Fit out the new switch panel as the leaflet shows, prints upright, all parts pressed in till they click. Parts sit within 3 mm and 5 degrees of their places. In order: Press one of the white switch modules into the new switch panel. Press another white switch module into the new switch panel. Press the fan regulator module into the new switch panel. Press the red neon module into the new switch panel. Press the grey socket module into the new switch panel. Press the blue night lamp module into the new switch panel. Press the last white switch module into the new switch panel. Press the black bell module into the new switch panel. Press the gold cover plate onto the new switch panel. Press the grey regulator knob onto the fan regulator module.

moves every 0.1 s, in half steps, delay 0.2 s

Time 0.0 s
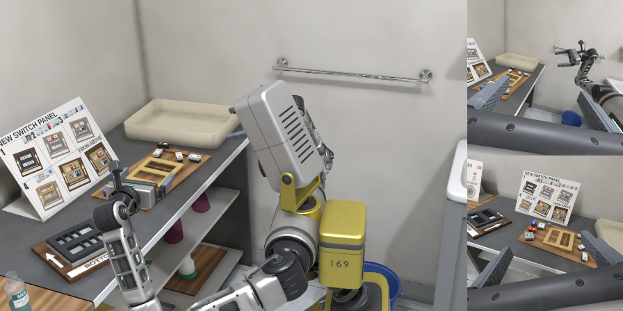C527 R485691679406529519508464593110e560737698 L439674572524507597597505475110e451733492

hold
R500496500 L500496500
R500486500e500486500 L500486500e500486500
R500472500e500472500 L500472500e500472500
R500460500e500460500 L500460500e500460500
R500452500e499450502 L500452500e498452501
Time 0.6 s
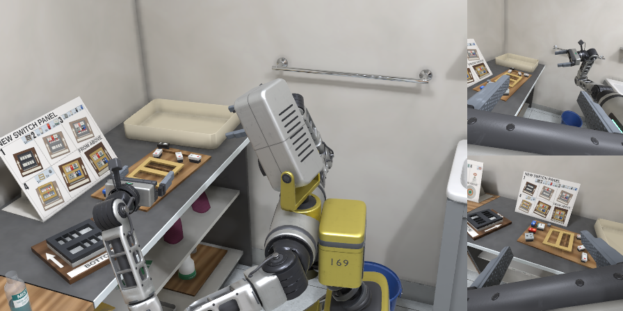C527 R485690679406529519508464593110e560735698 L439673572524507597597504475110e451732493

R500450500e499448502 L500450500e498452501
R500456500e499456502 L500456500e499456502
R500458500e500460500 L500460500e500460500
R500458500e500460500 L500460500e500460500
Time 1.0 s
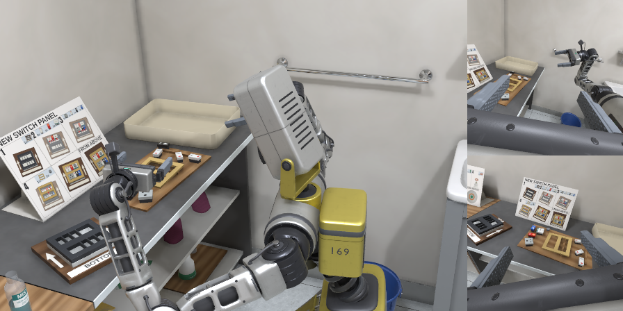C527 R485679679406529519508464593110e560726699 L439662572524507597597505475110e450722493

R500458500e500460500 L500458500e500458500
R500460500e500460500 L500458500e500458500
R500460500e500460500 L500460500e500460500
R500462500e500462500 L500462500e501462498
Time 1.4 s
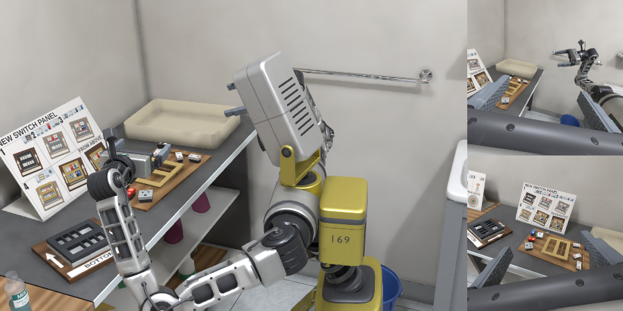C527 R485670679406529519508464593110e560717699 L439653572524507597597505475110e450713493

R500464500e500464500 L500464500e501464498
R500464500e500464500 L500464500e500464500
R500462500e500462500 L500462500e500464500
R500464500e501466498 L500464500e500464500
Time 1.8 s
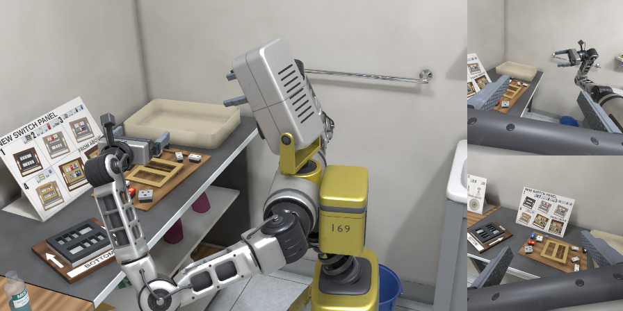C527 R485662679406529519508464593110e560708699 L439645572524507597597505475110e450705493

R500474500e502476494 L500474500e505472497
R500488500 L500488500
hold
hold
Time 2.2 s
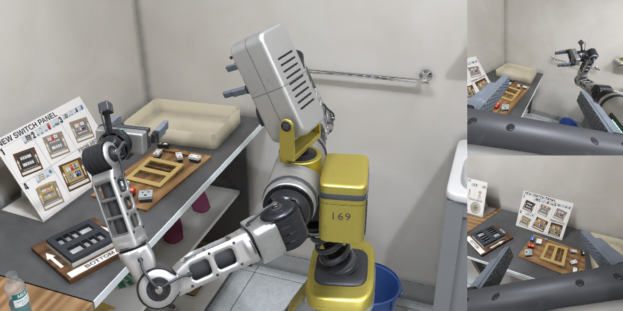C527 R485655679406529519508464593110e560701698 L439639572524507597597505475110e451698493

hold
hold
hold
B500500497
B500500492
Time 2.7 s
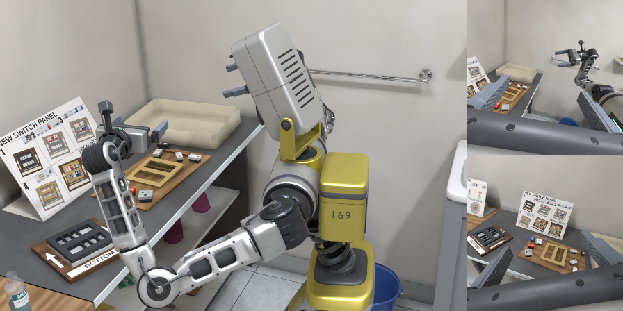C527 R485655679406529519508464593110e560701698 L439639572524507597597505475110e451697493

B500500485
B500500478
R502500501 B500500471
B500500464
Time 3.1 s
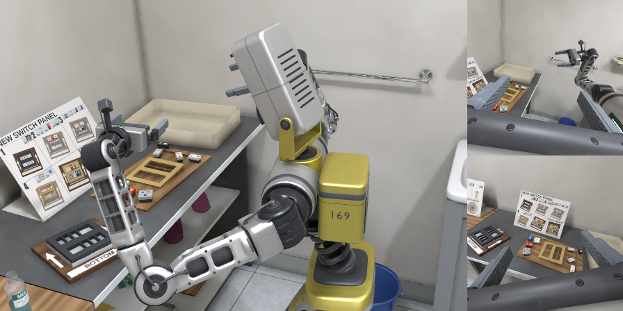C527 R488655680407529522510464593110e563701698 L439639575527507596596505473110e449697495

B500500458
L501500502 B500500452
B500500447
B500500441
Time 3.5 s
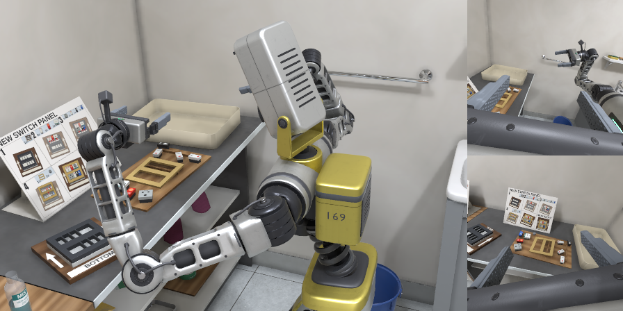C527 R502655686410529532521464591110e576701695 L440639587538507592592505462110e442697505

R502500501 B500500436
B500500431
B500500427
B500500424
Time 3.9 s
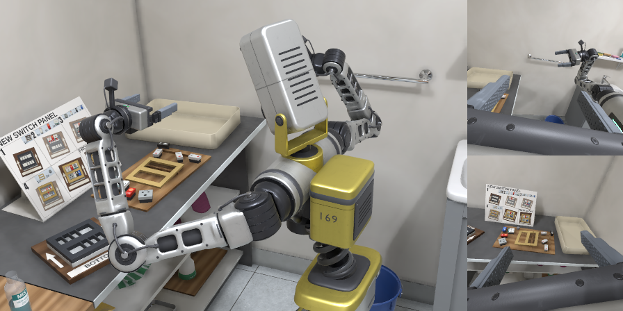C527 R523655692417529548537464586110e596701687 L445639605554507584584505446110e432697523

B500500421
B500500418
B500500416
B500500414
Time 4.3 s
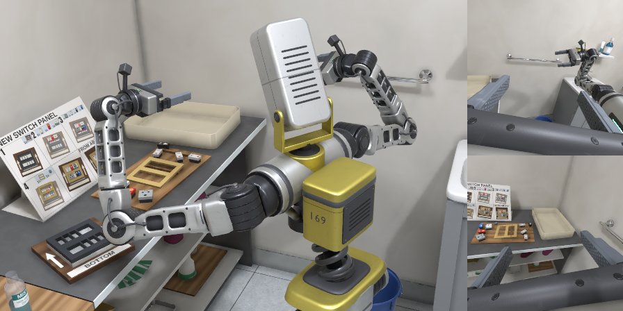C527 R551655693430529566556464575110e621702673 L455639627572507570569505428110e424697549

B500500414
B500500413
B500500414
B500500414
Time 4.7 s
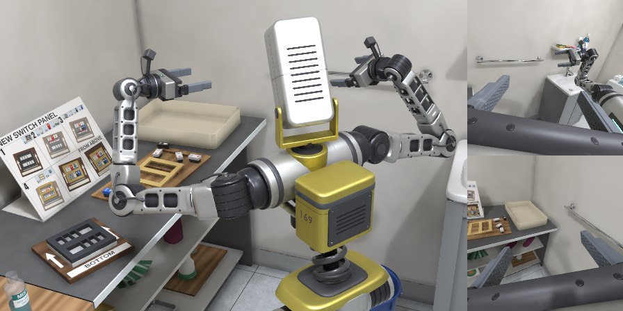C527 R581655687449529581573464559110e644702650 L472639647587507549549505413110e422697580

B500500416
B500500418
B500500421
B500500423
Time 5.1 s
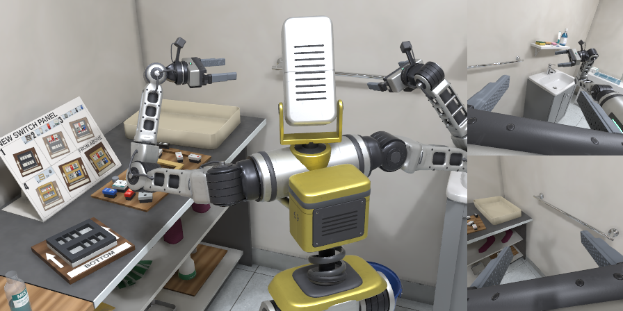C527 R609655674471529591585464538110e660702622 L493639662596507526526505403110e428697610

B500500427
B500500431
B500500436
B500500441
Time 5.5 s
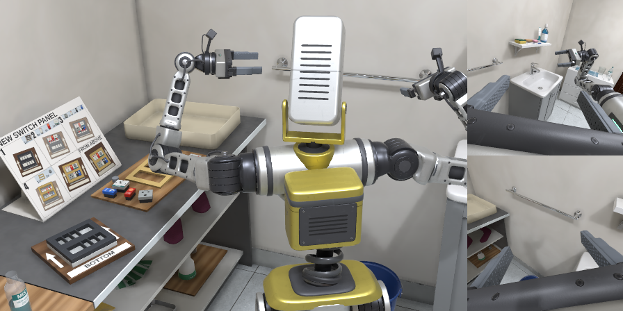C527 R630655656492529595592464518110e669702594 L515639671600507504504505400110e440697635

B500500446
B500500451
B500500458
R499500502 B500500464
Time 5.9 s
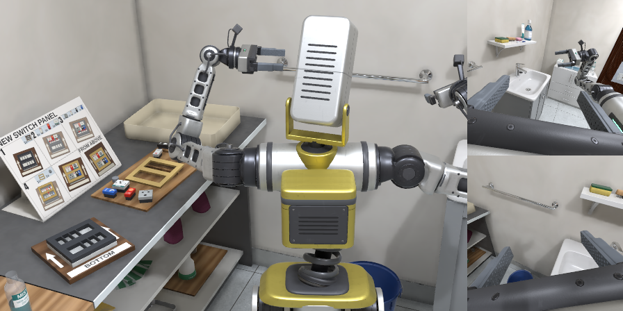C527 R644655640508529595593464503110e671702571 L532639674599507487486505401110e453697652

B500500471
B500500477
L498500501 B500500484
R499500502 B500500491
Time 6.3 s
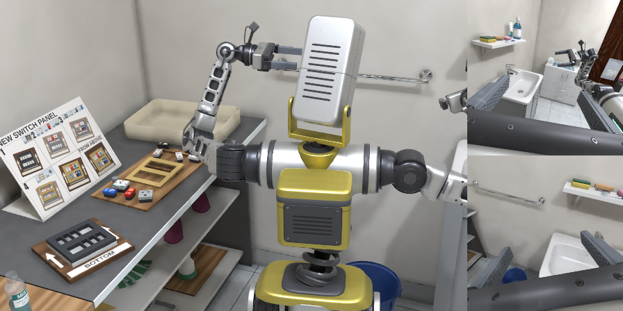C527 R650655631517529594593464494110e670701557 L542639675597507478477505403110e462697662

B502500500
B511500512
R499500502 B523501527
L498502506 B536501541
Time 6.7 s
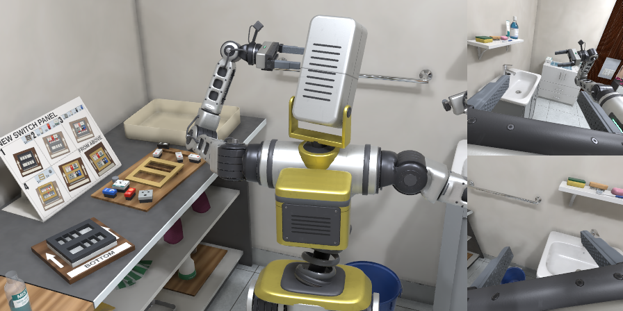C527 R651655628520529594593464491110e669701553 L544639675597507475475505403110e465697664

R498500508 B547502553
B556503562
B562504569
B564504573
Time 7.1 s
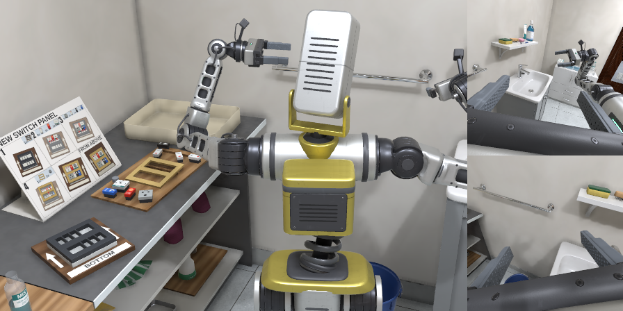C527 R647655653510529595593464501110e673701581 L536639688599507486486505401110e457697668

L498500499 B564504573
R498500499 B562504570
B557504564
B549503556
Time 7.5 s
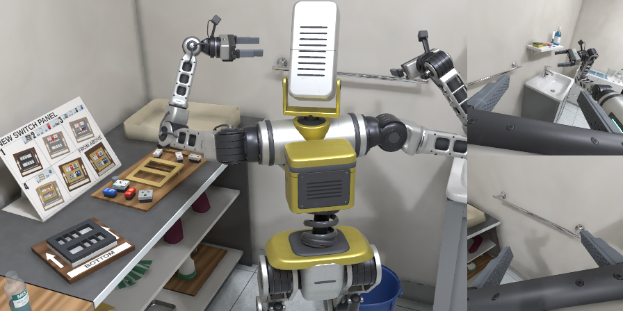C527 R628655706487529595590464523110e672701635 L512639713599507509509505401110e442697675

R501498496 B538502544
B526501531
R504498495 L503498497 B513500516
R504500495 L504498499
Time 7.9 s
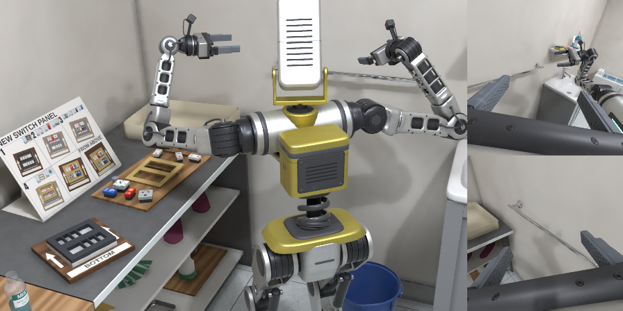C527 R609655737473529592586464537110e662701677 L493639726597507524524504403110e429697678

R504500495 L505498497
hold
hold
hold
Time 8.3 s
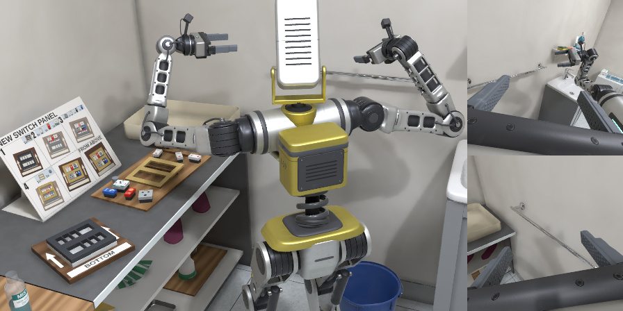C527 R607655739471529591585464538110e660701683 L492639727596507526526505403110e427697678

hold
hold
L499504502499498502500
L498516512496494505500
L496540528488486511500e485496481
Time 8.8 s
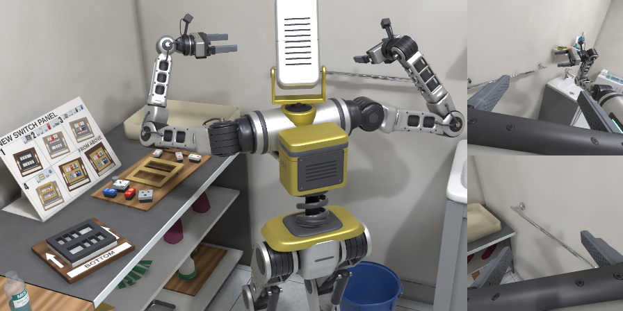C527 R607655739471529591585464538110e660701683 L491639727596507526526505403110e427697678

L487570544482476520500e474492467
L473598555477466527500e464488452
L457624560474460530500e463490443
L435646556469456533500e461484434
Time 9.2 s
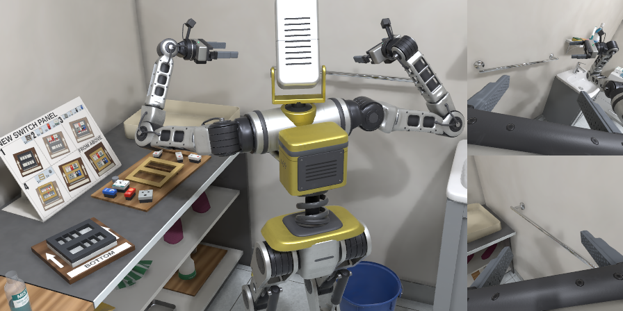C527 R607655739471529591585464538110e660701683 L490647732592517535535500406110e424696674

L416660544468454536500e462482426
L398664526468452536500e465482421
L390658505471456533500e472482421
L391646486474460530500e478482427
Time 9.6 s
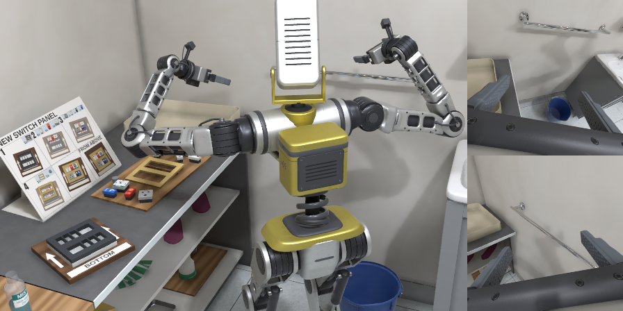C527 R607655739471529591585464538110e660701683 L475681745566550555567494426110e416693661

L401626475477468527500e484482435
L417598469481474521500e490486449
L439570473485482514500e493488460
L466540481491490508500
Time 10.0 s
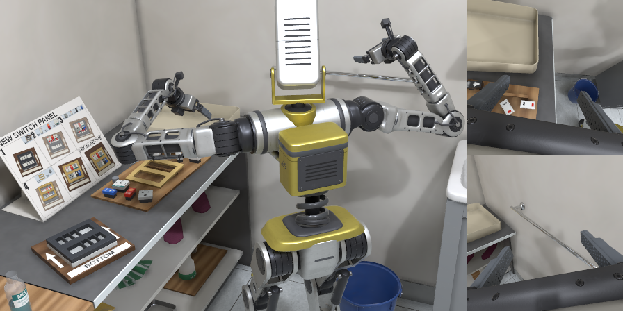C527 R607655739471529591585464538110e660701683 L453710742538572559585498447110e411690645

L488514492
hold
L500500500
hold
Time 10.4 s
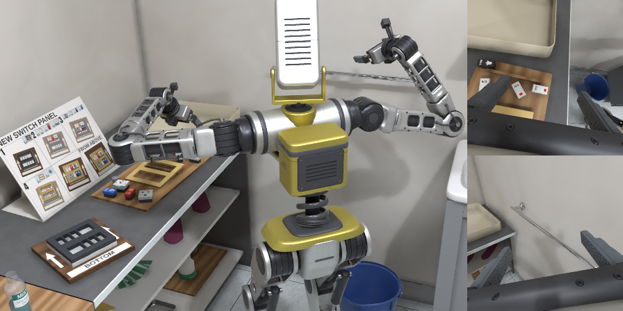C527 R607655739471529591585464538110e660701683 L447718738530576557588500453110e410688639

L499502502500500500460
L503516505500500500460
L505536510500500500460
L510562516500500500483
L515580521
L514588523
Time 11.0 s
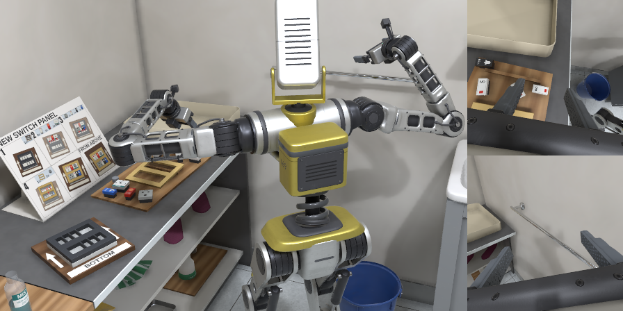C527 R607655739471529591585464538110e660701683 L447720739530576557588500453065e410690640

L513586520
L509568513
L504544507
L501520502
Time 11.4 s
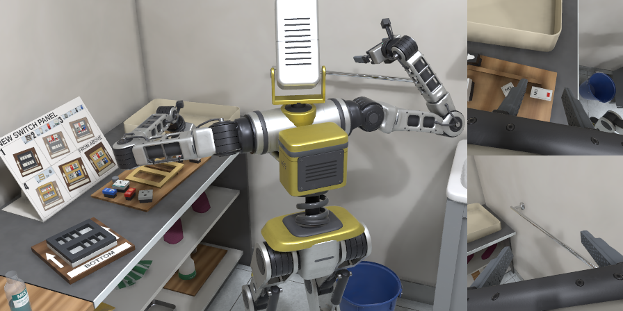C527 R607655739471529591585464538110e660701683 L450739744531576557588500453057e412696644

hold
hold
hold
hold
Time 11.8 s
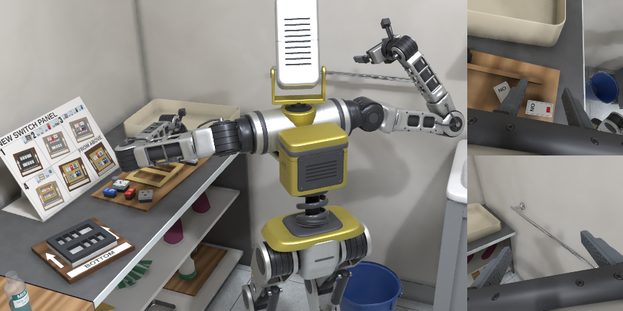C527 R607655739471529591585464538110e660701683 L451745745531576557588500453057e413698645

L497490495500500500495
L493482488
L485486473499500502500
L480496463498500501500
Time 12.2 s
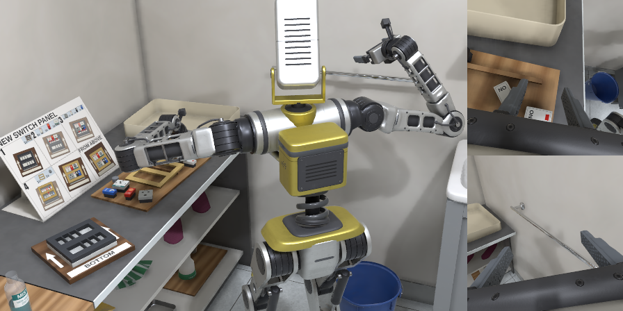C527 R607655739471529591585464538110e660701683 L450744745530576557588500453052e412698644

L482510470
L491516483
L496514493
hold
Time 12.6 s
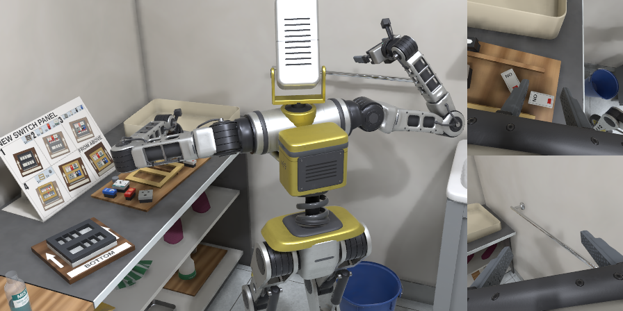C527 R607655739471529591585464538110e660701683 L447743739530577556588500453052e411695638

hold
hold
L499514498500502500500
L499526496500504500500
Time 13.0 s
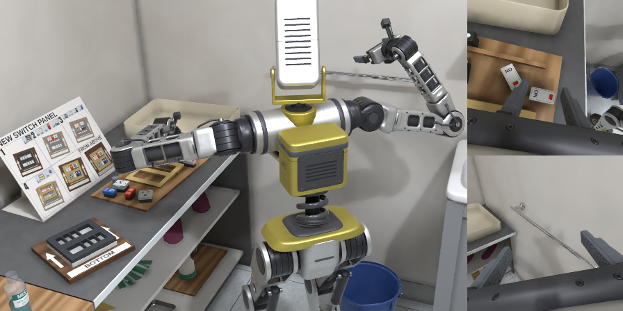C527 R607655739471529591585464538110e660701683 L446745737530577556588500453052e411695637

L499530498
L501524498
L502516501
L500506500
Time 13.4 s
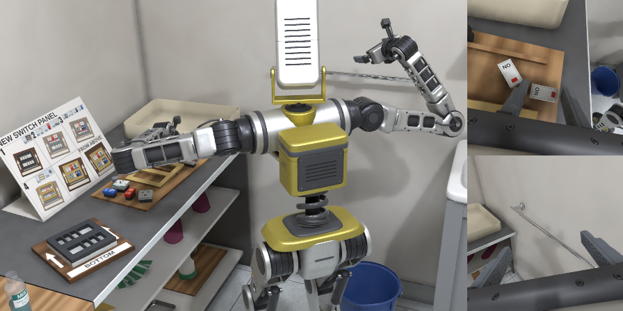C527 R607655739471529591585464538110e660701683 L446749737531577556588500452052e411696637

hold
L498500499500500500460
L500500500500500500460
L500502500500500500460
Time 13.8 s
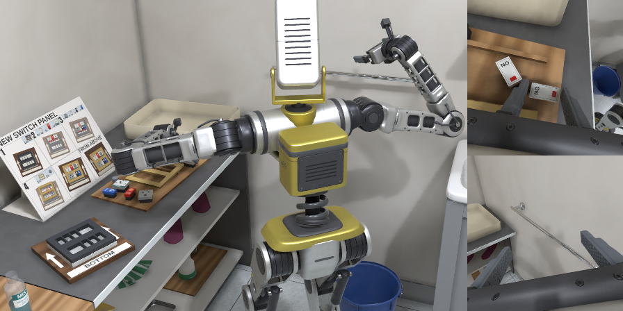C527 R607655739471529591585464538110e660701683 L446751737531577556587500452051e411697637

L500500500500500500490
L500500500500500500490
L500500500500500500490
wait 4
L500482500
L499458498
L494428492500494500500
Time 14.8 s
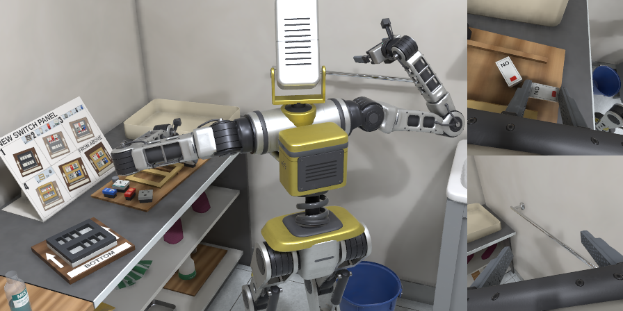C527 R607655739471529591585464538110e660701683 L446751737531577556587500452044e411697637

L483412478500484500500
L460420451500462500500
L437444423500442500500
L426472407500430500500
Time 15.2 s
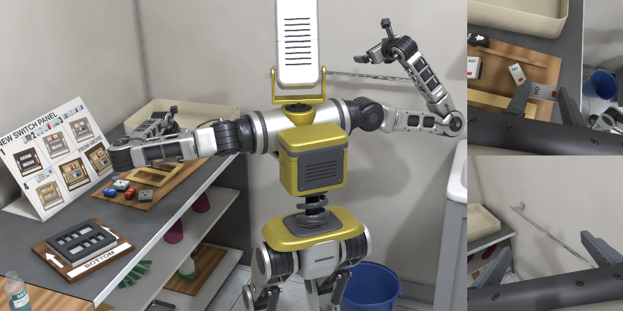C527 R607655739471529591585464538110e660701683 L443736734526577558591500459044e410692633

L421492401498426499500
L420500399498426499500
L419502394500426500500e536450415
L419502392500424500500e537460424
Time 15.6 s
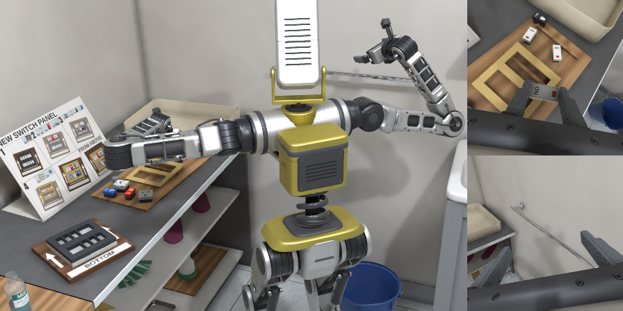C527 R607655739471529591585464538110e660701683 L427730714494577563600500509044e412679612

L419500392501424498500
L420500391500424500500
L422500389500424500500
L423500387498424499500
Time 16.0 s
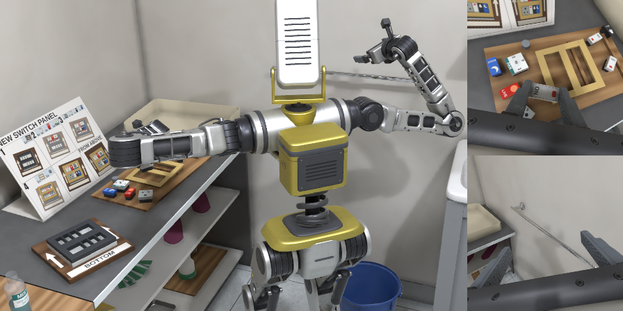C527 R607655739471529591585464538110e660701683 L412730694466577554584500554044e420670595

L425502386498424499500
L425500386500424500500
L428500385500424500500
L428500385498424499500
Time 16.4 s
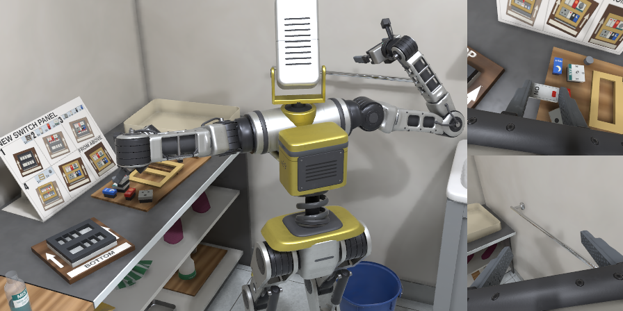C527 R607655739471529591585464538110e660701683 L394730667441577524537500593044e428665587

L430502385498424499500e507500490
L434502384500426500500e504506495
L436500385500426500500e498508501
L436498385498428499500
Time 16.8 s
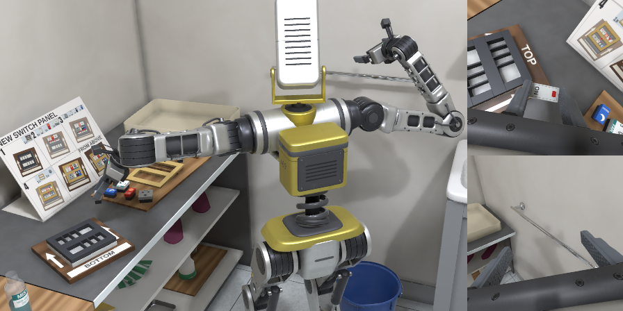C527 R607655739471529591585464538110e660701683 L381730646437577493489500599044e431663583

L437502389498432499500
L440506399500452500500
L449512414499474502500
L465522444499490502500
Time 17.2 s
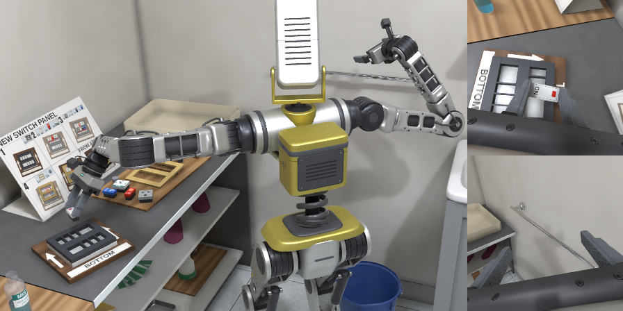C527 R607655739471529591585464538110e660701683 L367731621450577462440500580044e430664584

L482530476
L495522496
L500508500
hold
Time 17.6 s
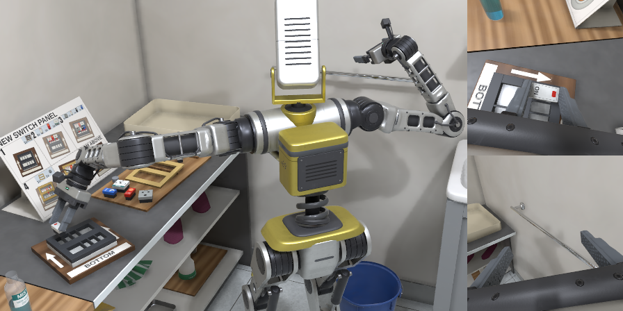C527 R607655739471529591585464538110e660701683 L359736608454577456430500572044e430665584

hold
L499510502
L499518504
L496522505
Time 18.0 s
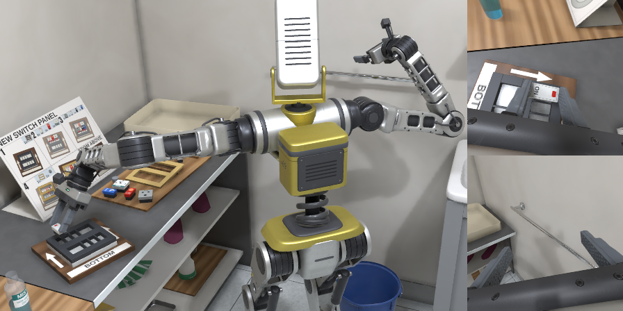C527 R607655739471529591585464538110e660701683 L359736608454577456431500572044e430665584

L496520505
L499520504
L499518502
L500518500
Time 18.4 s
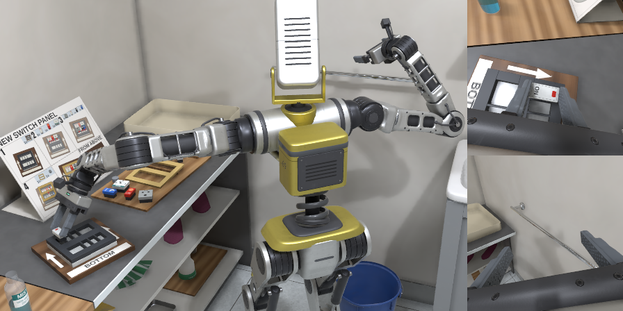C527 R607655739471529591585464538110e660701683 L358741609454577456431500572044e428666586

L500518500e495512503
L500518500
L501520502
L502524501
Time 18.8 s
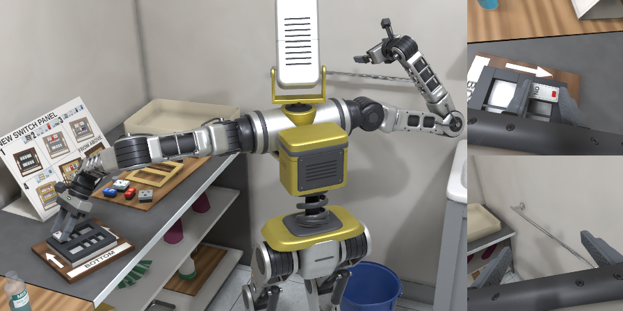C527 R607655739471529591585464538110e660701683 L358744609453577456431500572044e427667587

L501522502
hold
hold
hold
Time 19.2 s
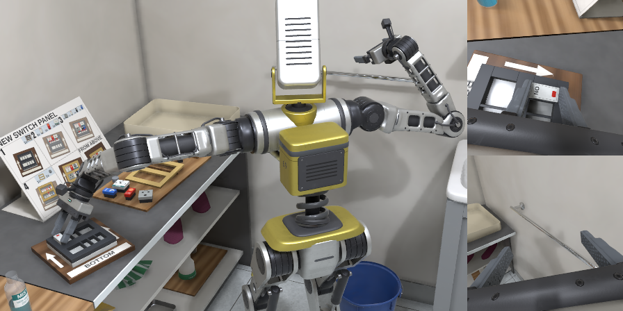C527 R608655739471529591585464538110e660701683 L358746609453576455431499572044e426668587

L501510502
L500504500501500498512
L502502501
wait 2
L499496502
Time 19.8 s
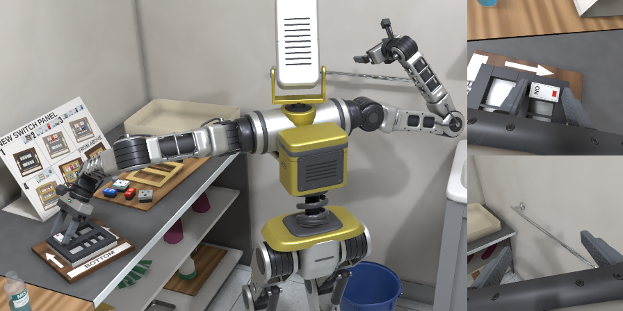C527 R607655739471529591585464538110e660701683 L358746609453576455431500572056e426668587

L498480501
L501462504500502500500
L512444522500510500500
L523438549500520500500
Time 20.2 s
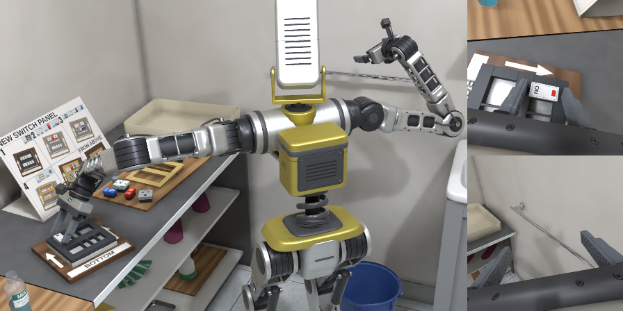C527 R607655739471529591585464538110e660701683 L358745609454577456431500572056e427668587

L532456576500540500500
L538482595500560500500e514494488
L541496600500570500500e515496486
L541500600500572500500e511498491
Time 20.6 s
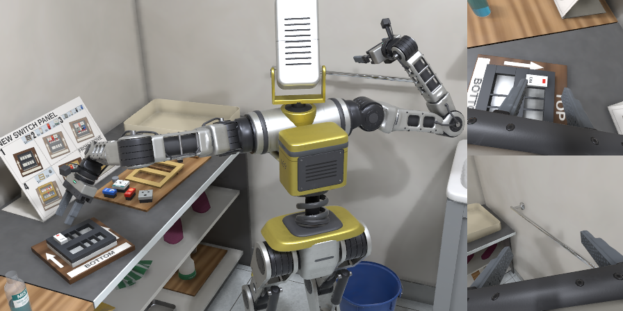C527 R607655739471529591585464538110e660701683 L363733619447577464443500582056e430664584

L541502600500574500500
L545502601500574500500
L547500600500574500500
L547500600500574500500
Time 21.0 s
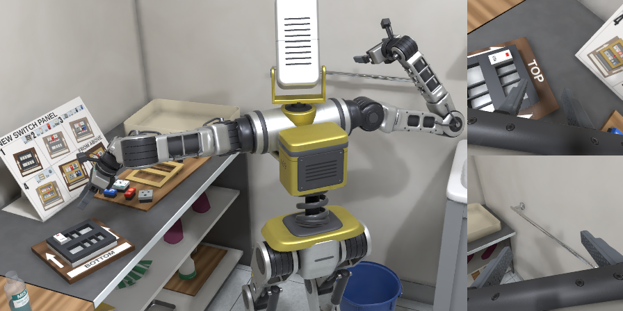C527 R607655739471529591585464538110e660701683 L372733640436577495492500600056e433663581

L547500600502574501500
L549502600502572501500
L552500599500572500500
L554500598500574500500
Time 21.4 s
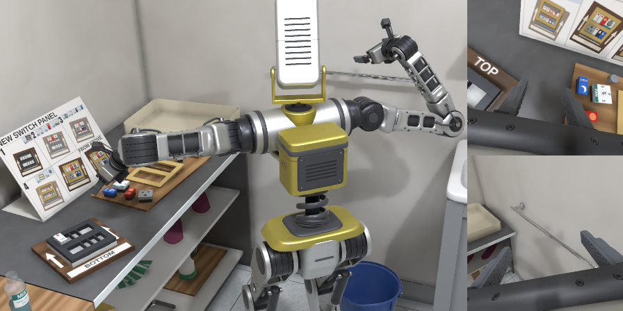C527 R607655739471529591585464538110e660701683 L382733662442576529545500589056e432662582

L555500596502574499500
L556500594502574499500
L554500591500572500500e463512545
L553500587499570502500e460540542
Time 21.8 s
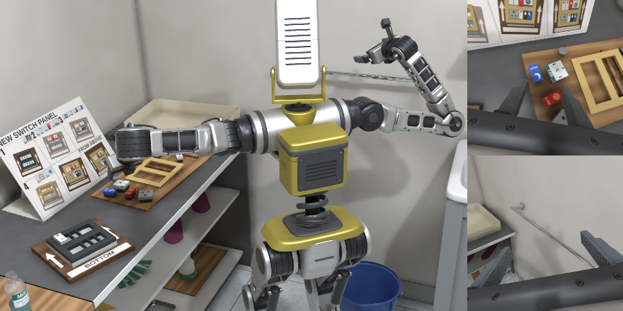C527 R607655739471529591585464538110e660701683 L393733682465576555584500554056e428660588

L553500587500572500500
L555500587502574501500
L560502587502576501500
L560500585502576501500
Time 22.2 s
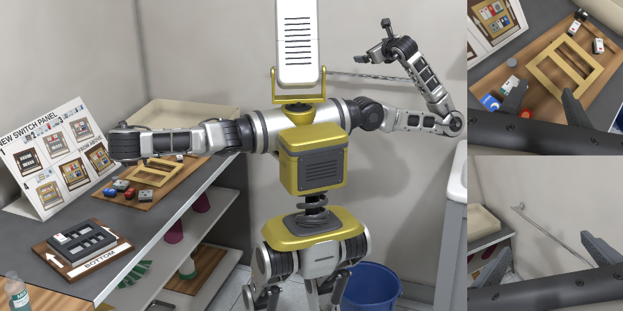C527 R607655739471529591585464538110e660701683 L405733701497576565600500505056e419667599

L558498584500574500500
L557498582500574500500
L556500579500574500500
L554502579502572501500
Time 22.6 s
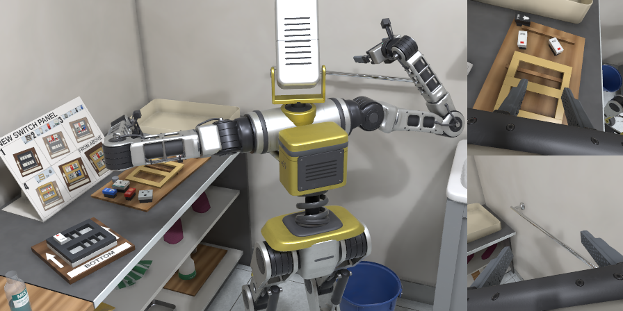C527 R607655739471529591585464538110e660701683 L417733719532576557588500452056e411682617

L553504581502572501500
L553508581500570500500
L546530570500554500500
L536556555500532500500
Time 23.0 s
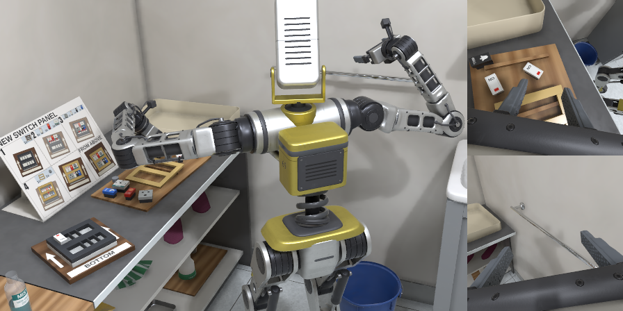C527 R607655739471529591585464538110e660701683 L428733736557575533550500414056e413695647

L519562529500514500500
L505548510499504502500
L498528501
hold
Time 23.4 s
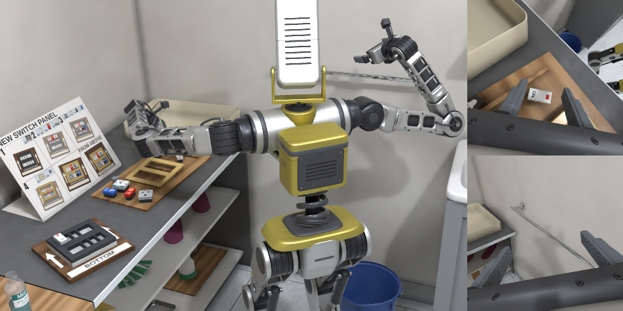C527 R607655739471529591585464538110e660701683 L436742748565575516524500403056e423699670

hold
L500500500500500500500
hold
hold
L499510502
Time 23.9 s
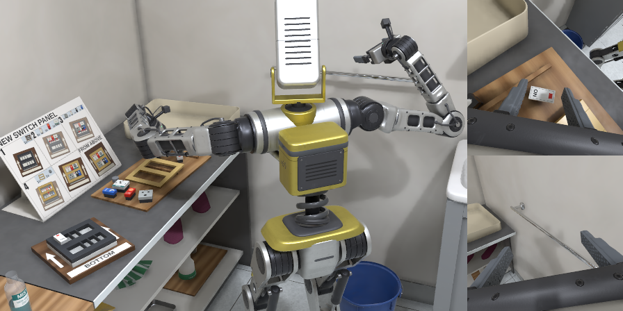C527 R607655739471529591585464538110e660701683 L436745748564575516524500403056e423700671

L499522502
L500528500
L498524499
L498516499
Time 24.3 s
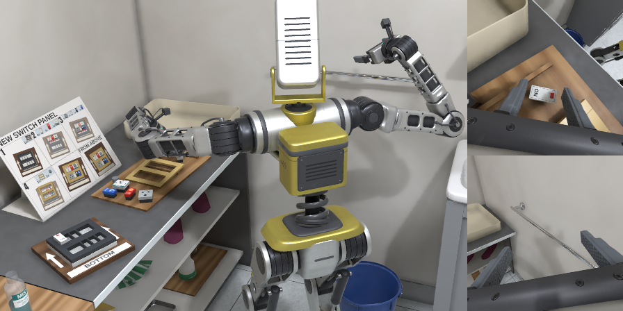C527 R607655739471529591585464538110e660701683 L436748748564575516524500403056e424701671

L500508500
hold
hold
L500500500500500500460
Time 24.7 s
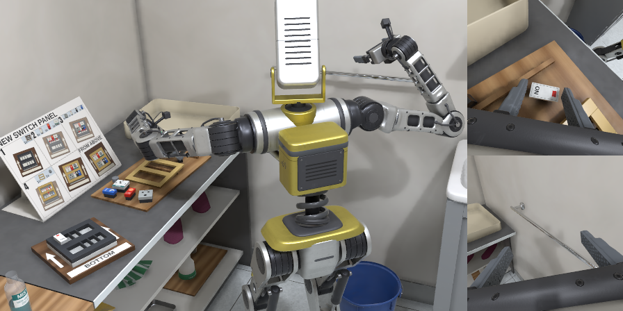C527 R607655739471529591585464538110e660701683 L436751748564575516524500403056e425702672

L500500500500500500460
L500500500500500500460
L500500500500500500490
L500500500500500500490
L500500500500500500490
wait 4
L500482500
L499458498500498500500
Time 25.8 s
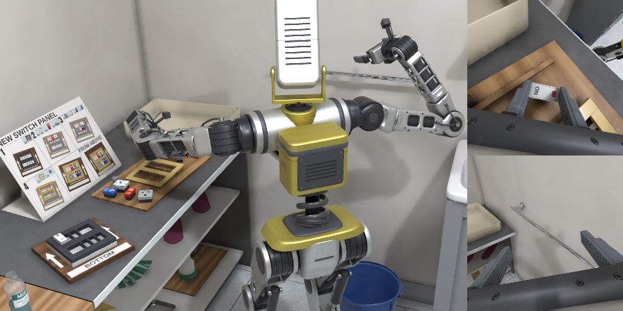C527 R607655739471529591585464538110e660701683 L436751748564575516524500403044e425702672

L493430488500492500500
L483418474500482500500
L468430455500460500500
L459454436501440498500
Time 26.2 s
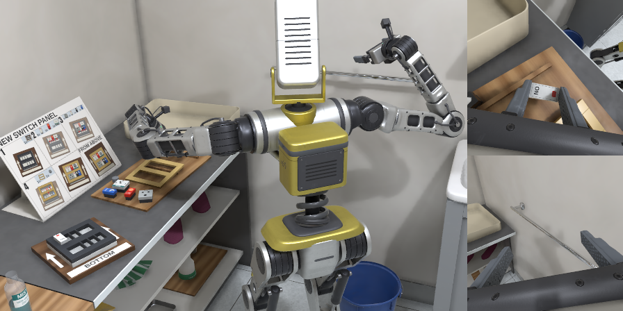C527 R607655739471529591585464538110e660701683 L436743747563575517526500404044e422700669

L453478426501430498500
L451492425501428498500
L451500425500426500500
L450500422500426500500
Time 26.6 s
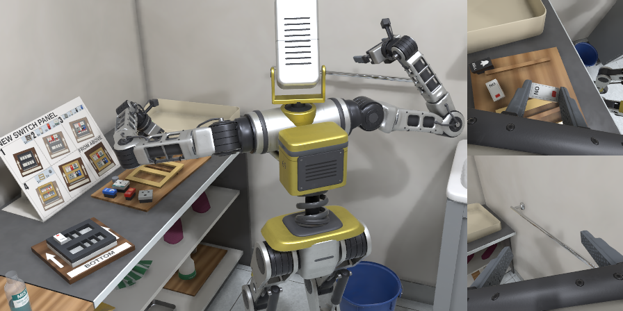C527 R607655739471529591585464538110e660701683 L429733737554575537556500417044e411694642

L449500420500428500500
L447500419501428498500e526432399
L447500419501426498500e534434414
L445498419500426500500
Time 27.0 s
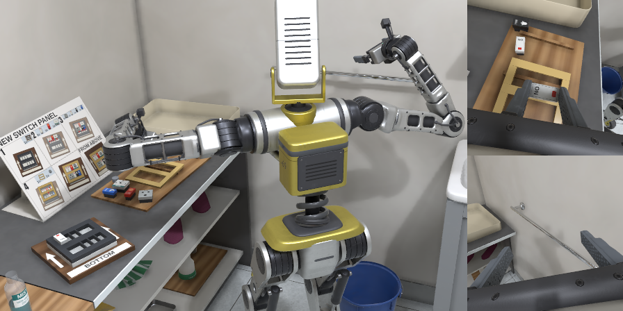C527 R607655739471529591585464538110e660701683 L418732721527575560591501458044e412680614

L447500418498428499500e537442444
L449498418500430500500e536462448
L448498416500428500500e534482450
L447500413500426500500e530490455
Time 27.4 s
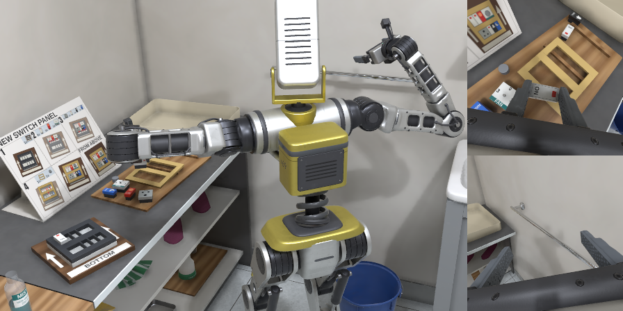C527 R607655739471529591585464538110e660701683 L405732701489576565599500516044e419667598

L447502411500424500500
L448500409500424500500
L448498407500424500500
L451500406500426500500
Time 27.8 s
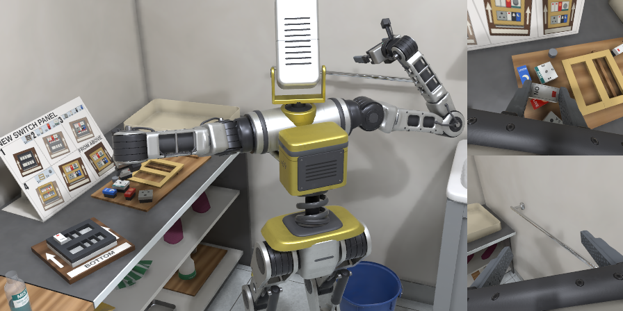C527 R607655739471529591585464538110e660701683 L394732683458575550577500564044e426664589

L453500405500426500500
L453500405500426500500
L456500403500426500500
L458502404500424500500
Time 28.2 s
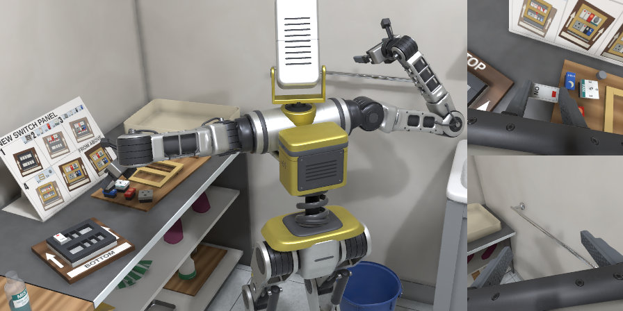C527 R607655739471529591585464538110e660701683 L384732663438575522533500594044e429664585

L460500404498424499500
L462500405498426499500
L462500403498428499500
L463502401500430500500e495510503
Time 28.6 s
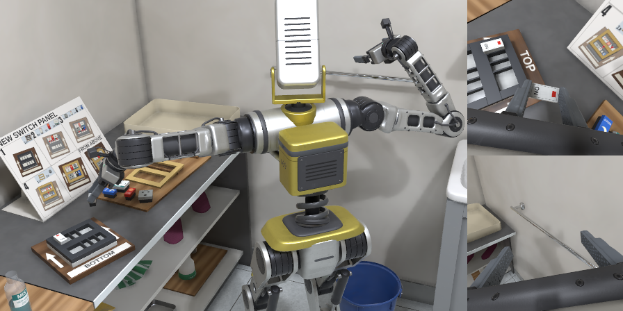C527 R607655739471529591585464538110e660701683 L375732643436575486478500598044e428665585

L462506403500448500500e501508498
L462512411500468500500
L473522438500486500500
L486530469
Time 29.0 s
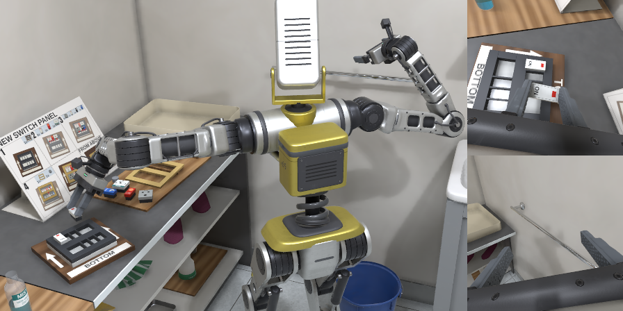C527 R607655739471529591585464538110e660701683 L368733624448575460438500579044e428666586

L496522493
hold
hold
hold
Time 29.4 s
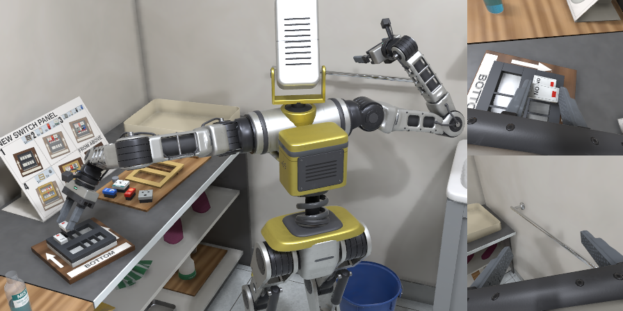C527 R607655739471529591585464538110e660701683 L363738613453575454431500572044e428666586

L500510500499500502500
L498522499
L498524499
L500520500
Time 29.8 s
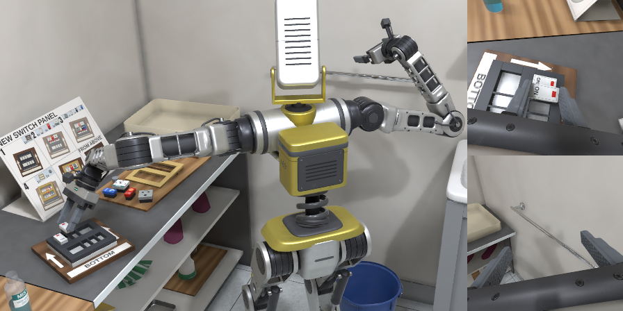C527 R607655739471529591585464538110e660701683 L363739613452575455431500572044e428666586

L502518501
L500520500
L499520502
L499522502
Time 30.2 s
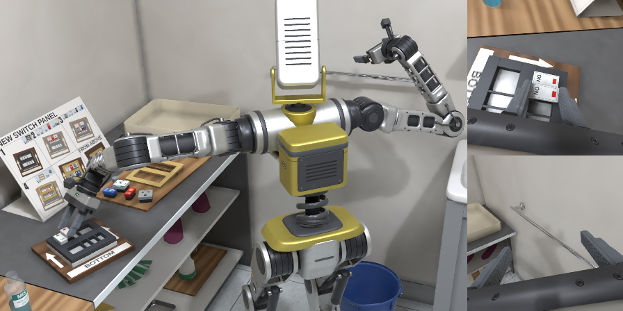C527 R607655739471529591585464538110e660701683 L362743613452575454431500572044e426667587

L499524502
L502520501
hold
hold
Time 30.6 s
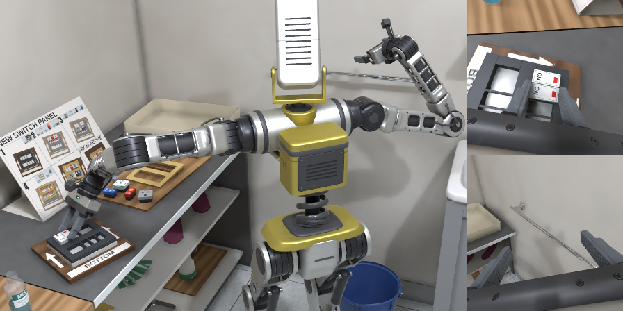C527 R608655739471529591585464538110e660701683 L362745613451574454431500572044e425668589

L502510501
L502504501501500496512
L502502501
hold
L500498500502500501500
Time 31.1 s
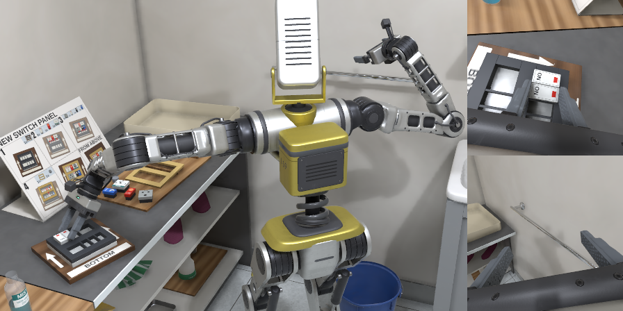C527 R607655739471529591585464538110e660701683 L363746613452574454431500572052e425668589

L498496499
L500480500
L501462504500502500500
L507442527500508500500e513496485
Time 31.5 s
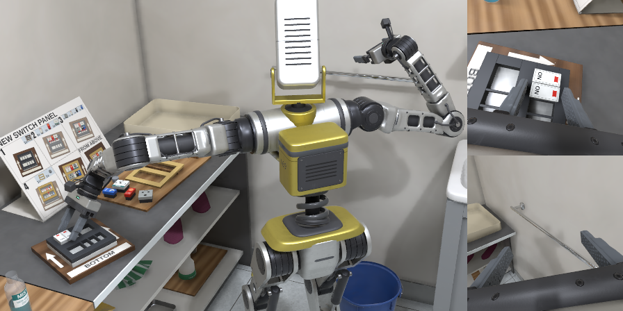C527 R607655739471529591585464538110e660701683 L363746613452575454431500572056e426667588

L514434552500518500496
L522454588500532500500
L529480613501544498500
L533498629501550498500
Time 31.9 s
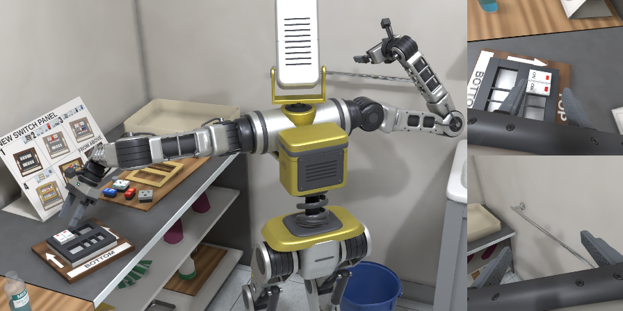C527 R607655739471529591585464538110e660701683 L363736617450575457434499575056e428666586

L534502631500550500500
L536502632500550500500
L536502632501550498500
L536500632501550498500
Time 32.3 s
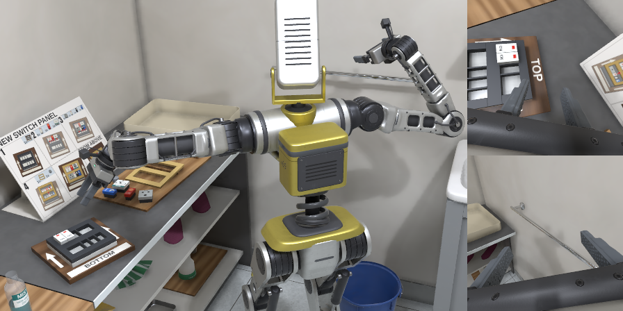C527 R607655739471529591585464538110e660701683 L371732644438575478465500594052e424668591

L538500630501550498500
L538500630500550500500
L539506627500548500500
L534524610500538500500
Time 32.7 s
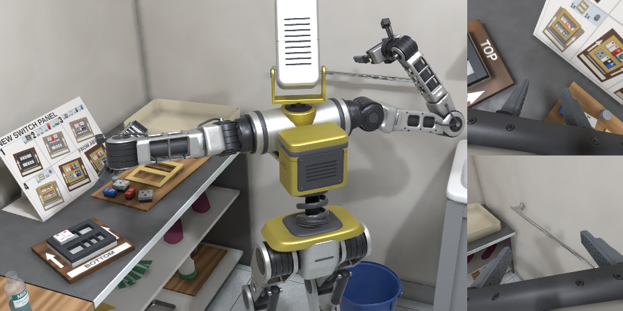C527 R607655739471529591585464538110e660701683 L379732672435576501501500600052e417674602

L525542585501526498500
L515546548501514498500
L507540519
L501524502
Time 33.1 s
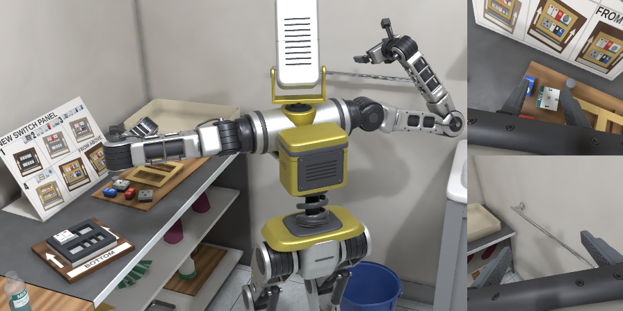C527 R607655739471529591585464538110e660701683 L386737695438577518529500596052e412682615

L500508500
hold
L500500500
L500502500500500500505
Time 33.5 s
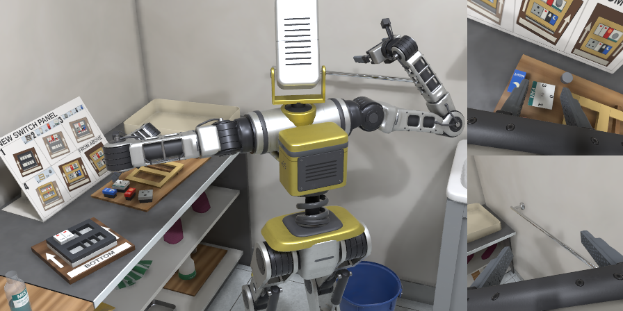C527 R607655739471529591585464538110e660701683 L387742698439577520531500595052e411684617

L500512500
L502522501
L499532502
L499534502
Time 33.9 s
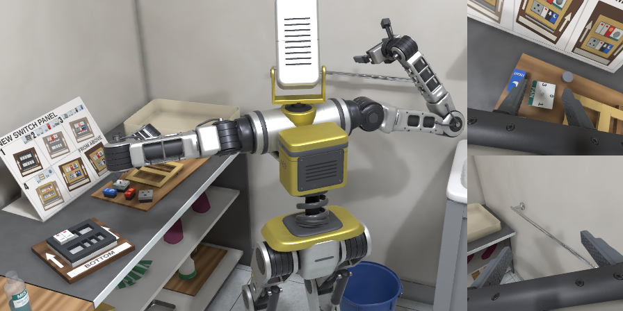C527 R607655739471529591585464538110e660701683 L387743698439577520531500595057e411684617

L500530500
L501520498
L500512500
hold
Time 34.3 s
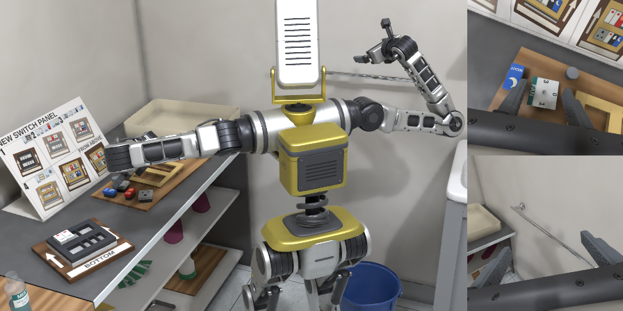C527 R607655739471529591585464538110e660701683 L387750698439577520531500595057e411686619

L500502500
L500500500500500500460
L500500500500500500460
L500500500500500500460
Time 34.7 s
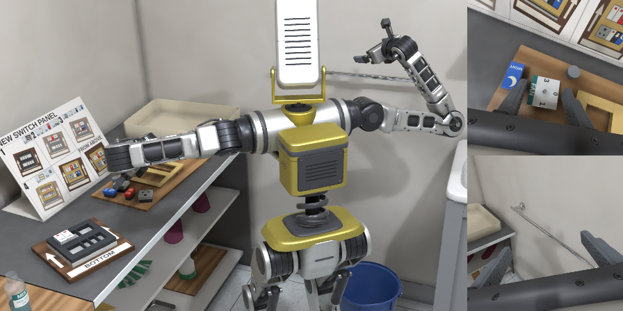C527 R607655739471529591585464538110e660701683 L387751698439577520531500595057e411686619

L500500500500500500490
L500500500500500500490
L500500500500500500490
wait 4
L500482500
L499458496500498500500
L497430482500490500500
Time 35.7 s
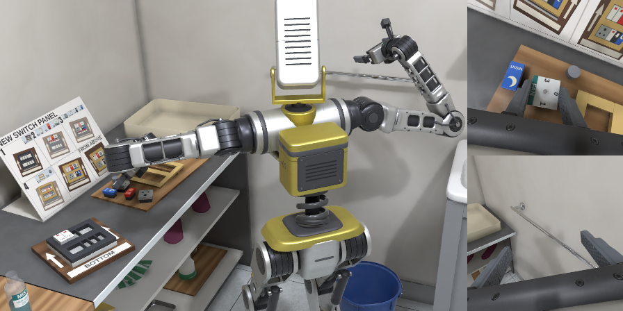C527 R607655739471529591585464538110e660701683 L387751698439577520531500595044e411686619

L491416460500478500500
L484430422500462500500
L477456387500446500500
L474480369499440502500e518472445
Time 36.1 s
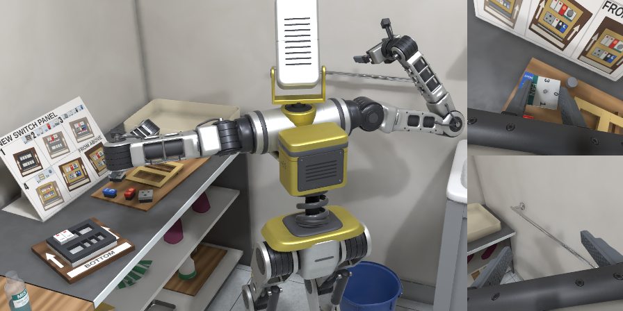C527 R607655739471529591585464538110e660701683 L386738694438577515524500597044e412682615

L474494363500438500500e524476440
L475500361500438500500
L477502362498438499500
L479502362498438499500
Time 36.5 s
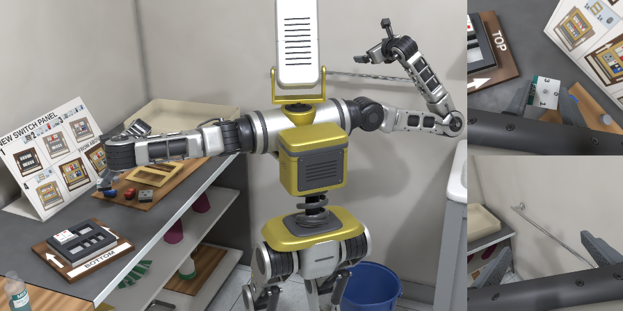C527 R607655739471529591585464538110e660701683 L380732665437577486477499597044e416675603

L479500367500442500500
L480504377500454500500e532480457
L483512395498468499500e530484461
L488524434
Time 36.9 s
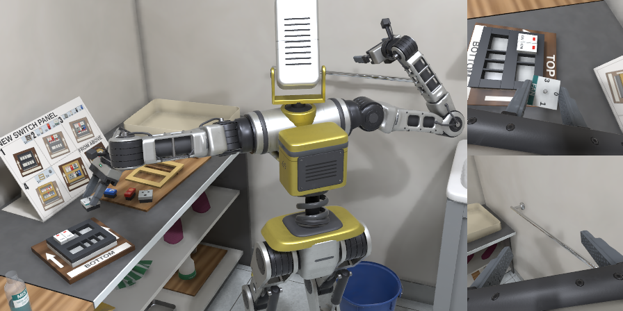C527 R607655739471529591585464538110e660701683 L375733636449577461439500579044e422669593

L495530469500496500500
L498520491
L501508498
hold
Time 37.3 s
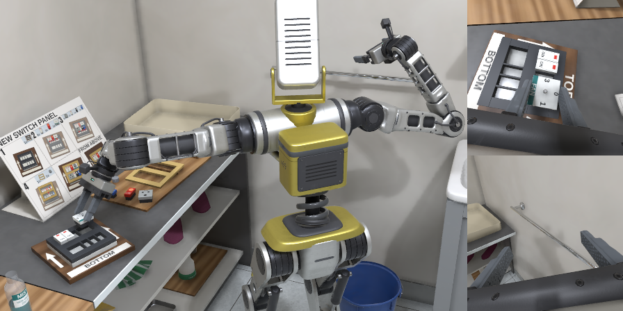C527 R607655739471529591585464538110e660701683 L373738624454577456431500572044e426667588

hold
L499512502
L500522500
L500524500
L500520500
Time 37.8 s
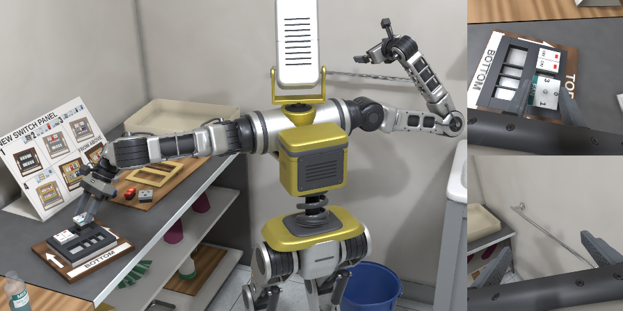C527 R607655739471529591585464538110e660701683 L373738624453577456431500572044e426667588

L500518500
L502520501
L502522501
L502522501
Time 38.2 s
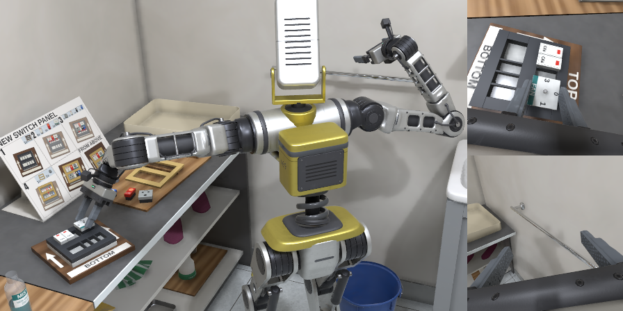C527 R607655739471529591585464538110e660701683 L373743623453576456431500572044e425668589

L502524501
L500526500501502496500
L502520501
hold
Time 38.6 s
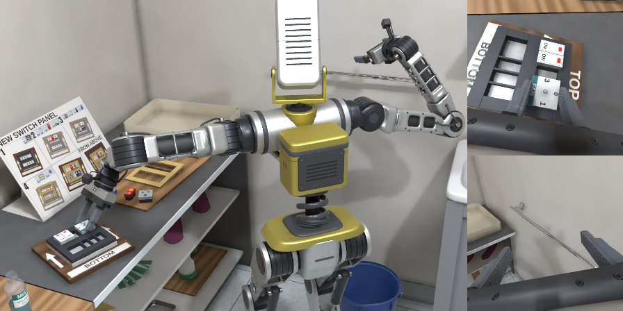C527 R607655739471529591585464538110e660701683 L373746623452576455431499572044e424668591

hold
L502510501
L502504501501500496512
L502502501
hold
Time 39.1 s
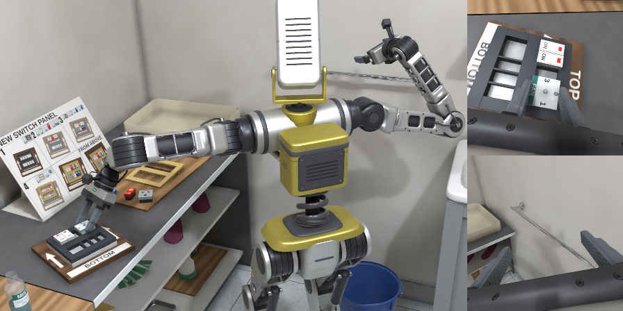C527 R608656739471529591585464538110e660701683 L373746623452576455431499572044e424668591

hold
L500496500
L500484500
L501466502500502500500
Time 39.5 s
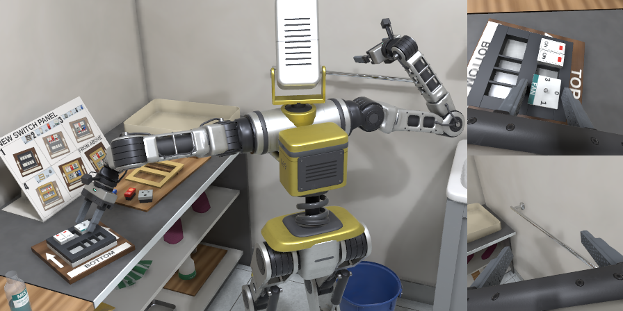C527 R607655739471529591585464538110e660701683 L373746624454577456431500572056e424668590

L506446516500508500500
L513436535500518500500e513496483
L525452570500534500500
L535476598501550498500
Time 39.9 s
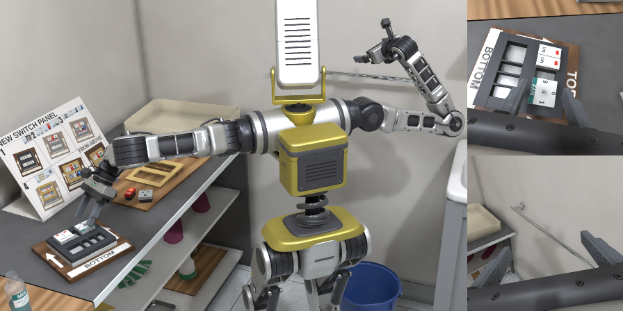C527 R607655739471529591585464538110e660701683 L374741624453577456432500573056e426666588

L541494614501556498500
L542498617501558498500
L544502618501558498500
L547502616501556498500
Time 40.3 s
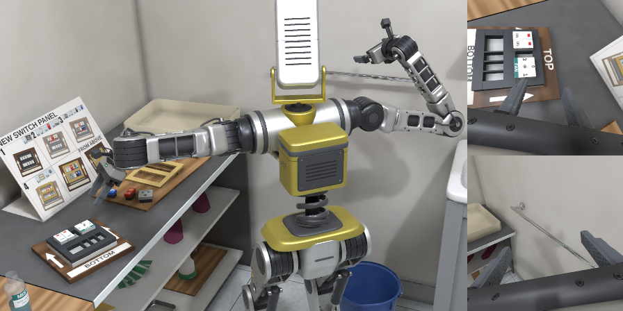C527 R607655739471529591585464538110e660701683 L381732643442577474460500592056e424668590

L549502617501556498500
L545506614501554498500
L537526592501542498500
L528546567501528498500
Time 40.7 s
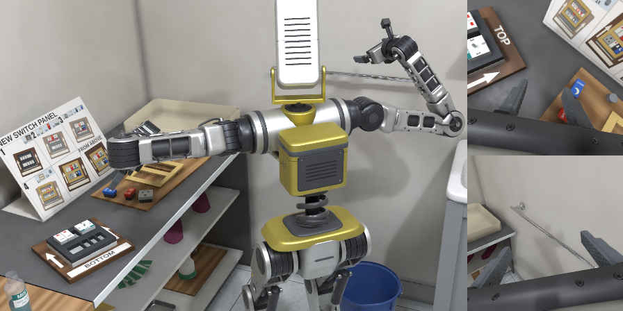C527 R607655739471529591585464538110e660701683 L391732668437578500501501600056e418672599

L516548536501514498500
L506536514
L502520501
hold
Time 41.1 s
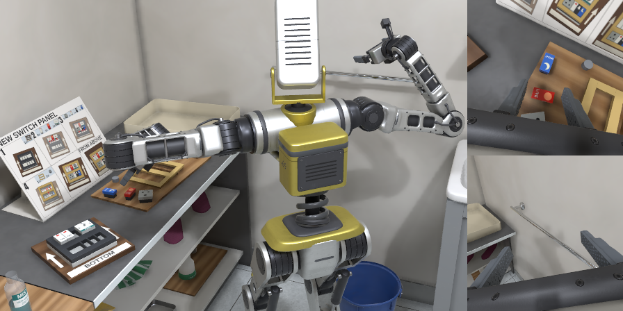C527 R607655739471529591585464538110e660701683 L397740683440579514523501597056e414677608

hold
L500500500
L500502500
L500512500500504500500
L499522502500506500500
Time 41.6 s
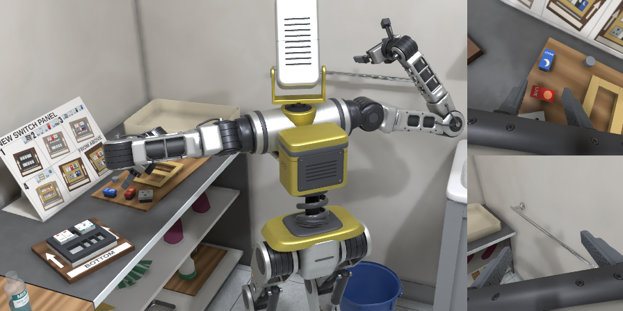C527 R607655739471529591585464538110e660701683 L397742683440579514523500597056e414678609

L498532501500506500500
L499536502500508500500
L500530500
L500522500
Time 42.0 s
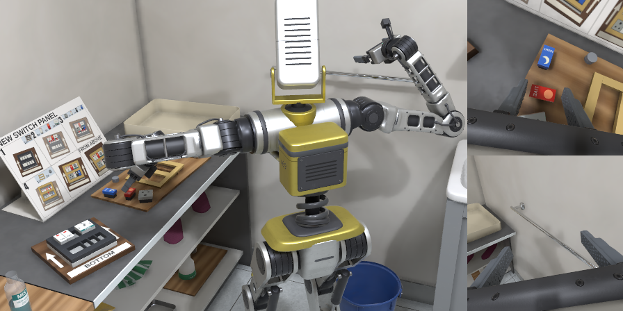C527 R607655739471529591585464538110e660701683 L397747684441579516526500596056e413678609

L500512500
hold
hold
L500500500500500500460
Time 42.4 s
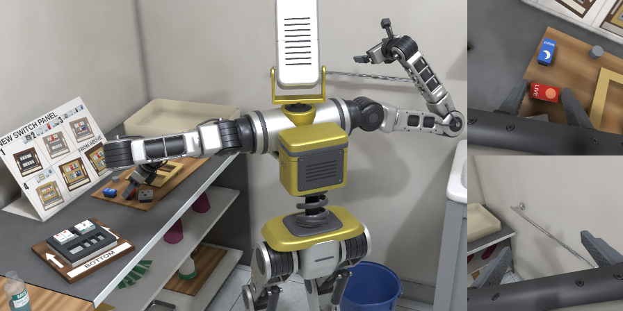C527 R607655739471529591585464538110e660701683 L397752684441579518529500596056e413679610

L500500500500500500460
L500500500500500500460
L500500500500500500490
L500500500500500500490
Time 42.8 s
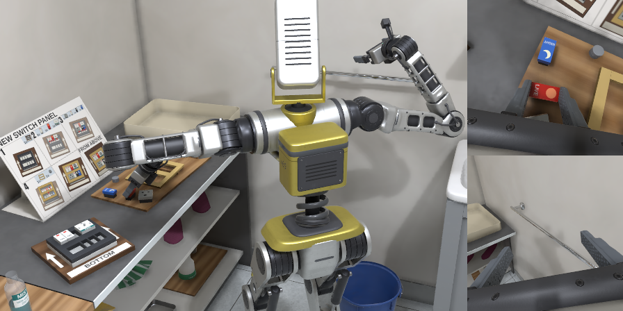C527 R607655739471529591585464538110e660701683 L397752684441579518529500596044e413679610

L500500500500500500490
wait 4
L500482500
L499460498500498500500
L494432486500490500500
L485418466500480500500e515482465
L468430432500464500500
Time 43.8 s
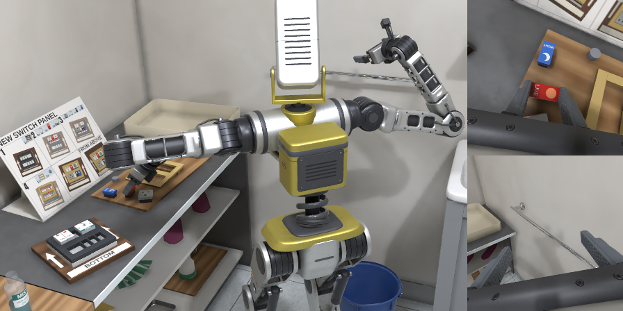C527 R607655739471529591585464538110e660701683 L397748684441579517528500596044e413678609

L453454400500448500500
L444478381500440500500
L443494377499440502500
L445500375499440502500
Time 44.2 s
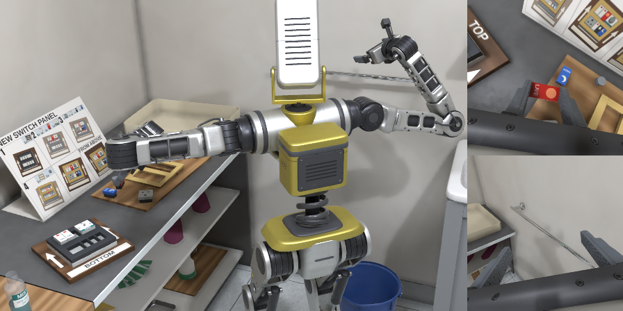C527 R607655739471529591585464538110e660701683 L391734670439579502504500600044e418673599

L447500376500440500500e527486464
L447500378500440500500
L448502380498442499500
L452506390498456499500
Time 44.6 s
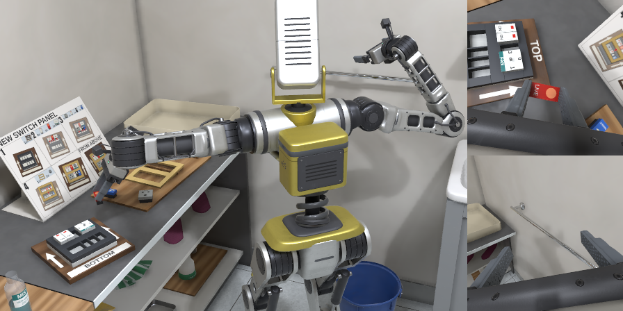C527 R607655739471529591585464538110e660701683 L379733644443579476460500592044e424668590

L458510408500472500500
L474522440499486502500
L489530474
L495522494
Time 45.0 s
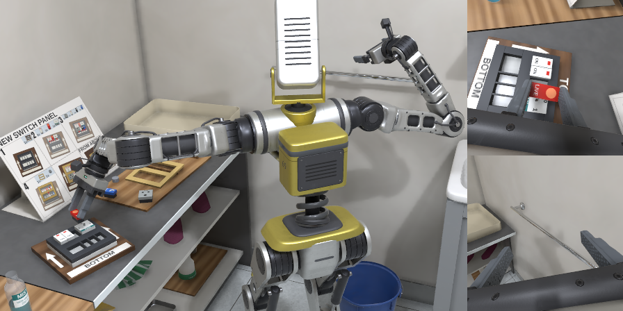C527 R607655739471529591585464538110e660701683 L369734623454579459434500575044e428665586

hold
hold
hold
L502510501501500498500
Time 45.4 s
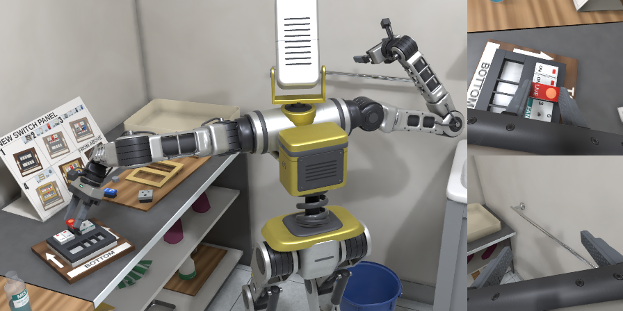C527 R607655739471529591585464538110e660701683 L367738617455578457431500573044e428665586

L500520500
L500522500
L500520500
L500518500
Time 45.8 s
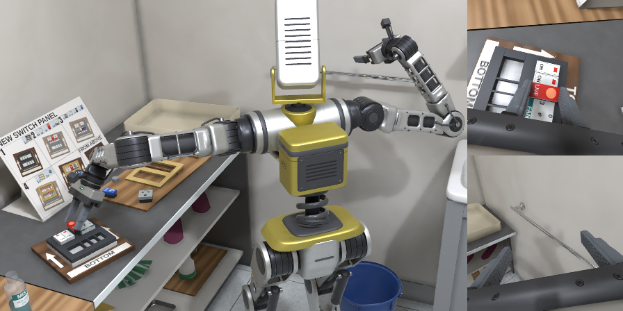C527 R607655739471529591585464538110e660701683 L367740617456579457431500572044e427666587

L499518502
L500518500
L500520500e498508499
L500524500
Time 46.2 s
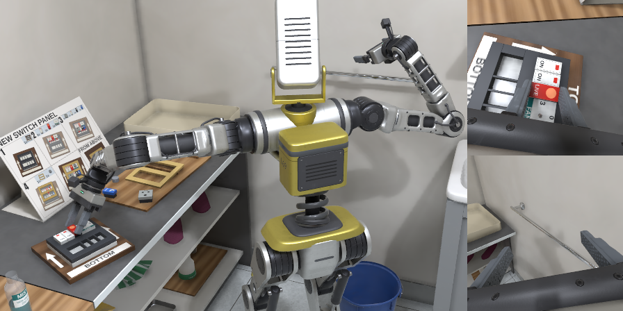C527 R607655739471529591585464538110e660701683 L367744617455579457431500572044e426666588

L500522500
hold
hold
hold
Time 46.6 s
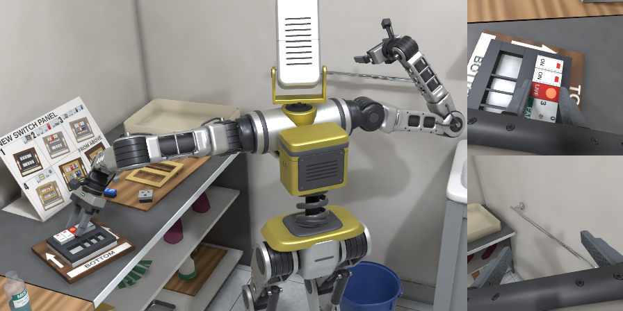C527 R608655739471529591585464538110e660701683 L367746617455578457431500572044e425668588

L500510500
L500504500503500497512
L500502500
L498496499
L500482500
L503462503500502500500
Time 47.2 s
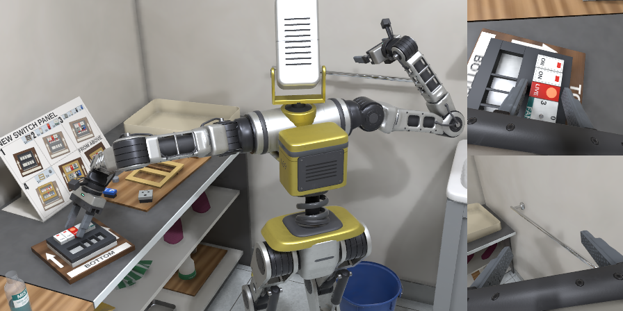C527 R607655739471529591585464538110e660701683 L367746617456579458431500572056e426668588

L513442519501506498500
L526434537504512495500
L544454563507520492500
L559480582510528488500e501508496
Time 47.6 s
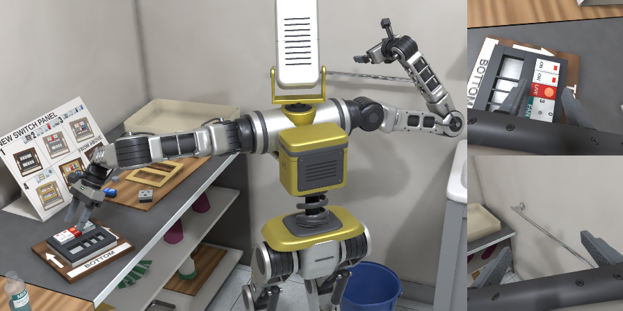C527 R607655739471529591585464538110e660701683 L368739619456580459432500574056e428666586

L566498595510532486500e489518507
L568502595508532486500
L568504593509532484500
L570504594507532483500
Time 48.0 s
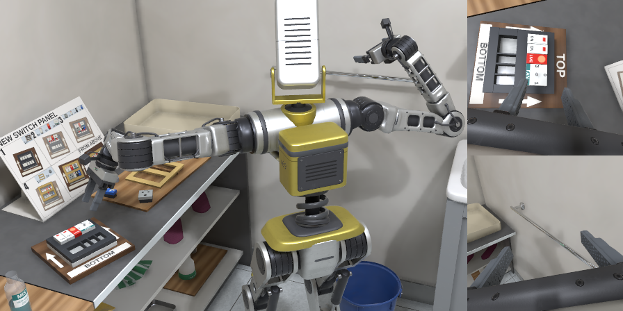C527 R607655739471529591585464538110e660701683 L379733635455585472447500585056e429666585

L570504594507532483500
L570504594505532483500
L571502592505532483500
L569506590503530484500
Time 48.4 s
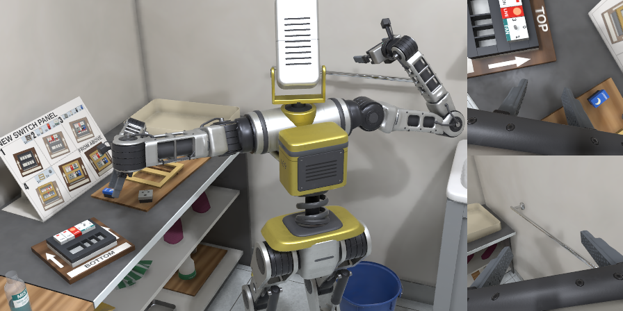C527 R607655739471529591585464538110e660701683 L394733655461591487469500595056e423670591

L560524578502526486500
L548544562501518490500
L528548538502510494500
L512540516
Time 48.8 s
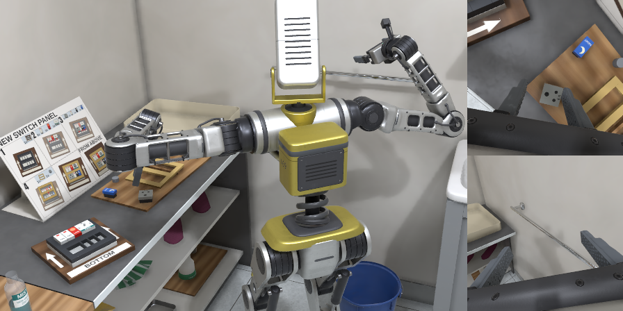C527 R607655739471529591585464538110e660701683 L409735673470595496490501599056e415676604

L501524502
hold
hold
hold
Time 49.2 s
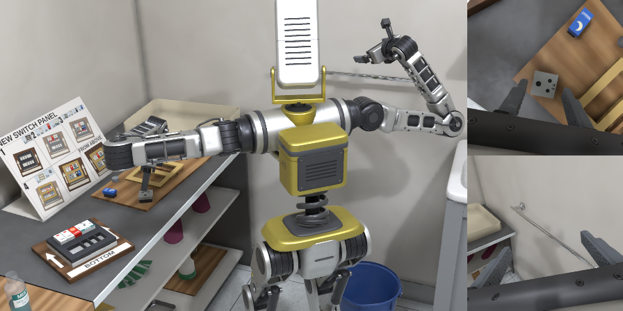C527 R607655739471529591585464538110e660701683 L412743678472596498494500600056e413678610

L500510500500498500500
L500520500
L500530500
L499532502
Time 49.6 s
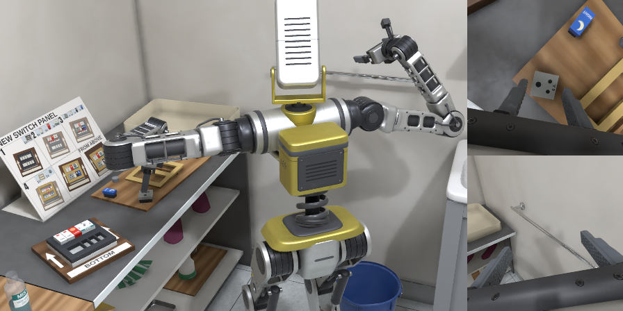C527 R607655739471529591585464538110e660701683 L412744678472596498494500600056e413679610

L500528500
L500520500
L500510500
L500504500
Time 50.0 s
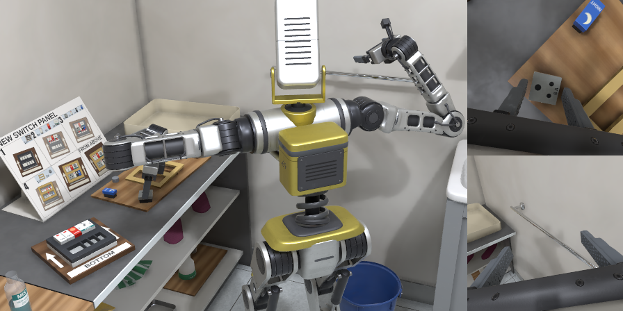C527 R607655739471529591585464538110e660701683 L412751678472596498493500600056e413680611

L500502500
hold
L500500500500500500460
L500500500500500500460
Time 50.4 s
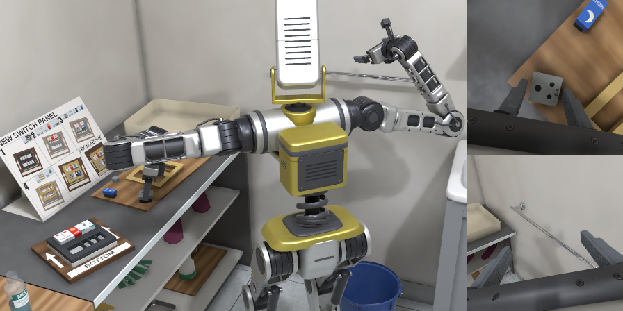C527 R607655739471529591585464538110e660701683 L412752678472596498493500600056e413680611

L500500500500500500460
L500500500500500500490
L500500500500500500490
L500500500500500500490
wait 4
L500482500
L499460498
L493432488
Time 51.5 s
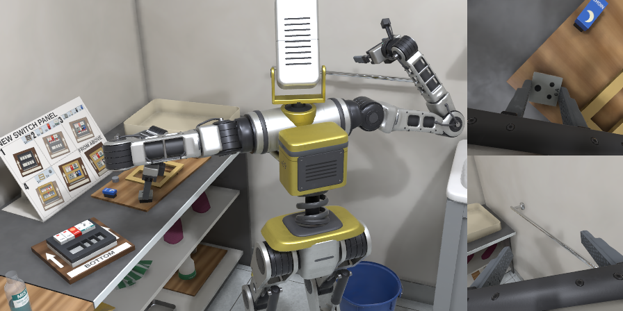C527 R607655739471529591585464538110e660701683 L412752678472596498493500600044e413680611

L484418468e518480453
L466432438e534470420
L452456410500502500500
L449480405500514500500
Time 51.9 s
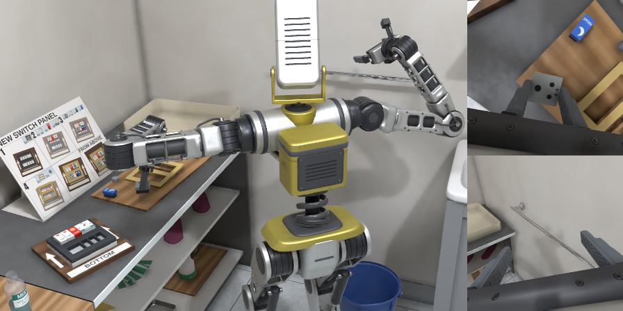C527 R607655739471529591585464538110e660701683 L411739675472596498494500600044e415677606

L454494415500532500500
L462500432498552499500
L469498443499566502500e564484438
L472498448499572502500e560496447
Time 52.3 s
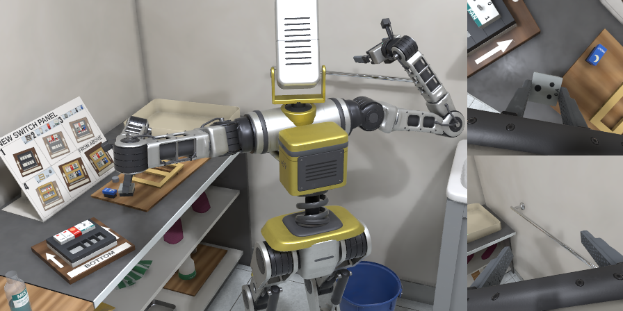C527 R607655739471529591585464538110e660701683 L402734659472596501501500600044e427668586

L472500448500574500500
L472500448500574500500
L474500448500574500500
L476500449500576500500e525522478
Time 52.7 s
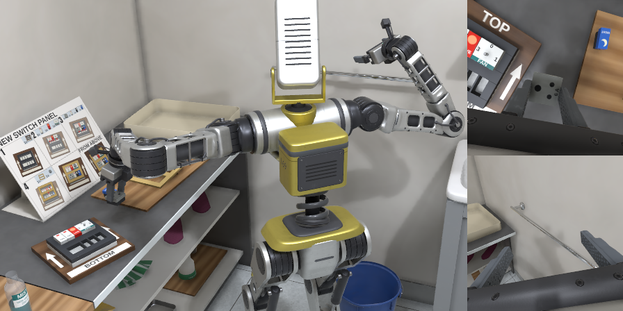C527 R607655739471529591585464538110e660701683 L395734647475596513546500589044e440666574

L474500448500576500500e515532484
L475500444499574502500e507530492
L477500445498574501500e499524498
L477500445498576501500e486522506
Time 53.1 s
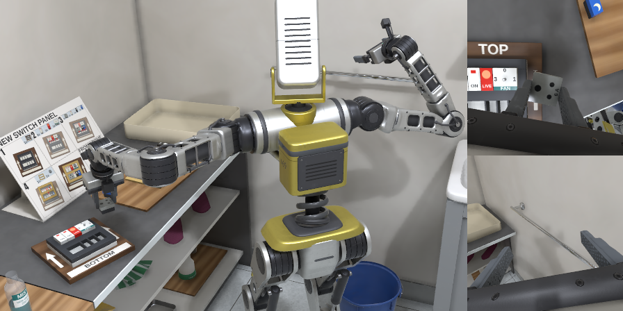C527 R607655739471529591585464538110e660701683 L389734634487596526589499546044e446670569

L475500444500576500500e481522509
L475500443500574500500e475520513
L477500445500574500500
L475502443498574501500
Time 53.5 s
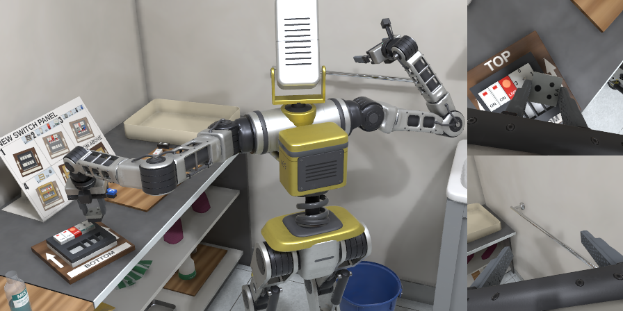C527 R607655739471529591585464538110e660701683 L383734622502596528600500494044e444675570

L474502440499572502500
L471506435500560500500
L469512435500544500500
L478524454498524501500
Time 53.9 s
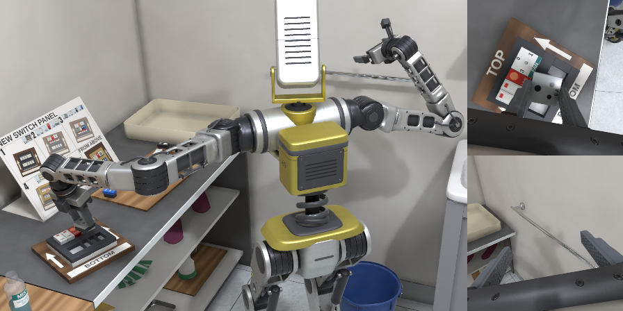C527 R607655739471529591585464538110e660701683 L378734610516596524583500444044e438677574

L488530478
L495522494
hold
L500500500
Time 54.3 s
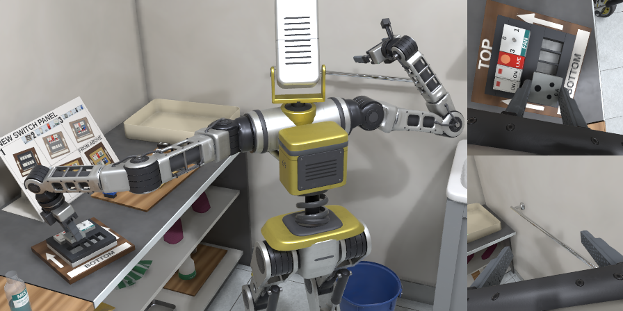C527 R607655739471529591585464538110e660701683 L374737601521596520569500428044e433678578

hold
hold
hold
L498510499
L499518498500502500500
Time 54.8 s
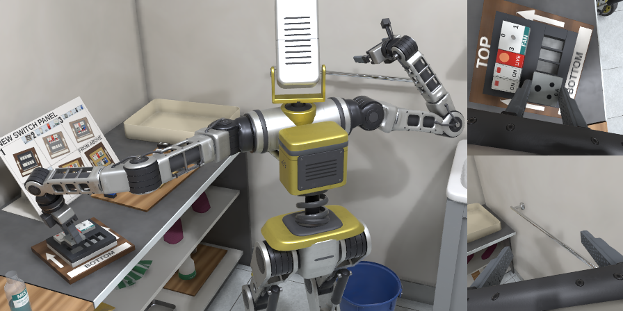C527 R607655739471529591585464538110e660701683 L373739600520596519569500428044e433678578

L498522499
L500520500e500514500
L500518500
L500518500
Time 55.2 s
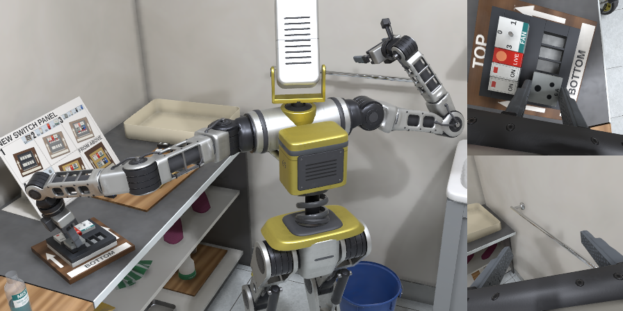C527 R607655739471529591585464538110e660701683 L373742600520596519569500427044e433679579

L500520500
L500522500
L500522500500500500500
L500522500
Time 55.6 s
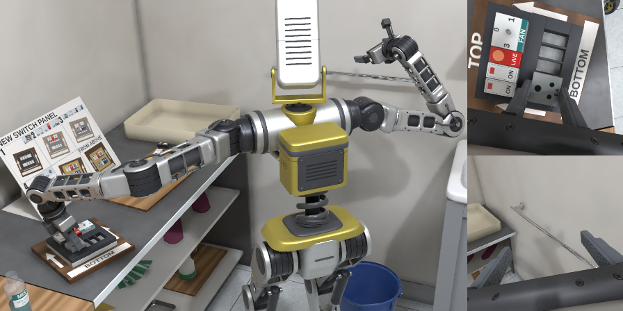C527 R607655739471529591585464538110e660701683 L373745600520596519569500427044e432681579

L500518500
hold
hold
L500510500
L500502500500500500512
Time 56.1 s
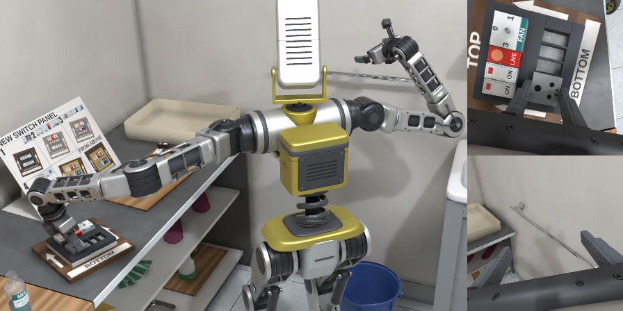C527 R608655739471529591585464538110e660701683 L373746600520596520569500428044e432682579

hold
hold
hold
L501496498
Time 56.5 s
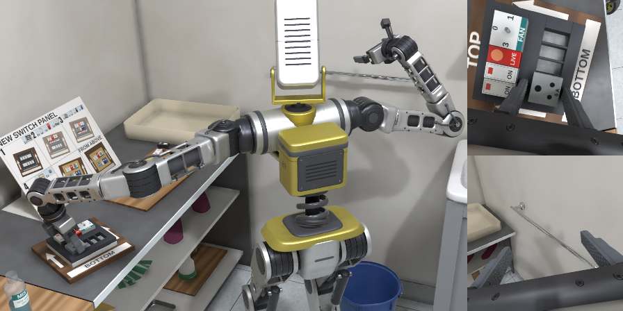C527 R607655739471529591585464538110e660701683 L373747600521596520569500428056e432682579

L498480499
L501460504
L502442528501496498500
L504438556504494495500
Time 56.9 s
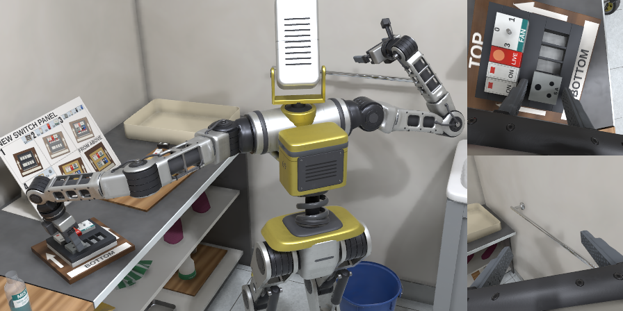C527 R607655739471529591585464538110e660701683 L373745600520596520569500428056e433681579

L508458586509490492500e488498511
L512482608511486491500e485510514
L511496618512484489500e479514521
L510498620514482489500
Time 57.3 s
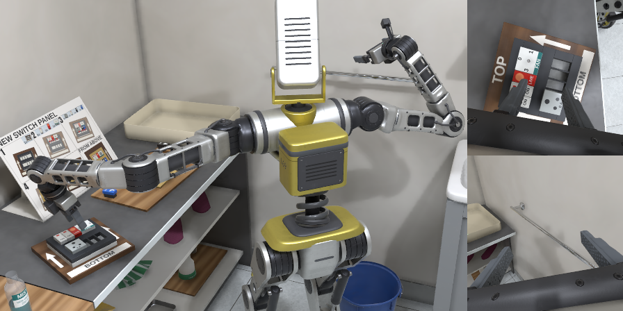C527 R607655739471529591585464538110e660701683 L374734613523594525573500432056e432678579

L511498618514482489500
L511498618514484489500
L511498618516484490500
L509498617515482492500
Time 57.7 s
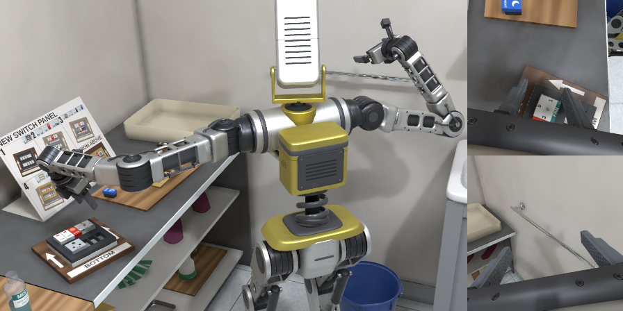C527 R607655739471529591585464538110e660701683 L377733639526590536581500442056e427680584

L509498617515482492500e477512535
L509498617515484492500
L509500617515484492500
L508506613514484494500
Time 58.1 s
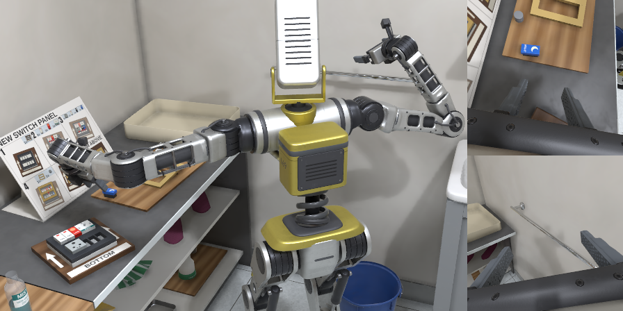C527 R607655739471529591585464538110e660701683 L379733661527584547587500451056e422681592

L506534592512486495500
L504558564509490497500
L501562532506494500500
L500548508
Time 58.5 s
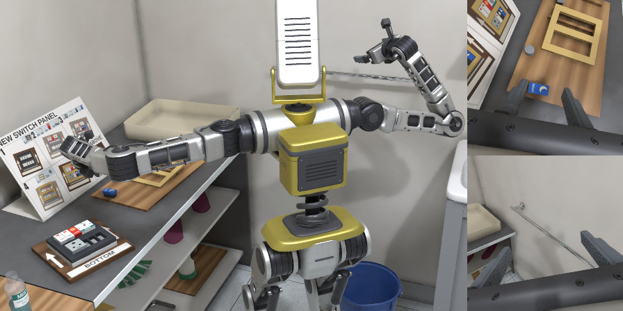C527 R607655739471529591585464538110e660701683 L381737686525577558592499461056e416682601

L499526498
hold
hold
hold
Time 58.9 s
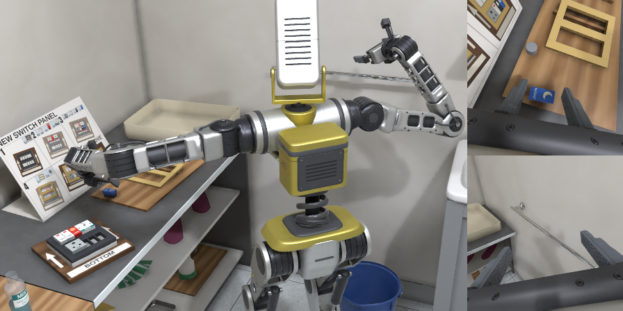C527 R607655739471529591585464538110e660701683 L381745688524576560593500463056e415682605

L500514500
L500528500500502500500
L498530499
L498524499
L501516498
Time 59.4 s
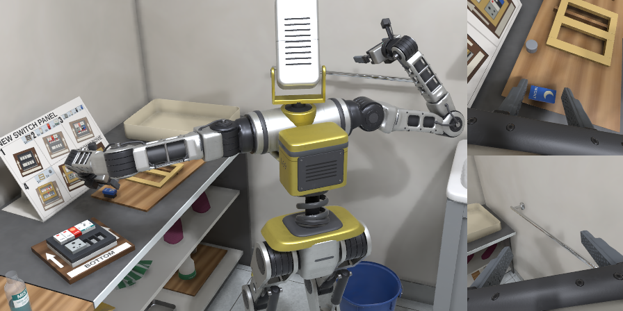C527 R607655739471529591585464538110e660701683 L381748688524576560593500462056e415682606

hold
L500502500
L500500500500500500460
L500500500500500500460
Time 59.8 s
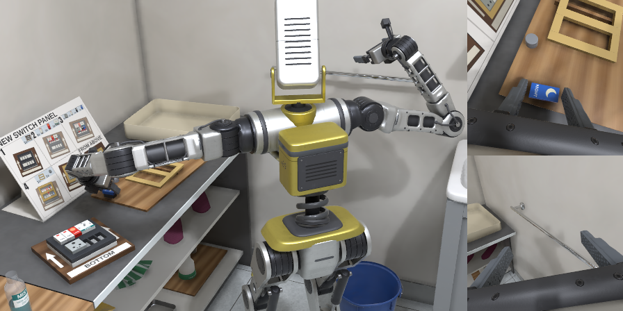C527 R607655739471529591585464538110e660701683 L381751688525576560593500462056e414683607

L498500499500500500460
L500500500500500500490
L500500500500500500490
L500500500500500500490
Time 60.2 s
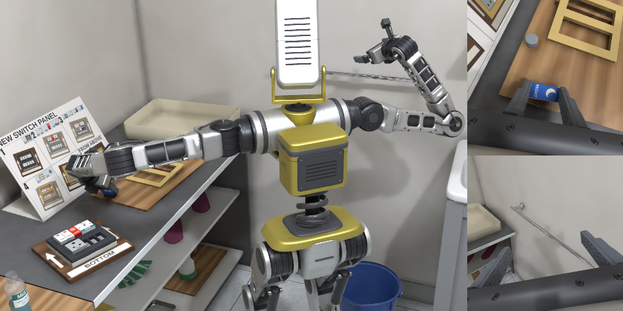C527 R607655739471529591585464538110e660701683 L381752688525576560593500462044e414683607

hold
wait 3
L500482500
L501460498500498500500
L500436492500486500500
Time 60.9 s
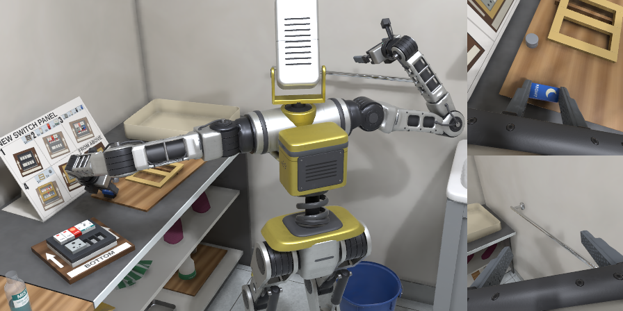C527 R607655739471529591585464538110e660701683 L381752688525576560593500462044e414683607

L499428483500470500500e530500440
L497438470500450500500e537498424
L495454461500434500500e550488423
L496472451500428500500e554470424
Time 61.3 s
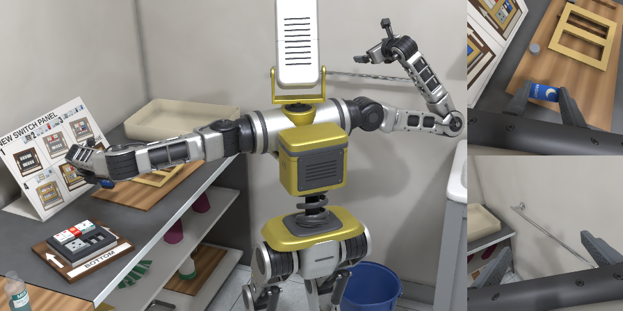C527 R607655739471529591585464538110e660701683 L381740686518576562596500472044e417682599

L498482443501426498500e552458436
L499492441501430498500e548452450
L498496443501434498500e539448468
L500500444501436498500e535468473
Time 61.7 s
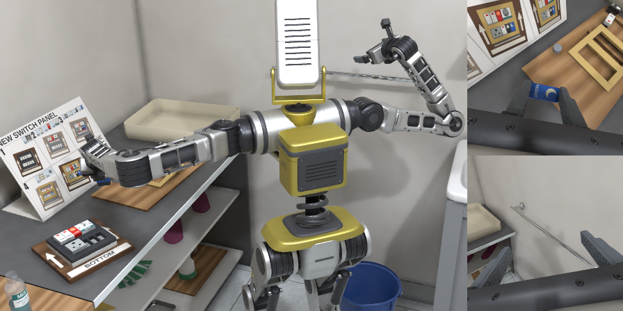C527 R607655739471529591585464538110e660701683 L380733676485577563597500522044e428677583

L500500444500436500500e534498469
L501500440500432500500e528506475
L500500435500428500500e523504480
L500500431500426500500
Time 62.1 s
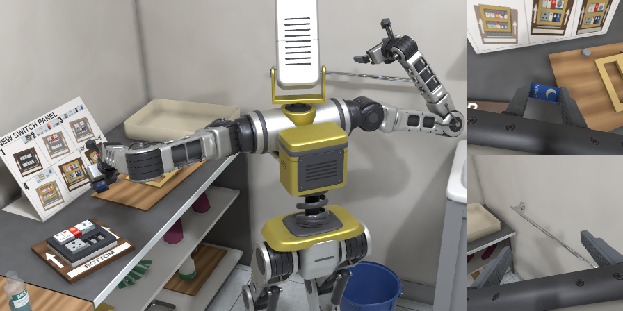C527 R607655739471529591585464538110e660701683 L380733664459577549577500564044e436670576

L502498430500424500500
L505500428500424500500
L507502427500424500500
L509502428500424500500
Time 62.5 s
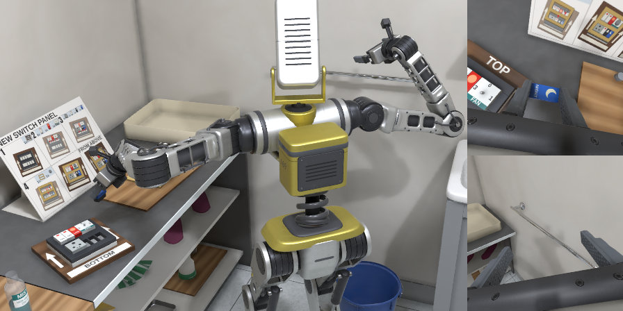C527 R607655739471529591585464538110e660701683 L380732652441576526540500592044e440672573

L511500428500424500500e481514513
L513500429498426499500e482514511
L515502429499426498500e481510513
L516504425499432498500e492508506
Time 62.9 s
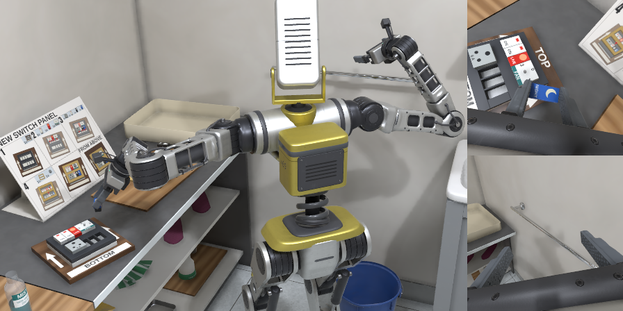C527 R607655739471529591585464538110e660701683 L382732634436576487479499598044e438674574

L517510422501444498500
L517518430500462500500
L511528457
L503528482498496499500
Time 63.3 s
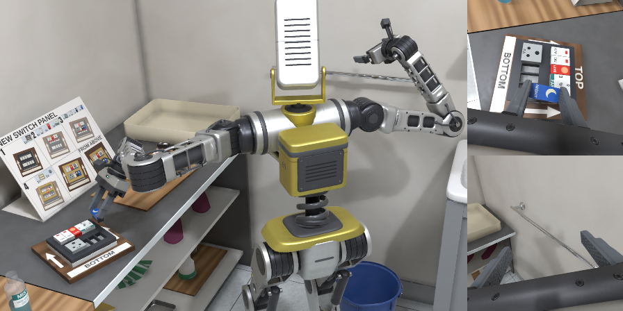C527 R607655739471529591585464538110e660701683 L385733621448576461440500580044e437676575

L499516496
hold
hold
L501508502
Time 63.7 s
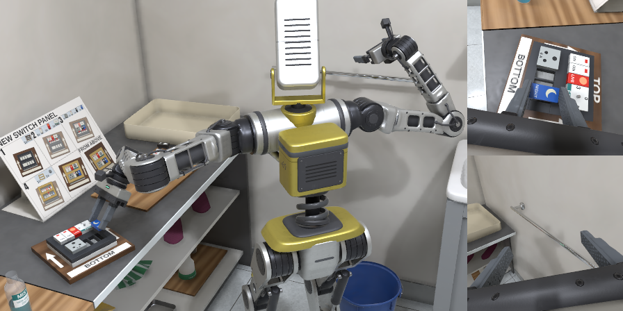C527 R607655739471529591585464538110e660701683 L386738613453576455431500572044e439675574

L501514502
L501516502
L501514502
L500516500
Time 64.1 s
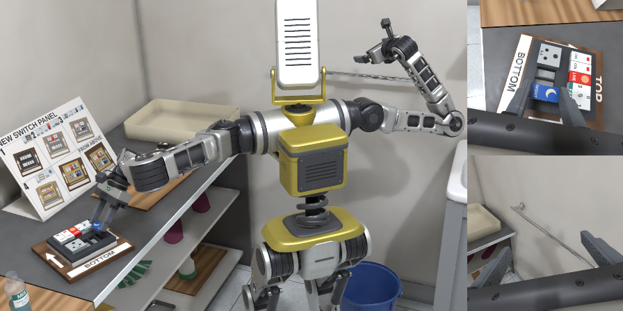C527 R607655739471529591585464538110e660701683 L387739613453576455431500572044e438676574

L500518500
L500518500
L502520501
L501520502e495510503
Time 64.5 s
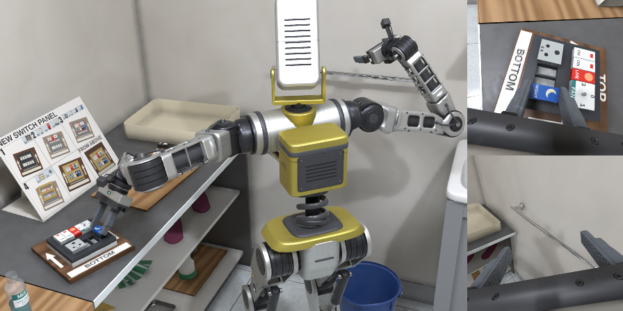C527 R607655739471529591585464538110e660701683 L387743613453576455431500572044e437676575

L501522502
L501522502
L502518501
L502520501
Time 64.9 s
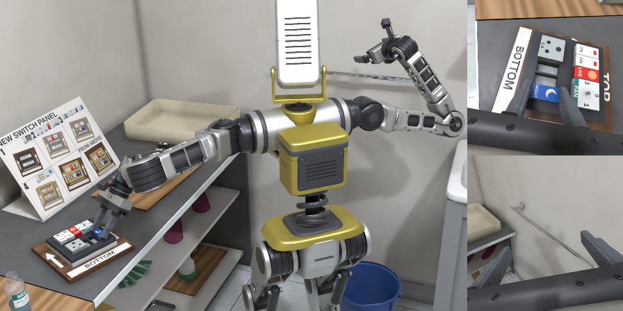C527 R607655739471529591585464538110e660701683 L387746613452575454431500572044e436677576

hold
hold
L502510501
L502504501503500497512
L502502501
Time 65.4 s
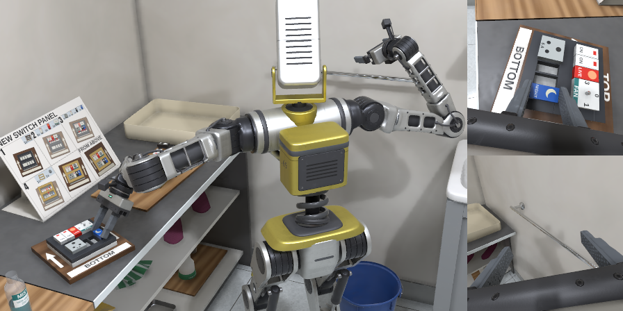C527 R608656739471529591585464538110e660701683 L387746613452575454431500572044e436677576

hold
L500500500
L500496500
L500480500
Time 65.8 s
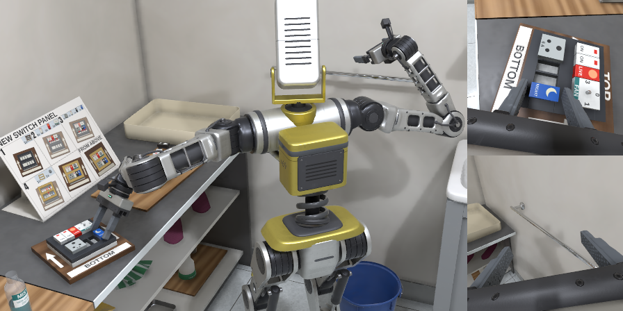C527 R607655739471529591585464538110e660701683 L387746613453576455431500572056e436677576

L501462504500502500500
L505442526501504498500
L509432553501508498496e486506511
L513452589501516498500e458516536
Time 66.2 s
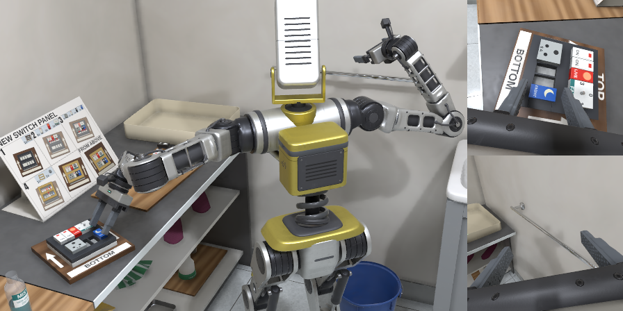C527 R607655739471529591585464538110e660701683 L387740614453576456432500573056e437676575

L517482618502522499500
L518498635503526497500
L522502636501528496500
L523500634501528496500
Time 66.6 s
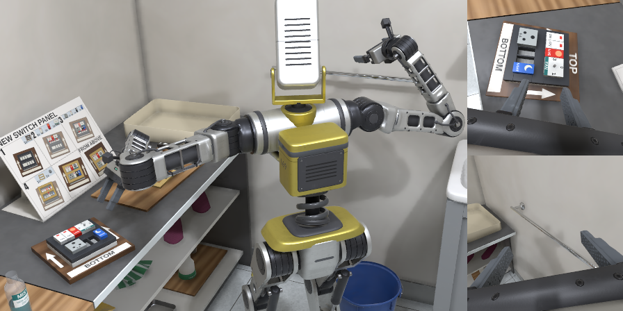C527 R607655739471529591585464538110e660701683 L390732634449577463441499581052e430678582

L521502632504528495500
L521502633504528495500
L523502634501530496500
L523500634501530496500
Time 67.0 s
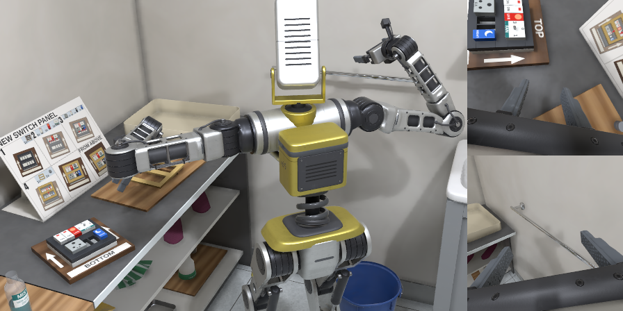C527 R607655739471529591585464538110e660701683 L395732663445580475459500591052e416680603

L523500632503528497500e483508607
L523500632504528495500e491500606
L523500634501530496500
L523502634501530496500
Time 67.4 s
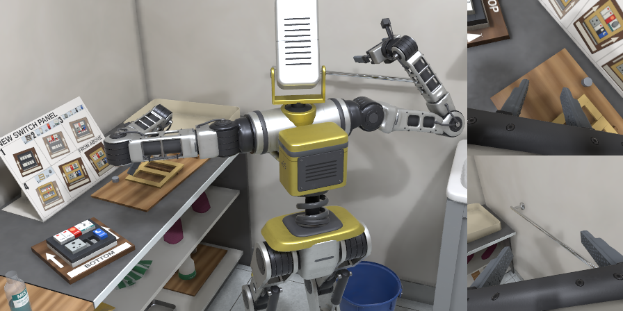C527 R607655739471529591585464538110e660701683 L400732691443581488479500598052e410683626

L523502632501528496500
L523500632502528494500
L523500632502530494500
L523500632501530496500e536496590
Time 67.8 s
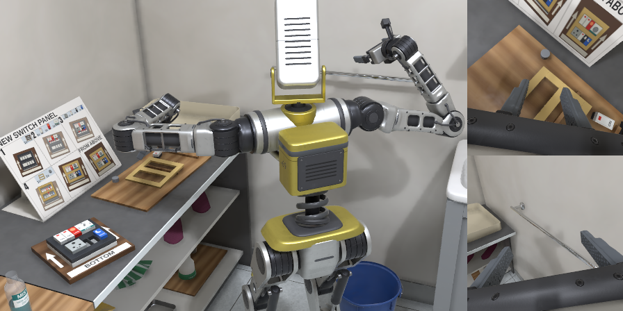C527 R607655739471529591585464538110e660701683 L405733719445583499500501600052e412684649

L522504630501526496500e545498593
L518522614501520498500e548504583
L515542588502512499500e546518570
L507548552502506501500
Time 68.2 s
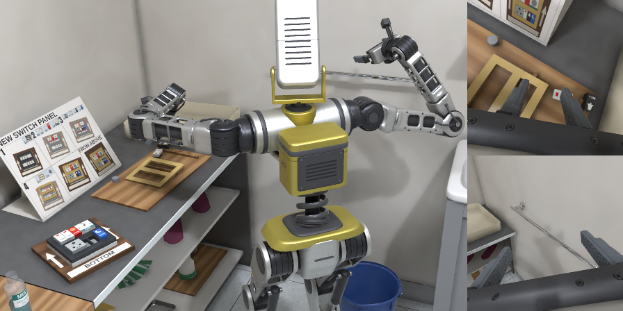C527 R607655739471529591585464538110e660701683 L410733744448585508517501598052e420684670

L502542521
L497526503
hold
hold
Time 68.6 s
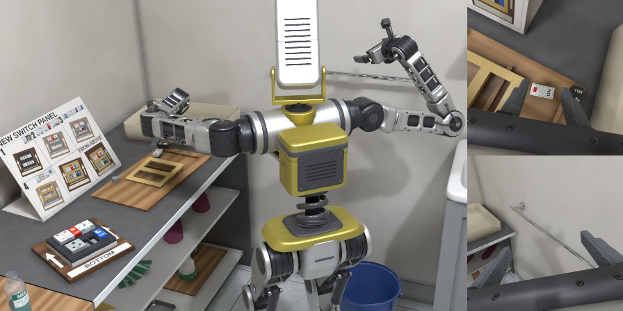C527 R607655739471529591585464538110e660701683 L412742757449585511523501597052e427687680

hold
L500510500
L500522500500502500500
L500532500
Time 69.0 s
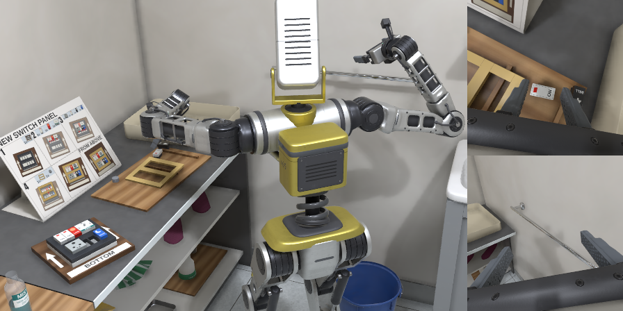C527 R607655739471529591585464538110e660701683 L412743757449585512523500597052e427688680

L498534499500502500500
L500528500
L500520500
L500512500
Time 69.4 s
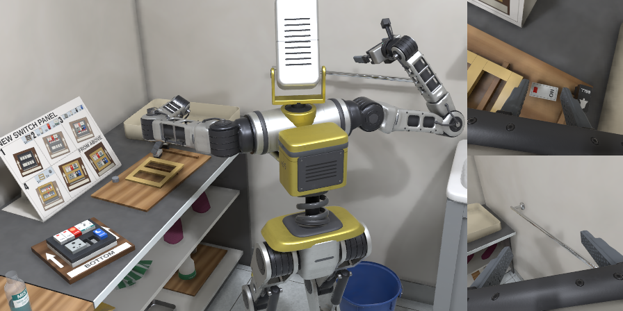C527 R607655739471529591585464538110e660701683 L412749757449585513524500597052e427690680

L500506500
hold
L500500500500500500460
L500500500500500500460
L500500500500500500460
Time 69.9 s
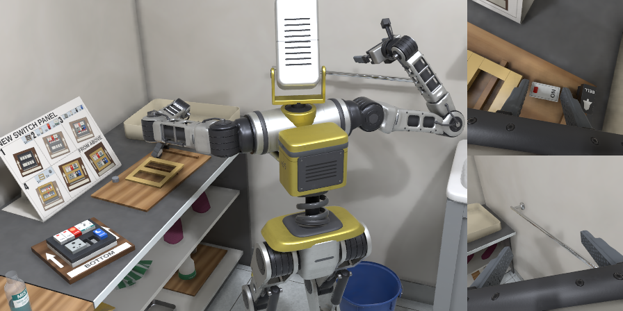C527 R607655739471529591585464538110e660701683 L412752757449585513524500597052e428692680

L500500500500500500490
L500500500500500500490
L500500500500500500490
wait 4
L500480500
L499458496500502500500
L497430482501506498500
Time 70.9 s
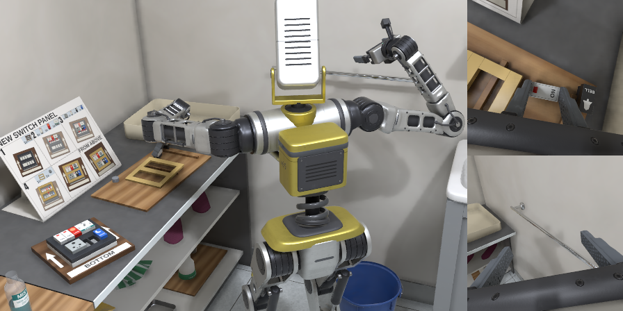C527 R607655739471529591585464538110e660701683 L412752757449585513524500597044e428692680

L491418462500510500500
L481432430500526500500
L475460401498542499500
L470484383498552499500
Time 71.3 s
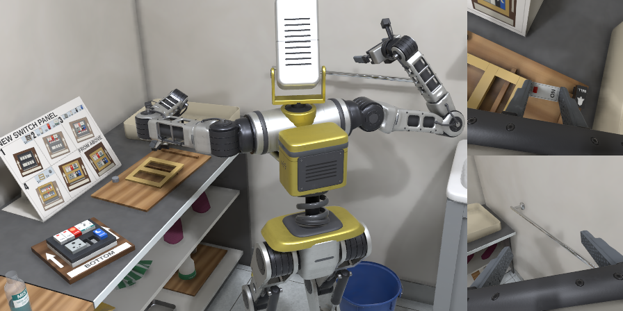C527 R607655739471529591585464538110e660701683 L411739753450585515528500596044e423686674

L471496379500556500500
L474502377500556500500
L475502376498556499500
L475502376498558499500
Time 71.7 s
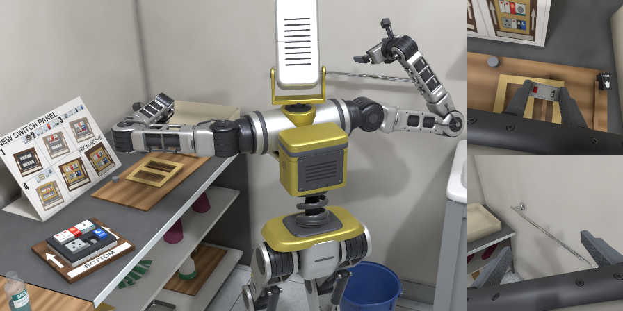C527 R607655739471529591585464538110e660701683 L406733733456585529555500583044e410683643

L475502376499558498500
L476500378501556498500e554488355
L477500380500554500500e562496377
L477500382500554500500e563504400
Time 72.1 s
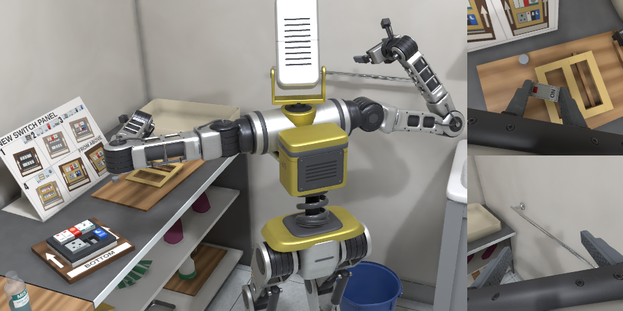C527 R607655739471529591585464538110e660701683 L401733707472585544584500554044e414681607

L475500380500556500500
L476502376500556500500
L477502374500556500500e548518450
L477500374498558499500e532522470
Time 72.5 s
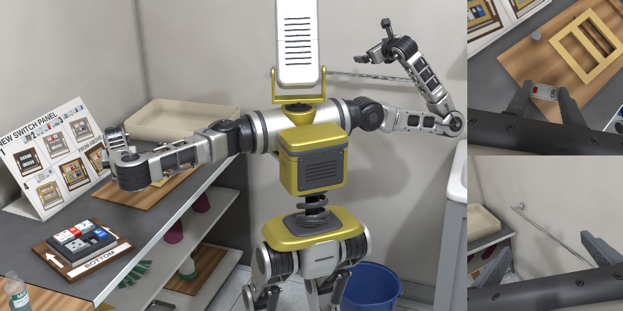C527 R607655739471529591585464538110e660701683 L395733678494585552599500512044e427681584

L476500372498560501500e520518483
L476500372498560501500e506508495
L476500370500558500500e497506503
L474500369498556499500
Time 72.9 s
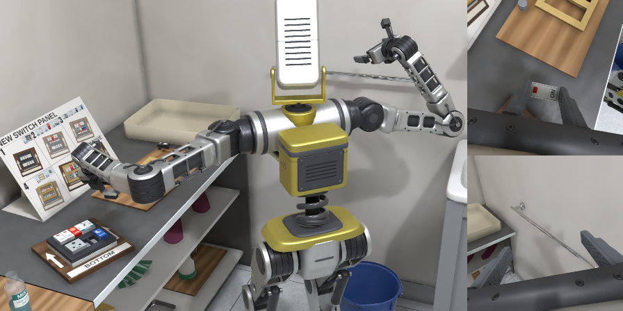C527 R607655739471529591585464538110e660701683 L390733651515585550596500471044e435685576

L474502369498554499500
L476506378498540501500
L476512393498524501500
L482522426496512501500e486488512
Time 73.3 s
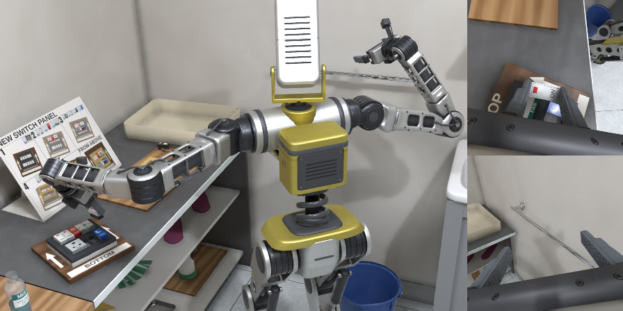C527 R607655739471529591585464538110e660701683 L385733627531585543580501440044e434684577

L490532464e491494510
L495524488
L499510498
hold
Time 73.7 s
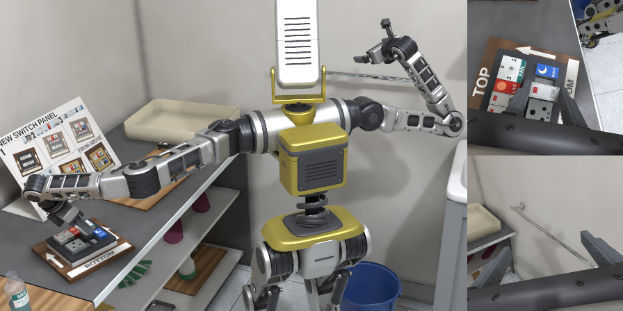C527 R607655739471529591585464538110e660701683 L381738607537585537570500428044e432683579

hold
L498510499
L496518499
L498520499
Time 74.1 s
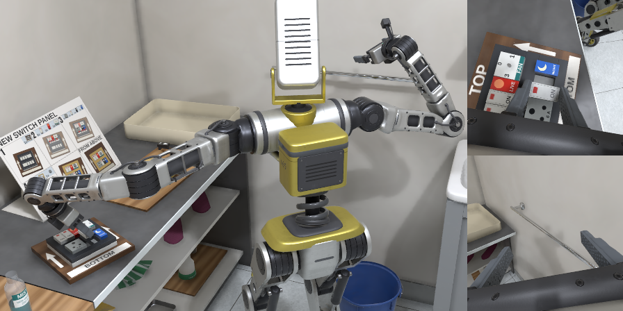C527 R607655739471529591585464538110e660701683 L381739607537586536569500428044e432683580

L500520500
L500520500
L498518499
L500518500
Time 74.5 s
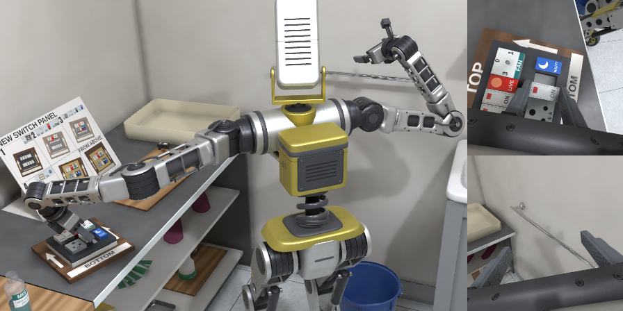C527 R607655739471529591585464538110e660701683 L380743607537586536569500428044e431684580

L500522500
L500522500
L500518500
hold
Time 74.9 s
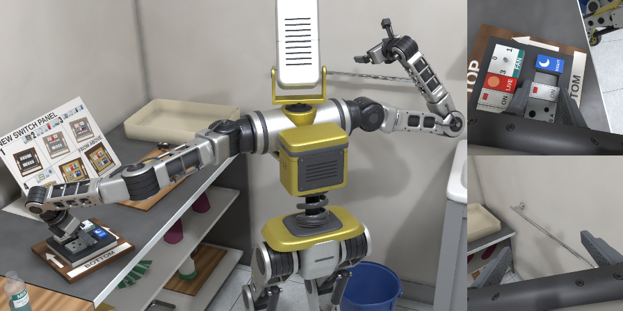C527 R607655739471529591585464538110e660701683 L380745607537585536570500428044e430685581

L500518500
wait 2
L500510500
L500504500498500499512
L500502500
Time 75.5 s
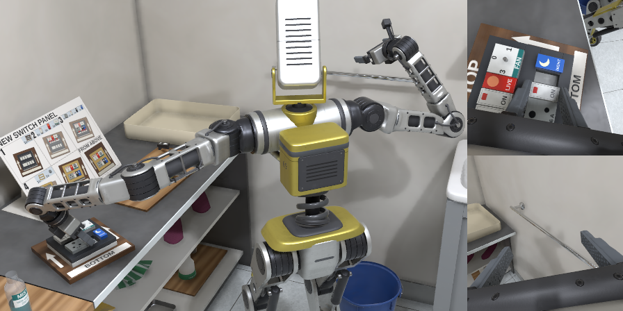C527 R608656739471529591585464538110e660701683 L380746607537585537570500428044e430686581

hold
hold
L501496498
L500480500
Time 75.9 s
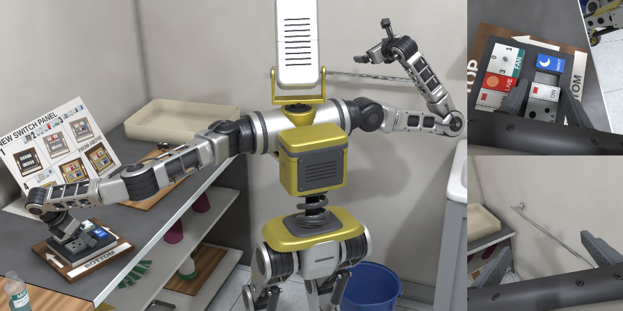C527 R607655739471529591585464538110e660701683 L380746607538585536570500428056e430685581

L501462504
L505444526
L512438552500498500500
L520456581502494499500
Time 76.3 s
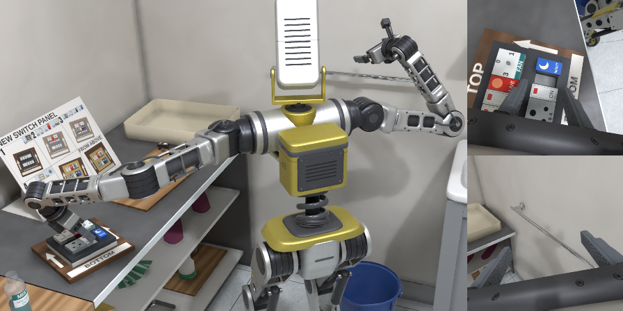C527 R607655739471529591585464538110e660701683 L381741608538585536570500428056e431684580

L524482601503490497500e503502497
L525496614503490497500e496512505
L524498616505490497500
L525498614505488497500
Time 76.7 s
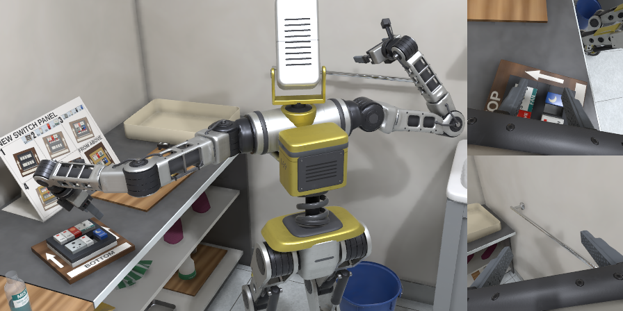C527 R607655739471529591585464538110e660701683 L384733623537585538572500431056e432681579

L525500612506488495500
L525500612506488495500
L525500614505488497500
L525500614504488499500e473504536
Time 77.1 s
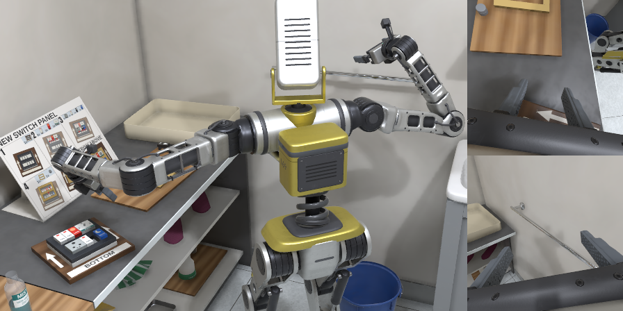C527 R607655739471529591585464538110e660701683 L390733650535583544578500438056e429682582

L523500613505488497500e471506541
L523498613505488497500e467504547
L525498612505488497500
L525500612504488499500
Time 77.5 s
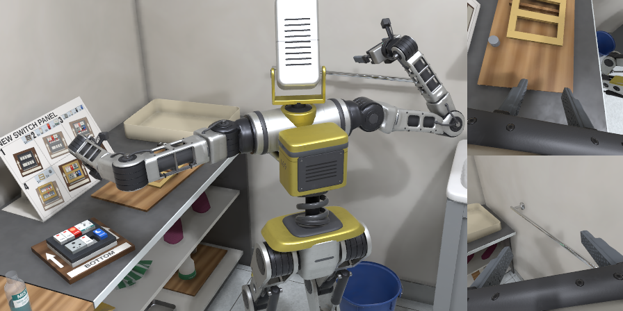C527 R607655739471529591585464538110e660701683 L395733674533581549583500445056e423682589

L523500611504488499500
L523500611504488499500
L523498613505488497500
L523498613505488497500
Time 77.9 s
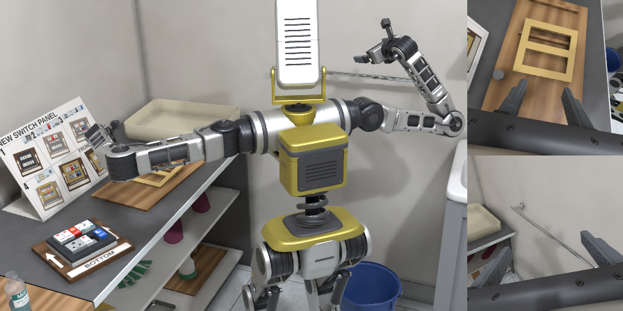C527 R607655739471529591585464538110e660701683 L401733698530579554588500452056e416682602

L523500613504488499500
L523500611504488499500
L523500611504488499500e488500588
L523500611504488499500e494496590
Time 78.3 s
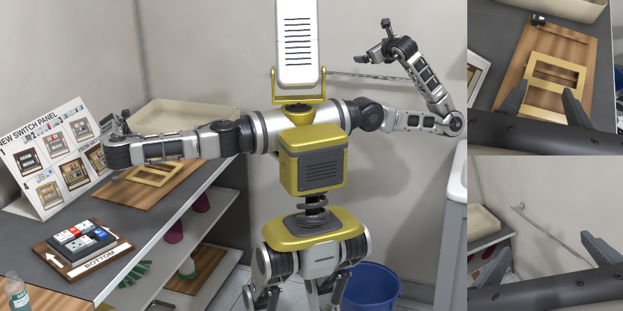C527 R607655739471529591585464538110e660701683 L406732722526577559592500460056e411682618

L523498611506488500500e499496594
L521498613506488500500e507498596
L521498613504488499500
L521500613504488499500
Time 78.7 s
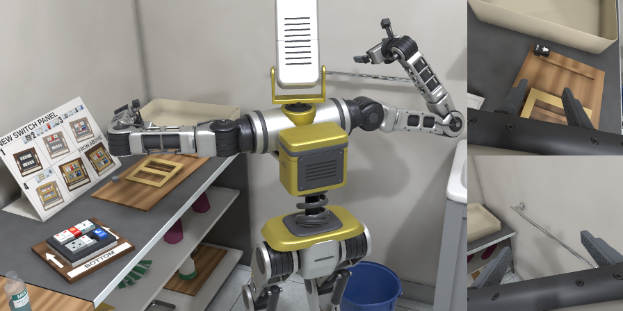C527 R607655739471529591585464538110e660701683 L411732743523575563594499467056e410682638

L520510606504490501500
L518536587504492501500
L513558562
L503562532
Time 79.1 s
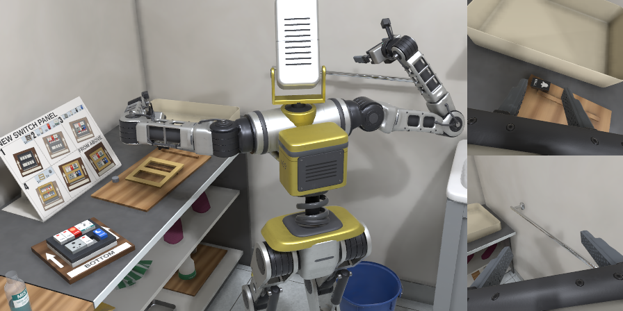C527 R607655739471529591585464538110e660701683 L416734769518572567597500475056e415683659

L497548510
L498526499
hold
L498500499
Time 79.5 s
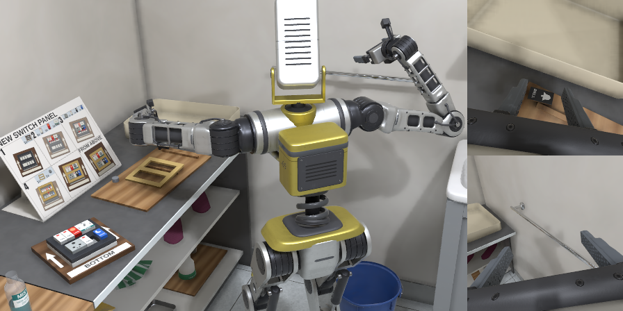C527 R607655739471529591585464538110e660701683 L418745775517572567597500476056e419689668

hold
L498502499
L498512499500508500500
L499524502500514500500
L500530500500512500500
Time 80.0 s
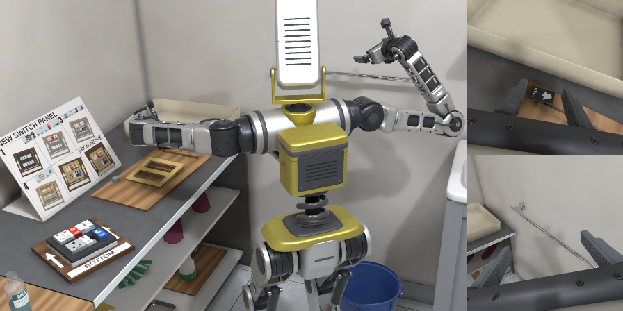C527 R607655739471529591585464538110e660701683 L417745775517572568597500476056e419689668

L500524500
L498514499
hold
hold
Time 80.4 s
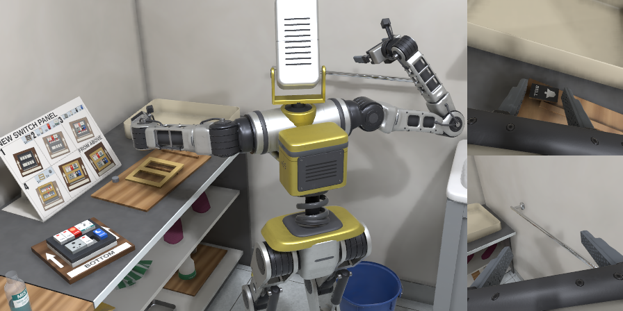C527 R607655739471529591585464538110e660701683 L417751775522572566595500469056e421694670

L500500500500500500460
L500500500500500500460
L500500500500500500460
L500500500500500500490
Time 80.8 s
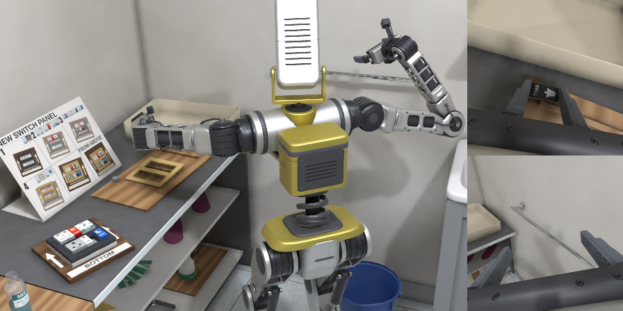C527 R607655739471529591585464538110e660701683 L417751775522572566595500469044e421694671

L500500500500500500490
L500500500500500500490
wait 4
L500482500
L499458498
L496430484
L492416464
L486428427
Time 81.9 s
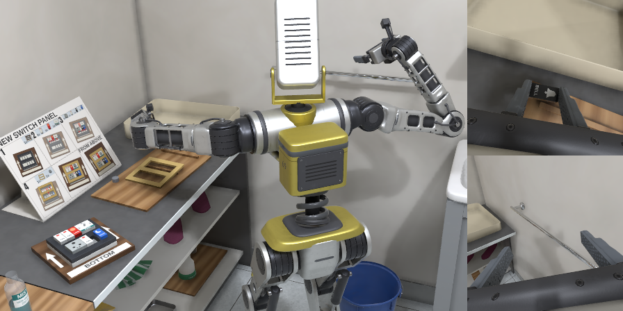C527 R607655739471529591585464538110e660701683 L417747775522572566595500469044e421692670

L481456396498498499500
L476482378498488499500e463474372
L473494375500476500500
L471502381501458498500
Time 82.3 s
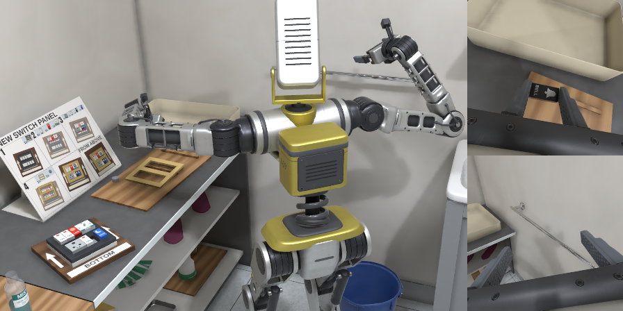C527 R607655739471529591585464538110e660701683 L415734764521572566595501469044e413684654

L471504389499444498500
L472502391498436499500
L469500388500430500500
L466500381500426500500
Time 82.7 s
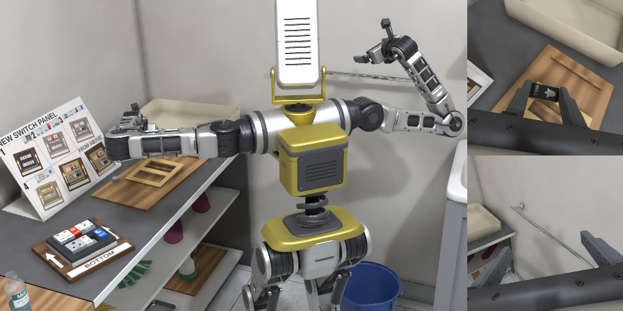C527 R607655739471529591585464538110e660701683 L408732736502572569600500498044e410681626

L464500376500426500500
L464500375500424500500
L466502371500424500500e532506436
L466502369498424499500e529508444
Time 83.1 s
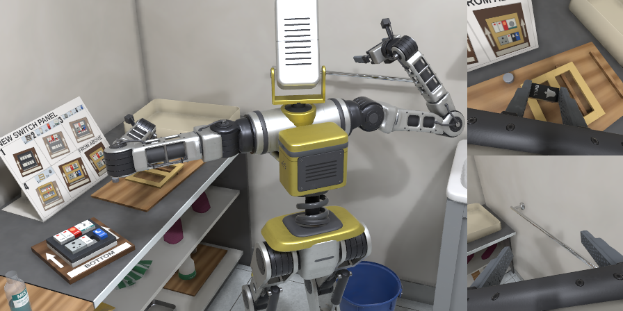C527 R607655739471529591585464538110e660701683 L402732711467572561588500548044e414682606

L469500367498424499500e529510452
L469502366498422499500
L472502364498422499500
L474502363498424499500
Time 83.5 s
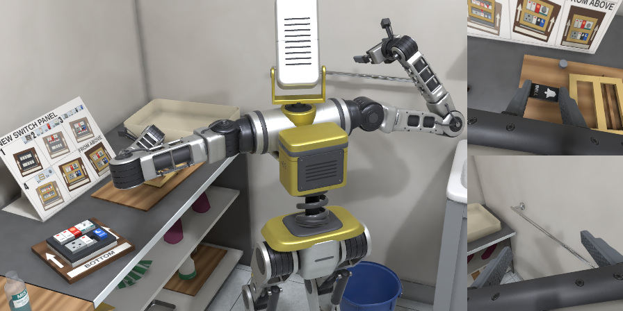C527 R607655739471529591585464538110e660701683 L395732684440572535550499587044e421684593

L476502363498424499500e529508467
L478502364496422499500e525512472
L480502365496422499500e523502473
L480502363496424499500e523478473
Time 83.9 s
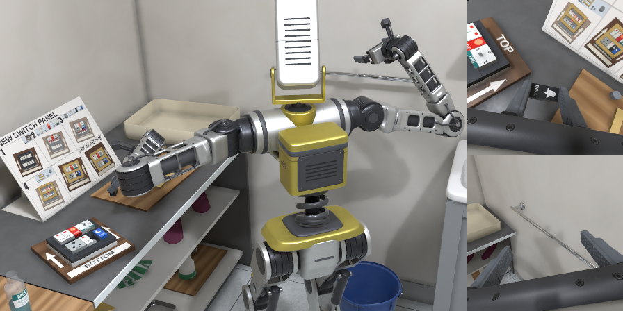C527 R607655739471529591585464538110e660701683 L390732659431572504504499600044e427685584

Re500496500 L482500363498426499500e524452476
L484502372498440499500e529448473
L484508385498462499500
L489518417500482500500
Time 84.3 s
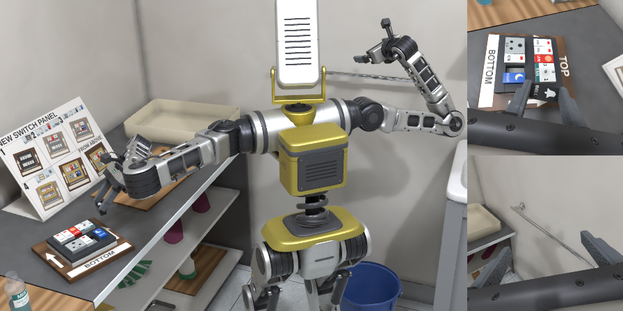C527 R607655739471529591585464538110e660701683 L385732627442572462445499583044e433681578

L495530455500494500500
L498526485
L499514498
L500504500
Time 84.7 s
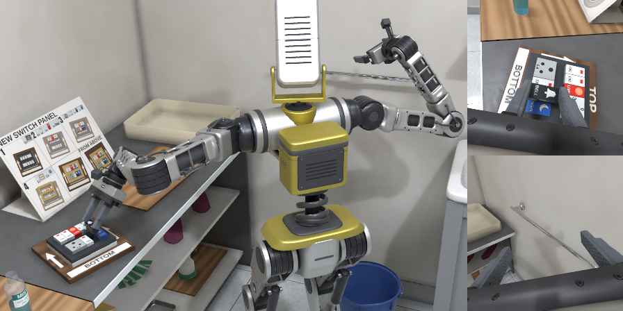C527 R607655739471529591585464538110e660701683 L383736609450572452431500572044e439676573

hold
hold
L499506502
L501516504499500502500
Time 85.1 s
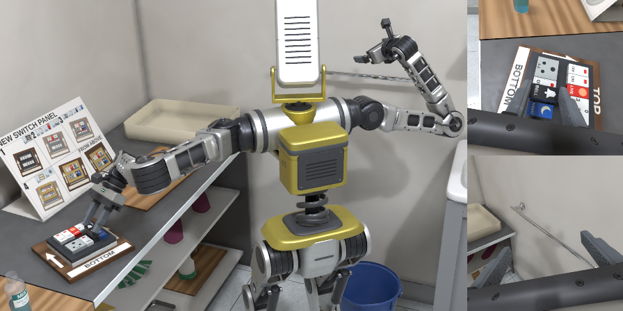C527 R607655739471529591585464538110e660701683 L383738609450572452431500572044e439676573

L501522504
L501522502
L500520500
L501518498
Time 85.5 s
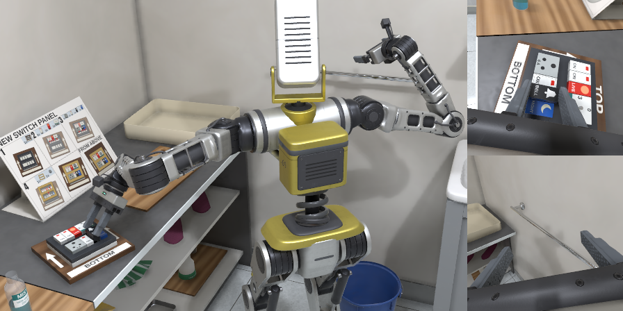C527 R607655739471529591585464538110e660701683 L383741609449571452431500572044e438677574

L499520502
L501520502
L501524502e498510501
L501520502
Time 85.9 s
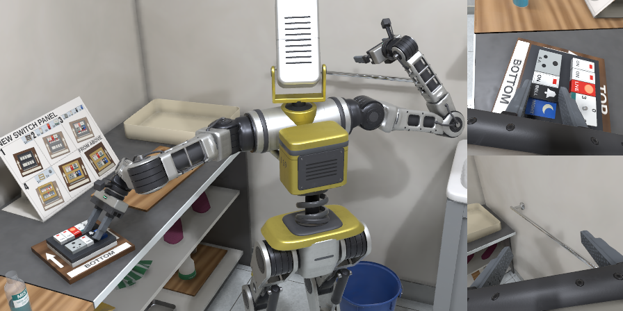C527 R607655739471529591585464538110e660701683 L383744609449571451431499572044e437677575

L501518502
hold
hold
L501516502
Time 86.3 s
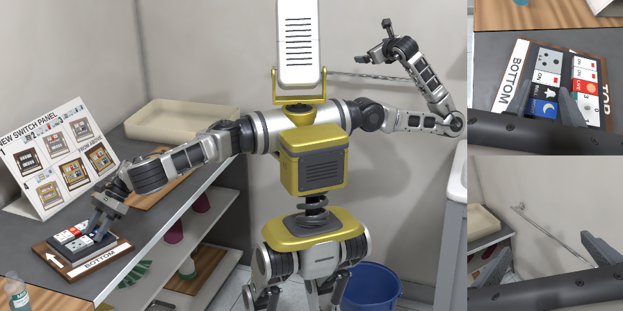C527 R608655739471529591585465538110e660701683 L383745609448570451431500572044e436678575

L501510502
L501504502503500497512
L501502502
hold
hold
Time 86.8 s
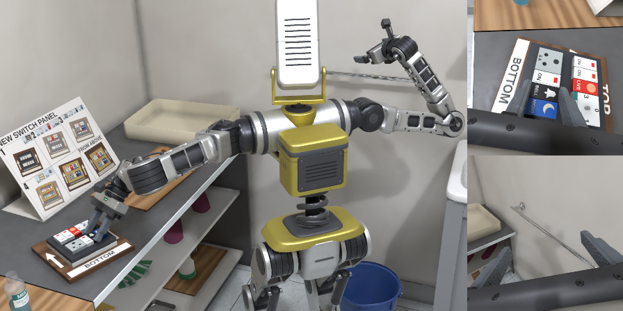C527 R607655739471529591585464538110e660701683 L383746609449571451431500572055e436678575

L501496498
L500480500
L501460504
L508444529500506500500
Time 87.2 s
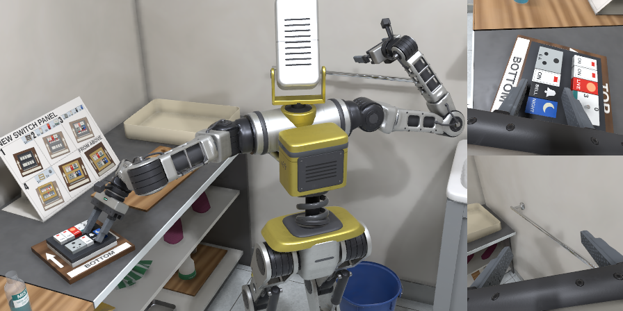C527 R607655739471529591585464538110e660701683 L383745609449571452431500572056e437678575

L515438561501514498484
L521458596501526498500e467510528
L527484621501538498500
L531500634501544498500
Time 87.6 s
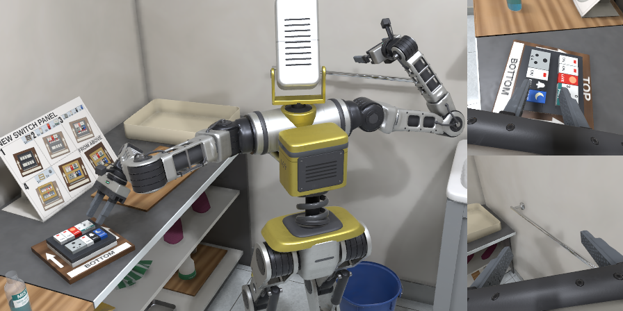C527 R607655739471529591585464538110e660701683 L385733618447572456436500577040e437677575

L533502635501544498500
L533502635501544498500
L533500635501544496500
L535502636501546496500
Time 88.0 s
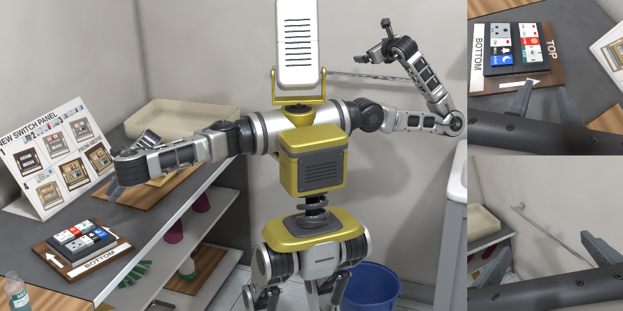C527 R607655739471529591585464538110e660701683 L392733646436573474463500593040e425679587

L537502636501546496500
L537502634501544496500
L535500634501544498500
L537500634501544498500e478506594
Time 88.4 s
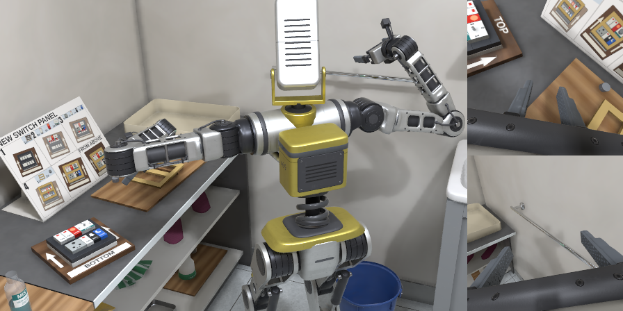C527 R607655739471529591585464538110e660701683 L399733675434575496495501600040e414681606

L537500634501544496500e487500594
L537502634501544496500e492496589
L537510628501544498500
L530538601501534498500
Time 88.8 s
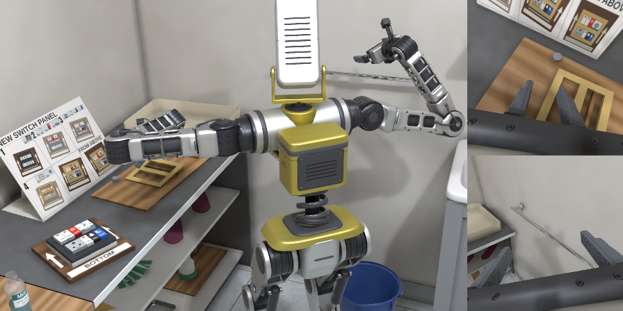C527 R607655739471529591585464538110e660701683 L407733703437576517527500596040e410683627

L520566566501522498500
L509568532
L502550509500504500500
L498526499
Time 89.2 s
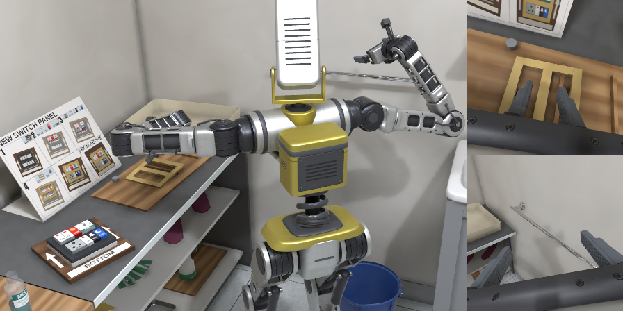C527 R607655739471529591585464538110e660701683 L413742723443577530547500588040e410685643

L499510498
hold
hold
hold
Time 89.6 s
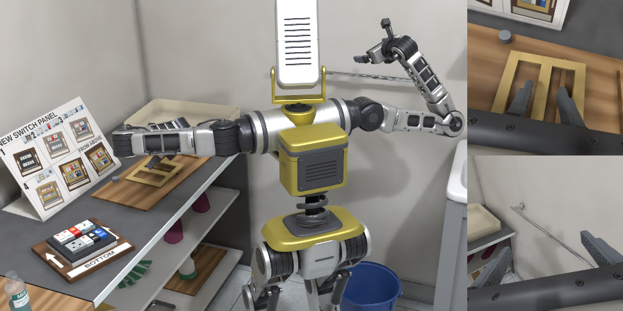C527 R607655739471529591585464538110e660701683 L413747723444577530548500588040e411687645

hold
L499512498508500494500
L499524498516500488500
L499528498514500489500
L500524500
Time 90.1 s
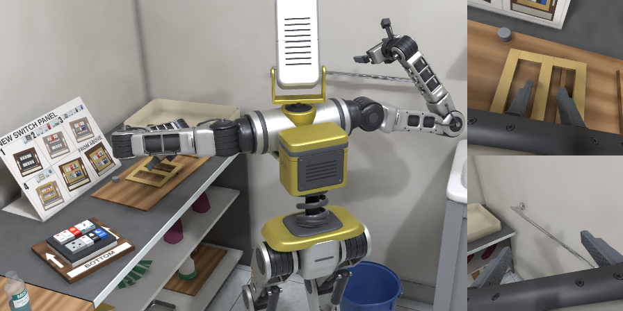C527 R607655739471529591585464538110e660701683 L413749723446577533548496588040e411688643

L500516500
hold
L500502500
L500502500500500500460
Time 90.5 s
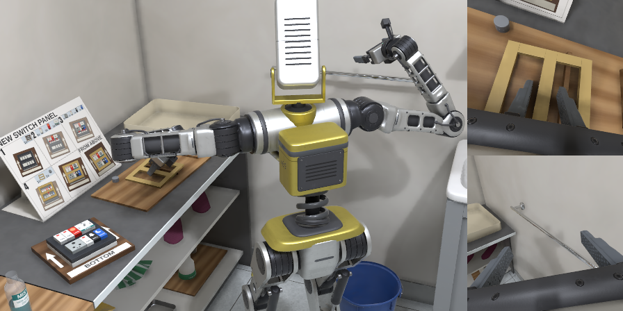C527 R607655739471529591585464538110e660701683 L413753722448577537547490587040e410689641

hold
L500500500
hold
hold
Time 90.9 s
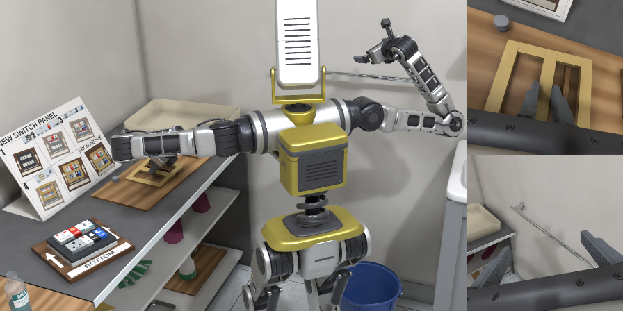C527 R607655739471529591585464538110e660701683 L413753722448577537548490587020e410689641

hold
L500480500
L499458498500498500500
L494428486500494500500
L487414467499488502500
L473426429498476501500
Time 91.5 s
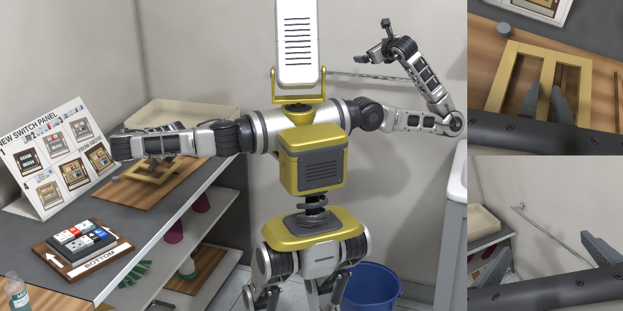C527 R607655739471529591585464538110e660701683 L413747722448578536547490588020e410688640

L460454396498462501500
L451478377498456501500
L449494370496454501500
L450500368496454501500
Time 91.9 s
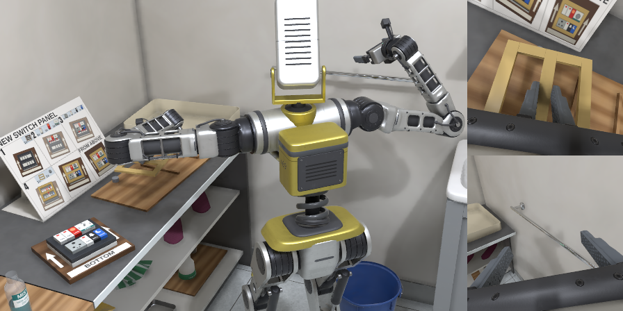C527 R607655739471529591585464538110e660701683 L406734705441577524528491596020e410684629

L452502369496452501500
L452502369496452501500e527492418
L453500369496454501500e533494418
L455500370496454501500e536496421
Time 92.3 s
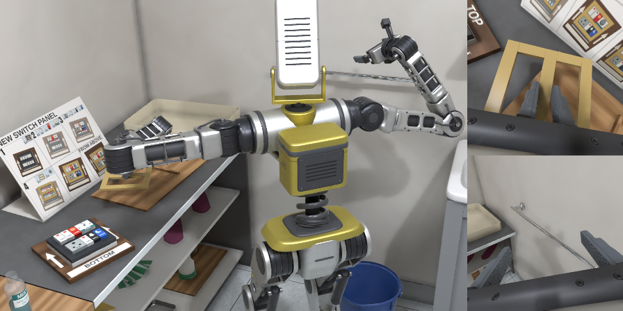C527 R607655739471529591585464538110e660701683 L396734678437577501494494600020e413681610

L455498370496454501500
L455500370496454499500
L455500370496456499500
L457498370496456499500e543496446
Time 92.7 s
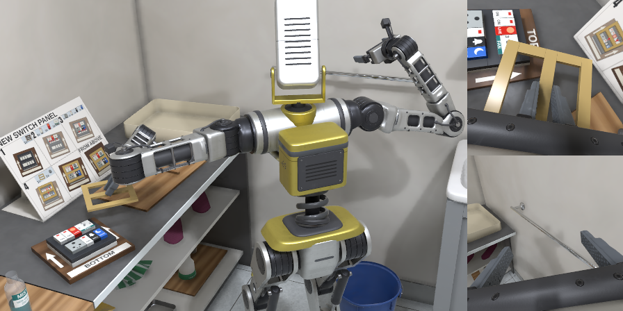C527 R607655739471529591585464538110e660701683 L386734650440577478462497592020e421680593

L459500373496458499500e537500459
L462506384496468499500e536496463
L467512402498480499500e532494470
L479522437
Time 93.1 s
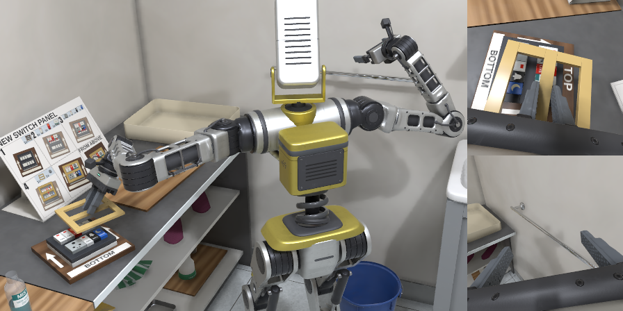C527 R607655739471529591585464538110e660701683 L377734623452577459435499576020e430678581

L490528472
L496520493
hold
hold
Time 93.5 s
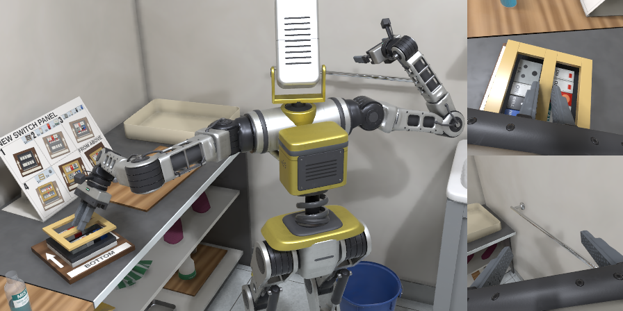C527 R607655739471529591585464538110e660701683 L373739611454577456431500572020e435677576

hold
L499510502
L499518502
L500516500
hold
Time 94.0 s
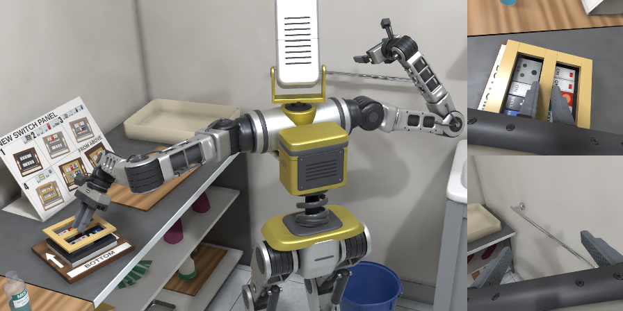C527 R607655739471529591585464538110e660701683 L372740611454577456431500572020e435678577

hold
L500500500
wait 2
L500500500
L500502500
L500502500499498502500
hold
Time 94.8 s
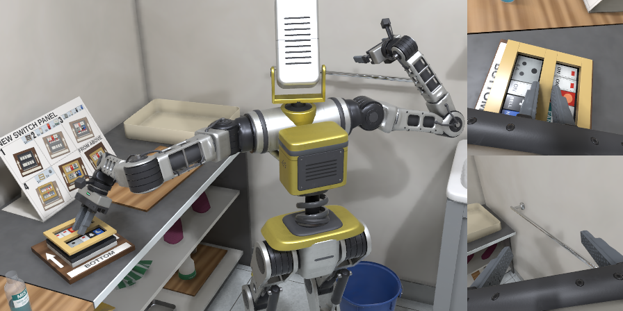C527 R607655739471529591585464538110e660701683 L372742611454577456431500572020e434678577

L500500500500500500500
hold
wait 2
L502498499500502500500
hold
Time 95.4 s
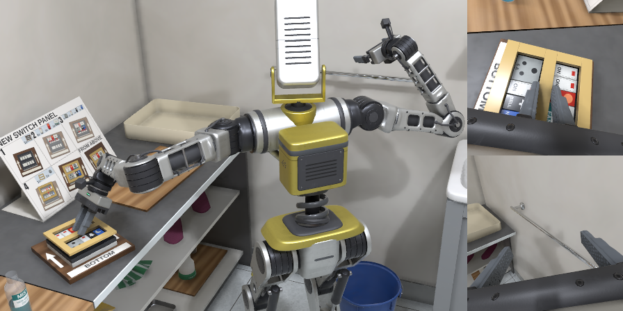C527 R607655739471529591585464538110e660701683 L372742611454577456430500572020e434678577

L500500500
hold
L500500500
hold
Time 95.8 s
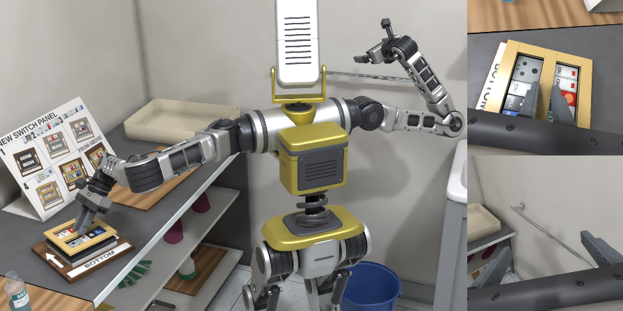C527 R607655739471529591585464538110e660701683 L373742611453577456431500572020e434678577

L500502500
L498506499
L498508499501498498500
L499506502
L499506502500500500500
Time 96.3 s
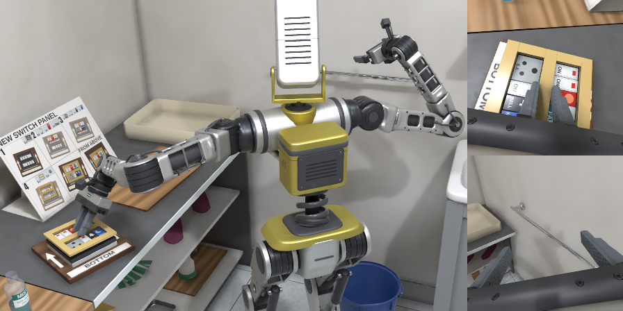C527 R607655739471529591585464538110e660701683 L372743611454577456431500572020e434678577

L499508502
hold
hold
hold
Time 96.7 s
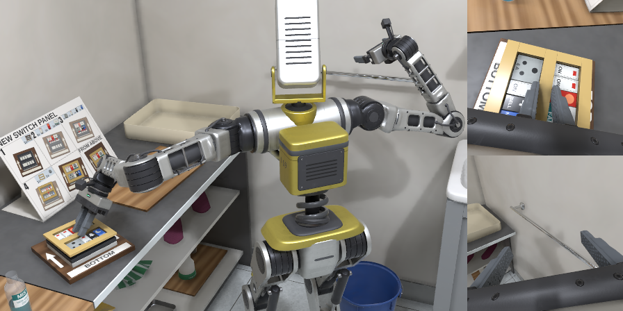C527 R607655739471529591585464538110e660701683 L372743611454577455430500572020e433678578

hold
L499508504
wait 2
L499496504
L499484502
L500472500
L502472499e509504492
hold
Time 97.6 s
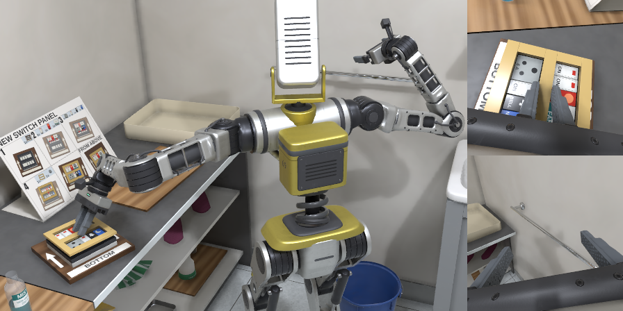C527 R607655739471529591585464538110e660701683 L372742611454577456431500572020e434677577

L498502499
hold
hold
hold
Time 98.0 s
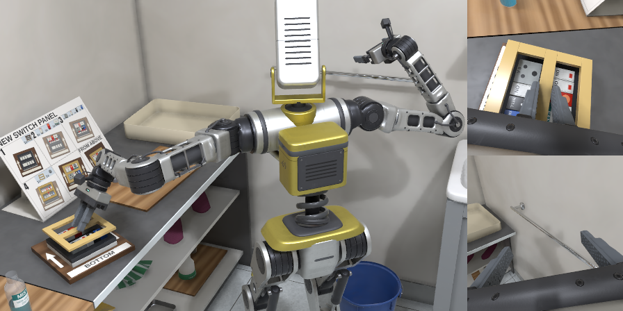C527 R607655739471529591585464538110e660701683 L372739611454577456431500572020e435678576

L502508501
L502516501
L502514501
L500506500
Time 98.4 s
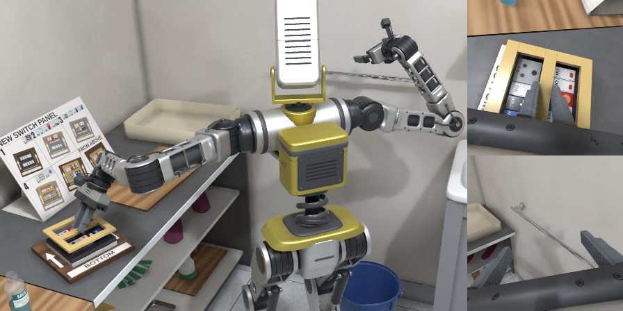C527 R607655739471529591585464538110e660701683 L372740611454577456431500572020e435678577

L500502500
hold
hold
hold
L500504500
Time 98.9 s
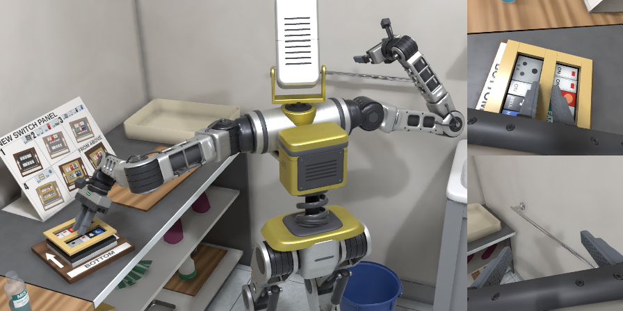C527 R607655739471529591585464538110e660701683 L373742611454577456431500572020e434678577

L500508500
L500510500
L500508500
L500506500
L500508500
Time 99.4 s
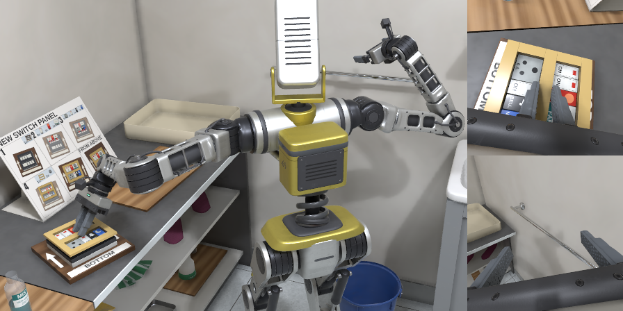C527 R607655739471529591585464538110e660701683 L373743611454577456430500572020e434678577

hold
hold
hold
L499508502
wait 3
L499496502
L499482502
L500472500
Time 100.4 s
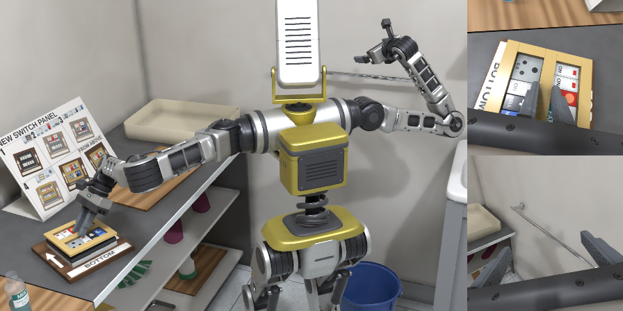C527 R607655739471529591585464538110e660701683 L373743611454576455430500572020e433678578

L502472499
L501488498
L498502499
hold
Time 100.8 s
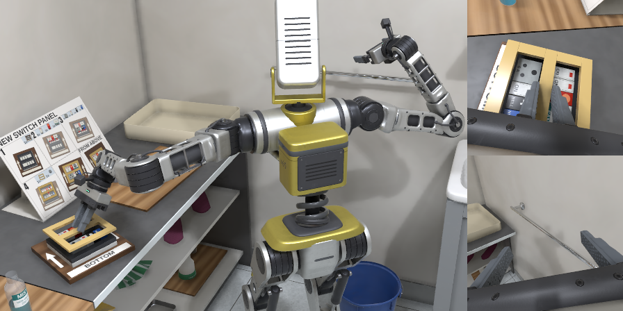C527 R607655739471529591585464538110e660701683 L373739611454577456431500572020e435677577

hold
hold
L500510500
L500518500
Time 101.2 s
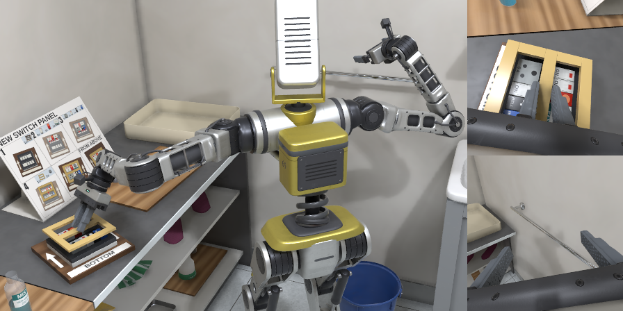C527 R607655739471529591585464538110e660701683 L372739611454577456431500572020e435677577

L500514500
L502506501
hold
L500500500
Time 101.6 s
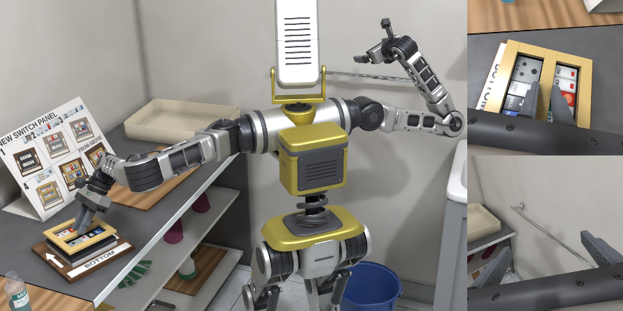C527 R607655739471529591585464538110e660701683 L372742611454577456431500572020e434677577

hold
hold
L500500500
L500502500
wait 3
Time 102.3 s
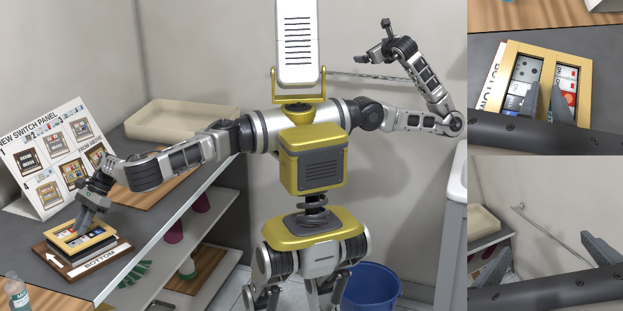C527 R607655739471529591585464538110e660701683 L372742611454577456431500572020e434677577

L500504500
L500506500
L500508500
L500508500
L500508500e501508498
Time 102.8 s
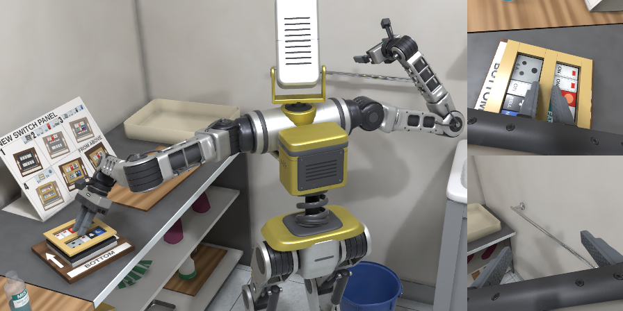C527 R607655739471529591585464538110e660701683 L372743611454577456431500572020e434677577

L500508500
hold
hold
hold
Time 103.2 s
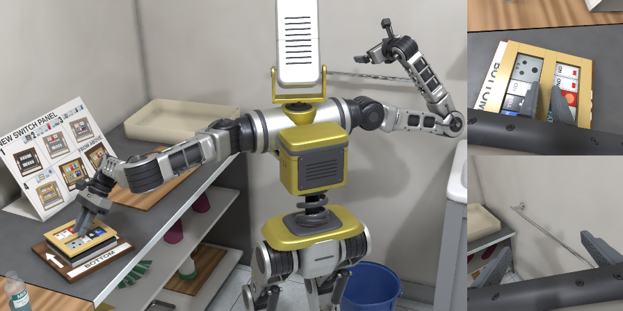C527 R607655739471529591585464538110e660701683 L372743611454577455430500572020e434678577

hold
L498508501
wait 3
L498496499
L498484499
L500472500
L502472501
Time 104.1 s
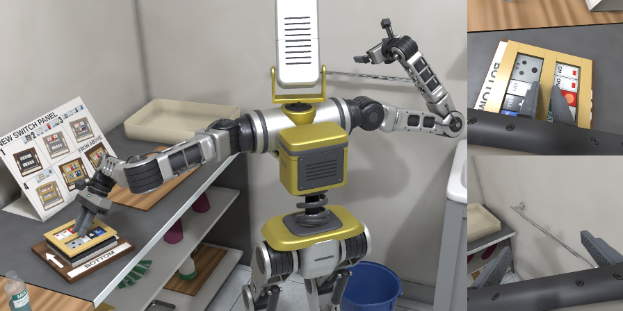C527 R607655739471529591585464538110e660701683 L372743611454577456431500572020e434678577

hold
L500502500
hold
hold
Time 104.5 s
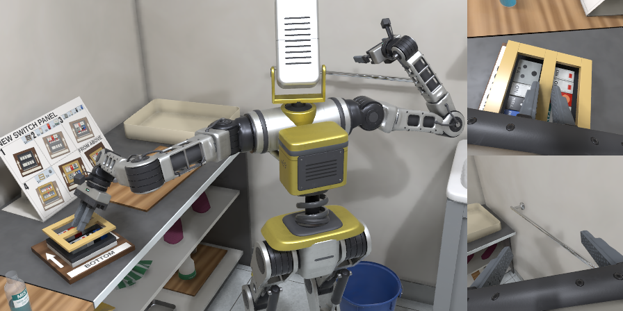C527 R607655739471529591585464538110e660701683 L372739611454577456431500572020e435677577

hold
L500510500498500501500
L500518500495500503500
L500514500
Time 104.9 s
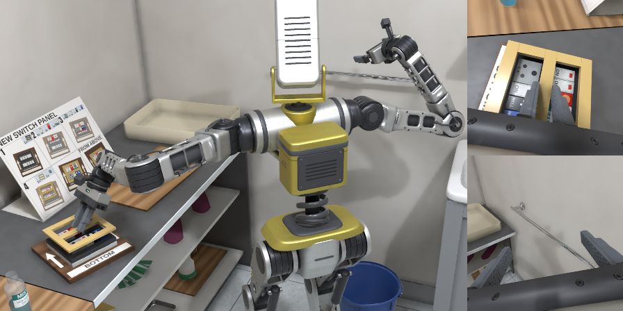C527 R607655739471529591585464538110e660701683 L372739611454577456431500572020e435677577

L500506500
hold
hold
hold
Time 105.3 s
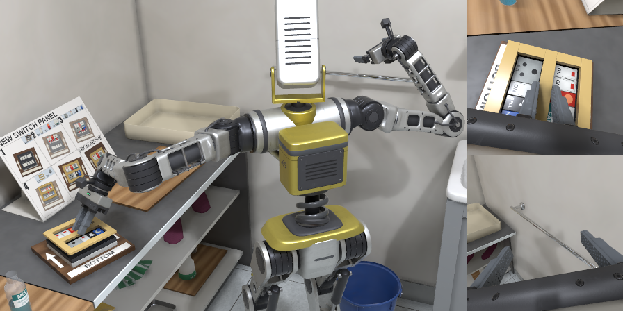C527 R607655739471529591585464538110e660701683 L372742611453575454430501572020e433677578

L500504500
L500508500
L500508500
L500506500
L500506500
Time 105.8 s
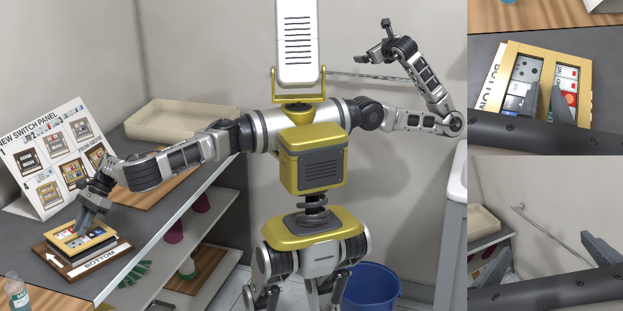C527 R607655739471529591585464538110e660701683 L372743611453576454431501572020e433677578

L500508500
hold
hold
hold
L502508499
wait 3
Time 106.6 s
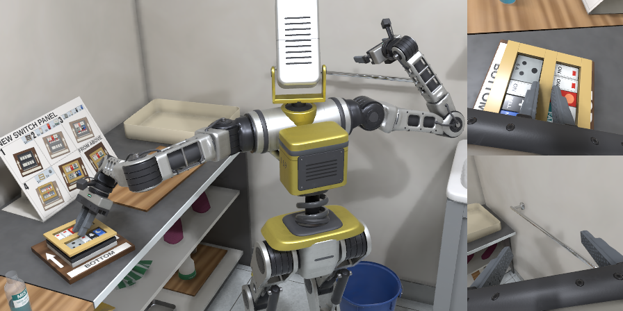C527 R607655739471529591585464538110e660701683 L372743611452575454431500572020e433677578

L502496499
L501484498
L498474499
L499474502e506504495
hold
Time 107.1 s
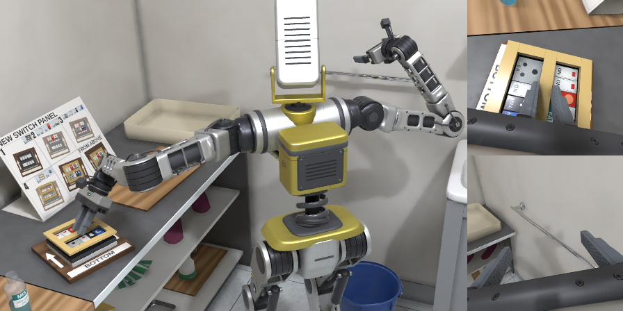C527 R607655739471529591585464538110e660701683 L372741611453576454430501572020e434677578

L500500500
hold
hold
hold
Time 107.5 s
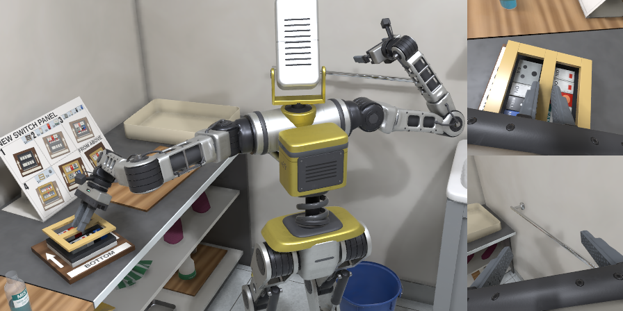C527 R607655739471529591585464538110e660701683 L372739611453576454431501572020e434678577

L500510500
L500518500
L500514500
L500506500
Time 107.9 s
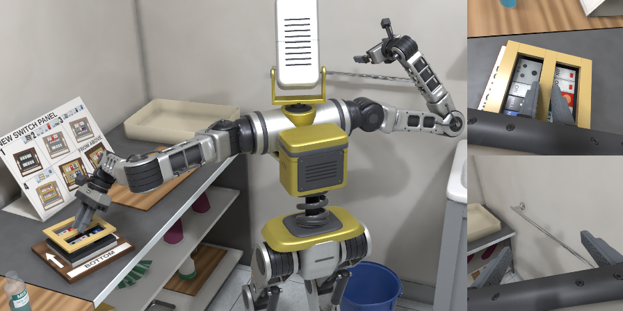C527 R607655739471529591585464538110e660701683 L372741611453576454430501572020e434678577

hold
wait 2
L500504500
L500508500
L500508500
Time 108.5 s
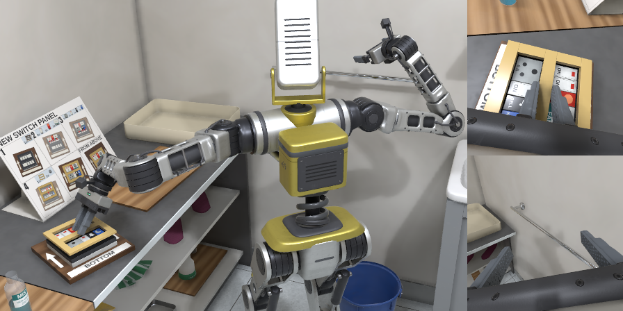C527 R607655739471529591585464538110e660701683 L372742611453576454430501572020e434678578

L502508501
hold
L502506501
hold
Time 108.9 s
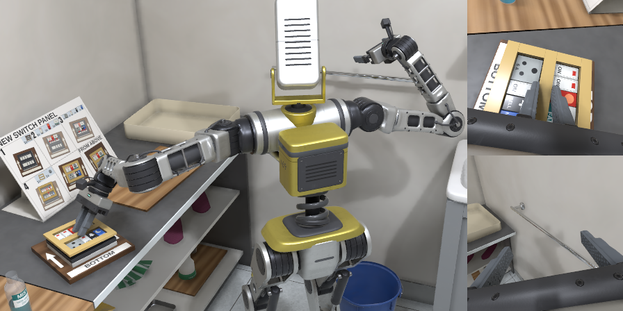C527 R607655739471529591585464538110e660701683 L372743611453575454431500572020e433678578

hold
L502504501501500498510
L502500501501500498509
L502498501
L500496500
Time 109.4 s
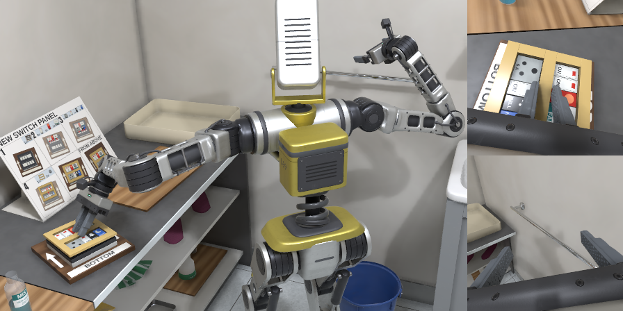C527 R607655739471529591585464538110e660701683 L373743611453575454430500572030e433678578

hold
L500498500
L500500500500500500471
hold
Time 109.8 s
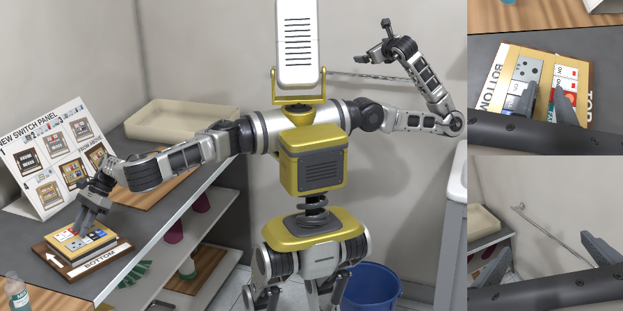C527 R607655739471529591585464538110e660701683 L373743611453575454431501572029e433678578

L500500500
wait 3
L500508500
L500516500
L500518500
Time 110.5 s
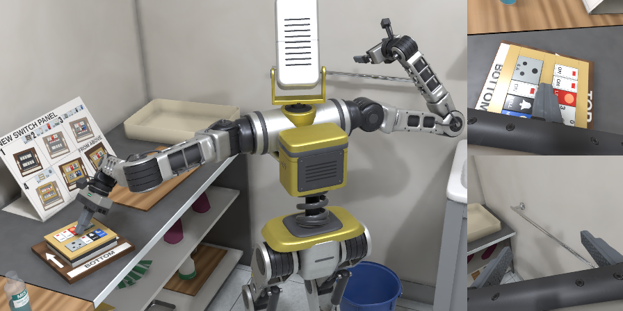C527 R607655739471529591585464538110e660701683 L373743611453575454431501572000e433678578

L500520500
L500526500
L500528500
L498528499
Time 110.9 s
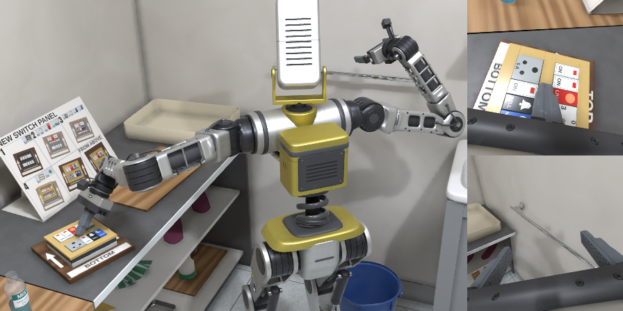C527 R608655739471529591585465538110e660701683 L373744611452574454430500572000e433678578

hold
hold
L498512499
L499492504
L500464521503504497500e503504497
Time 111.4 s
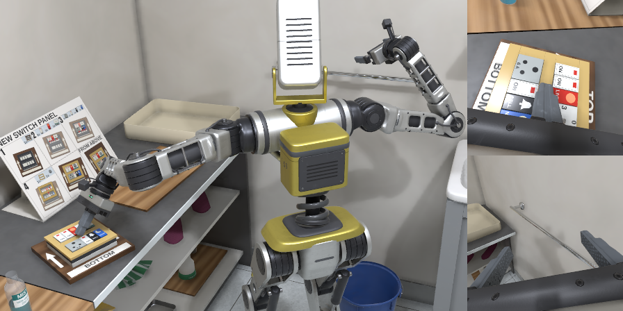C527 R608656739471529591585465538110e660701683 L373744611451574453430500572000e432678579

L502440542502506501500
L504452572502512501500
L502480597500516500540
L503494609500520500500
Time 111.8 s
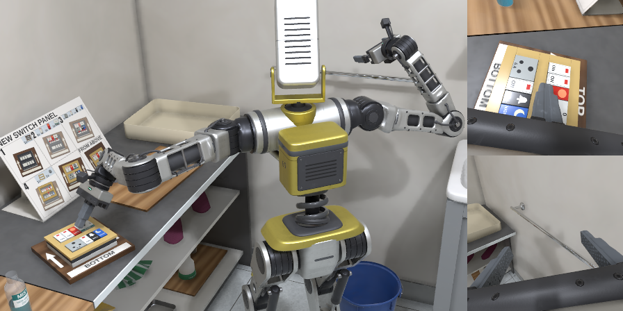C527 R607655739471529591585464538110e660701683 L373737616452575455432500573000e432678579

L505498610500520500500e453510561
L505500608500520500500e453516565
L505502608500520500500
L505500610499522502500
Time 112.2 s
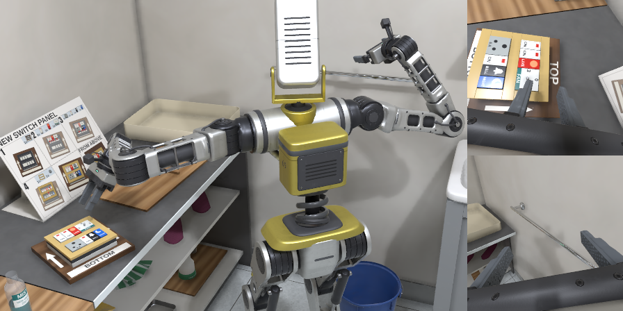C527 R607655739471529591585464538110e660701683 L374734637446575462443500582040e423679590

L505500608499522502500
L505500610500522500500
L505500610500520500500
L507500611500520500500
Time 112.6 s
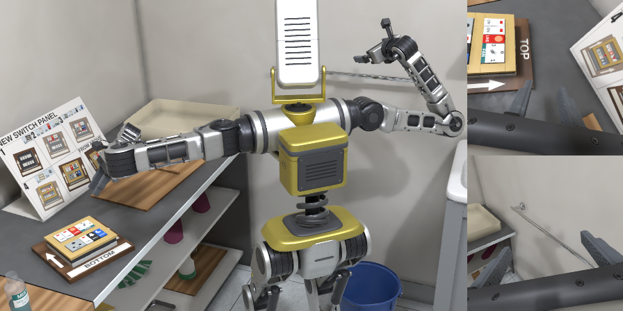C527 R607655739471529591585464538110e660701683 L375735660440575471456500590040e414681606

L507500609500522500500
L507500609502522501500
L505502608501522502500
L505506610499520502500e500504584
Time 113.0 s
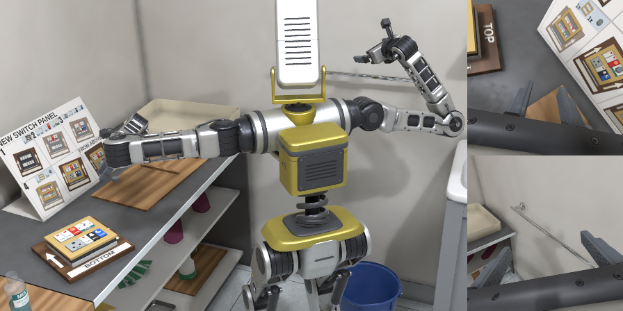C527 R607655739471529591585464538110e660701683 L376734684437575480470501595040e410683624

L505516604500520500500e505504581
L506540579502516501500e507508561
L503564547502510501500
L501562519
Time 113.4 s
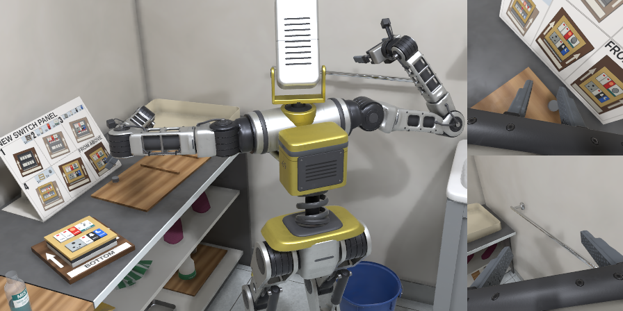C527 R607655739471529591585464538110e660701683 L378736707434574489484501599040e410684641

L501546504
L500522500
L500508500
hold
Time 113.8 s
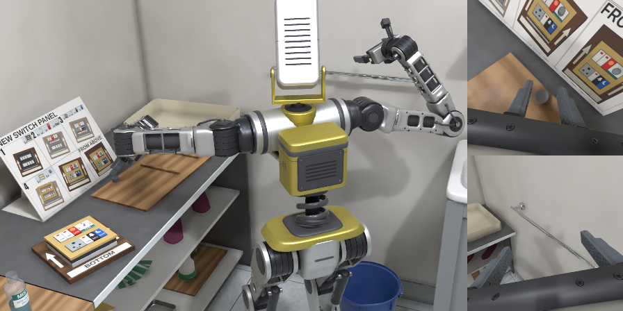C527 R607655739471529591585464538110e660701683 L378748713434574492489500599040e411688648

hold
L502512499
L502524499
L502528501
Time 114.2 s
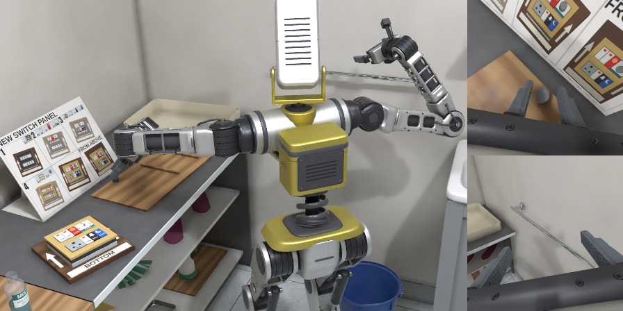C527 R607655739471529591585464538110e660701683 L378749713434574493489500599040e412688648

L502524501
L500514500
hold
L500502500
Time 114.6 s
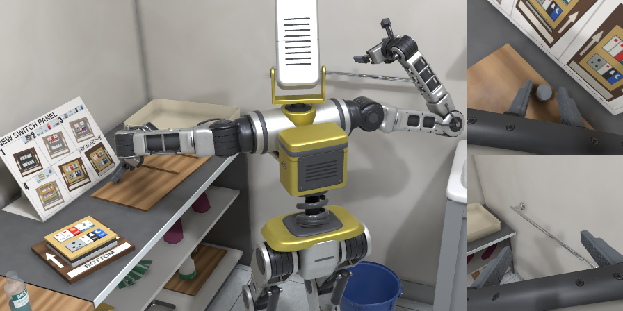C527 R607655739471529591585464538110e660701683 L379754713434574493489500599040e412690649

L500502500500500500460
hold
hold
hold
hold
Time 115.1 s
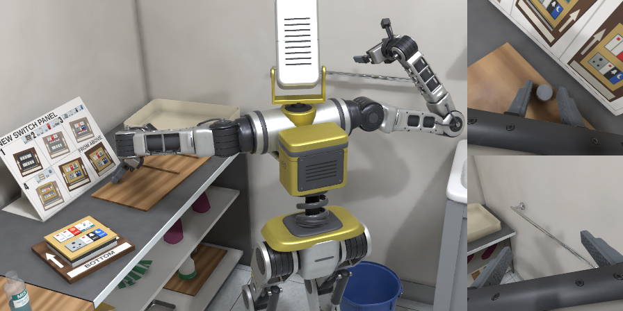C527 R607655739471529591585464538110e660701683 L378755713434574493489500599040e412690649

hold
hold
hold
L500482500
L501460498
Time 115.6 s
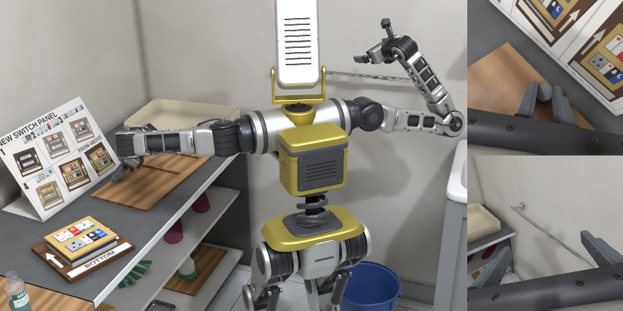C527 R607655739471529591585464538110e660701683 L378755713434574493489500599024e412690649

L499434496
L500418487
L498416464
L496430436
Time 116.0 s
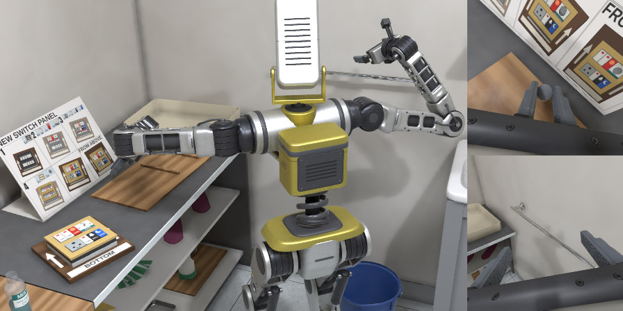C527 R607655739471529591585464538110e660701683 L378744712434574493489500599024e411688647

L493458410
L493482398
L492496393
L493500391
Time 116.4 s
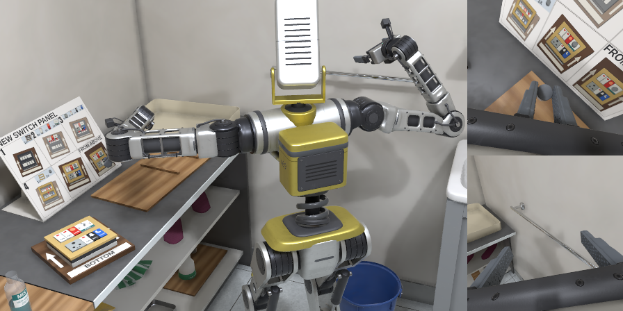C527 R607655739471529591585464538110e660701683 L377732697433574493489499599024e410683633

L493500391
L493500391
L492500393e543494398
L492500393e551500400
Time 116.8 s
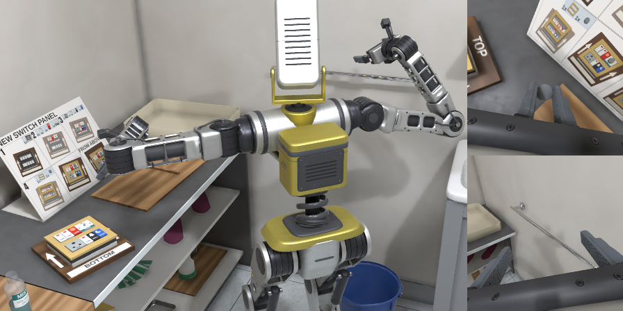C527 R607655739471529591585464538110e660701683 L376732675433574493489499599024e413681610

L493500391
L493500391
L495502392
L494500394
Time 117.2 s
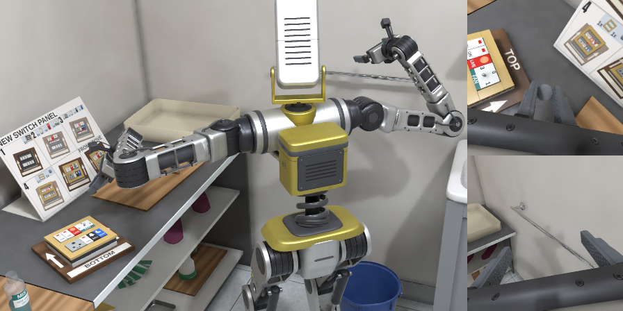C527 R607655739471529591585464538110e660701683 L374732654433574493489499599024e424680588

L494506400e578492436
L495514413e567496451
L496524444e539504474
L497530474e513504491
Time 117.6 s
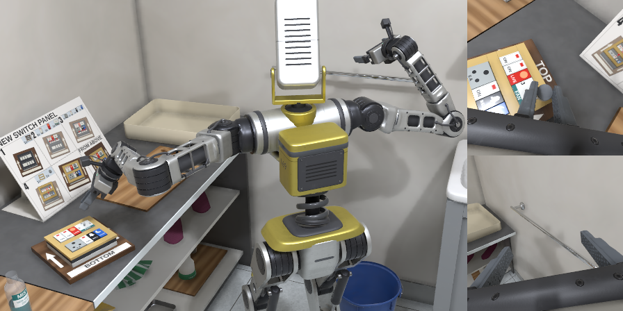C527 R607655739471529591585464538110e660701683 L373733630434574493489500599024e440677572

L498522493
hold
hold
hold
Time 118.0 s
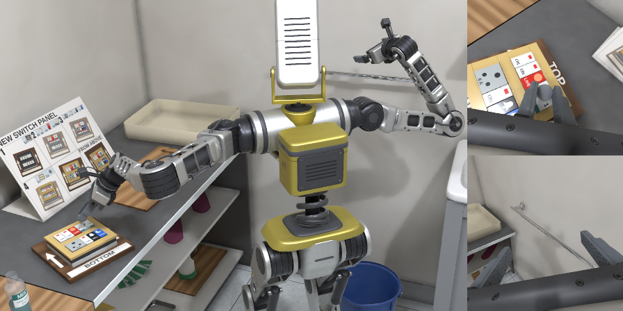C527 R607655739471529591585464538110e660701683 L372737624434574493489500599024e445678569

L502506501
L502512499
L502510501
L502506501
L500502500
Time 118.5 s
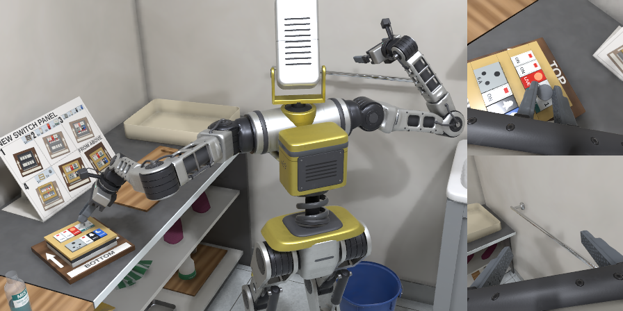C527 R607655739471529591585464538110e660701683 L373739624433574493489500599024e445678569

hold
hold
hold
L500504500
L500506500
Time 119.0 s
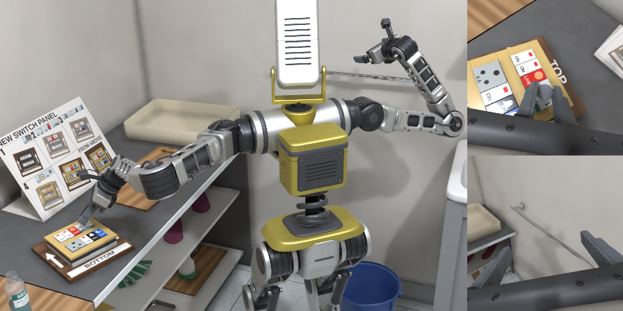C527 R607655739471529591585464538110e660701683 L373739624434574493489500599024e445678569

L500510500
L500512500
L500512500
L500514500
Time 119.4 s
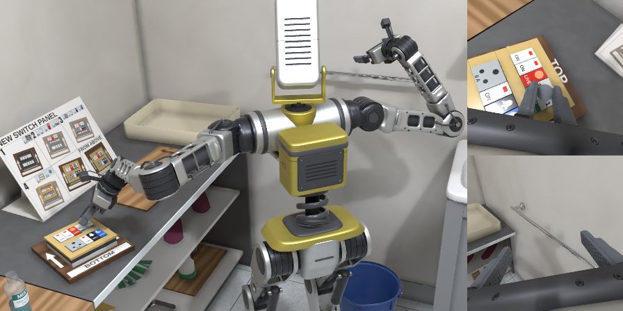C527 R607655739471529591585464538110e660701683 L373741624433574493489500599024e445678569

L500514500
L502516501
L502520501
L502526501
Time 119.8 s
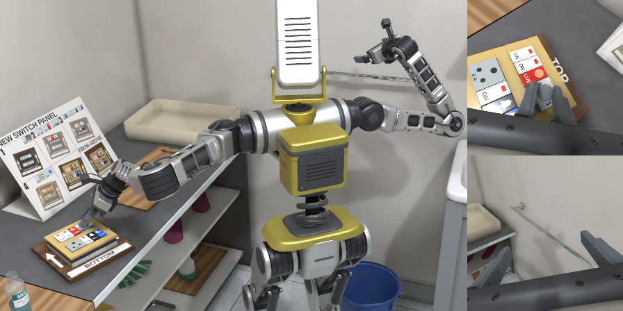C527 R607655739471529591585464538110e660701683 L373742624433573493489499599024e444679569

hold
hold
hold
hold
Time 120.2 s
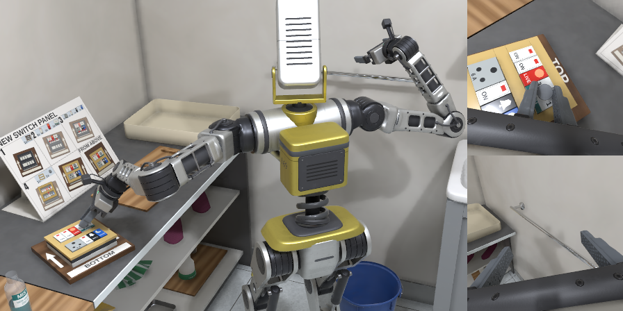C527 R608655739471529591585464538110e660701683 L373743624431572492489500599024e444679570

L502514501
L502504501500502494518
L502502501
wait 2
L500498500501500498518
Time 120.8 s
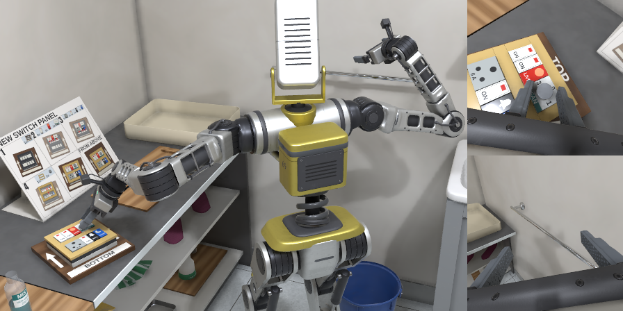C527 R607655739471529591585464538110e660701683 L373743624433574493489500599042e444679569

L500486500
L501470498
L501450498
L500434500
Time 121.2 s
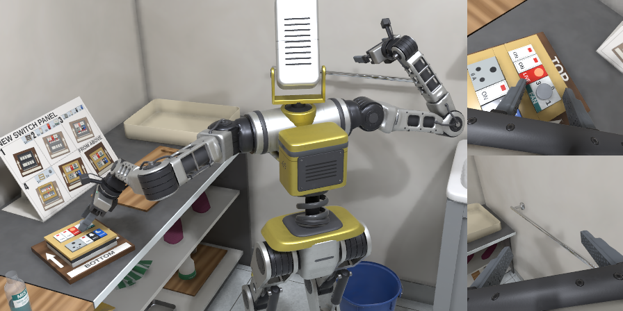C527 R607655739471529591585464538110e660701683 L373742624434575493489500599060e444678569

L500426500e515488492
L500430500
L500446500
L500464500
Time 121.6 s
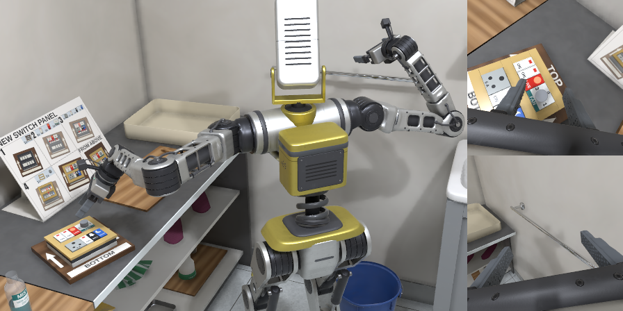C527 R607655739471529591585464538110e660701683 L373731624434575493489500599060e447675568

L498482499
hold
hold
L499502502
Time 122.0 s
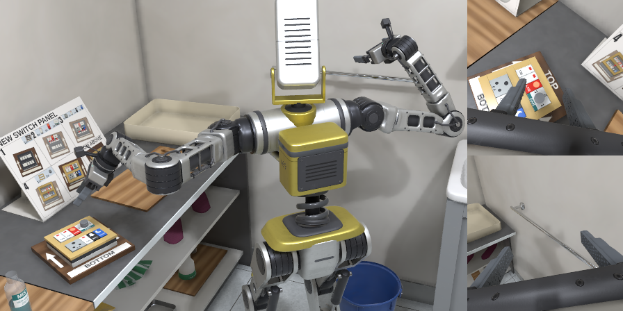C527 R607655739471529591585464538110e660701683 L373721624434575493489500599060e448673567

hold
hold
hold
hold
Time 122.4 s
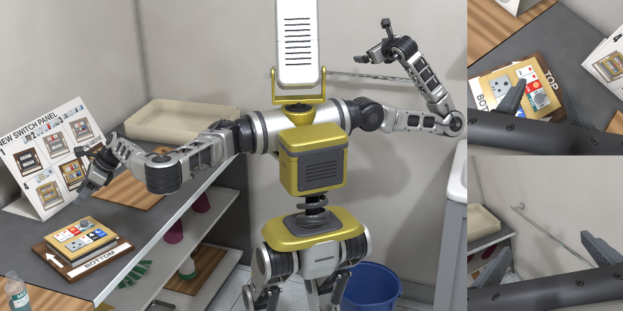C527 R607655739471529591585464538110e660701683 L373721624434575493489500599060e448673568

hold
hold
hold
hold
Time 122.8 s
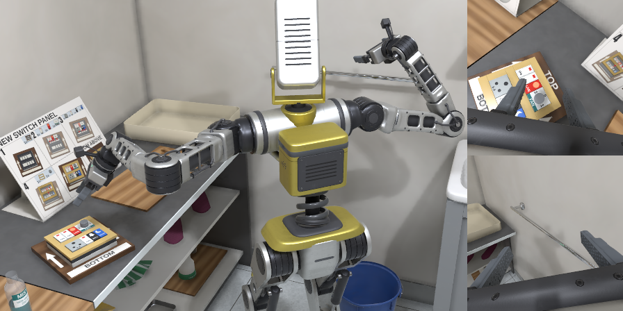C527 R607655739471529591585464538110e660701683 L373721624434575493489500599060e448673568

hold
hold
hold
hold
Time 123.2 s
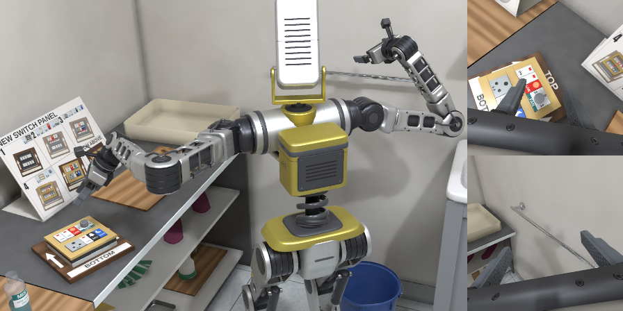C527 R607655739471529591585464538110e660701683 L373721624434575493489500599060e448673568

done
